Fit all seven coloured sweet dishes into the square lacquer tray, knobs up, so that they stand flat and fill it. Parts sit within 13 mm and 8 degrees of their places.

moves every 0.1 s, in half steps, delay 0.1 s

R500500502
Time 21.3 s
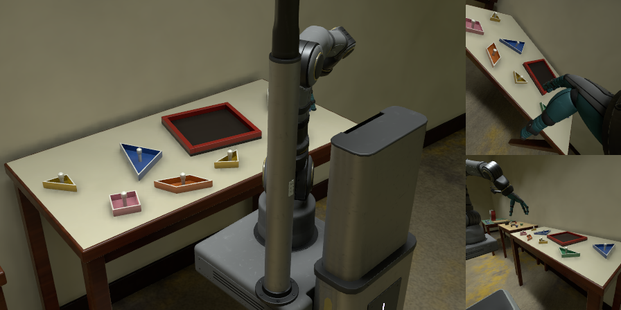C530 R542668623500600500431500573080t513490603i520589604m505590605e531605537

hold
Ri501500500
Rm501500500
Ri502500500m502500500
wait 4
R496500499i500499500
R479506494t500506501i500491501m500494500
R457512491500498500500t500511501i500486501m500488500
R428522484500496500500t500512501i500486501m500488500
R407528476500494500500t500512500i500488500m500488500
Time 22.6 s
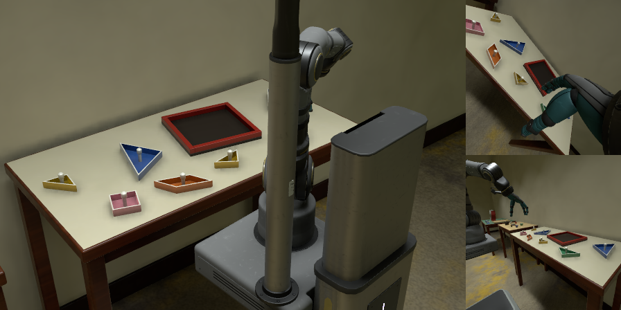C530 R539669623500600500431500572074t513495604i520580605m505584605e530605535

R387534471500494500500t500511500i500489500m500488500
R378536467500494500500t500512500i500490500m500488500
R374538467500494500500t500512500m500488500
R372538466500494500500t500510500i500494500m500495500
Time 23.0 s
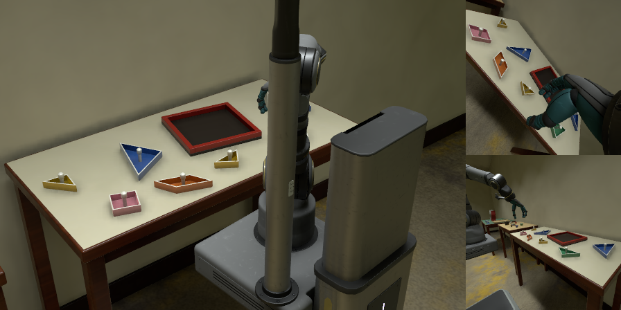C530 R521674618500600500429500570045t513509605i520566606m505569605e529606528

R372538466500494500500t500503500m500495500
R370538466500494502500t500503500m500497500
R370536466500494502500t500503499i500497499m500497499
R370536466500494502500t500501500i500499500m500499500
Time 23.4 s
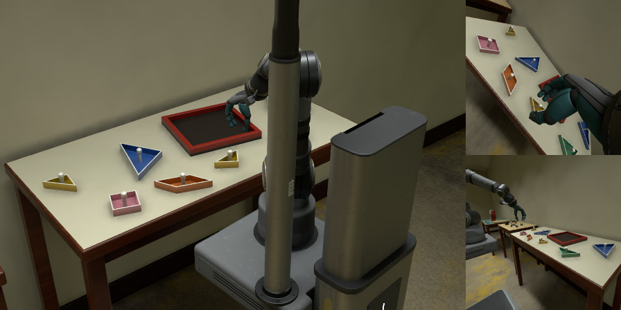C530 R498681612501600500426500568031t513517605i520560606m505561605e529606524

R371536468500492502500t500501500
R372536466500492502500i500501500
R371536468500494500500
R371536468500494500500
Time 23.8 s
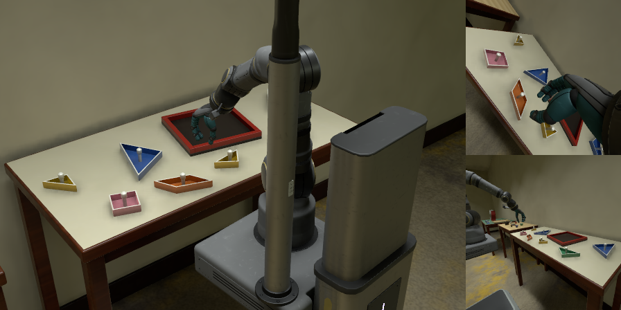C530 R476687606500600500424500565028t513519604i520559605m505560605e528606528

R373534469500494500500
R377532469500494502500
R377528469499494504500
R377528471499494504500
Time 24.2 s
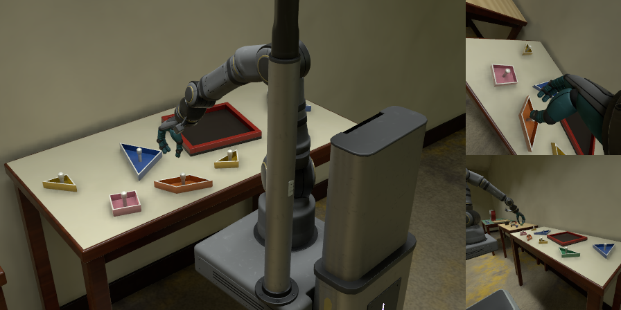C530 R454694600502600500421502562028t513519605i520560605m505560605e523605539

R375530471501494504500
R373532471502494502500
R371532468502494502500
R371532470502494500500
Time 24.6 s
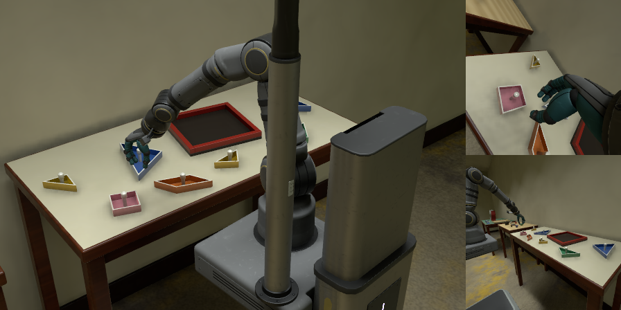C530 R433699595500600499419501559028t513519605i520560605m505560605e514609553

R371530470502494500500
R371530470502494500500
R381526474
R398522479502496500500
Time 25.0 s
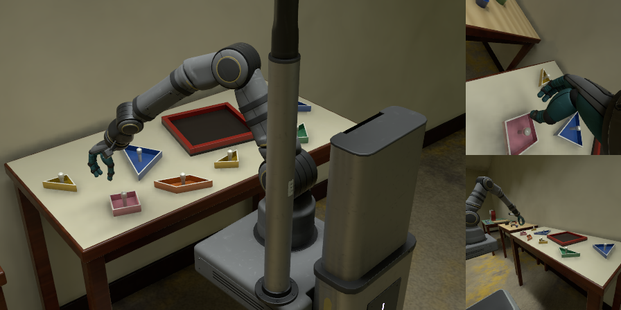C530 R410704589500600499417501555028t513519605i520560605m505560605e498617559

R423522485
R448524493
R472522499500498502500
R488514502
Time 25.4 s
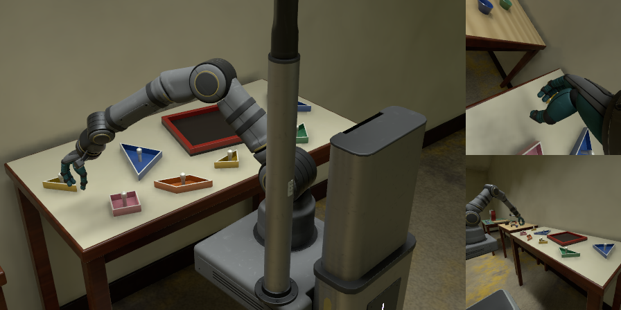C530 R395708585501600500416501554028t513519605i520560605m505560605e487625561

hold
hold
hold
hold
hold
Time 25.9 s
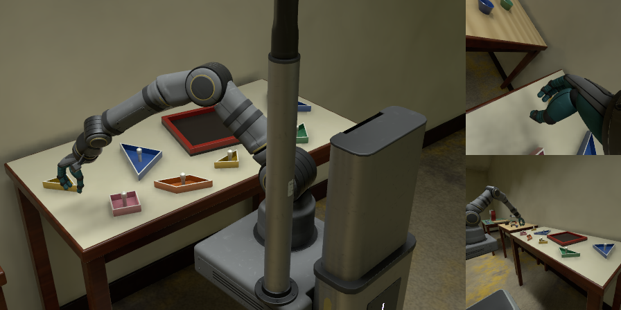C530 R393710585500600500415500553028t513519605i520560605m505560605e486627561

R502498502
R502496502
hold
R502498502
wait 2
B500499500
B503494500
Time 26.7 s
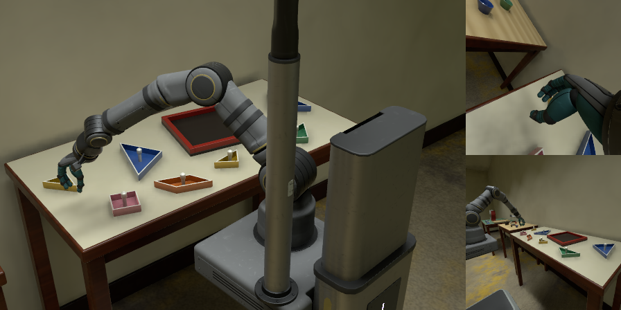C530 R393710585500600500415500553028t513519605i520560605m505560605e486627561

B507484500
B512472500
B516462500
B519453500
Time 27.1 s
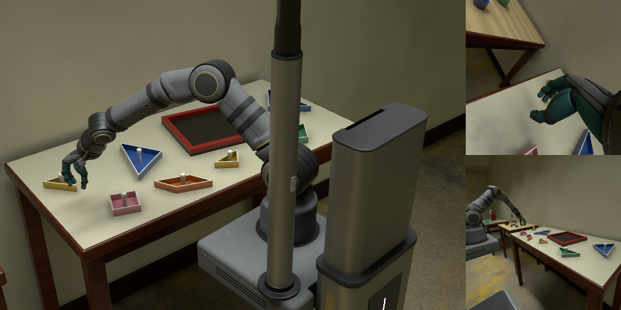C530 R396710591500600500415500553028t513519605i520560605m505560605e489627567

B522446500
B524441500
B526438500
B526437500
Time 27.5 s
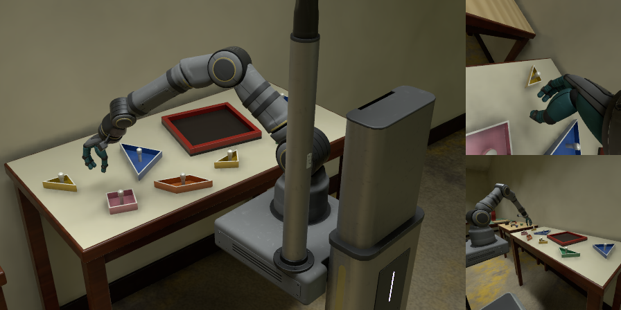C530 R405710613500600500415500553028t513519605i520560605m505560605e498627589

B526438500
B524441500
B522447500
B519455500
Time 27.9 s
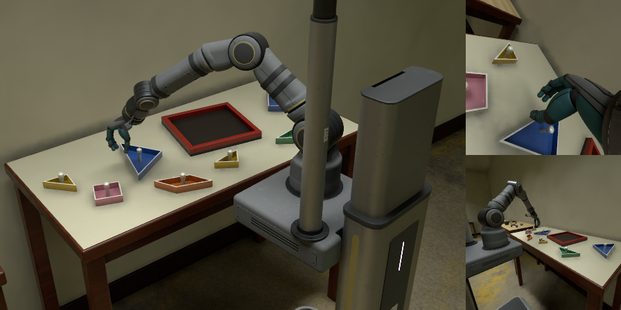C530 R417710638500600500415500553028t513519605i520560605m505560605e509627614

B515464500
B510474500
B506485500
hold
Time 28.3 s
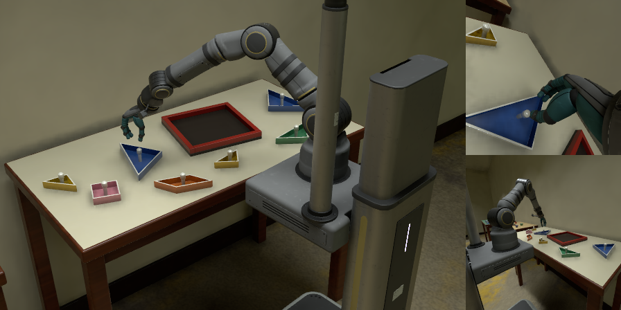C530 R424710654500600499415500553028t513519605i520560605m505560605e516627630

hold
hold
hold
hold
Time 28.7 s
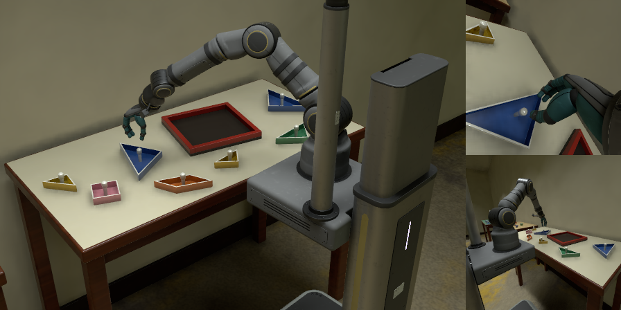C530 R424710655500600500415500553028t513519605i520560605m505560605e517627631

R505510497
R507520493
R508534491
R507542493
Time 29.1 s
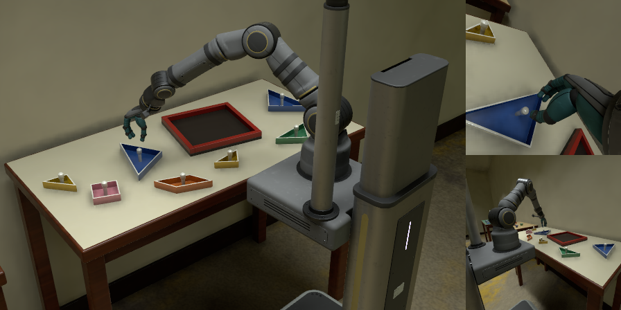C530 R425711654500600500415500553028t513519605i520560605m505560605e516627631

R505546495
R502544498t500503500i500498500m500497500
R502534500t500505500i500496500m500495500
R500522502t500505500i500496500m500495500
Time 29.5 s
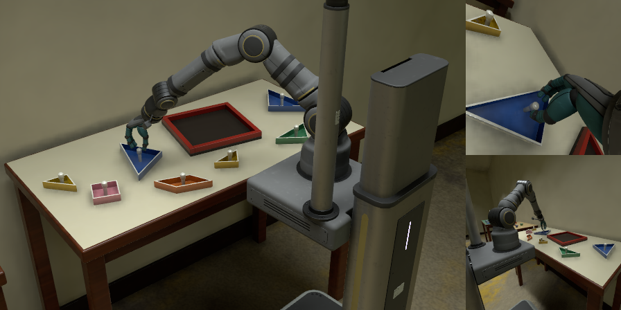C530 R425719653500600500415500553027t513520605i520559605m505560605e514629629

R502512502t500505500i500496500m500495500
Rt500504500i500496500m500495500
Rt500504500i500496500m500495500
Rt500504500i500495500m500495500
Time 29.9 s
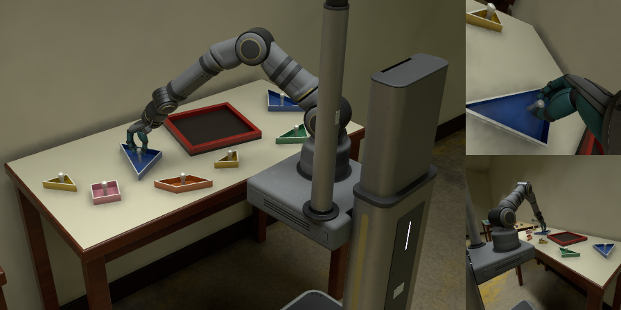C530 R425722653500600500415500553015t513525605i520554605m505553605e512630629

Rt500499500i500495500m500495500
Rt500499500i500495500m500499500
Rt500503499i500499500m500498499
Rt500509498i500499499m500497498
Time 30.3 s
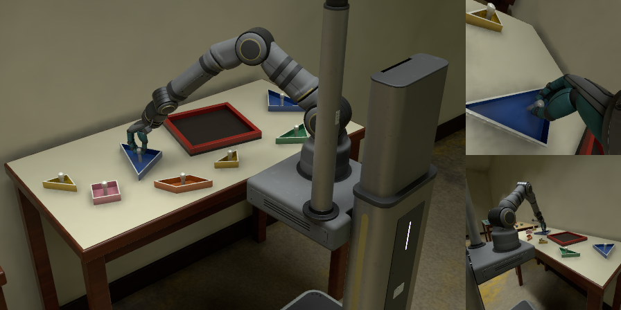C530 R425722653500600500415500553011t513525605i520549606m505550606e512630629

Rt501513496i499498498m500495497
Rt500510497m500496498
Ri499497499
R500496500t500508498
R500490500
R502482500
R502464502
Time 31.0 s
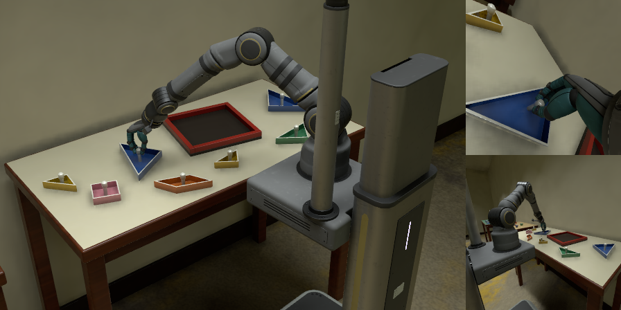C530 R425722653500600500415500553009t513528604i520550605m505550605e512630629

R502448502
R502436502t500509497i499496499m500495498
R502434500t501510497i499495499m500494498
R502448500t501511496i499495498
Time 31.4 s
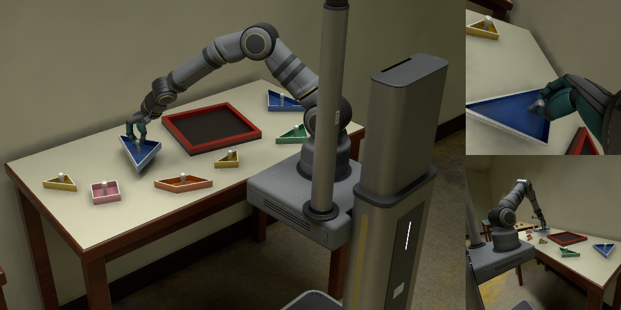C530 R425713653500600500415500553009t513528604i520550605m506550606e515627629

R502466500m499494497
R500482502
hold
hold
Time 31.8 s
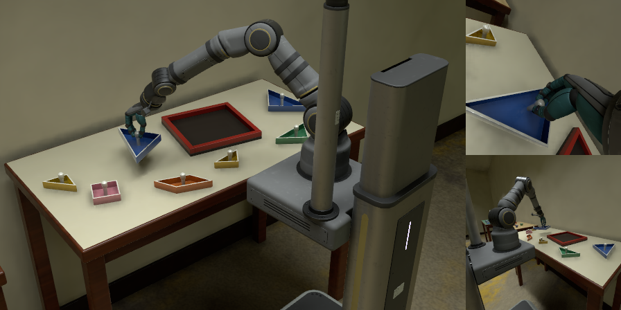C530 R425708653500600500415500553009t513528604i520550605m505549605e518625630

R502498500
hold
R504496503
R514484514
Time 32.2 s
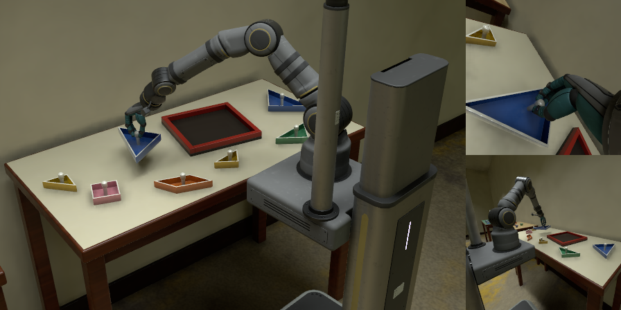C530 R425708653500600500415500553009t513528604i520550605m505549605e518625630

R529472531
R548470555500498502500
R561478571500496502500
R573488585500496502500
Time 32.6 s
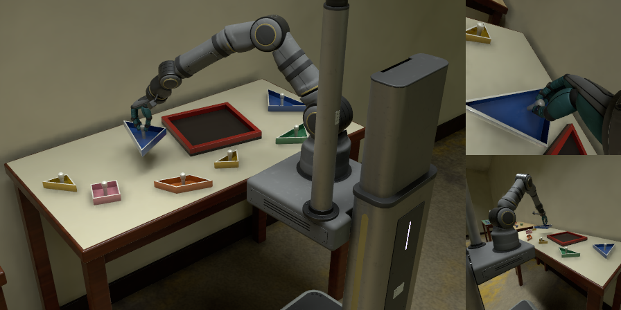C530 R431704659499600500415500553009t513528604i520550605m505549605e522622631

R578494592500496502500
R581496597500496502500
R583498597500496502500t500510497
R585498597500496502500e572506557
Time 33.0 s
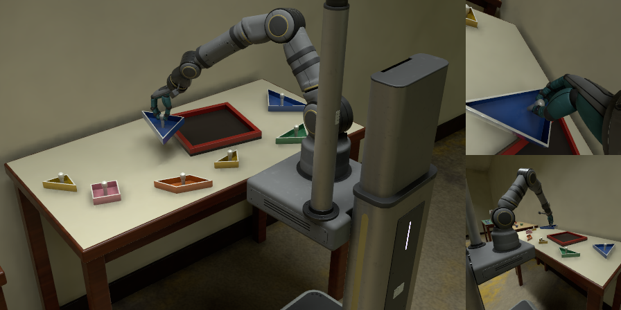C530 R444703675498600500414499550009t513528604i520550605m505549605e532620638

R583500595499496504500
R573510587
R561524573
R544538550
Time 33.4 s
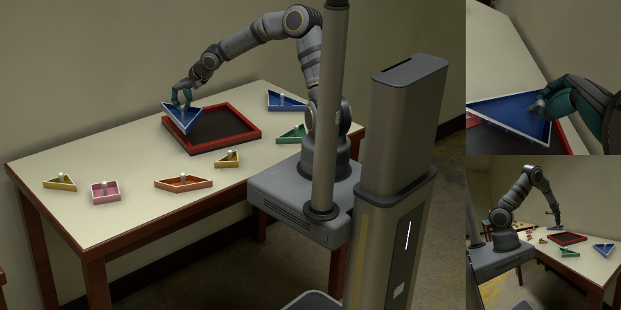C530 R458704691496600500413497549009t513528604i520550605m505549605e544621647

R529542533500498500500
R515538517
R507528507
R502516500
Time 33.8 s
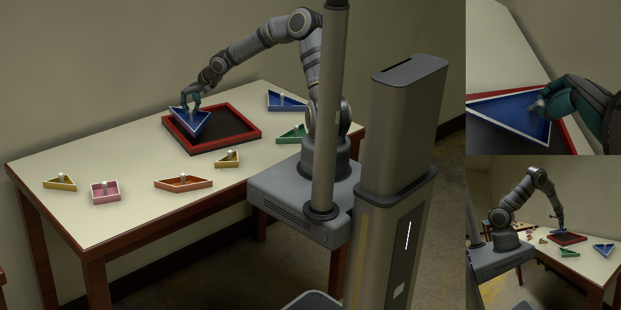C530 R463711696496600499412497548009t513528604i520550605m505549605e547625653

R500506500
hold
hold
hold
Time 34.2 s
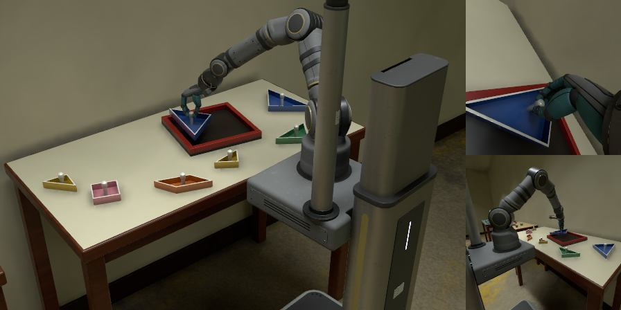C530 R463713696496600499412497548009t513528604i520550605m505549605e547626653

R500504498500502500500
R498510498502502502500
R498518498
R498524498
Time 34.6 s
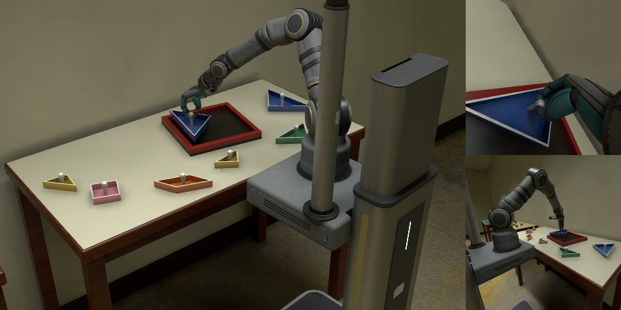C530 R462714696496600500413496549009t513528604i520550605m505549605e546626653

R496526497
R491522494
R493516495
R496510497
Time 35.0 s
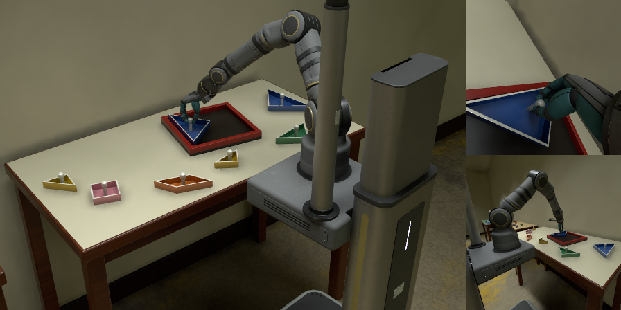C530 R461719696495600500413496549009t513528604i520550605m505549605e544627653

R500504500
hold
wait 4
R500498498
hold
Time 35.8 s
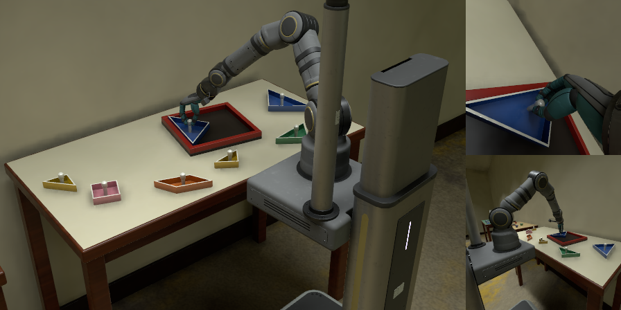C530 R461720695495600500413496549009t513528604i520550605m505549605e542628653

hold
hold
R500502500t499508498i500496499m500496498
Rt500503500i500499500m500499500
Rt500499500i500501500m500501500
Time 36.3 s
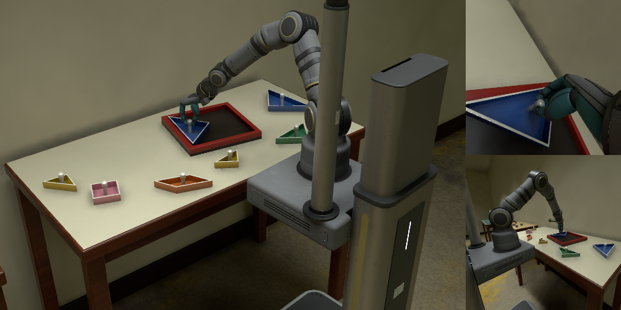C530 R461720695495600500413496549009t513528604i520550605m505549605e542627653

Rt500499500i500502500m500501500
Rt500498500i500502500m500502500
Rt500498500i500503500m500502500
Rt500494500i500506500m500508500
Rt500494500i500506500m500508500
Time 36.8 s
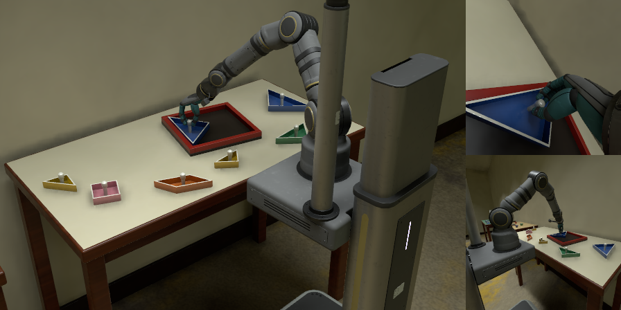C530 R461720695495600500413496549015t513525605i520553605m505552606e542628653

Ri500505500
hold
R500496500
R500472500t500499500
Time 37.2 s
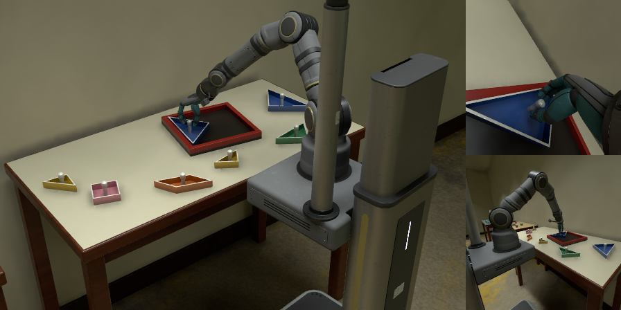C530 R461720695495600500413496549026t512520605i520559605m505560606e542628653

R504446503
R518436513
R538442529500502498500
R561458545
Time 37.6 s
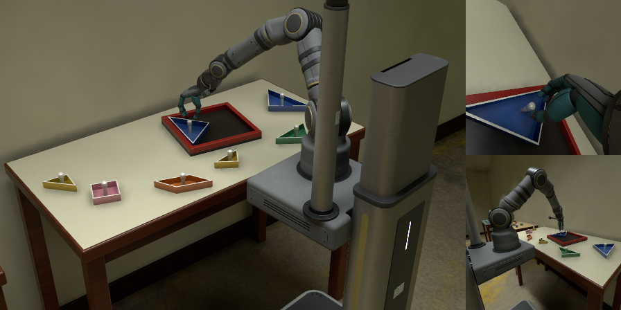C530 R462712696495600500413496549027t512519605i520559605m505560606e545625652

R579472560
R596486571498502498500
R604494578
R610498581e585532524
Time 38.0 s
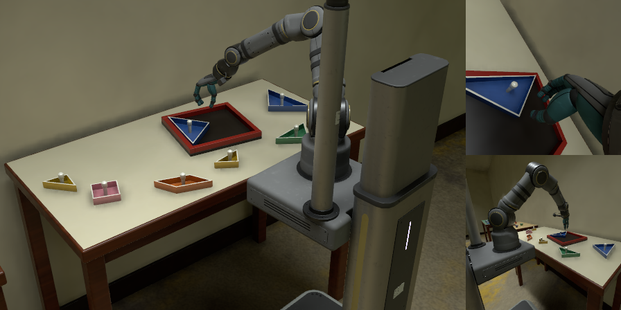C530 R476707706497600500413497550027t512519605i520559605m505560606e557625654

R612500582500502498500e583536522
R612500582
R610500581500502498500
R610500581500502498500
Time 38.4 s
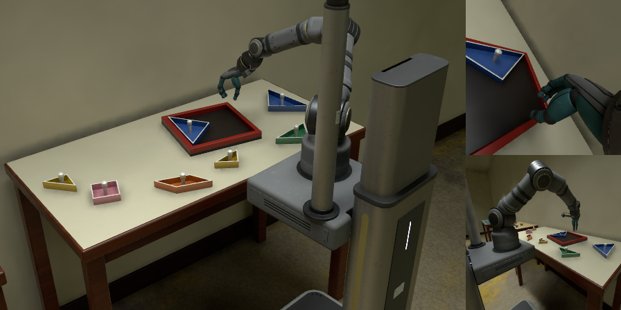C530 R496707720497600500414498551027t512519605i520559605m505560606e571631658

R610500581500504498500
R612500582
R612500582498502498500
R610500581498502498500
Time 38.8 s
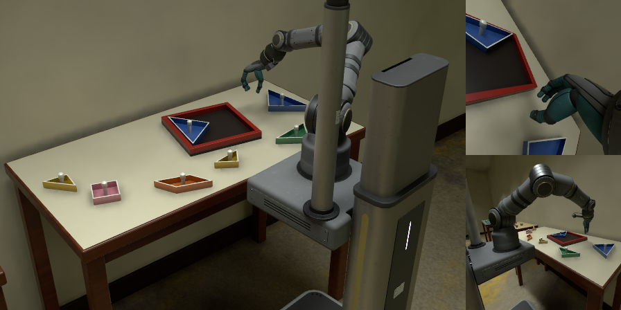C530 R515707734498600500415498552027t512519605i520559605m505560606e581638660

R606500579
R598504569500502498500
R581510558
R558516542500502498500
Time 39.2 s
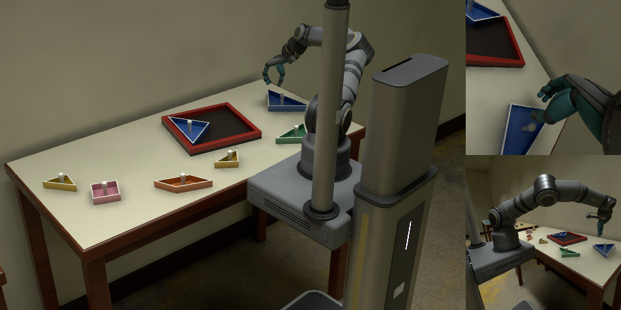C530 R534707748499600499415499553027t512519605i520559605m505560606e584647663

R536522528
R518522515
R507518505
R500510502
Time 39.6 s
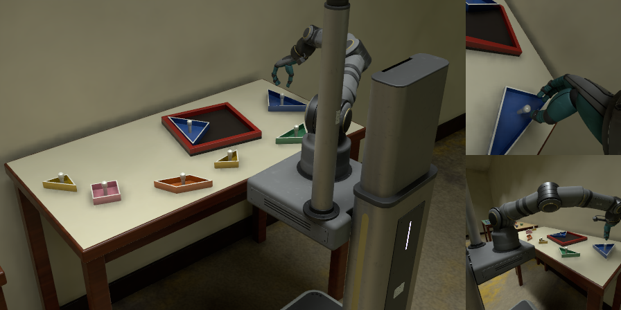C530 R540711752499600499415500553027t512519605i520559605m505560606e583653666

hold
hold
hold
R498514500
R498530500
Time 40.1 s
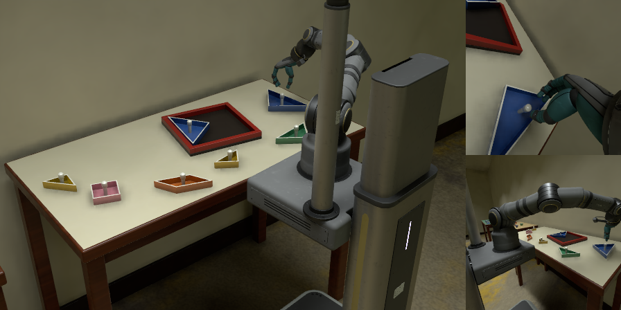C530 R540712752499600500415500553027t512519605i520559605m505560606e583654666

R496546499502500498500e508524503
R498550500t500503500i500498500m500497500
R498542498t500506500i500496500m500494500
R500526500500500500500i500496500
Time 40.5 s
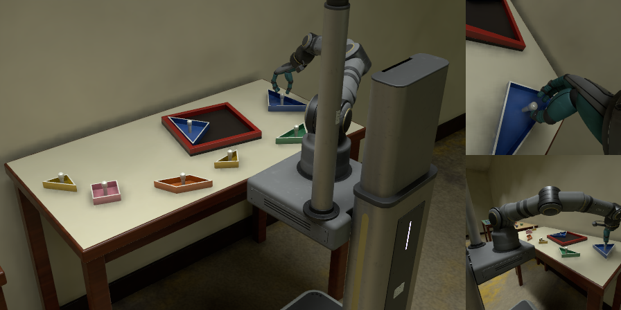C530 R540719752500600500415500553027t512520605i520559605m505559606e584657666

R500512500t500505500i500496500m500494500
Rt500505500i500496500m500494500
Rt500504500i500496500m500494499
Rt500500499i500496500m500494499
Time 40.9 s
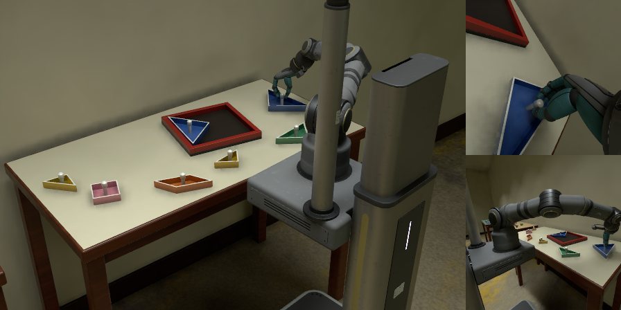C530 R540722752500600500415500553014t513526605i520554605m505552606e584659667

Rt500499500i500496500m500495500
Rm501500500
Rt501506499i500500499m500499499
Rt501511497i499499499m500498498
Rt501512497i499498499m500496498
Rt501508498m500497498
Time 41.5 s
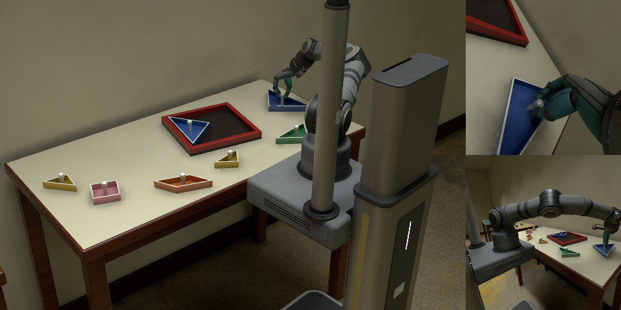C530 R540722752500600500415500553009t513528604i520551605m505548605e584659667

hold
R498498500i499496499
R498492500
R498482500
R500464500
R500446500
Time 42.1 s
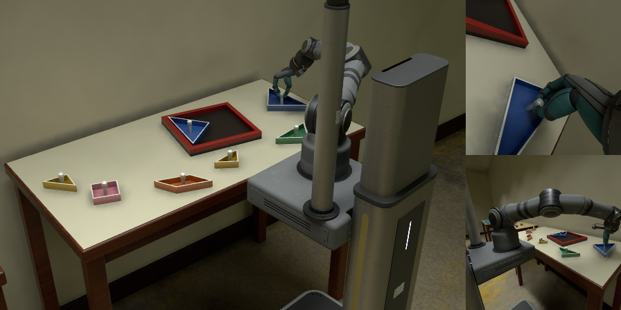C530 R540721752500600500415500553009t513528604i520551605m505548605e584658667

R500436500
R498436500t500509497m500496498
R500450500t500510497i500495498m500495498
R500466500
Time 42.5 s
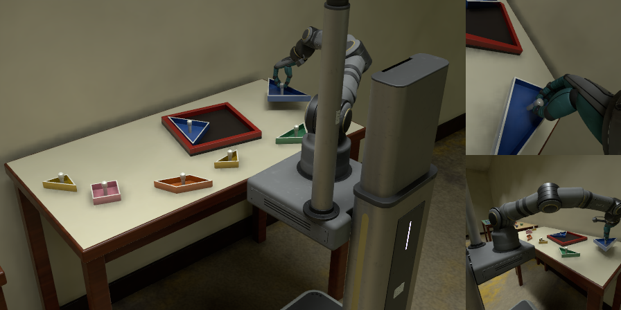C530 R540711752500600500415500553009t513528604i520551605m506548605e583654666

R500482500
hold
Rm499495498
hold
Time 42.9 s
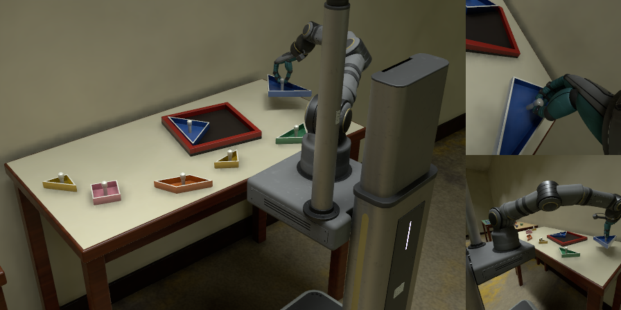C530 R540708752500600500415500553008t513528604i521551605m506548605e583652665

hold
R491484490500508500500
R483472481500516500500
R473468467500526500500
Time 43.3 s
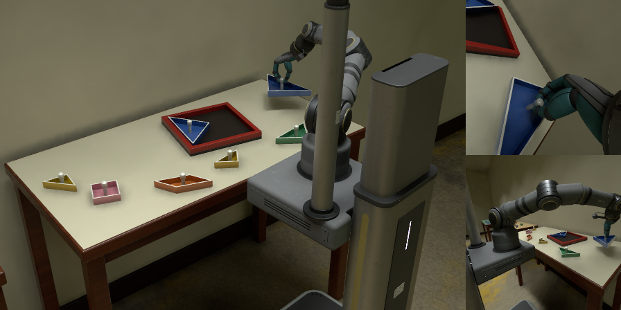C530 R539706752500600500417500555008t513529604i521551605m505547605e583651665

R467478458500534500500
R458490450500540500500
R454496446500544500500
R453498443500546500500
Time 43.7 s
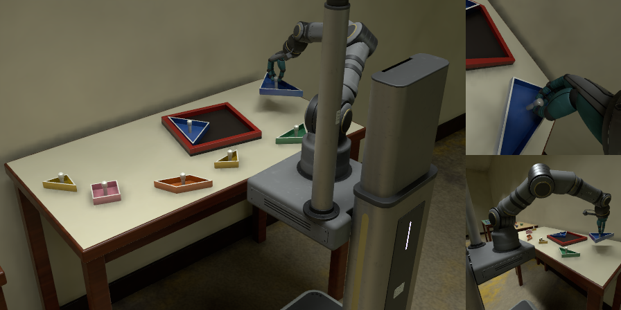C530 R533703745500600500430500571008t513529604i521551605m505547605e584639659

R453498443500546500500
R453498443500546500500
R453498443500546500500
R453498443500548500500
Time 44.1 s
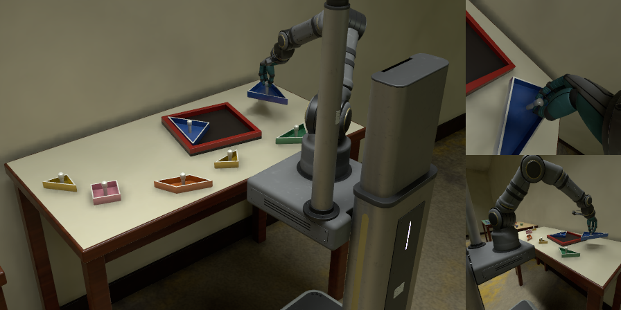C530 R525703735501600500452500588008t513529604i521551605m505547605e574624651

R453496443500548500500
R453494443500548500500e412466447
R455494444500548500500
R454496446500548500500
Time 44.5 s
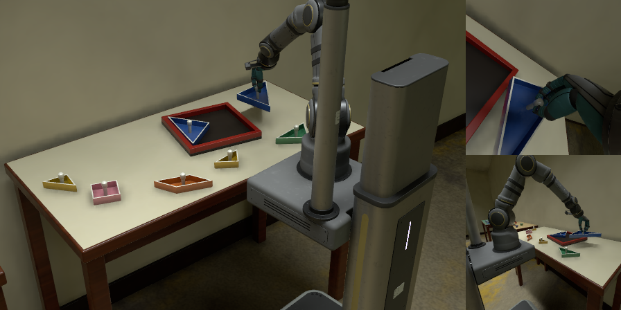C530 R517703725501600500478500598008t513529604i521551605m505547605e556615641

R452496445500548500500
R452498445500548500500
R452498445500548500500
R453498443500548498500
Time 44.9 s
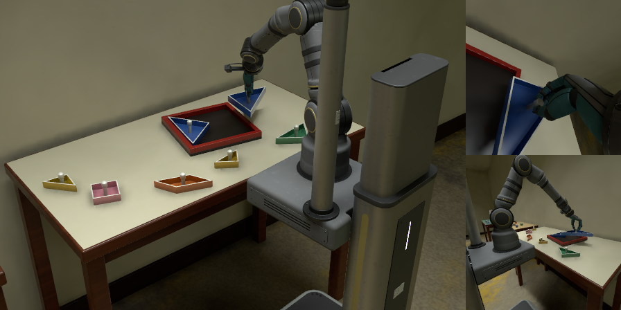C530 R509703715500600500507500600008t513529604i521551605m505547605e547613635

R453498443500548500500
R453498443500546500500
R452500445498546500500
R453500443498546500500
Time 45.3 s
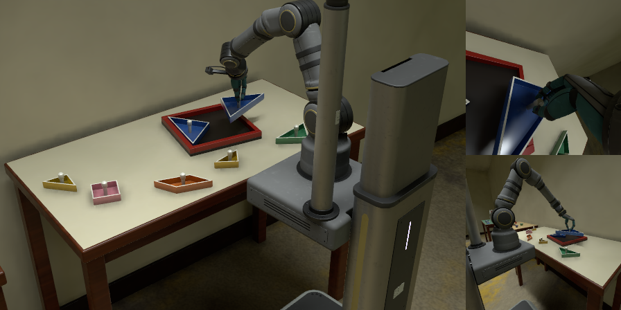C530 R501703705500600500535500594008t513529604i521551605m505547605e541613632

R452500445498548500500
R453498443500546500500
R454500446500546498500
R460506451500540500500
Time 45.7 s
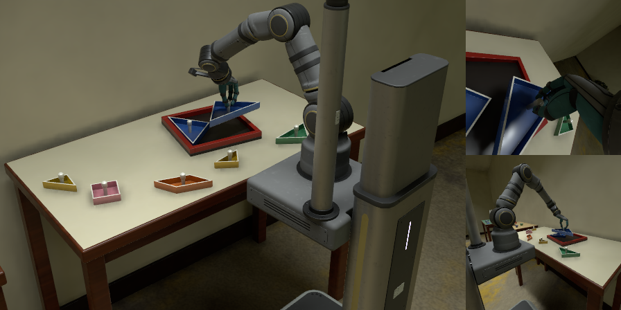C530 R492703695500600499560500580008t513529604i521551605m505547605e534616633

R466514460498534500500t501510497i498494498m500497498
R476526472498526500500
R485536481498516500500
R493536491500508500500
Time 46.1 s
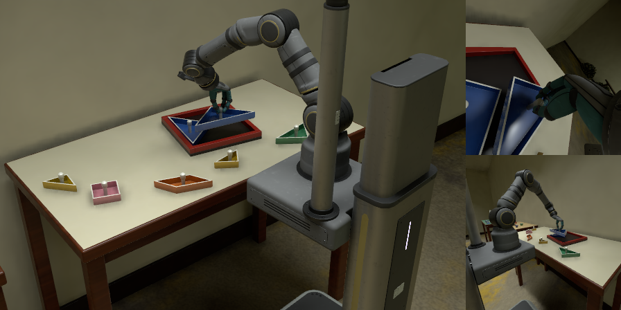C530 R486706689501600499575500566008t513529604i520551605m505547604e527620634

R498528498
R500514500
R502506502
Re503502507
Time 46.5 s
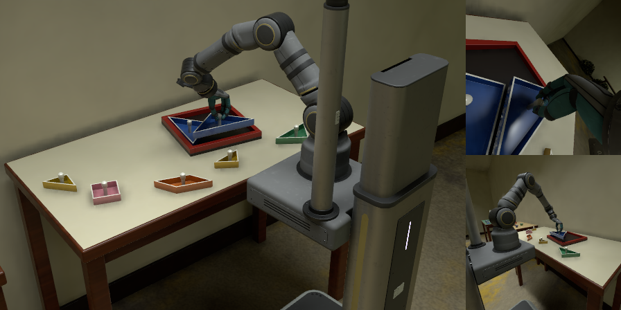C530 R486711688501600499576500565008t513529604i520551605m505547604e525623635

hold
hold
hold
R502502498
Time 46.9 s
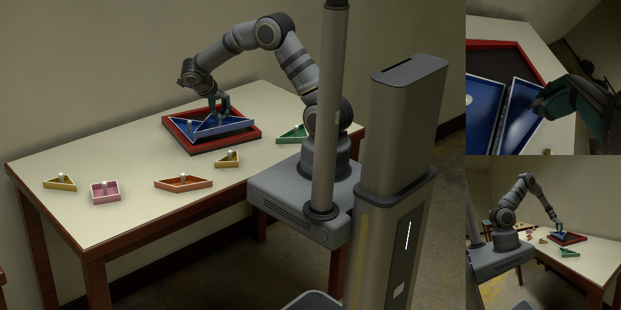C530 R486711688501600499576500565008t513529604i520551605m505547604e525623636

R505508497
R505514497500498502500
R504516499
R502514500
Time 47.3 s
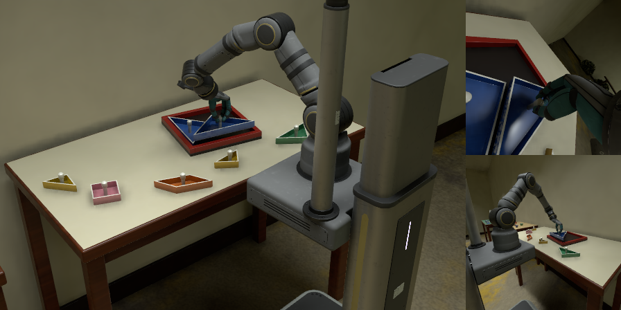C530 R486713687500600499576501565008t513529604i520551605m505547604e525623636

R500512502
R498514502
R498516500
R500512500
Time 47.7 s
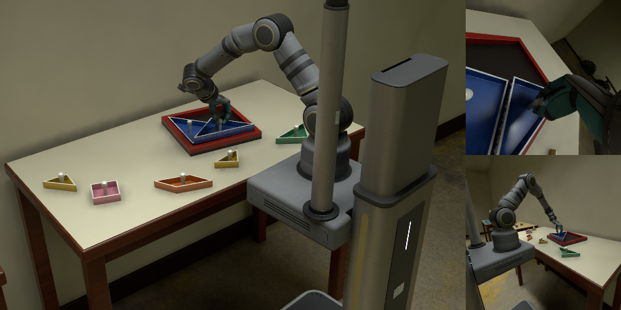C530 R486716687500600499576501566008t513529604i520551605m505547604e524624636

hold
hold
hold
R499506496
R497512493
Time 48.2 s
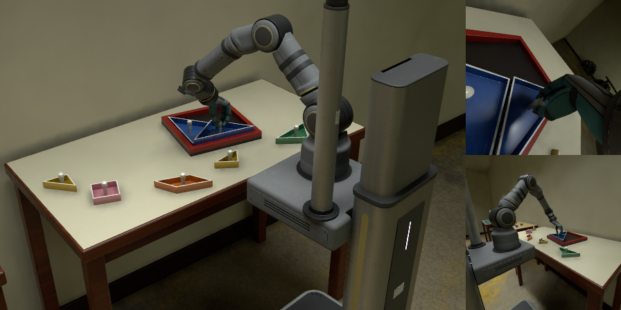C530 R486717687500600499576501566008t513529604i520551605m505547604e523624637

R499512494m500497499
R500508498
hold
hold
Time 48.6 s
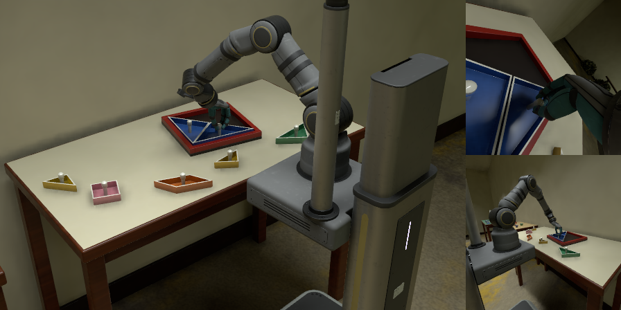C530 R486719686500600499576501566008t513529604i520551605m505547605e523625637

hold
hold
R502500502500502500500t500507498i499495499m500498500
R502502502t500502500i500498500m500499500
Rt500499500i500501500m500501500
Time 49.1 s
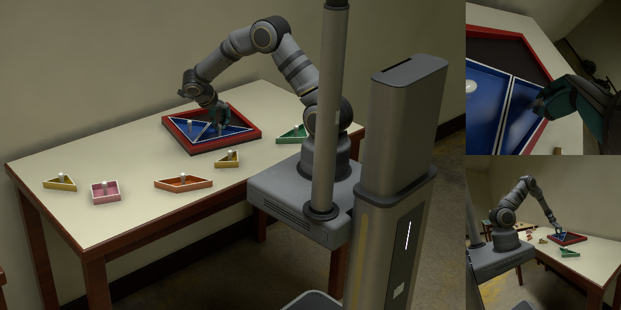C530 R486720686500600499576501565008t513529604i520551605m505548605e522625637

Rt500499500
R500502502t500499500i500502500m500503500
Rt500498500i500503500m500503500
Rt500494500i500506500m500508500
Rt500493500i500506500m500510500
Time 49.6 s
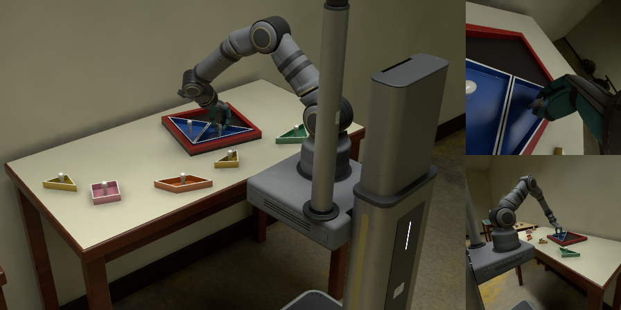C530 R486720687500600499576501565013t512526605i520554605m505550605e522626637

Ri500504500
Rm500504500
R502494500
R502472500
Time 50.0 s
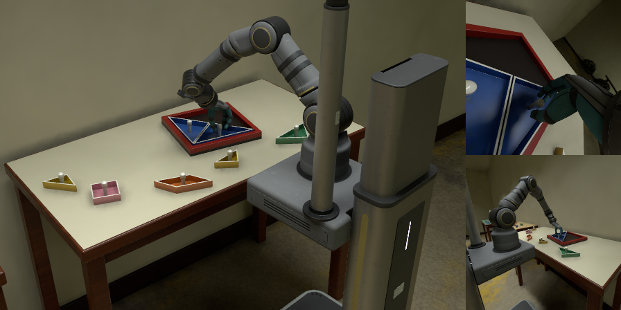C530 R486720687500600499576501565027t512520605i520559605m505559605e522626637

R504446501
R522436502
R544442503
R576458505500502500500
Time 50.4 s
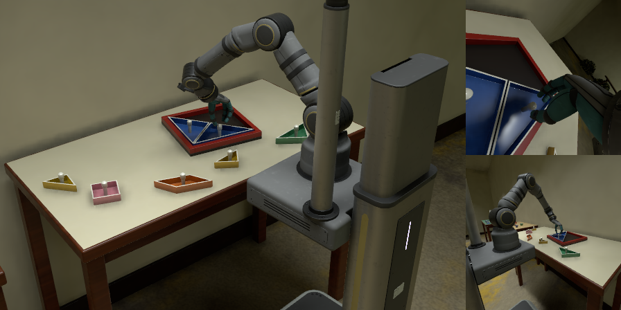C530 R487713687500600499576501565027t512519605i520559605m505559605e525622635

R600472507
R620486508500504498500
R631494508
R637498507500504498500
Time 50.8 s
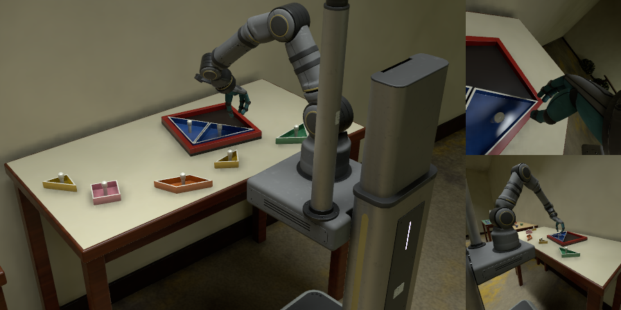C530 R502707688499600499577501564027t512519605i520559605m505559605e535614630

R639498507500504500500
R639500507500504500500
R636500509
R623504506500504498500
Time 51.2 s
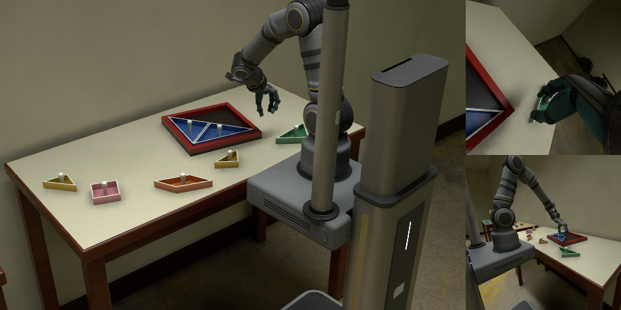C530 R526707689499600500578501563027t512519605i520559605m505559605e546609624

R603510505
R572518504
R546522504
R524522502
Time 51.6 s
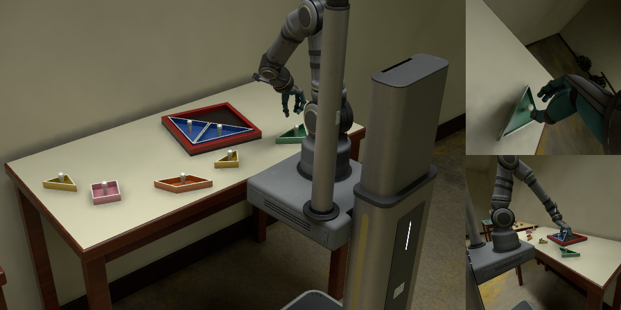C530 R545709689500600500579500561027t512519605i520559605m505559605e552607621

R510518502
hold
R500506502
hold
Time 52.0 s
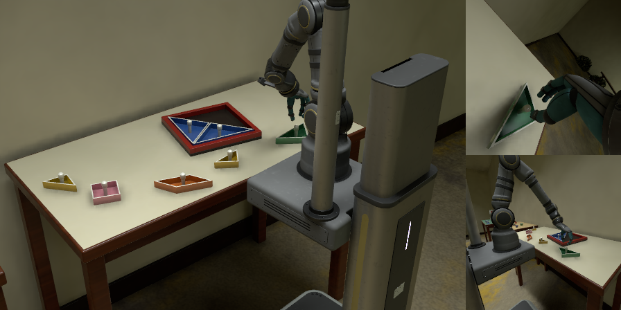C530 R548712689500600500579500561027t512519605i520559605m505559605e551608623

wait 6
R500500502
hold
hold
R498514500
R498530500
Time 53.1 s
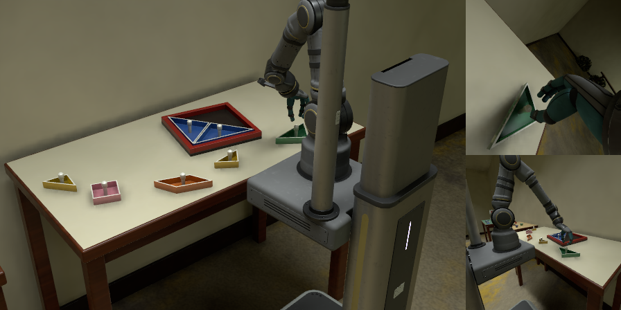C530 R548712690500600500579500561027t512519605i520559605m505559605e551608623

R498544500
R500550500t500504500i500497500m500498500
R500540500t500506500i500495500m500496500
R500528500t500506500m500496500
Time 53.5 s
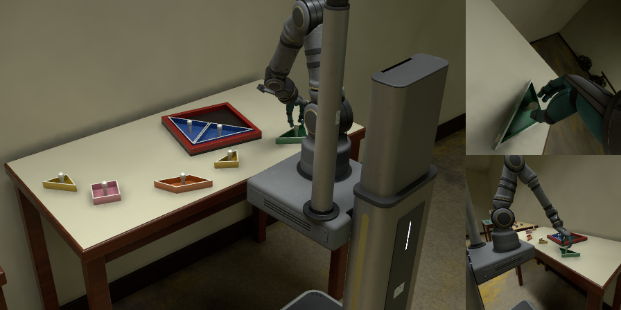C530 R548719690500600500579500561026t512520605i520559605m505559605e548610628

Rt500505500i500495500m500496500
Rt500505500i500495500m500496500
Rt500505500i500495500m500496500
Rt500501500i500495500m500496500
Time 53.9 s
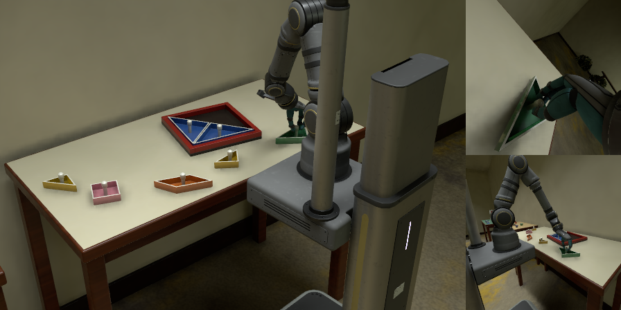C530 R548722689500600500579500561014t512527605i520553605m505554605e546611630

Ri500499500m500496501
Rt500499499m500496500
Rm500495500
Rt501504499i499497499m500499499
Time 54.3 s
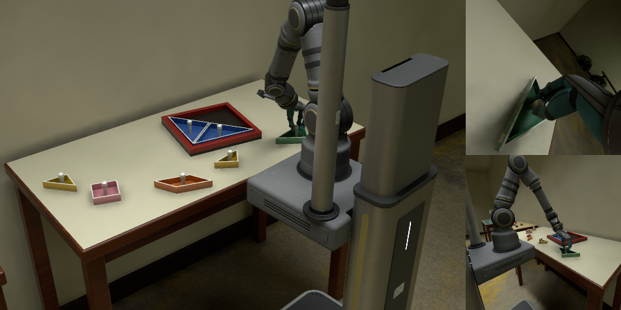C530 R548722689500600500579500561011t512526605i520551606m505550606e546611630

Rt501509498i499495499m500498499
Rt501511497m500498498
Rt501510498
hold
R502494502i499495498m500497499
R502484502
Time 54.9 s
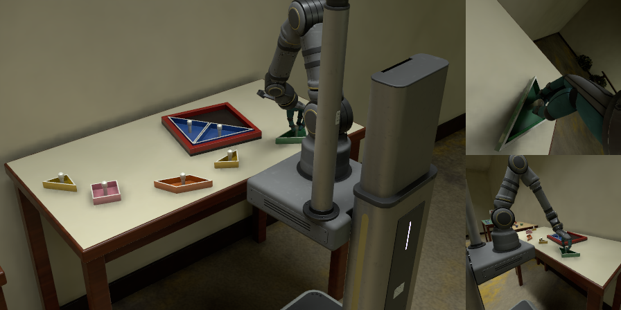C530 R548722689500600500579500561009t513528605i520550606m505549605e546611630

R500466502
R500448500i499494498m500496498
R500438500t501509497
R500438500t501510497m500495498
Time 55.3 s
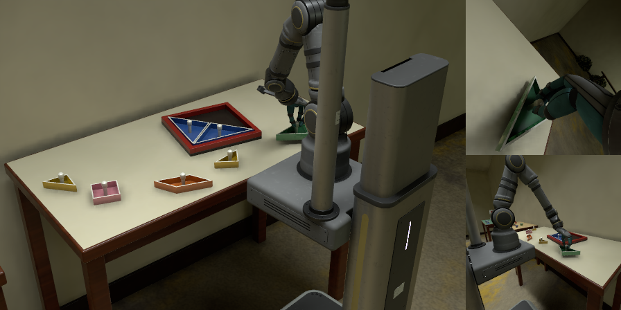C530 R548717690500600500579500561009t513528605i520550606m505549605e548609627

R500450502t501511496i499493498
R500468502
R500484502
hold
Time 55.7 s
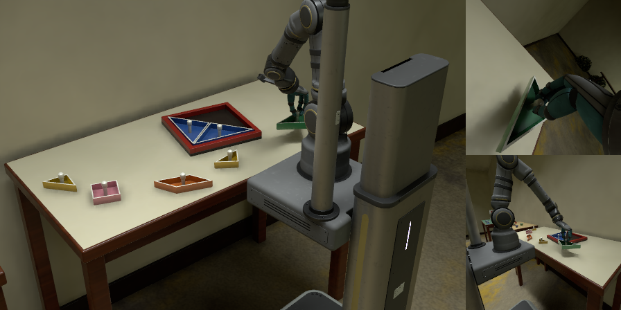C530 R548708690500600500579500561008t513529604i521550606m505549605e552607620

hold
R500498500
hold
R500496502
R493484507500494500500
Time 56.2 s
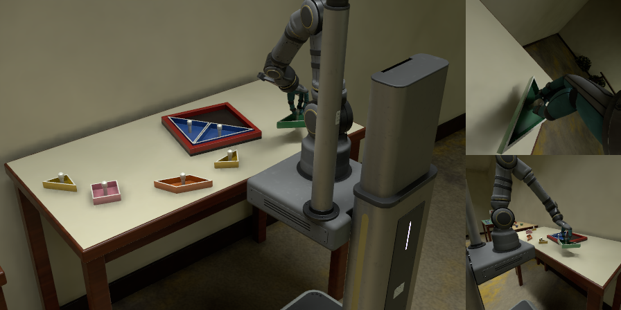C530 R548708689500600500579500561008t512529604i521550606m505549605e553607620

R482472511500484500500
R471472517500474500500
R460480524502464500500
R453490529502458500500
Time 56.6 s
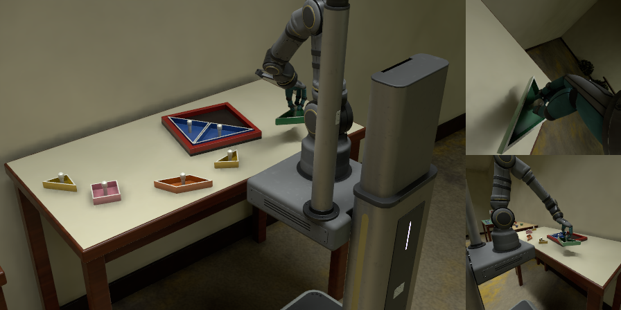C530 R545704691500600500574500567008t512529604i521550606m505549605e554606618

R448496532500454500500
R446498533500452500500
R446498533500452500500
R446498531502452500500
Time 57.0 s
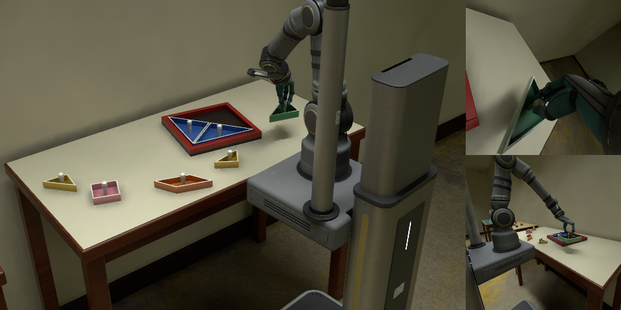C530 R537703696500600500554500584008t512529604i521550606m505549605e553607619

R446498533502452502500
R446500533502450502500
R446500533502450502500
R446498531502452500500
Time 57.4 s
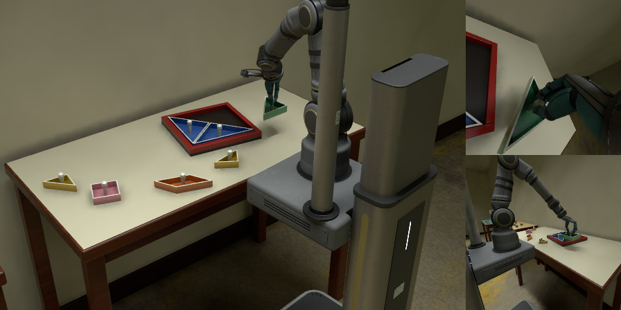C530 R527703702500600501527499596008t512529604i521550606m505549605e551607621

R446498533502452500500
R446498533500452500500
R446500533500452502500
R446498533500452502500t502510497i498493497
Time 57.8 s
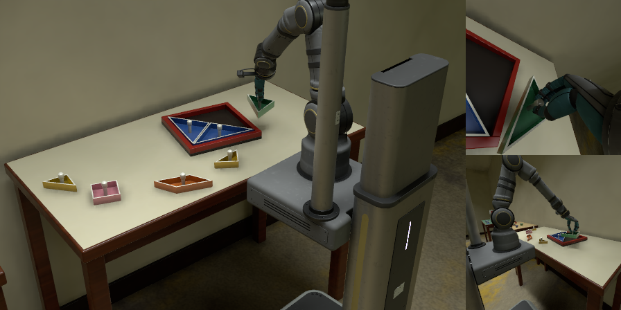C530 R518703708500600501498499600008t512529604i521550606m505549605e549609626

R446498531502452502500
R446498531502450500500
R448500532502450500500e536524563
R446500533500450502500
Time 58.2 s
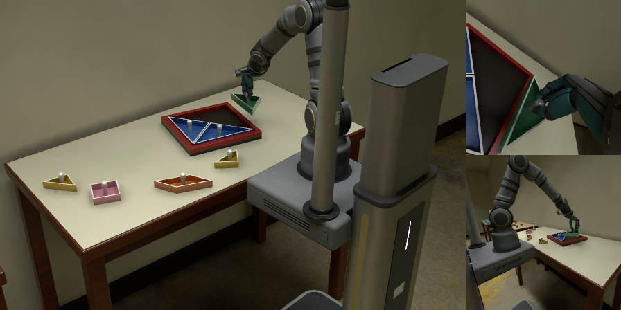C530 R508703713499600501469499595008t513528604i521550605m505549605e551611633

R446498533500452502500
R446498533500452502500
R446498533502452502500
R446498533502450502500
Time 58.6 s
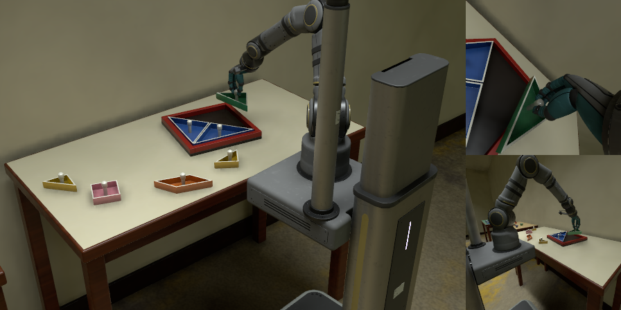C530 R498703719499600501443499582008t513528604i521550605m505549605e558617645

R448498534502452502500
R455506529500456502500
R461514524500464502500
R473528518500474502500
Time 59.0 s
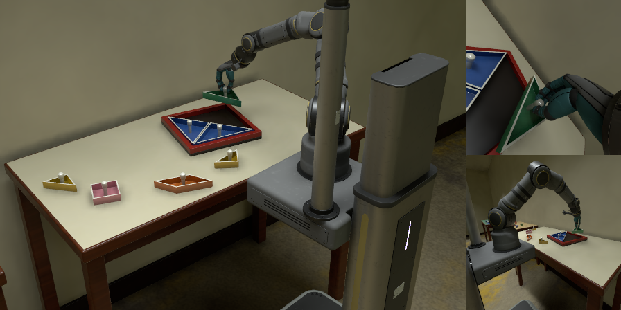C530 R489703725498600500422498562008t513528604i521550605m505549605e563629658

R480536511500484502500
R491536505500492500500
R496528501
R498516500
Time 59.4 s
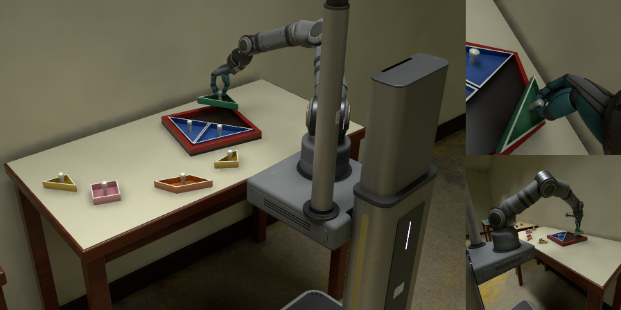C530 R485709727497600499415498552008t513528604i521550605m505549605e563637663

R500508500
hold
hold
hold
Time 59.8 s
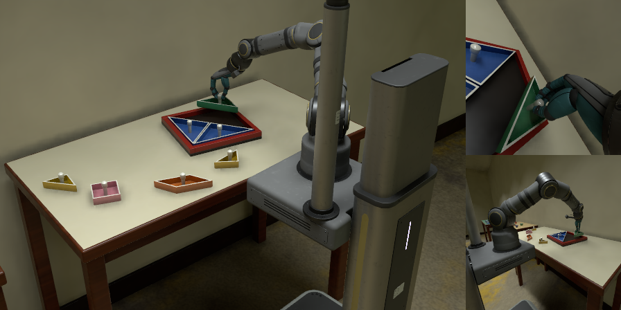C530 R485711727497600500415498552008t513528604i521550605m505549605e563638664

R500502502500498498500
R498506502499498496500
R498514502
R500520502
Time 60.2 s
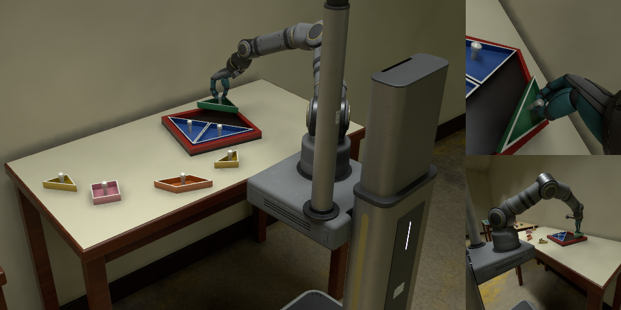C530 R485712727499600499414499551008t513528604i521550605m505549605e562639664

R500524500
R500526502
R501524506
R504522511
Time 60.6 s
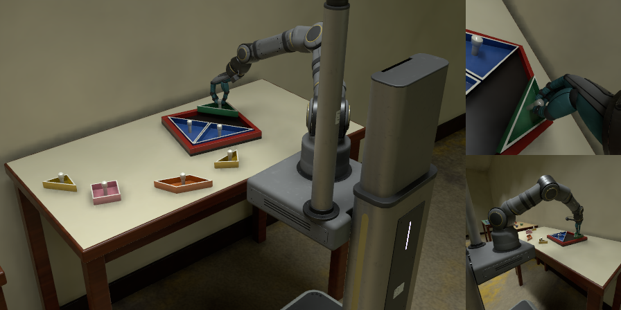C530 R485716728499600499414500551008t513528604i521550605m505549605e561641665

R505516509
R503508507
hold
R500500500
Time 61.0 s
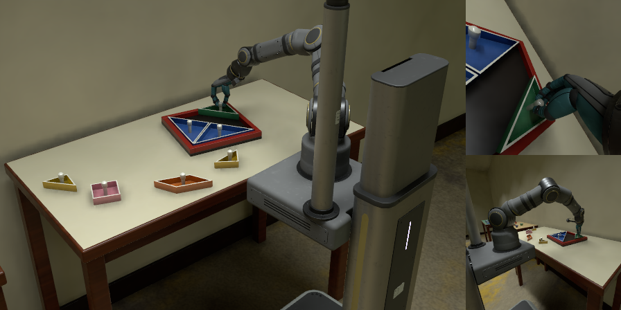C530 R486719729499600499414500551008t513528604i521550605m505549605e561643667

hold
hold
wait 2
R500500500t502508498i498494498m500496498
R500502500t501503499i499498499m500499499
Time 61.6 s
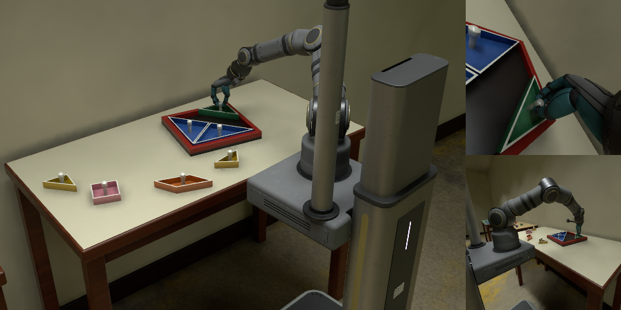C530 R486719729499600499414500551008t513528604i521550605m505549605e561643667

Rt500499500i500501500m500501500
Rt500499500i500501500m500502500
Rt500499500i500502500m500502500
Rt500498500i500502500m500503500
Rt500495500i500506500m500507500
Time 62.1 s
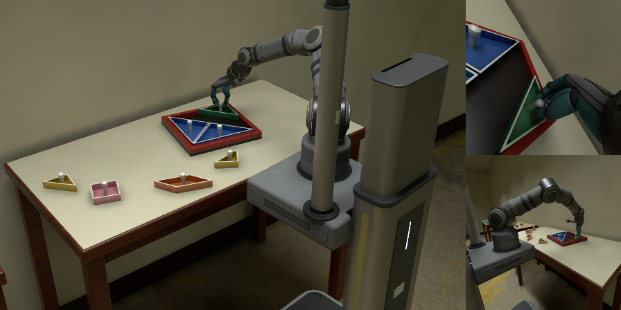C530 R486720729499600499414500551013t513526605i520552605m506551605e561643667

Rt500492500i500507500m500508500
Rt500494500
Rt500497500
R500494500
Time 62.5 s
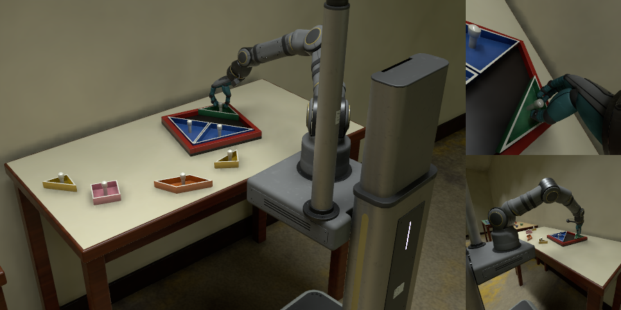C530 R486720729499600499414500551027t512519605i520559605m506559605e561643667

R500472500
R500448498500498500500
R503438480500492500500
R505444460500484498500
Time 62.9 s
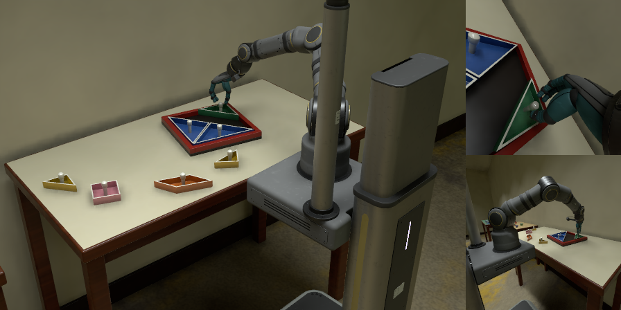C530 R486714729499600499414500551027t512519605i520559605m506559605e561642666

R508460430500474498500
R511472409500466500500e553474476
R514486391498460500500e561480476
R514494381498456500500
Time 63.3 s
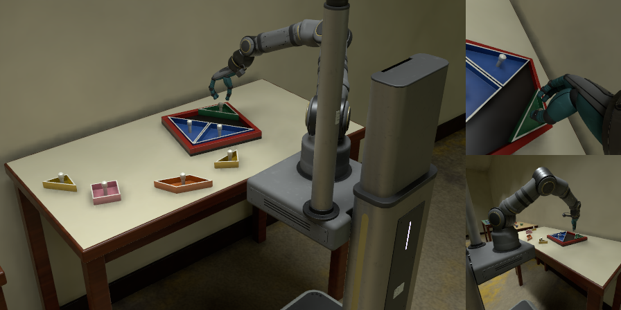C530 R487707717499600500407500537028t512519605i520559605m506559605e567635662

R515498375498454500500
R515500373500452500500
R515500373500452500500
R515500373498452500500
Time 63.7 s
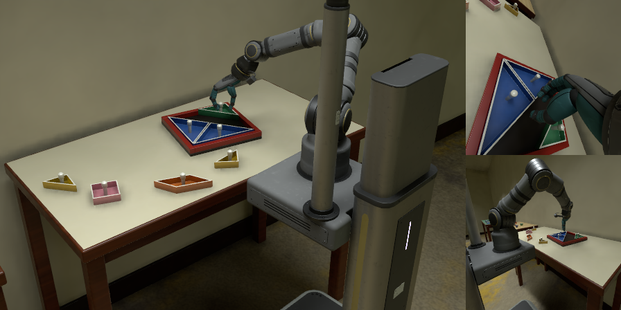C530 R490707695500600500401500510028t512519605i520559605m506559605e577632657

R513500372498452500500
R513500372498452500500
R515500373498452500500
R515502375498452500500
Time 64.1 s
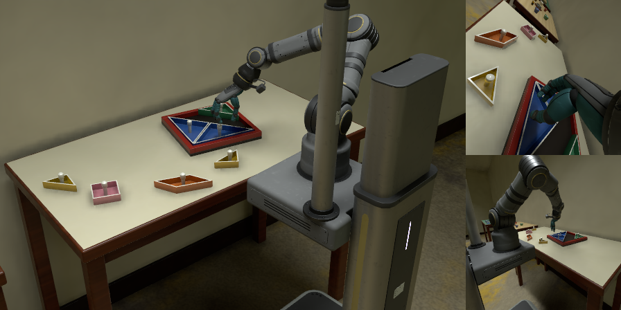C530 R492707673500600500402500482028t512519605i520559605m506559605e584631653

R513506389500458500500
R510510404500464500500e513512504
R507516432498474500500e507514509
R505520456498482500500
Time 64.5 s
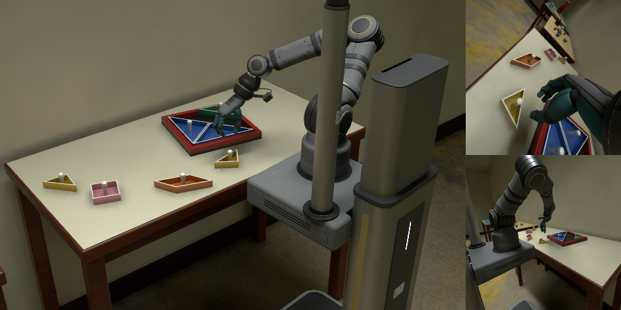C530 R494708654500600501409500459028t512519605i520559605m506559605e587632652

R502522478
R499518492
R500512498
hold
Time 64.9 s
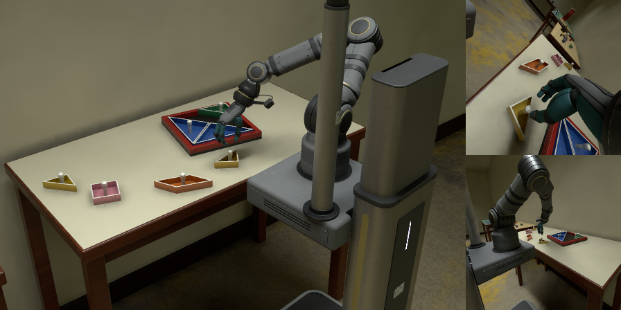C530 R494711650500600500411500454028t512519605i520559605m506559605e587634653

hold
hold
R500514502
R497530504
R497544504
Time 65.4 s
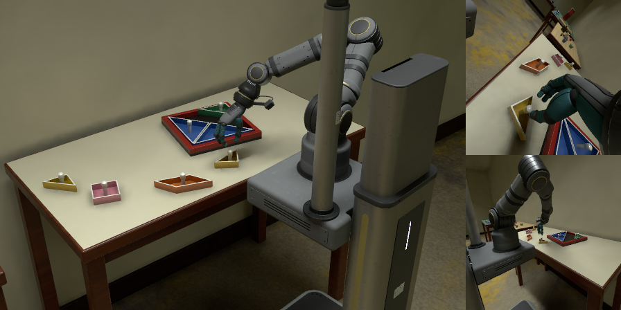C530 R495712650500600500411500454028t512519605i520559605m506559605e587634654

R497550504t500504500i500497500m500497500
R500540502t500507500i500495500m500495500
R500526500
R500512500t500505500i500495500m500495500
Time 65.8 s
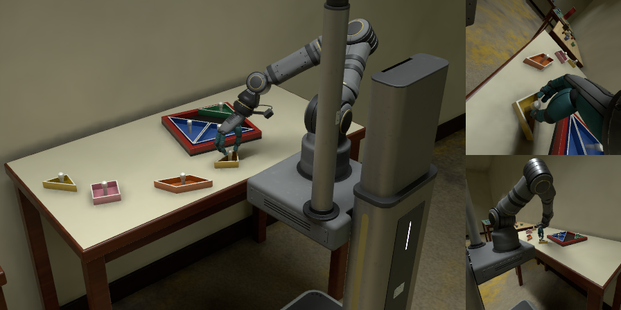C530 R494720650500600500411500454022t512522605i520557605m506557605e584636657

Rt500505500i500495500m500495500
Rt500505500i500495500m500495500
Rt500500499i499495500m500495500
Rt500501500i499499500m500499500
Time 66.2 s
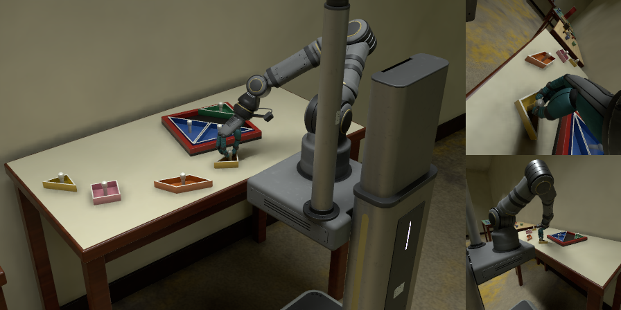C530 R494722650500600500411500454011t512527605i521551606m506551605e584636657

Rt501506498i499498499m500498499
Rt501512497i499497498m500498498
Rt501514496i499495498m499496498
Rt501512496
Ri499494498
Rm500495498
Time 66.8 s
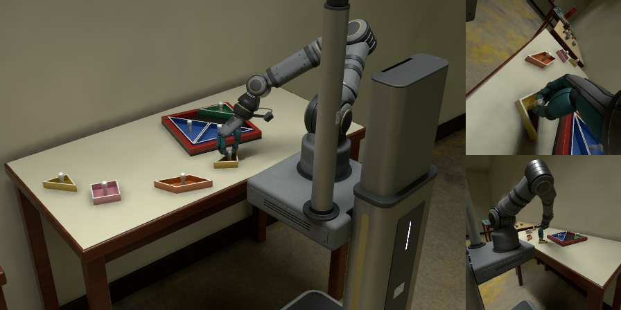C530 R494722650500600500411500454009t512529604i520551605m505550605e584636657

Rt501510497
R500492500
R500484500
R500464500
R500450502
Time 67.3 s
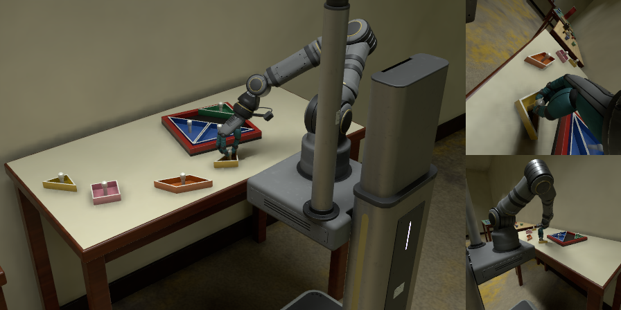C530 R494721650500600500411500454009t512529604i520551605m505550605e584636657

R500438502
R500438502
R500452500
R500468500
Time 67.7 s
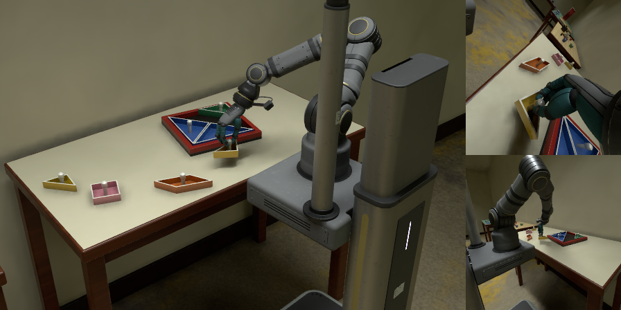C530 R494711650500600500411500454009t512529604i520551605m505550605e587633653

hold
hold
hold
hold
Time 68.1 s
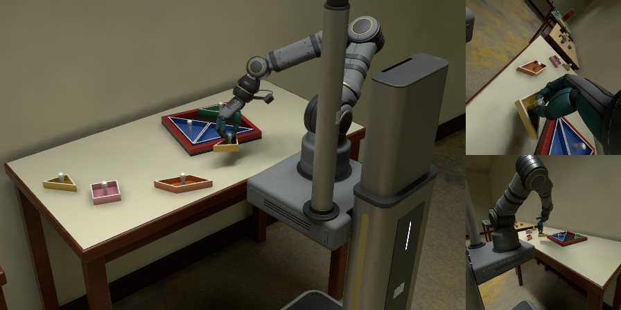C530 R494707650500600500411500454009t512529604i520551605m505550605e588633652

R501484508500506500500
R502472514500514500500
R504470525500526500500
R505480531498534500500
R506490537498540500500
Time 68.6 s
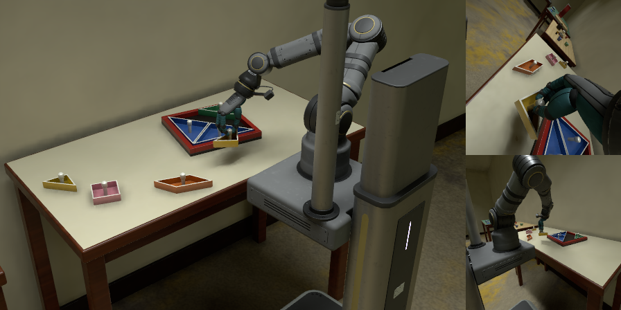C530 R495704652500600500408500460009t512529604i520551605m505550605e589631650

R507496542498542500500
R507498544500544500500
R507500544500544500500
R507500544500546500500
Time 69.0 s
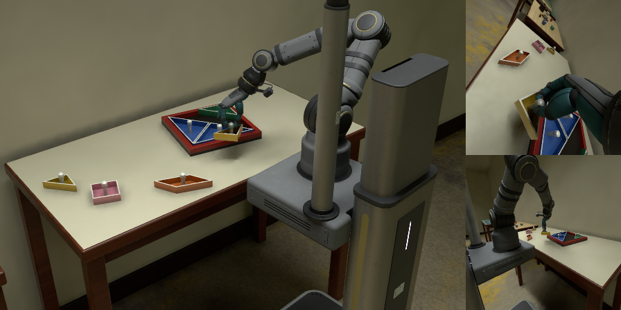C530 R496703659500600499401500484009t512529604i520551605m505550605e590626644

R507500544500546500500
R507498544500546500500
R507498544500544500500
R507498544500544500500
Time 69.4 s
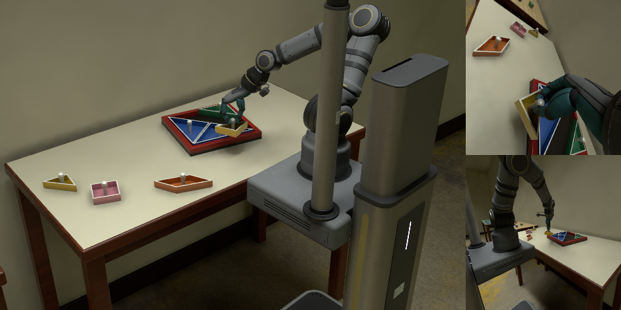C530 R497703666500600499401500511009t512529604i520551605m505550605e586619638

R507500544500546500500
R507500544500546500500
R507500544500546500500
R507500544500544500500
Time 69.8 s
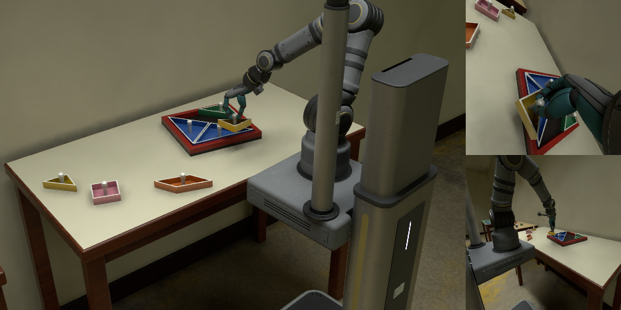C530 R498703674500600498408500538009t512529604i520551605m505550605e579613632

R507500544502546500500
R507500544502546500500
R507500544500546500500
R507500544500544500500
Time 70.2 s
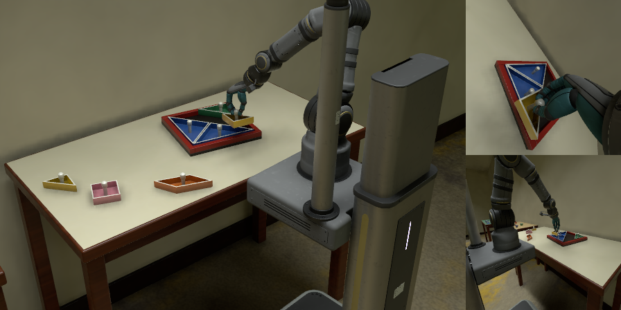C530 R500703681499600498422500562009t512529604i520551605m505550605e569609627

R507498546500544500500
R507496546502544500500
R505494543502546502500
R507494544502546502500
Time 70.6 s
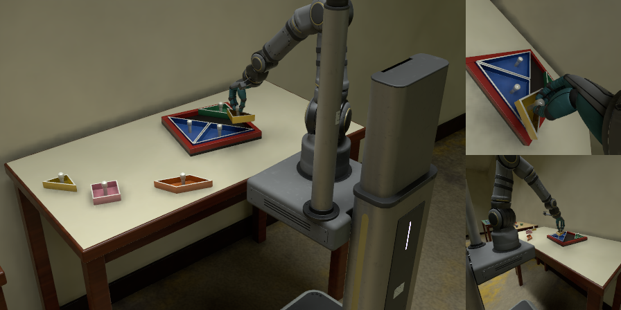C530 R501704689498600498441501581009t512529604i520551605m505550605e558607623

R509496544500546500500
R508498546500546500500
R509502544500546500500
R508512540502542500500
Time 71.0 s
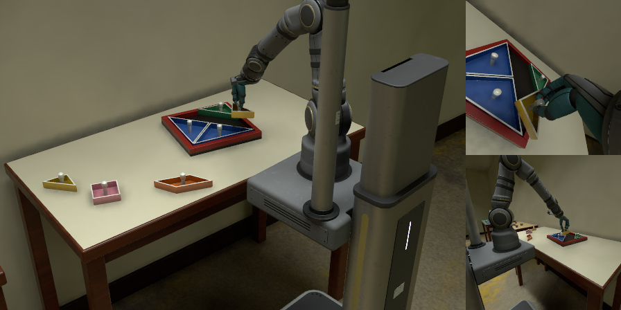C530 R502703696497600498465501594009t512529604i520551605m505550605e552608624

R507526534502534500500
R504538525502524500500
R504544515500516500500
R501538508
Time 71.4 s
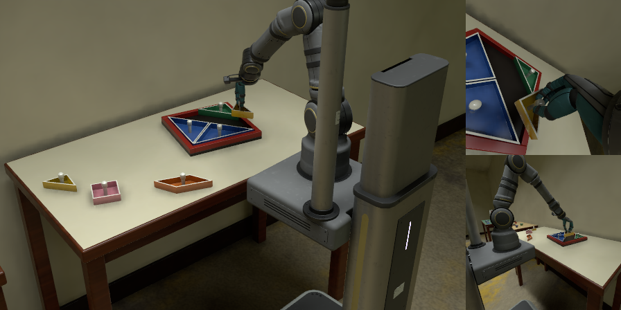C530 R503707703497600500486500599009t512529604i520551605m505550605e547610629

R500530502
hold
hold
hold
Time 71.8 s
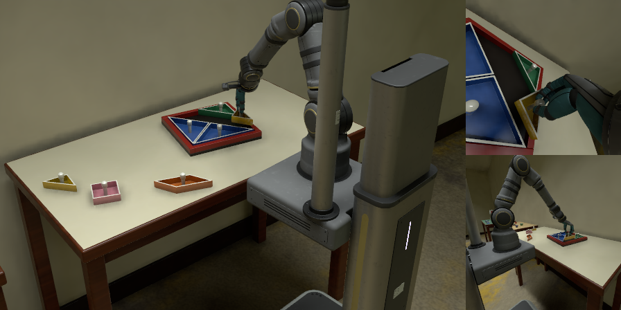C530 R503713703497600499489500599009t512529604i520551605m505550605e544612632

hold
R503496496503502496500
R503494492505502495500
R504494490505502495500
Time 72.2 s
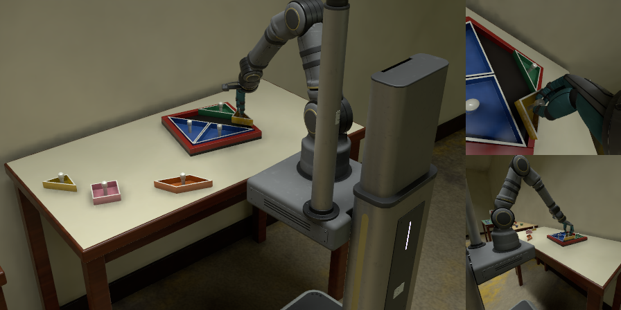C530 R504713703498600500490499599009t512529604i520551605m505550605e544612632

R501496492505500497500
hold
hold
hold
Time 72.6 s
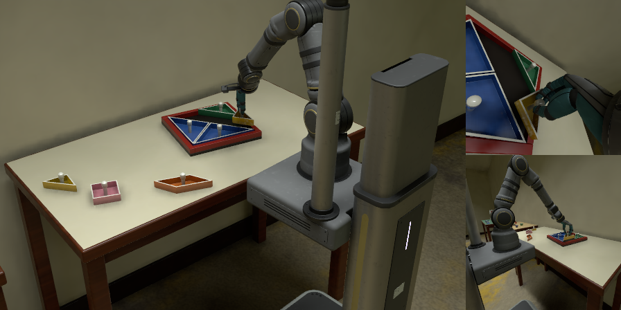C530 R504712702500600503490497599009t512529604i520551605m505550605e544611630

Rt500510497
hold
hold
R500502500500500498500
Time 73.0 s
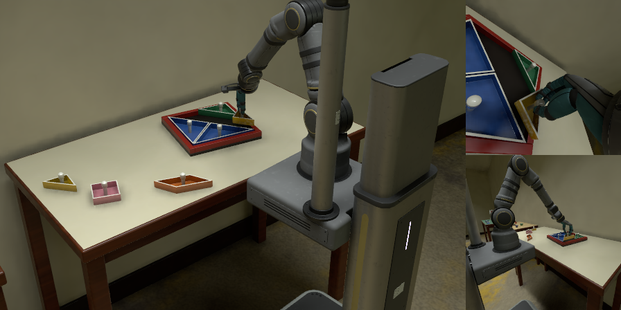C530 R504712702500600503490497599009t512529604i520551605m505550605e544611630

R500504500
R500510500e501504508
R500514500
R500514500
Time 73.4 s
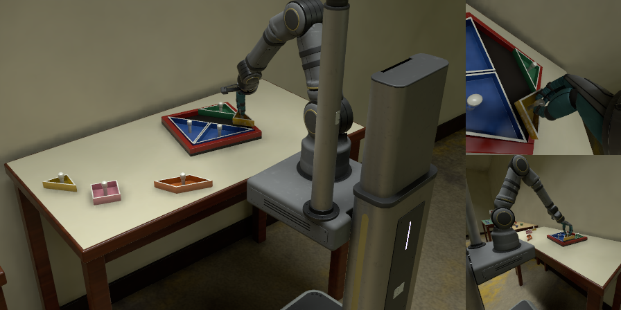C530 R504713702501600503490497599009t511529604i520551605m505550605e543612631

R498512498
R498514498
R500518498
R502520500
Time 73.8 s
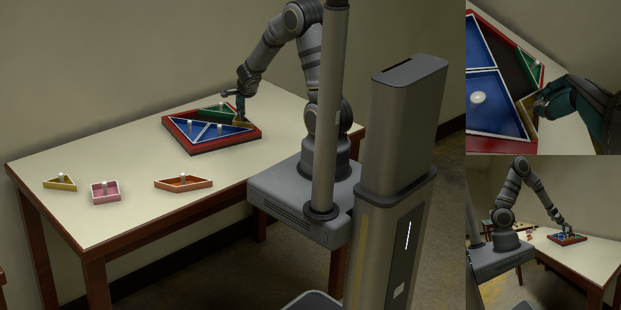C530 R504716701501600503490497599009t511529604i520551605m505550605e543612632

R504520501
R504516501
R504510501
hold
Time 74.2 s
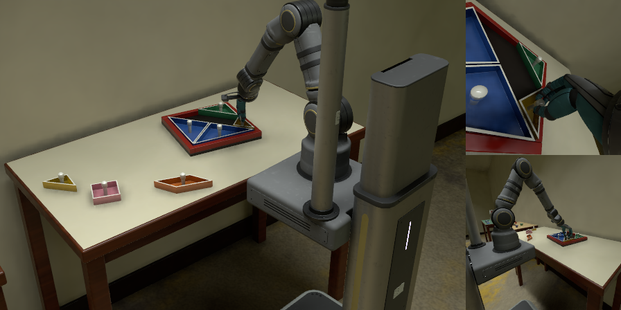C530 R504719701501600503490497599009t511529604i520551605m505550605e541614634

R500502502502500500500
R500500502
hold
hold
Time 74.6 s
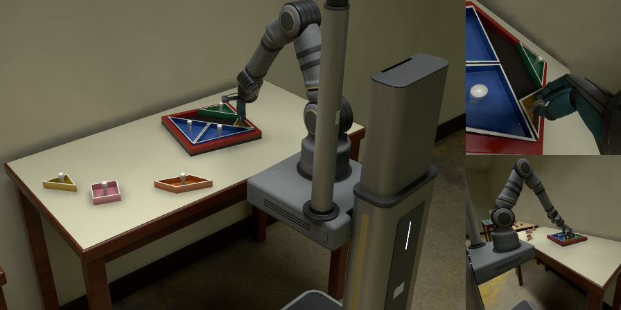C530 R504720701501600504490496599009t511529604i520551605m505550605e541614634

R500500502500502500500
R500500502500504500500t501507498i499496499m500496498
R500502502t500502499i500498499m500499499
Rt500499500i500501500m500501500
R500502500t500499500m500501500
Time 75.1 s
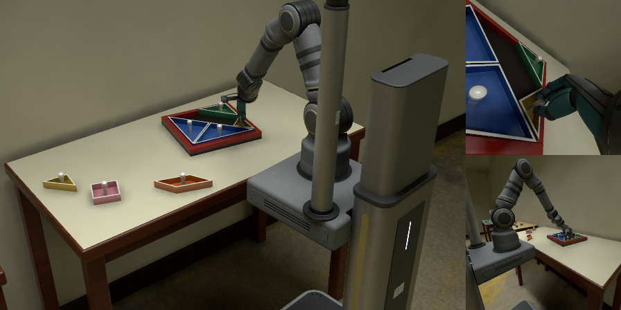C530 R504720702501600504492496600009t511528604i520551605m505550605e541614634

Rt500498500i500502500m500502500
Rt500498500i500503500m500503500
Rt500494500i500506500m500506500
Rt501493500i500507500m500507500
Ri500505500
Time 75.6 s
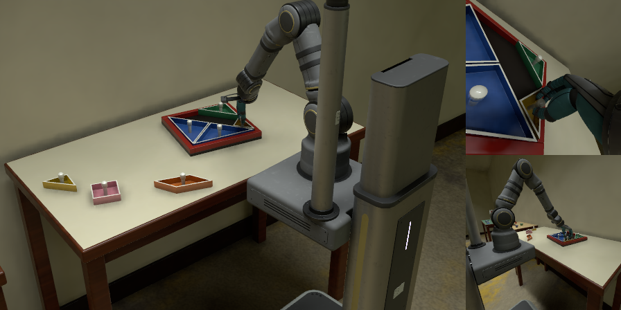C530 R504720701501600504492496600017t511525604i520555605m505554605e540614634

hold
R500494502
R500472502
R498446498
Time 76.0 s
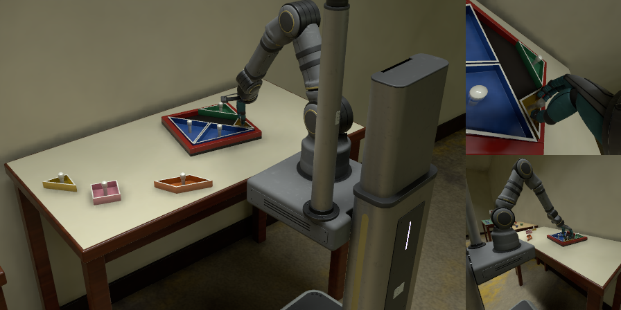C530 R504720701501600504492496600027t512520604i520560605m505560605e541614634

R491436482498496500500
R482442462498490500500
R468458436498484500500
R457472416498478500500
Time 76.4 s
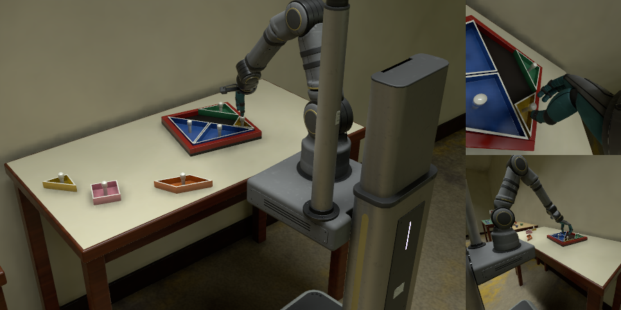C530 R503711699501600503490497599027t512520604i520560605m505560605e545610628

R448486398498474500500
R444494389498470500500
R442500385498470500500
R441500383498470500500
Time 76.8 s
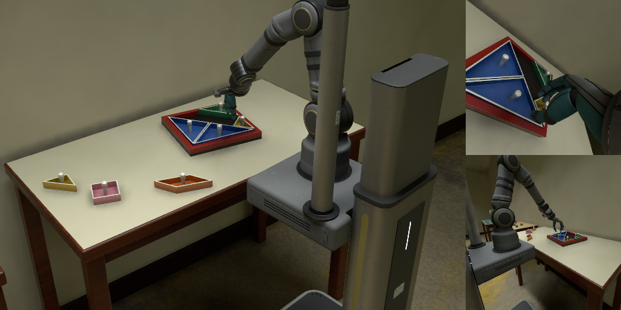C530 R494707682500600503475497597027t512520604i520560605m505560605e548607619

R441502383498470500500
R440500385498470502500
R442502385496470499500
R442500385496470499500
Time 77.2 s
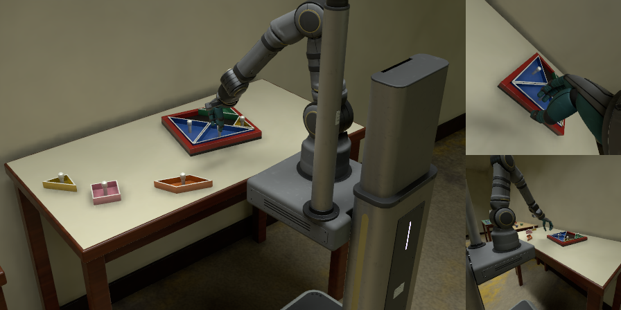C530 R484707662500600503458497591027t512520604i520560605m505560605e549606614

R441500383496468499500
R441500383498468500500
R441500383498470500500
R442500387498470500500
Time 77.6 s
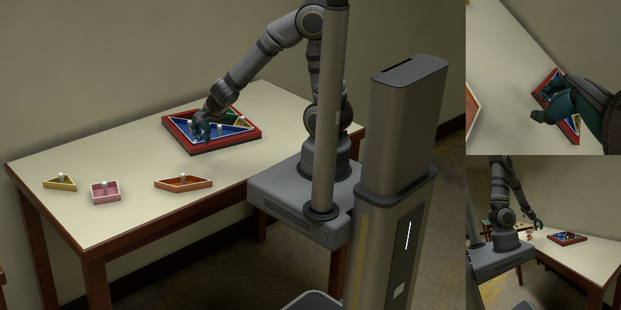C530 R473707641500600501442499581027t512520604i520560605m505560605e547606611

R448504398498474500500
R455510415498478500500
R470516440498484502500
R480522460498488502500
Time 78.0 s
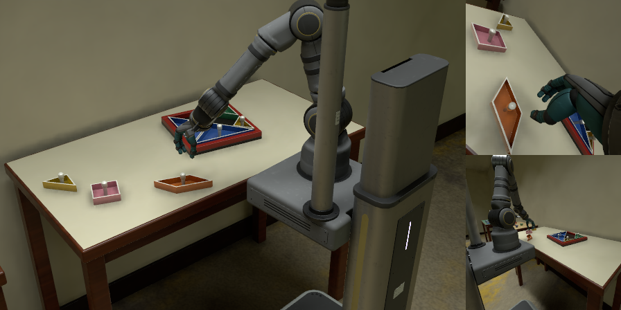C530 R464708623501600501430500571027t512520604i520560605m505560605e542608612

R491520480
R497518493
hold
R502506502
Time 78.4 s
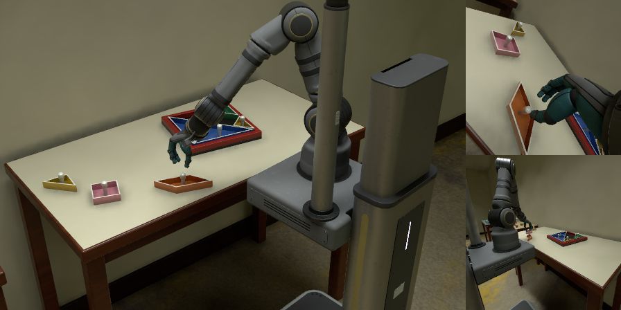C530 R461711617500600500426500567027t512520604i520560605m505560605e537609613

hold
R500500502
hold
R500502502
R501514504
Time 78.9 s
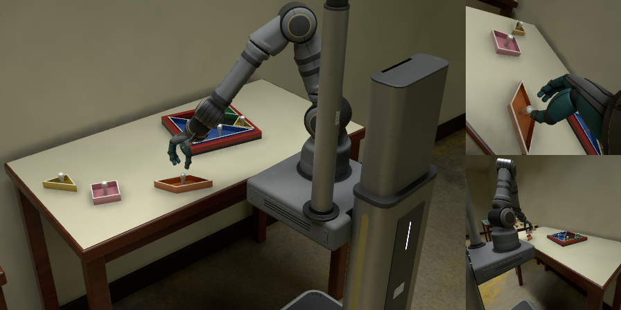C530 R461712617500600500426500567027t512520604i520560605m505560605e537609613

R503528505
R503542505
R503548505t501503500i500498500m500498500
R502540502t501505500i500495500m500495500
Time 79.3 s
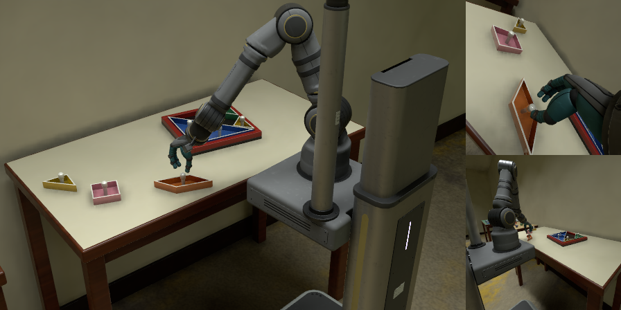C530 R461716618500600500426500567027t512520604i520560605m505560605e534611614

R500526502e477512514
R500512502t500504500i500495500m500495500
Rt500504500i500495500m500495500
Ri500495500m500495500
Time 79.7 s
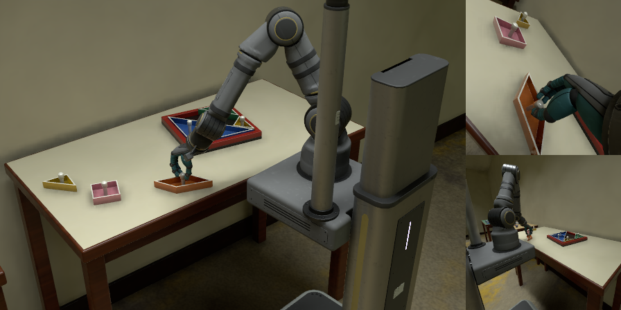C530 R461722618500600500426500567018t513524604i520555605m505555605e529613616

R502500502t500504500i500495500m500495500
Rt500499500i500495500m500495500
Rt500498500m500499500
Rt500505499i499498499m500499499
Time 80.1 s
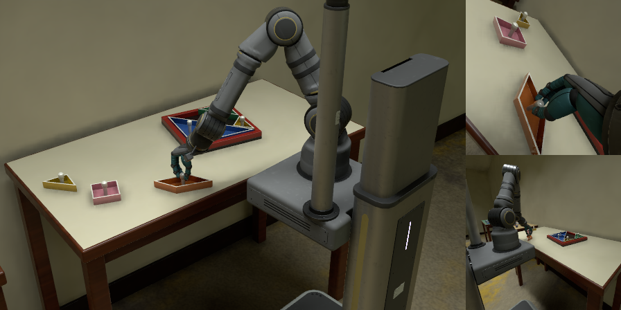C530 R461722618500600500426500567011t513526605i520550606m505550606e529613617

Rt501510497i499498498m500498498
Rt501512497
Rt501508498
Rt500507498i499496499m500497499
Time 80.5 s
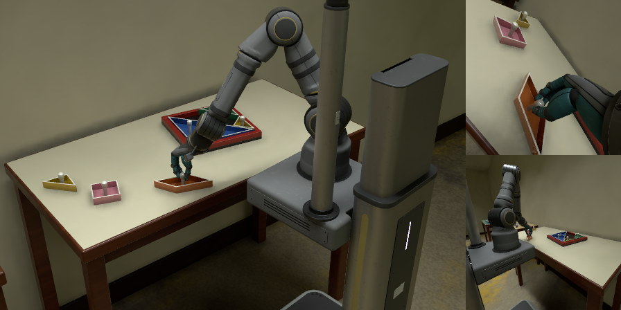C530 R462722618500600500426500567009t513528604i520550605m505550605e529613617

Rm500496499
R500492502i499495499
R500482502
R500464500t501508498
R502448500
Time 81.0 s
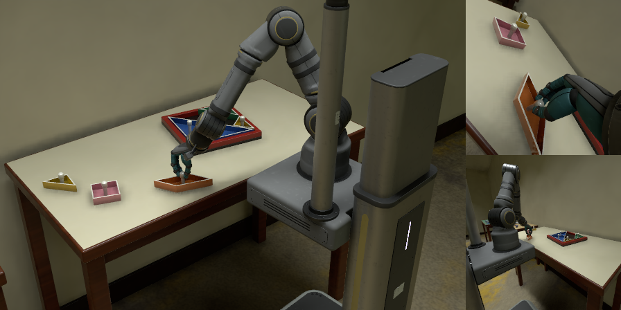C530 R461720618500600500426500567009t513528604i520549605m506549605e530613616

R502438500
R502436502t501509497i499495498m499495498
R500450502t501510497
R500466502
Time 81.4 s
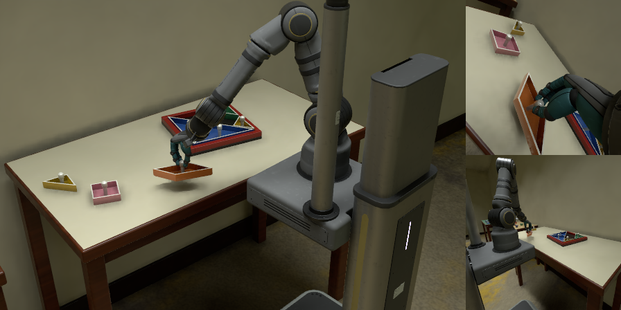C530 R462710618500600500426500567009t513528604i520549605m505549605e537609613

hold
hold
hold
hold
R501484520
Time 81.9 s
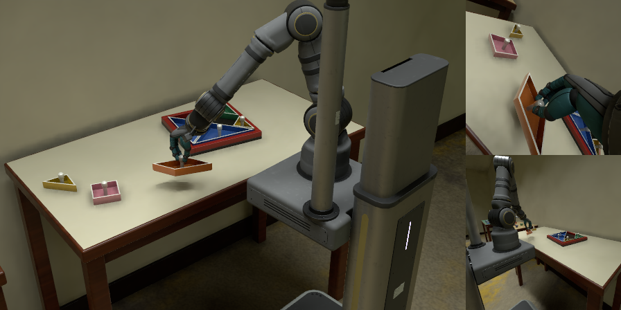C530 R461708618500600500426500567009t513528604i520549605m505549605e541608612

R501470543500498500500
R502468573
R501478593500496500500
R501490612500496500500
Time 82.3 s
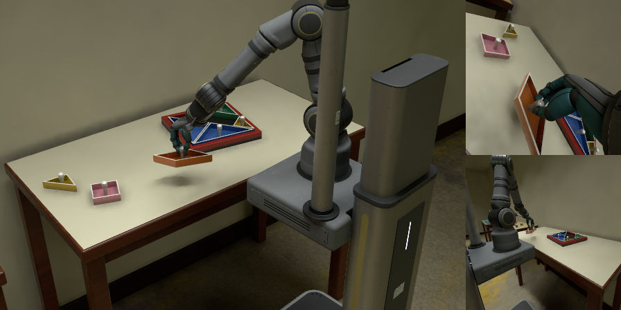C530 R462704626500600500425500567009t513528604i520549605m505549605e544607612

R500494622500494500500
R501496628502494500500
R501498628502494500500
R501498628502494500500
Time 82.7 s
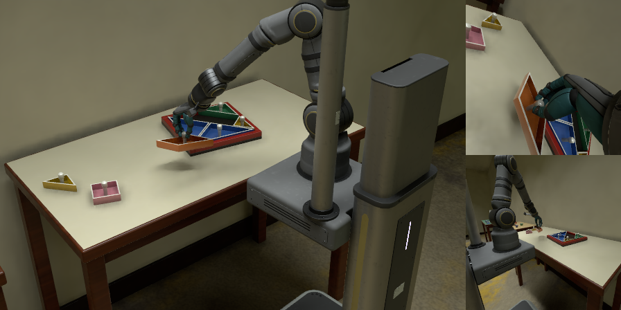C530 R462703646500600500423500564009t513528604i520549605m505549605e544607616

R501498628
R500498630502494500500
R502498630
R503498628502494500500
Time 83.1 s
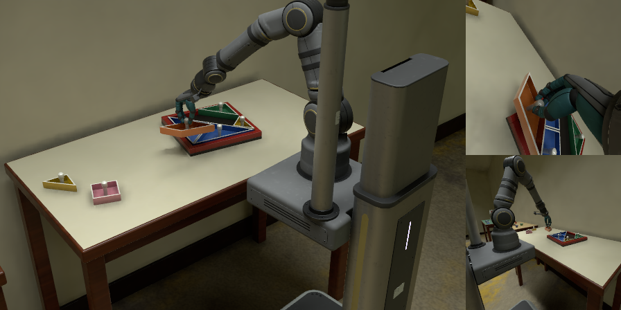C530 R462703669500600501421500561009t513528604i520549605m505549605e542610626

R503498628502494500500
R501498628502494500500e520550597
R501498628500494502500e523558595
R501498628500494502500e519566590
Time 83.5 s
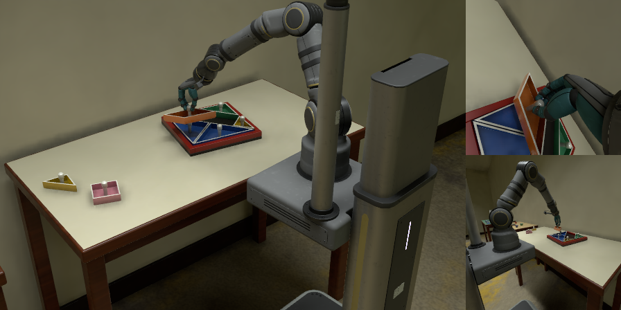C530 R462703691501600501419500559009t513528604i520549605m505549605e544617641

R501500624502494502500e513570579
R501506612
R502514594502496500500t500510497
R501526567
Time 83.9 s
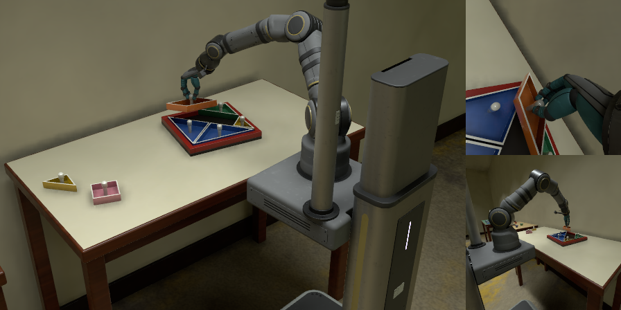C530 R462703712500600501417499556008t513528604i520549605m505549605e547629656

R501536543
R501536520
R501528508
R500514502
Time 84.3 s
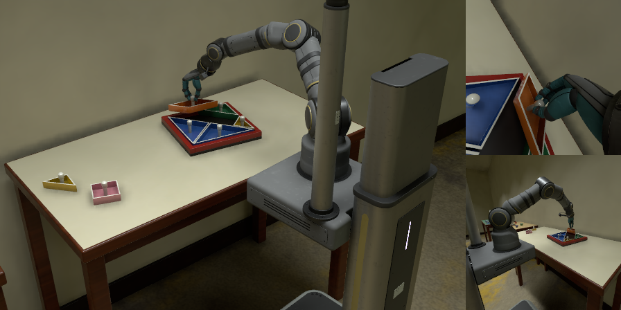C530 R462709719500600502417499555008t512528604i520549605m505549605e545637662

hold
hold
hold
R498504498500502502500
R499510496
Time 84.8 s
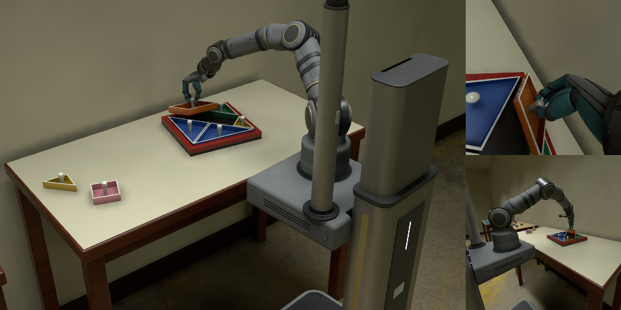C530 R462711719500600502417499555008t512528604i520549605m505549605e545638662

R499516496
R498520498500502500500
R500524498
R500526500
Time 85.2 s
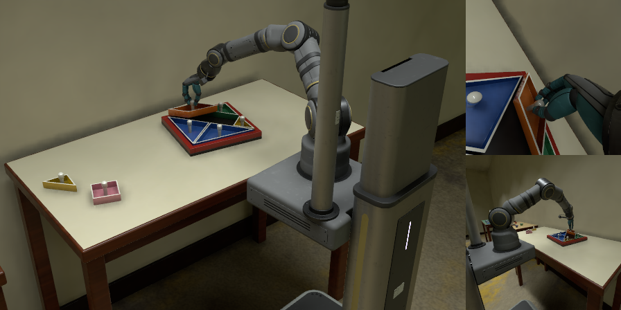C530 R462713719499600502417498556008t512528604i520549605m505549605e544638662

R500524502
R497520504
R497514504
R500510502
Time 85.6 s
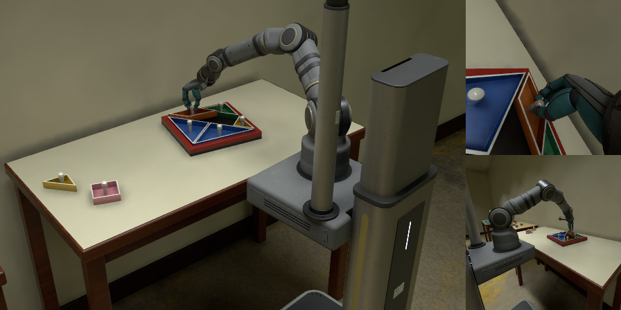C530 R462718719499600502418498557008t512528604i520549605m505549605e543640663

hold
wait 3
R500498500
R500500500t500505499i499497500m500497499
Rt500501500i500499500m500499500
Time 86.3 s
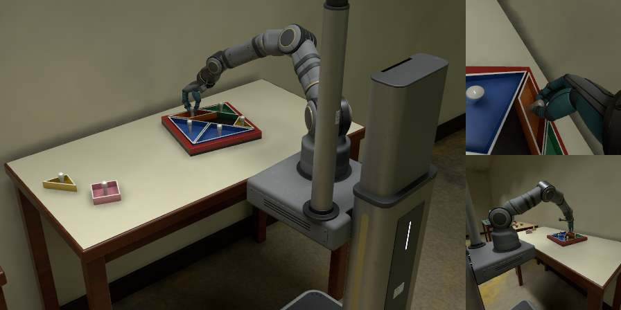C530 R462719719499600502418498557008t512528604i520549605m505549605e543641663

R500502500t500499500i500501500m500501500
Rt500499500i500502500m500502500
Rt500498500i500503500m500503500
Rt500497500i500503500m500503500
Rt500493500i500508500m500508500
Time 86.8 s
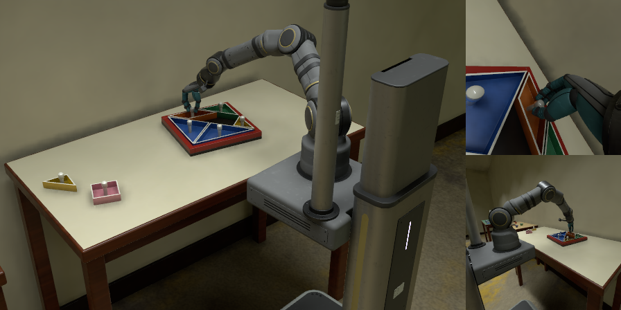C530 R461720719499600502418498557013t512526605i520551606m505551606e542641663

hold
hold
hold
Rt501500500m501501500
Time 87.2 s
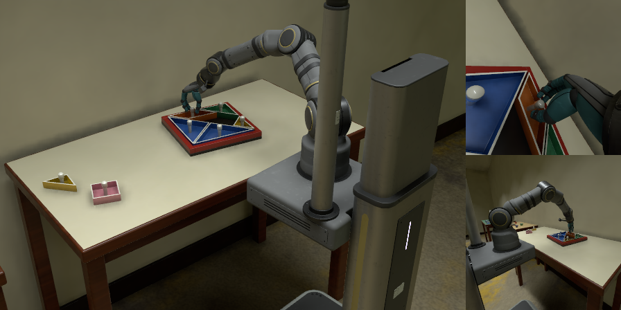C530 R461720719499600502418498557027t512519605i520559606m505559606e542641663

R500484500
R500460500
R495440491500496500500
R486440475500492500500
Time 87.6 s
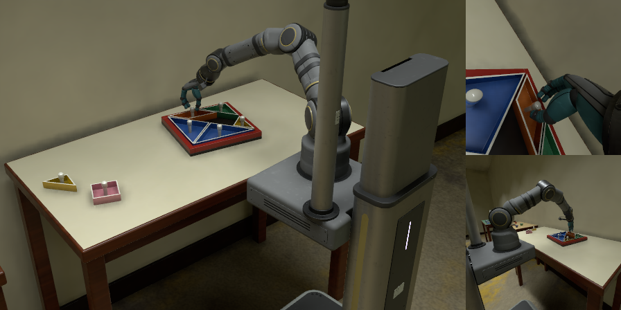C530 R461716719499600502418498557027t513519605i520559606m506559606e543640663

R471450453500484500500
R459466430500476500500
R448478412500470500500
R440490399498466500500
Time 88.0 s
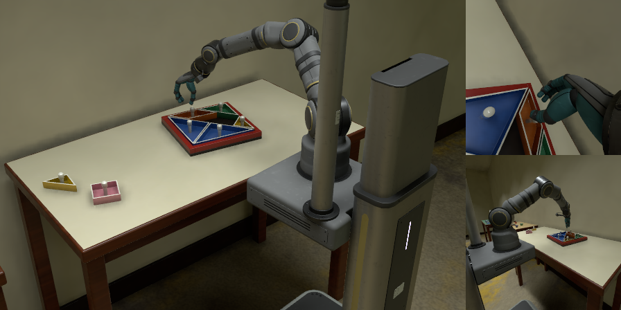C530 R456708710499600502412498548027t513519605i520559606m506559606e544636660

R437496392498464500500e483502495
R433500389498464500500e478506496
R435500390498464500500e472510495
R433498389498464500500e466510494
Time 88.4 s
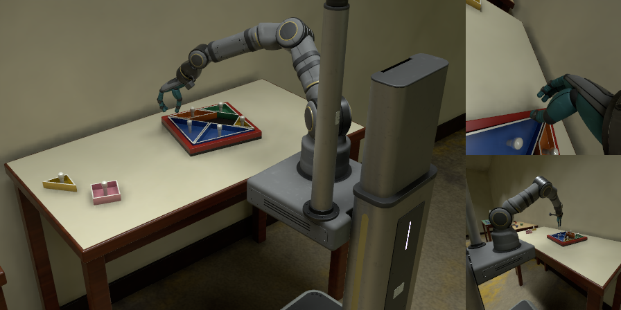C530 R445707692499600501404499528027t513519605i520559606m506559606e541635659

R435498390498464500500e463514494
R435498390500464500500e459518493
R435500390500462500500e453524490
R435500390500462500500e447528487
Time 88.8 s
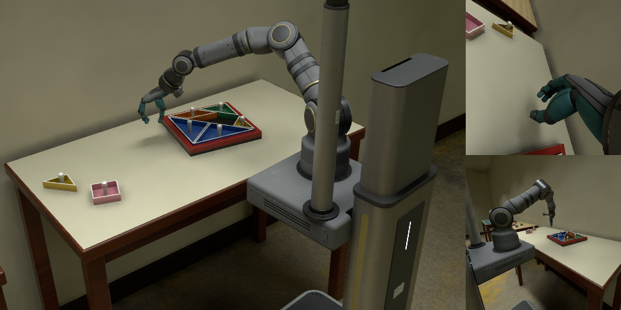C530 R433707673499600501400499506027t513519605i520559606m506559606e534637657

R435500390498462500500
R435500390498464500500
R438498396498466500500
R446498410500470500500
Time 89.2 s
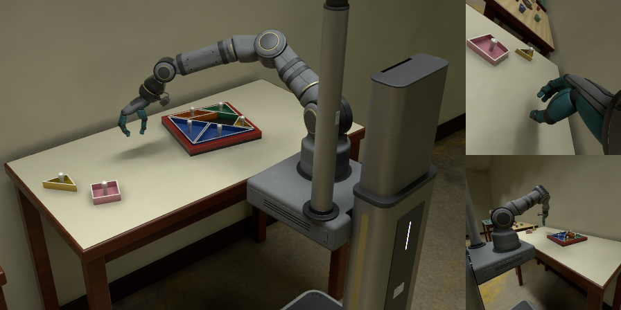C530 R422707653500600500401500484027t513519605i520559606m506559606e525642655

R459504430500476500500
R473514453500484500500
R484518473
R494512489500496500500
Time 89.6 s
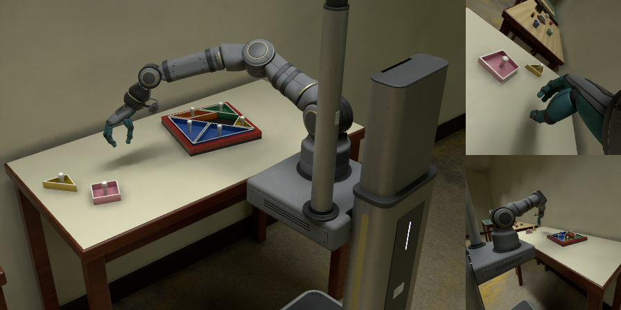C530 R414708641500600500405500470027t513519605i520559606m506559606e516647650

hold
hold
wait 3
R502496500
hold
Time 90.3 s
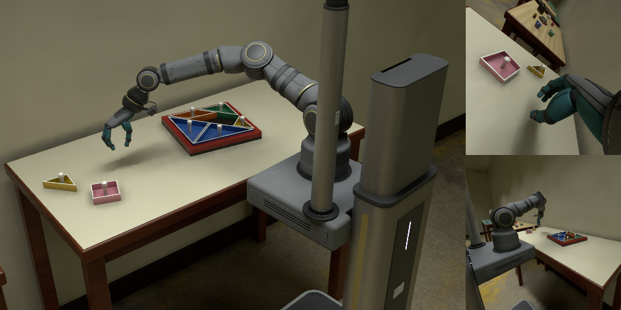C530 R414710640500600500405500469027t513519605i520559606m506559606e515648650

hold
hold
R502500502
B502507500
B506520500
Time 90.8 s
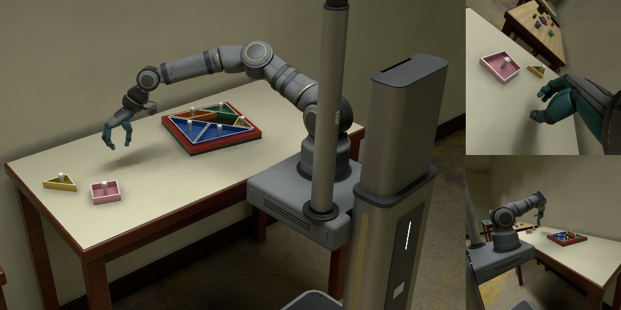C530 R414709640500600500405500469027t513519605i520559606m506559606e515648650

B509535500
B512547500
R498500498 B514555500
B516558499
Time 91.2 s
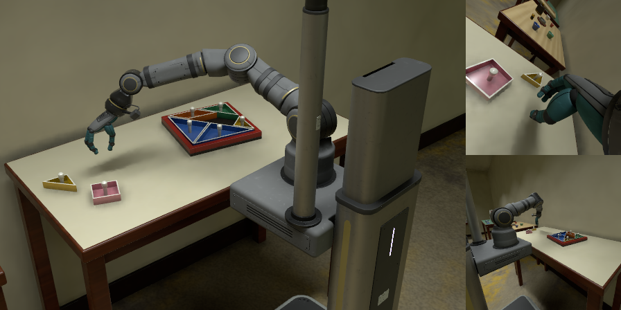C530 R400709633500600500405500469027t513519605i520559606m506559606e503648643

B516557499
B514552500
B511543500
B508531500
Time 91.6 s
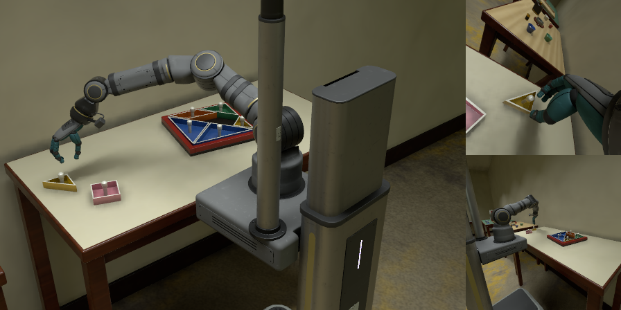C530 R379710621501600500405501469027t513519605i520559606m506559606e482648632

B504516500
hold
hold
hold
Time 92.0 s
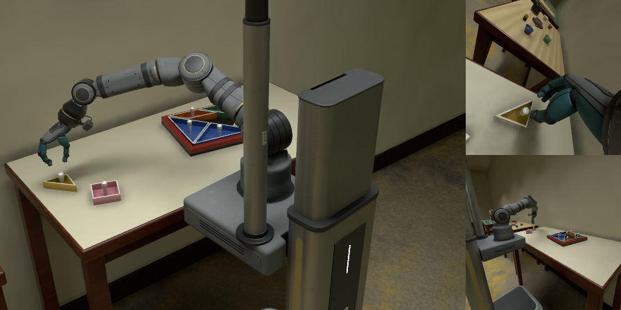C530 R374709619500600500405500469027t513519605i520559606m506559606e475648628

hold
R502510502
R505520505
R507536505
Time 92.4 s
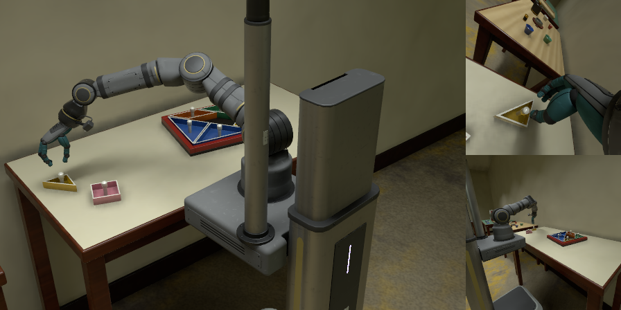C530 R374710619500600500405500469027t513519605i520559606m506559606e475648628

R505544505
R504548503
R502546502t500503500i500496500m500496500
R502534500t500505500i500494500m500494500
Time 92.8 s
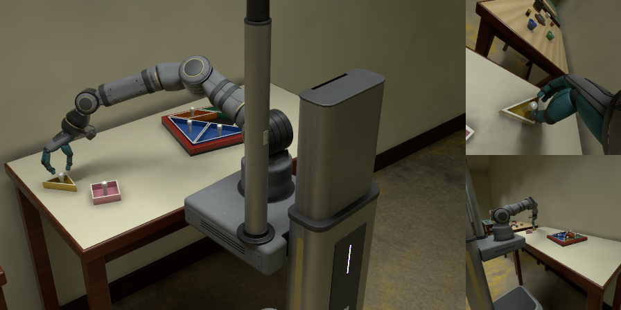C530 R375718619500600500405500469027t513519605i520559606m506559606e475651629

R502522500t500505500i500494500
Rt500505500i500494500m500494500
R502504500t500504500i500494500m500494500
Rt500504500m500494500
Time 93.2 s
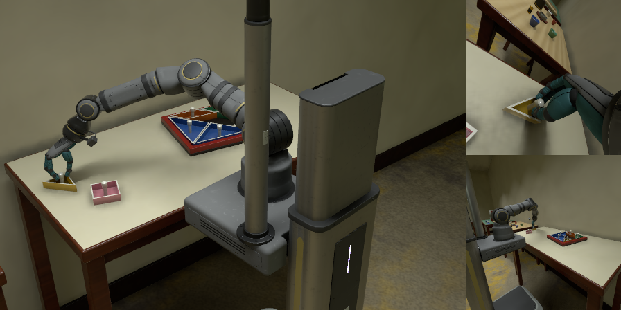C530 R375722619500600500405500469014t513525605i520552606m506552606e474653629

Rt500505500i500500499m500494500
Rt500503499i499497499m500498499
Rt500507498i499495499m499497498
Rt500508497i499494499m499497497
hold
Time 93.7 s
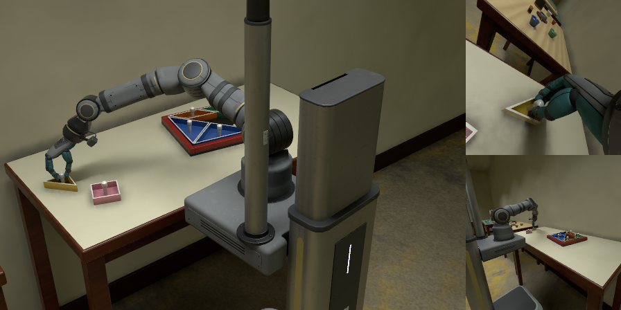C530 R375722619500600500405500469010t513527605i520550606m506549606e474653629

Ri499496498
Rt501507498
hold
hold
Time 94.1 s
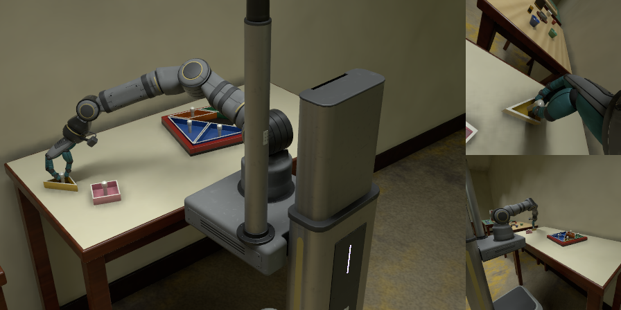C530 R375722619500600500405500469009t513527604i520549605m505549605e474653629

R500492502
R500482502
R502462500
R502446500
R502436500
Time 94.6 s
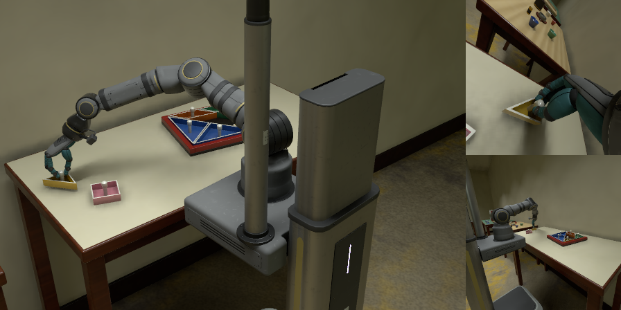C530 R375720619500600500405500469009t513527604i520549605m505549605e474652629

R500436500t501509498i499495499m500496499
R502450500t501510497
R502468500i499494498
R502484500m500495498
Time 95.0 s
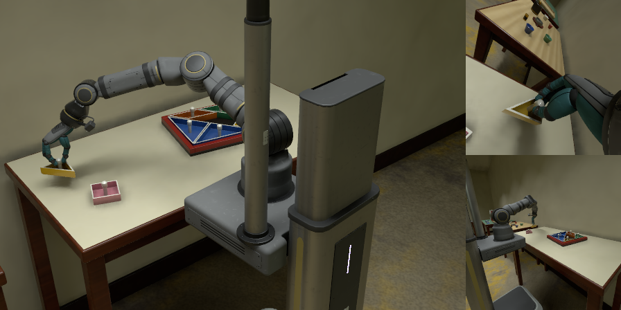C530 R375709619500600500405500469009t513527604i520549606m505549605e476647628

hold
hold
hold
hold
hold
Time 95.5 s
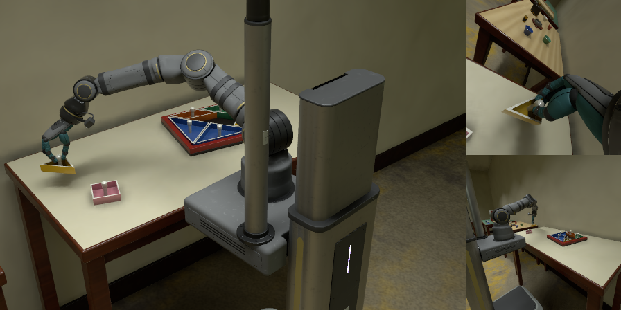C530 R375708619500600500405500469009t513527604i520549605m505549605e476646628

R510484512500508500500
R523470522500516500500
R538468537500526500500
R549478547500534500500
R558490556500540500500e554444503
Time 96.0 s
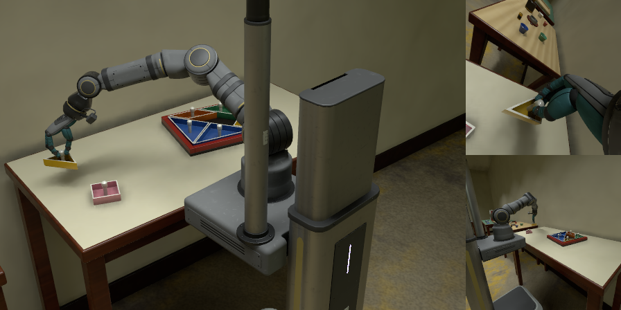C530 R378704622500600500403500477009t513527604i520549605m505549605e479642628

R563494559500544500500
R567496562500546500500
R567498562500548500500
R568498564500548500500
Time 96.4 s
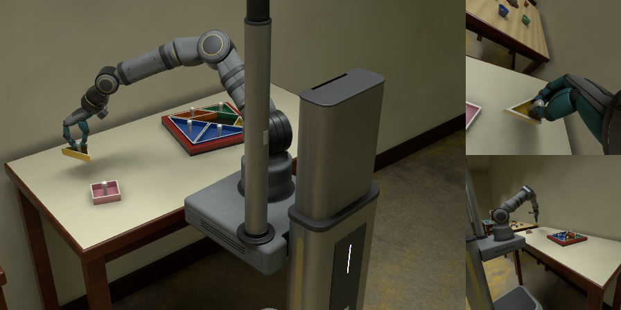C530 R388703632500600500400500502009t513527604i520549605m505549605e489631628

R566498564500548500500
R566498564500548500500
R566498564500548500500
R566498564500548500500
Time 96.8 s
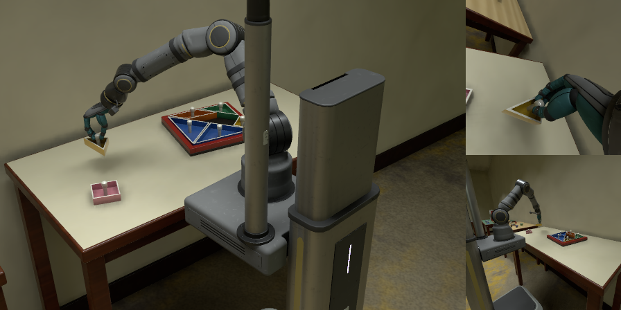C530 R400703643500600500405500531009t513527604i520549605m505549605e495622621

R566498564500548500500
R567498562500548500500
R566498564500548498500
R566498564500546498500
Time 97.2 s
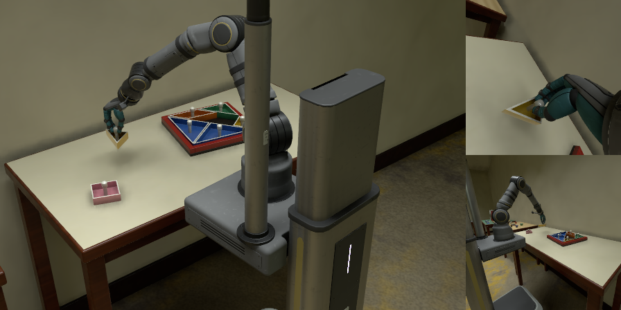C530 R411703654499600500418499557009t513527604i520549605m505549605e497616614

R564498563500546500500
R566498564500548500500
R567498562500548500500e505494493
R567498562500548498500
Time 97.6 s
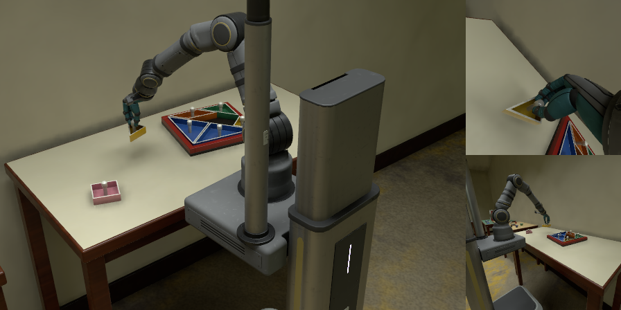C530 R423703665499600500437500578009t513527604i520549605m505549605e498614610

R566498564500548500500
R564500563500548500500
R564500563502548500500
R566500564502548498500
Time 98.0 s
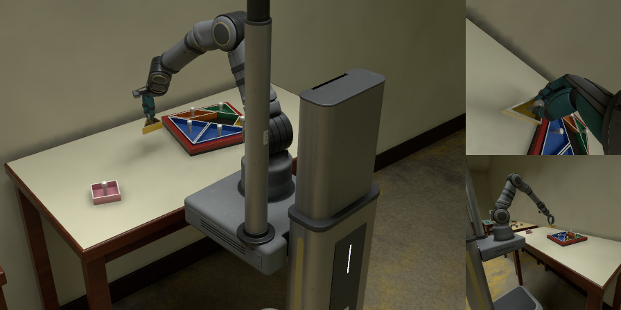C530 R435703675499600500463500593009t513527604i520549605m505549605e499614610

R567498562500546498500
R566498564500548500500
R566498564500548500500
R566500564500548500500
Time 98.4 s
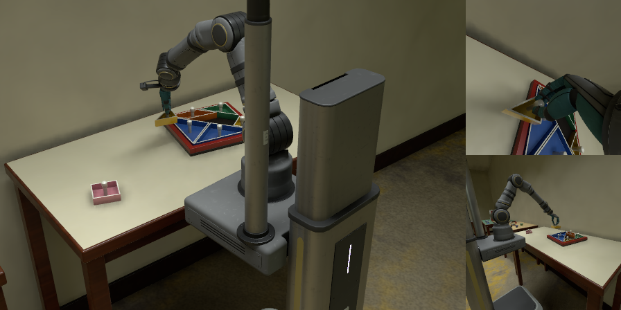C530 R446703686499600500490500600009t513527604i520549605m505549605e498615612

R567500562500546500500
R565498561500546500500
R565498561502548500500
R566498564502548498500
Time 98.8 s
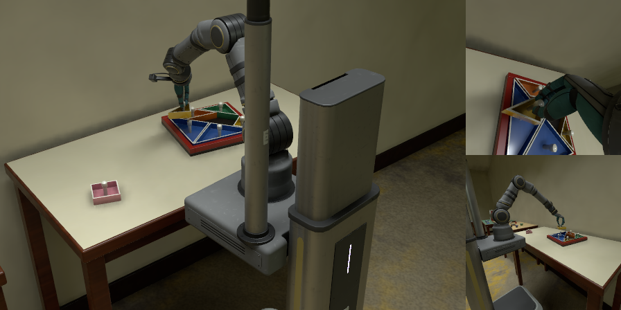C530 R458703697499600500519500598009t513527604i520549605m505549605e497617616

R565500561500546498500
R558506556500542498500
R549514547500536500500e498530536
R535528534502526500500
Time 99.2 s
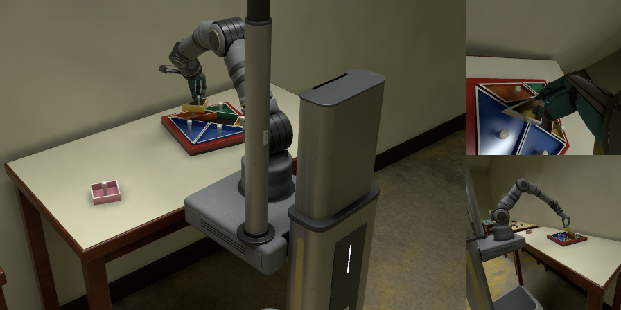C530 R469703708500600500546500589009t513527604i520549605m505549605e495622622

R523536522502516500500
R512536510
R506528503
R500516500500500500500
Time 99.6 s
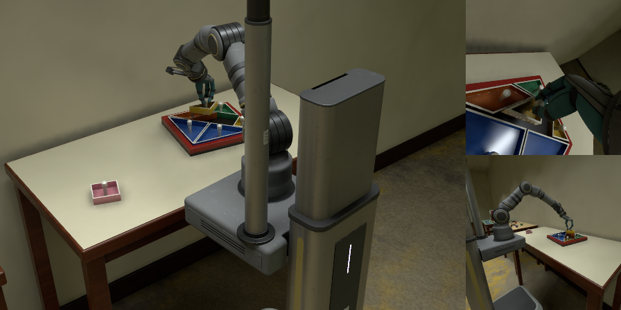C530 R474709712500600501556499583009t513527604i520549605m505549605e494627627

hold
hold
hold
hold
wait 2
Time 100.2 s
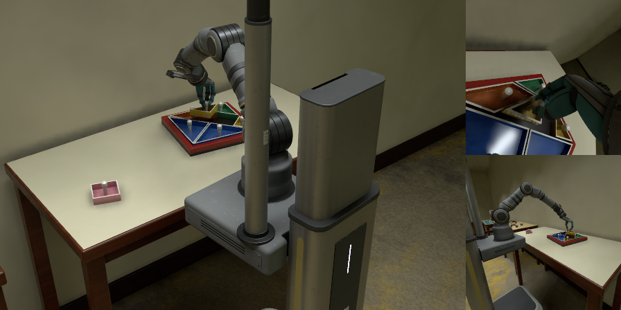C530 R474711712500600501556499583009t513527604i520549605m505549605e494627627

R500500500
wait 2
R498504498498500498500
R497508495497502495500
R497516495
R498520500
R502526500
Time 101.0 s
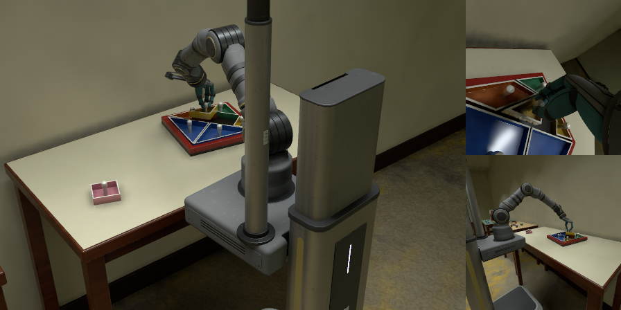C530 R473712712502600499557499582009t513527604i520549605m505549605e493629628

R500526500
R496524499
R494520501
R494514501
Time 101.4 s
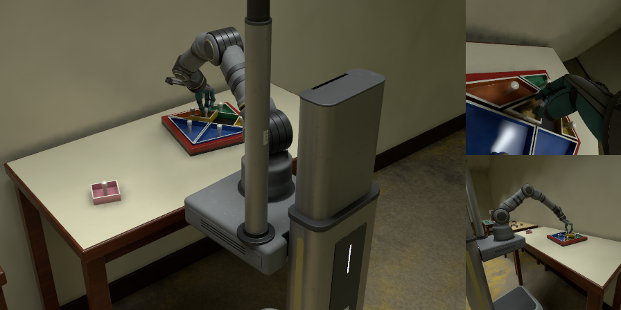C530 R473717712502600499557499582009t513527604i520549605m505549605e492631629

R498510500
hold
hold
hold
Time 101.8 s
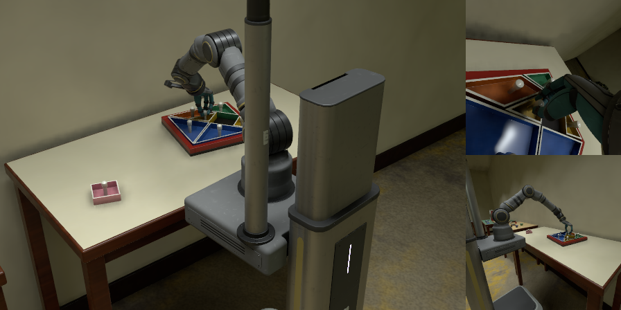C530 R472719712502600499557499582009t513527604i520549605m505549605e491632629

hold
R502500502
R504500501500502500500t500508498i499496499m500497499
R504502501t500503499i500499499m500499499
Rt500499500i500501500m500501500
Rt500499500i500501500m500501500
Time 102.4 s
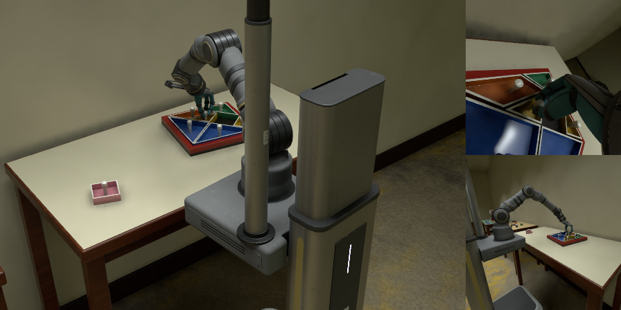C530 R473720712502600499558499582009t513527604i520549605m506549606e491632630

Rt500498500i500502500m500502500
Rt500498500i500502500m500502500
Rt500494500i500507500m500508500
Rt500493500i500508500m500509500
Rt500495500
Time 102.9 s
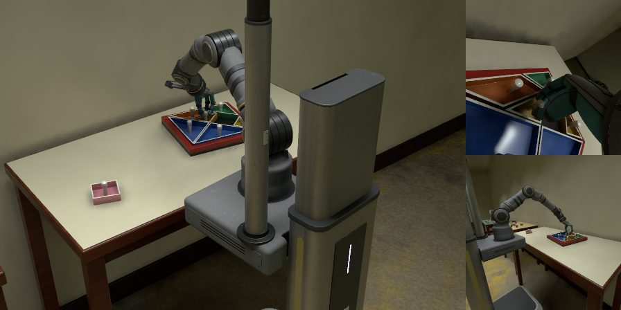C530 R473720712502600499558499582017t512524604i520553605m506553606e491632630

Rm500503500
R500496500
R500472500
R498448498
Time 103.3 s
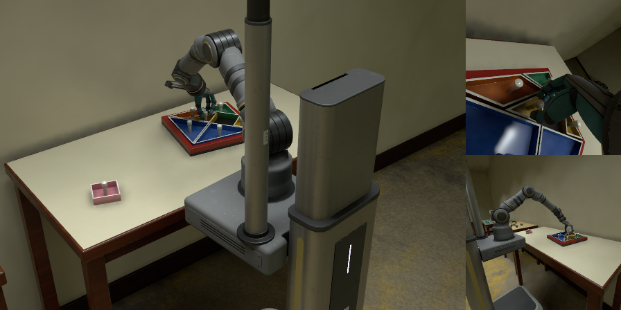C530 R473720712502600499558499582028t512519604i520559605m506560606e491632630

R491438482500494500500
R478444462500484500500
R460458437500474500500
R447472416500466500500
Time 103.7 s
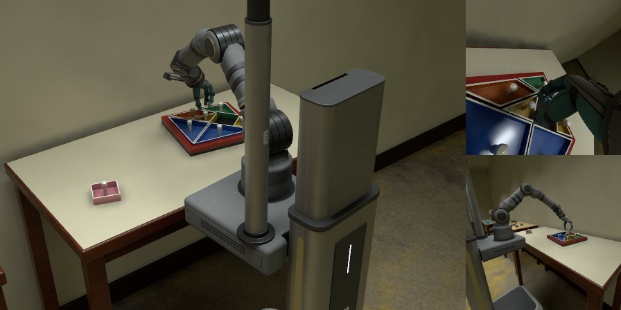C530 R471711709502600500555499584028t512519604i520559605m506560606e493627625

R436484398500460500500
R432494387498456500500
R428498383498454502500
R429500381498452502500e519468448
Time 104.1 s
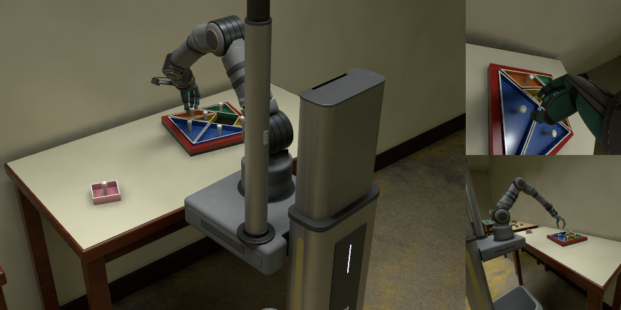C530 R461707693502600501535499594028t512519604i520559605m506560606e494618615

R428500383500454502500
R428500383500454500500
R426500382498454500500
R427500380498452500500
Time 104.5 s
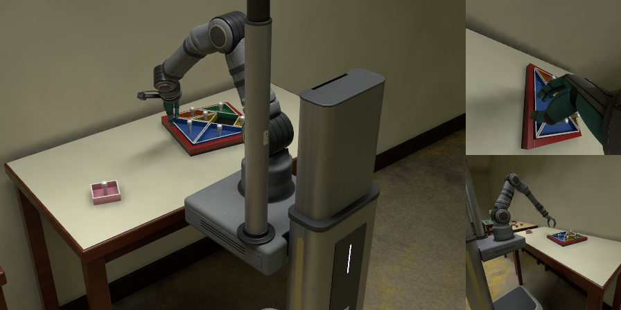C530 R448707672501600501507499600028t512519604i520559605m506560606e497613605

R427500380498452500500
R428500383498454500500
R428500383498454502500
R428500383498454502500
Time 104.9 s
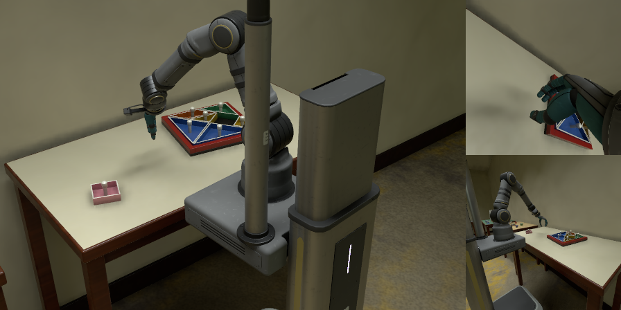C530 R435707651501600501478499598028t512519604i520559605m506560606e498610599

R428500383498452502500
R426500382498452500500
R426500382500452500500
R430500385500454500500
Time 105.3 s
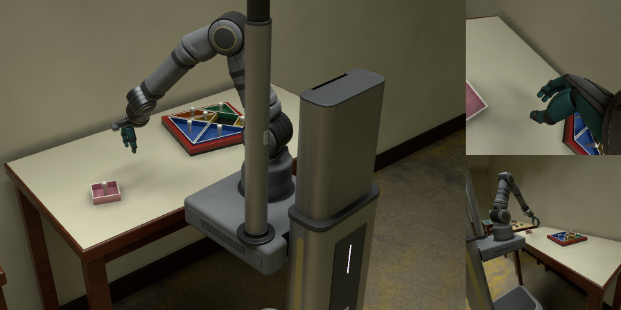C530 R422707630501600500452500588028t512519604i520559605m506560606e496610595

R438504398498460502500
R447508414498466502500
R462516439498474502500
R474520461500482502500
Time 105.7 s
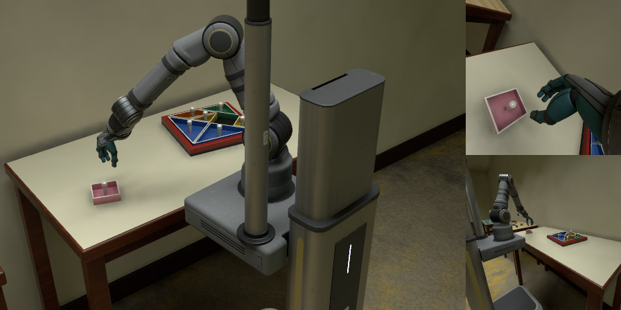C530 R411708612500600500432500573028t512519604i520559605m506560606e492612593

R487522482
R495518493
R500512500
hold
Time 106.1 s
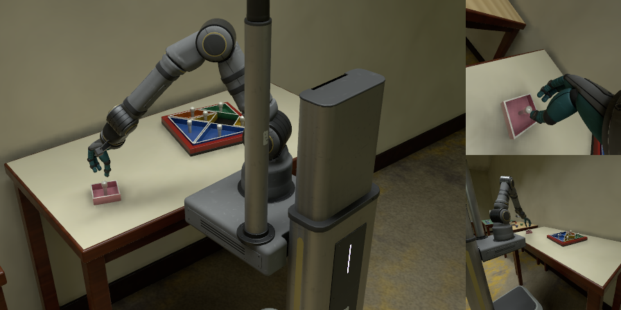C530 R407711607500600500426500567028t512519604i520559605m506560606e488613593

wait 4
R502498502
hold
hold
R501514504
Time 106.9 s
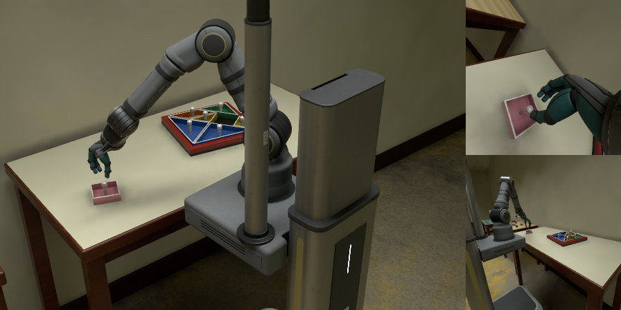C530 R407712607500600500426500567028t512519604i520559605m506560606e488614593

R503530507
R503544507498500498500
R503548505t500504500i500497500m500496500
R502540502t500506500i500495500m500494500
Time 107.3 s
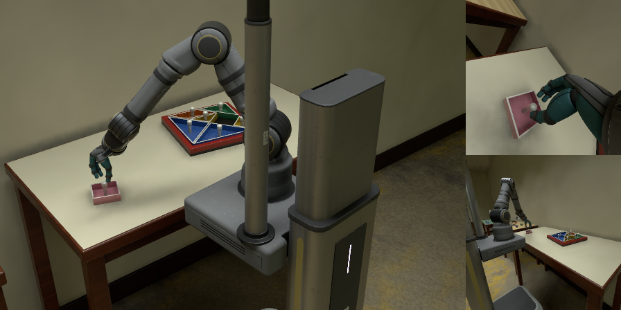C530 R408717607500600500426500567028t512519604i520559605m506560606e486615594

R500526502i500495500m500494500
R500512502t500505500i500495500m500494500
R502504502t500504500i500495500m500494500
Rt500504500i500495500m500494500
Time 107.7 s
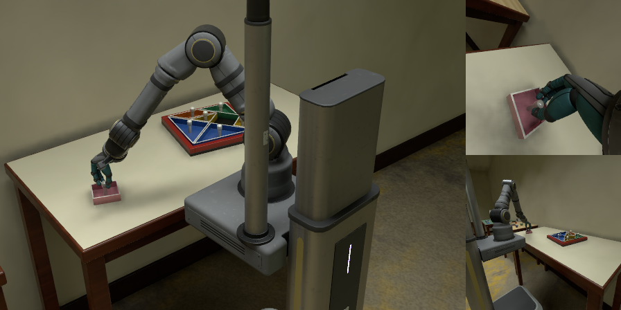C530 R408722607501600500426501567015t512525604i520553605m506552606e482617594

Rt500505500i500494500m500494500
Rt500499500i500494500m500499499
Rt500503499i499498499m500497498
Rt501508497i499498498m499495497
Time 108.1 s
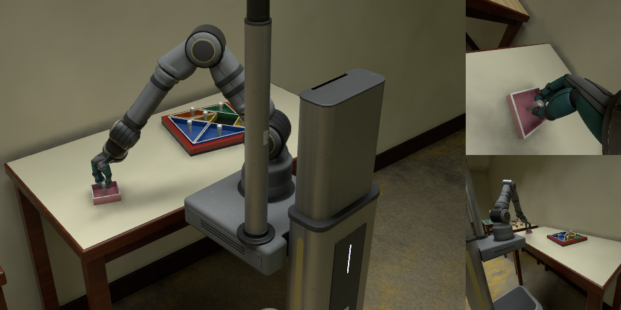C530 R408722607501600500426501567011t512526605i521548606m506549606e482617594

Rt501510497
Ri499497499
hold
hold
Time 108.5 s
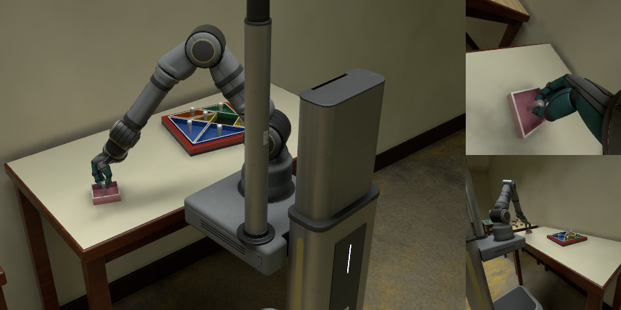C530 R408722607501600500426501567009t513527604i520549605m505549605e482617594

hold
R500492502
R500482502
R502464502
R502448502
R502436500
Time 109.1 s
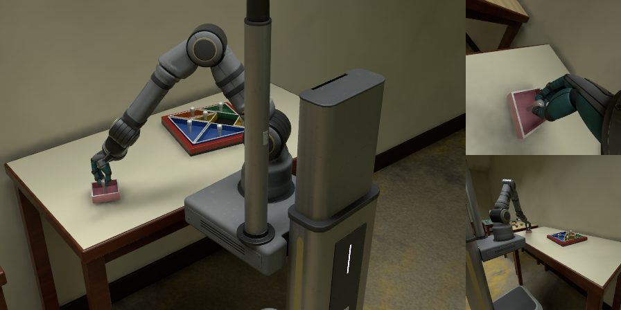C530 R408720607501600500426501567009t513527604i520549605m505549605e484616594

R500436500i499496498
R502450502t500510497i499495498m500495498
R500468502t500511497m500494498
R500484502
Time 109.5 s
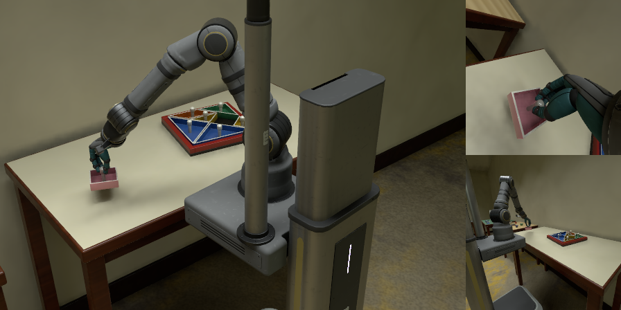C530 R408709607500600500426500567009t513527604i520549605m505549605e490613593

hold
hold
hold
R515484519500502500500
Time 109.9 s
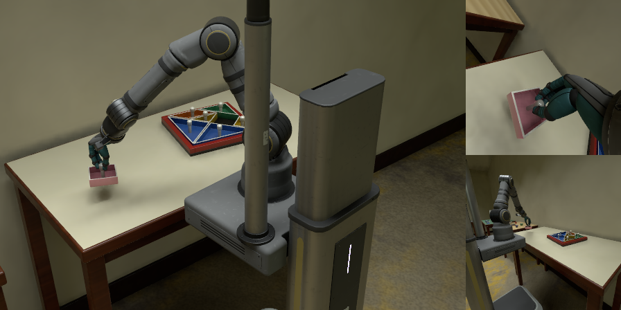C530 R408707607501600500426501567008t512528604i520549605m505549606e491612593

R529472535500506500500
R549468561500510500500
R562478577502512500500
R572490593502514500500
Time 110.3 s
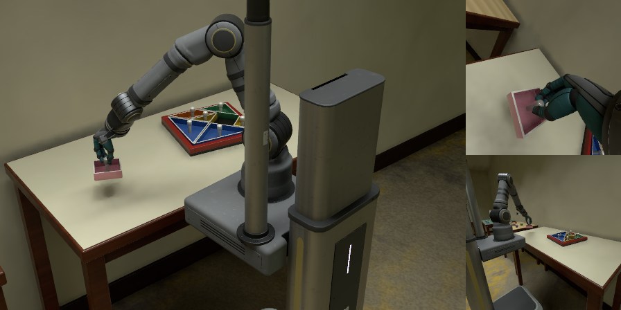C530 R412704612500600500428500569008t512528604i520549605m505549606e495610593

R578496602502516500500
R584498607500518500500
R585498608500518498500
R585500608500516498500
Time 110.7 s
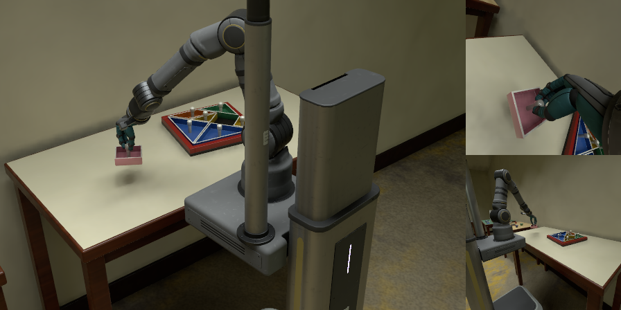C530 R425703629500600501434499576008t512528604i520549605m505549606e503608592

R583500607502516498500
R583500607502516500500
R584498605502518498500
R584498605500518498500
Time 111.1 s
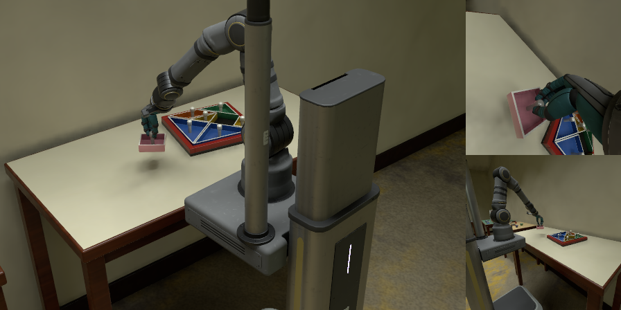C530 R440703647500600501442499582008t512528604i520549605m505549606e508607593

R583498607500518498500
R584498607502516500500
R583498607502516500500
R583498607502516500500
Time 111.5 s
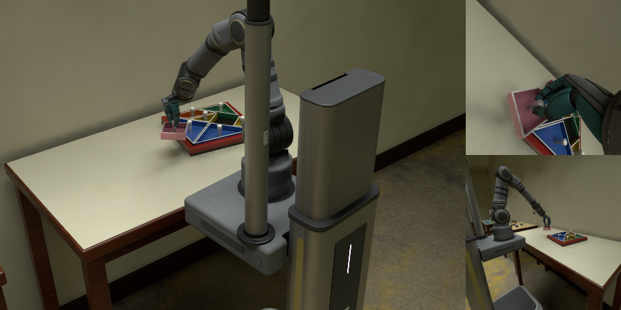C530 R454703666501600501451499587008t512528604i520549605m505549606e509607597

R583498607502518498500
R583498607502518498500
R583498607500516498500
R585498608500516498500
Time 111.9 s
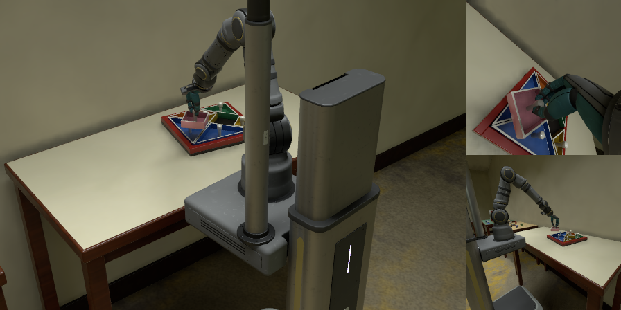C530 R469703684502600502460499592008t512528604i520549605m505549606e511609605

R584500605502516500500e532524562
R574506593502516500500e529526558
R562514577502512500500
R543526556502508498500
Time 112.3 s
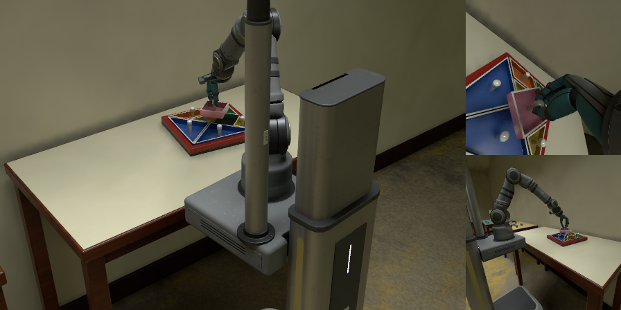C530 R483703702502600502469499595008t512528604i520549605m505549606e516613616

R529536535502506498500
R513534518
R505528507500502500500
R502516502
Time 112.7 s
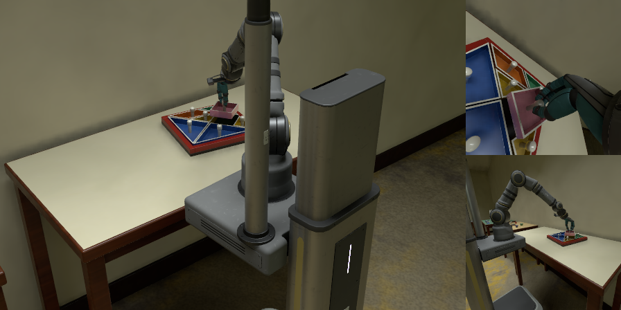C530 R489709710503600502474498596008t512528604i520549605m505549606e517617623

hold
hold
hold
Rt499510497m500494497
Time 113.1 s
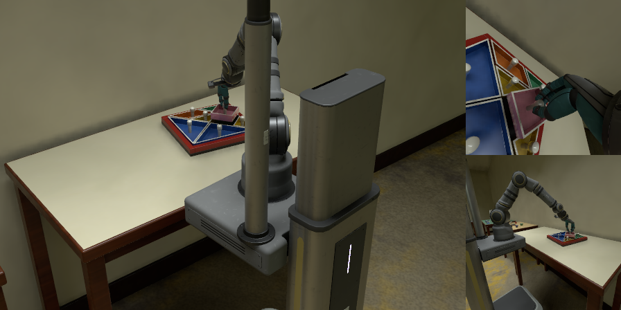C530 R490711710503600502474498596008t512528604i520549605m505549606e516618624

hold
R498498500
hold
hold
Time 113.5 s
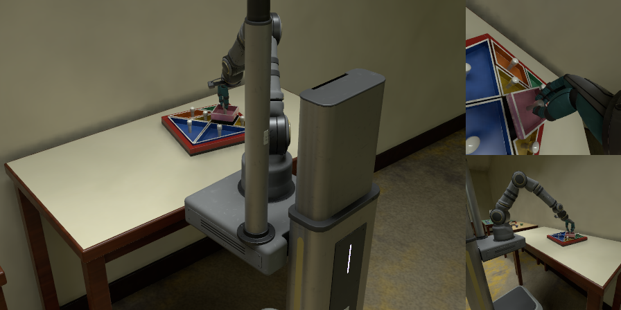C530 R490711710503600502474498596008t512528604i520549605m505549606e516618624

hold
R498506500500504500500
R498510500500508500500
R496518499
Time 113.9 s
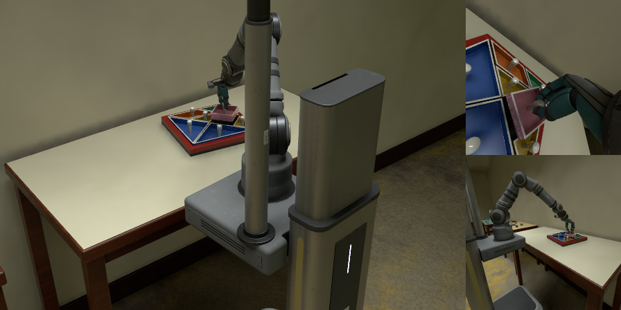C530 R490711710503600502474498597008t512528604i520549605m505549606e516618624

R498520500
R500524500
R502526500
R500524500
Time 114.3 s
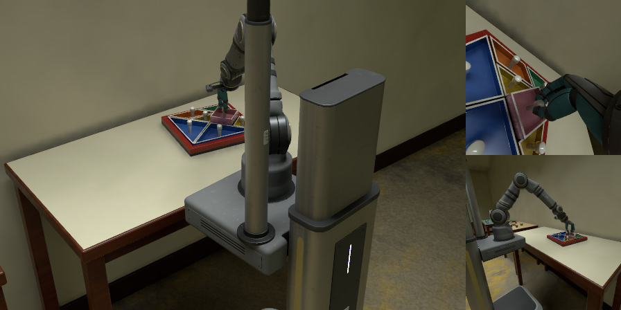C530 R489715710503600502477499597008t512528604i520549605m505549606e513619625

R500522500
R500516500
R498510500
R500504500
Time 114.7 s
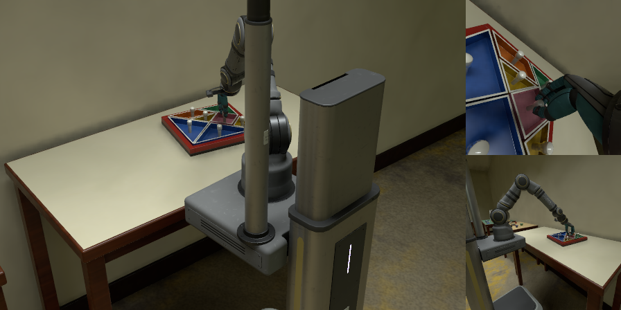C530 R489719710503600502477498597008t512528604i520549605m505549606e511621627

hold
hold
R500500500t501508498i499497499m500495498
R500502500t500503499i500499499m500498499
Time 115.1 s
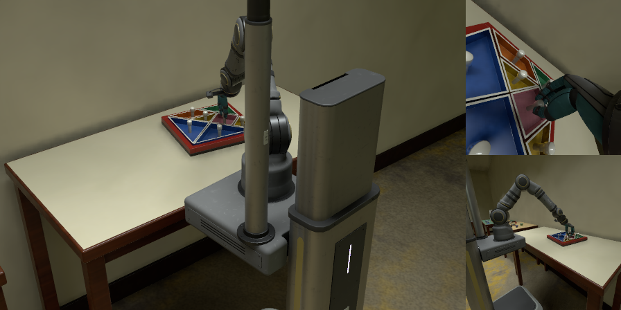C530 R489719710503600502477498597008t512528604i520549605m505549606e511621627

Rt500499500i500501500m500501500
Rt500499500i500501500m500501500
Rt500498500i500502500m500502500
Rt500498500i500503500m500503500
Rt500494500i500506500m500508500
Rt501493500i500508500m500509499
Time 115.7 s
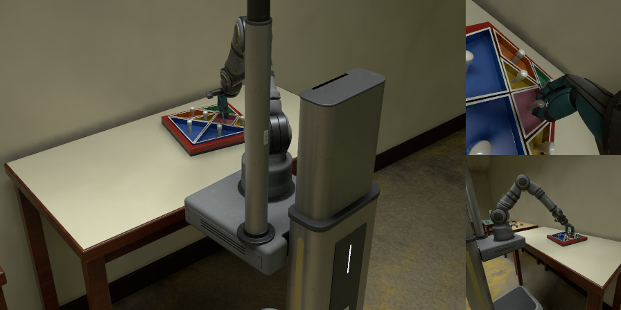C530 R489720710503600502477498597014t512525604i520552605m506551606e511621627

Rt501495500
Rm500503500
R500494500
R500472500
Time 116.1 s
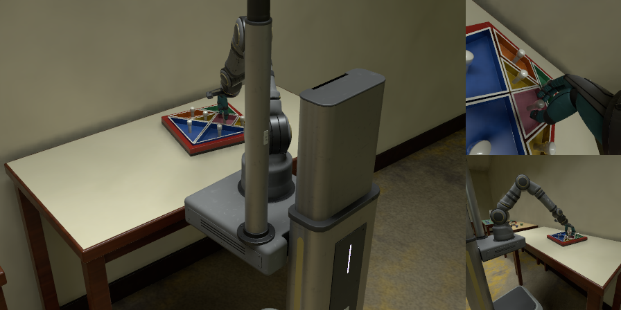C530 R489720710503600502477498597028t512519604i520559605m506560605e511621627

R502446500
R506424499497502504500
R513414494495500505500
R524406490495500505500
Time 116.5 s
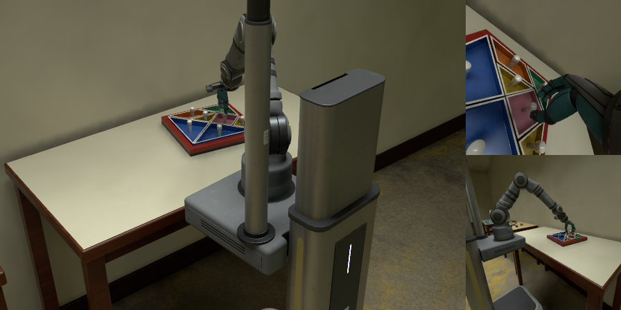C530 R489712710502600502477498597028t513519604i520560605m506560606e514618624

R535400486
R542400481
R546404479
R544416479
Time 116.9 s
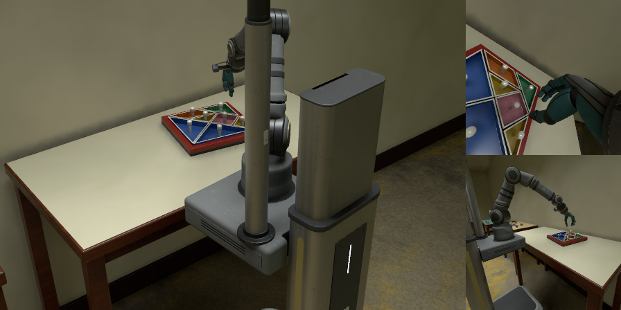C530 R495695707500600500477500597028t513519604i520560605m506560606e522613615

R539428482
R529448487
R520464491
R511482496
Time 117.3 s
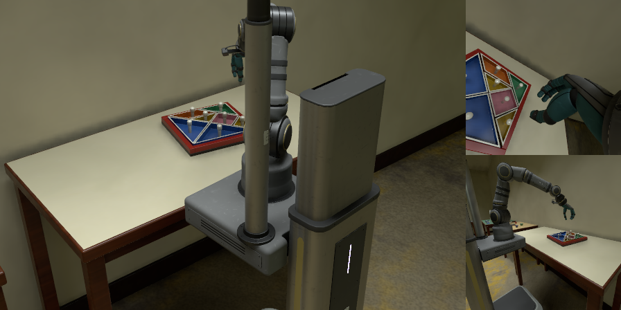C530 R502682704500600500477500597028t513519604i520560605m506560606e523609606

hold
R502498500
hold
hold
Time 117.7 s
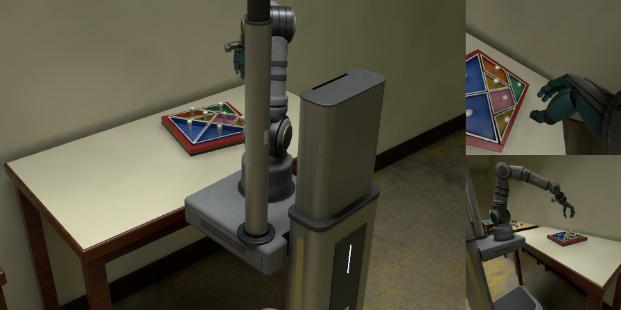C530 R503680703500600500477500597028t513519604i520560605m506560606e523608605

hold
hold
hold
hold
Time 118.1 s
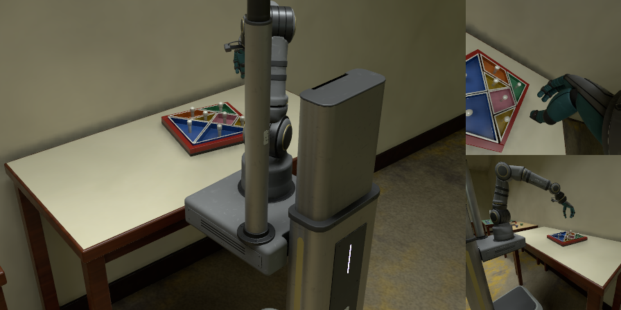C530 R503680703500600500477500597028t513519604i520560605m506560606e523608605

hold
hold
hold
hold
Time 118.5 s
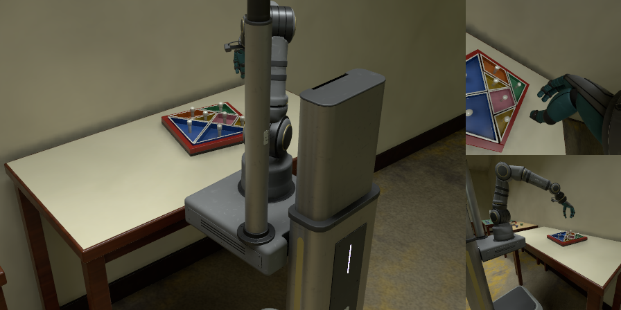C530 R503680703500600500477500597028t513519604i520560605m506560606e523608605

done
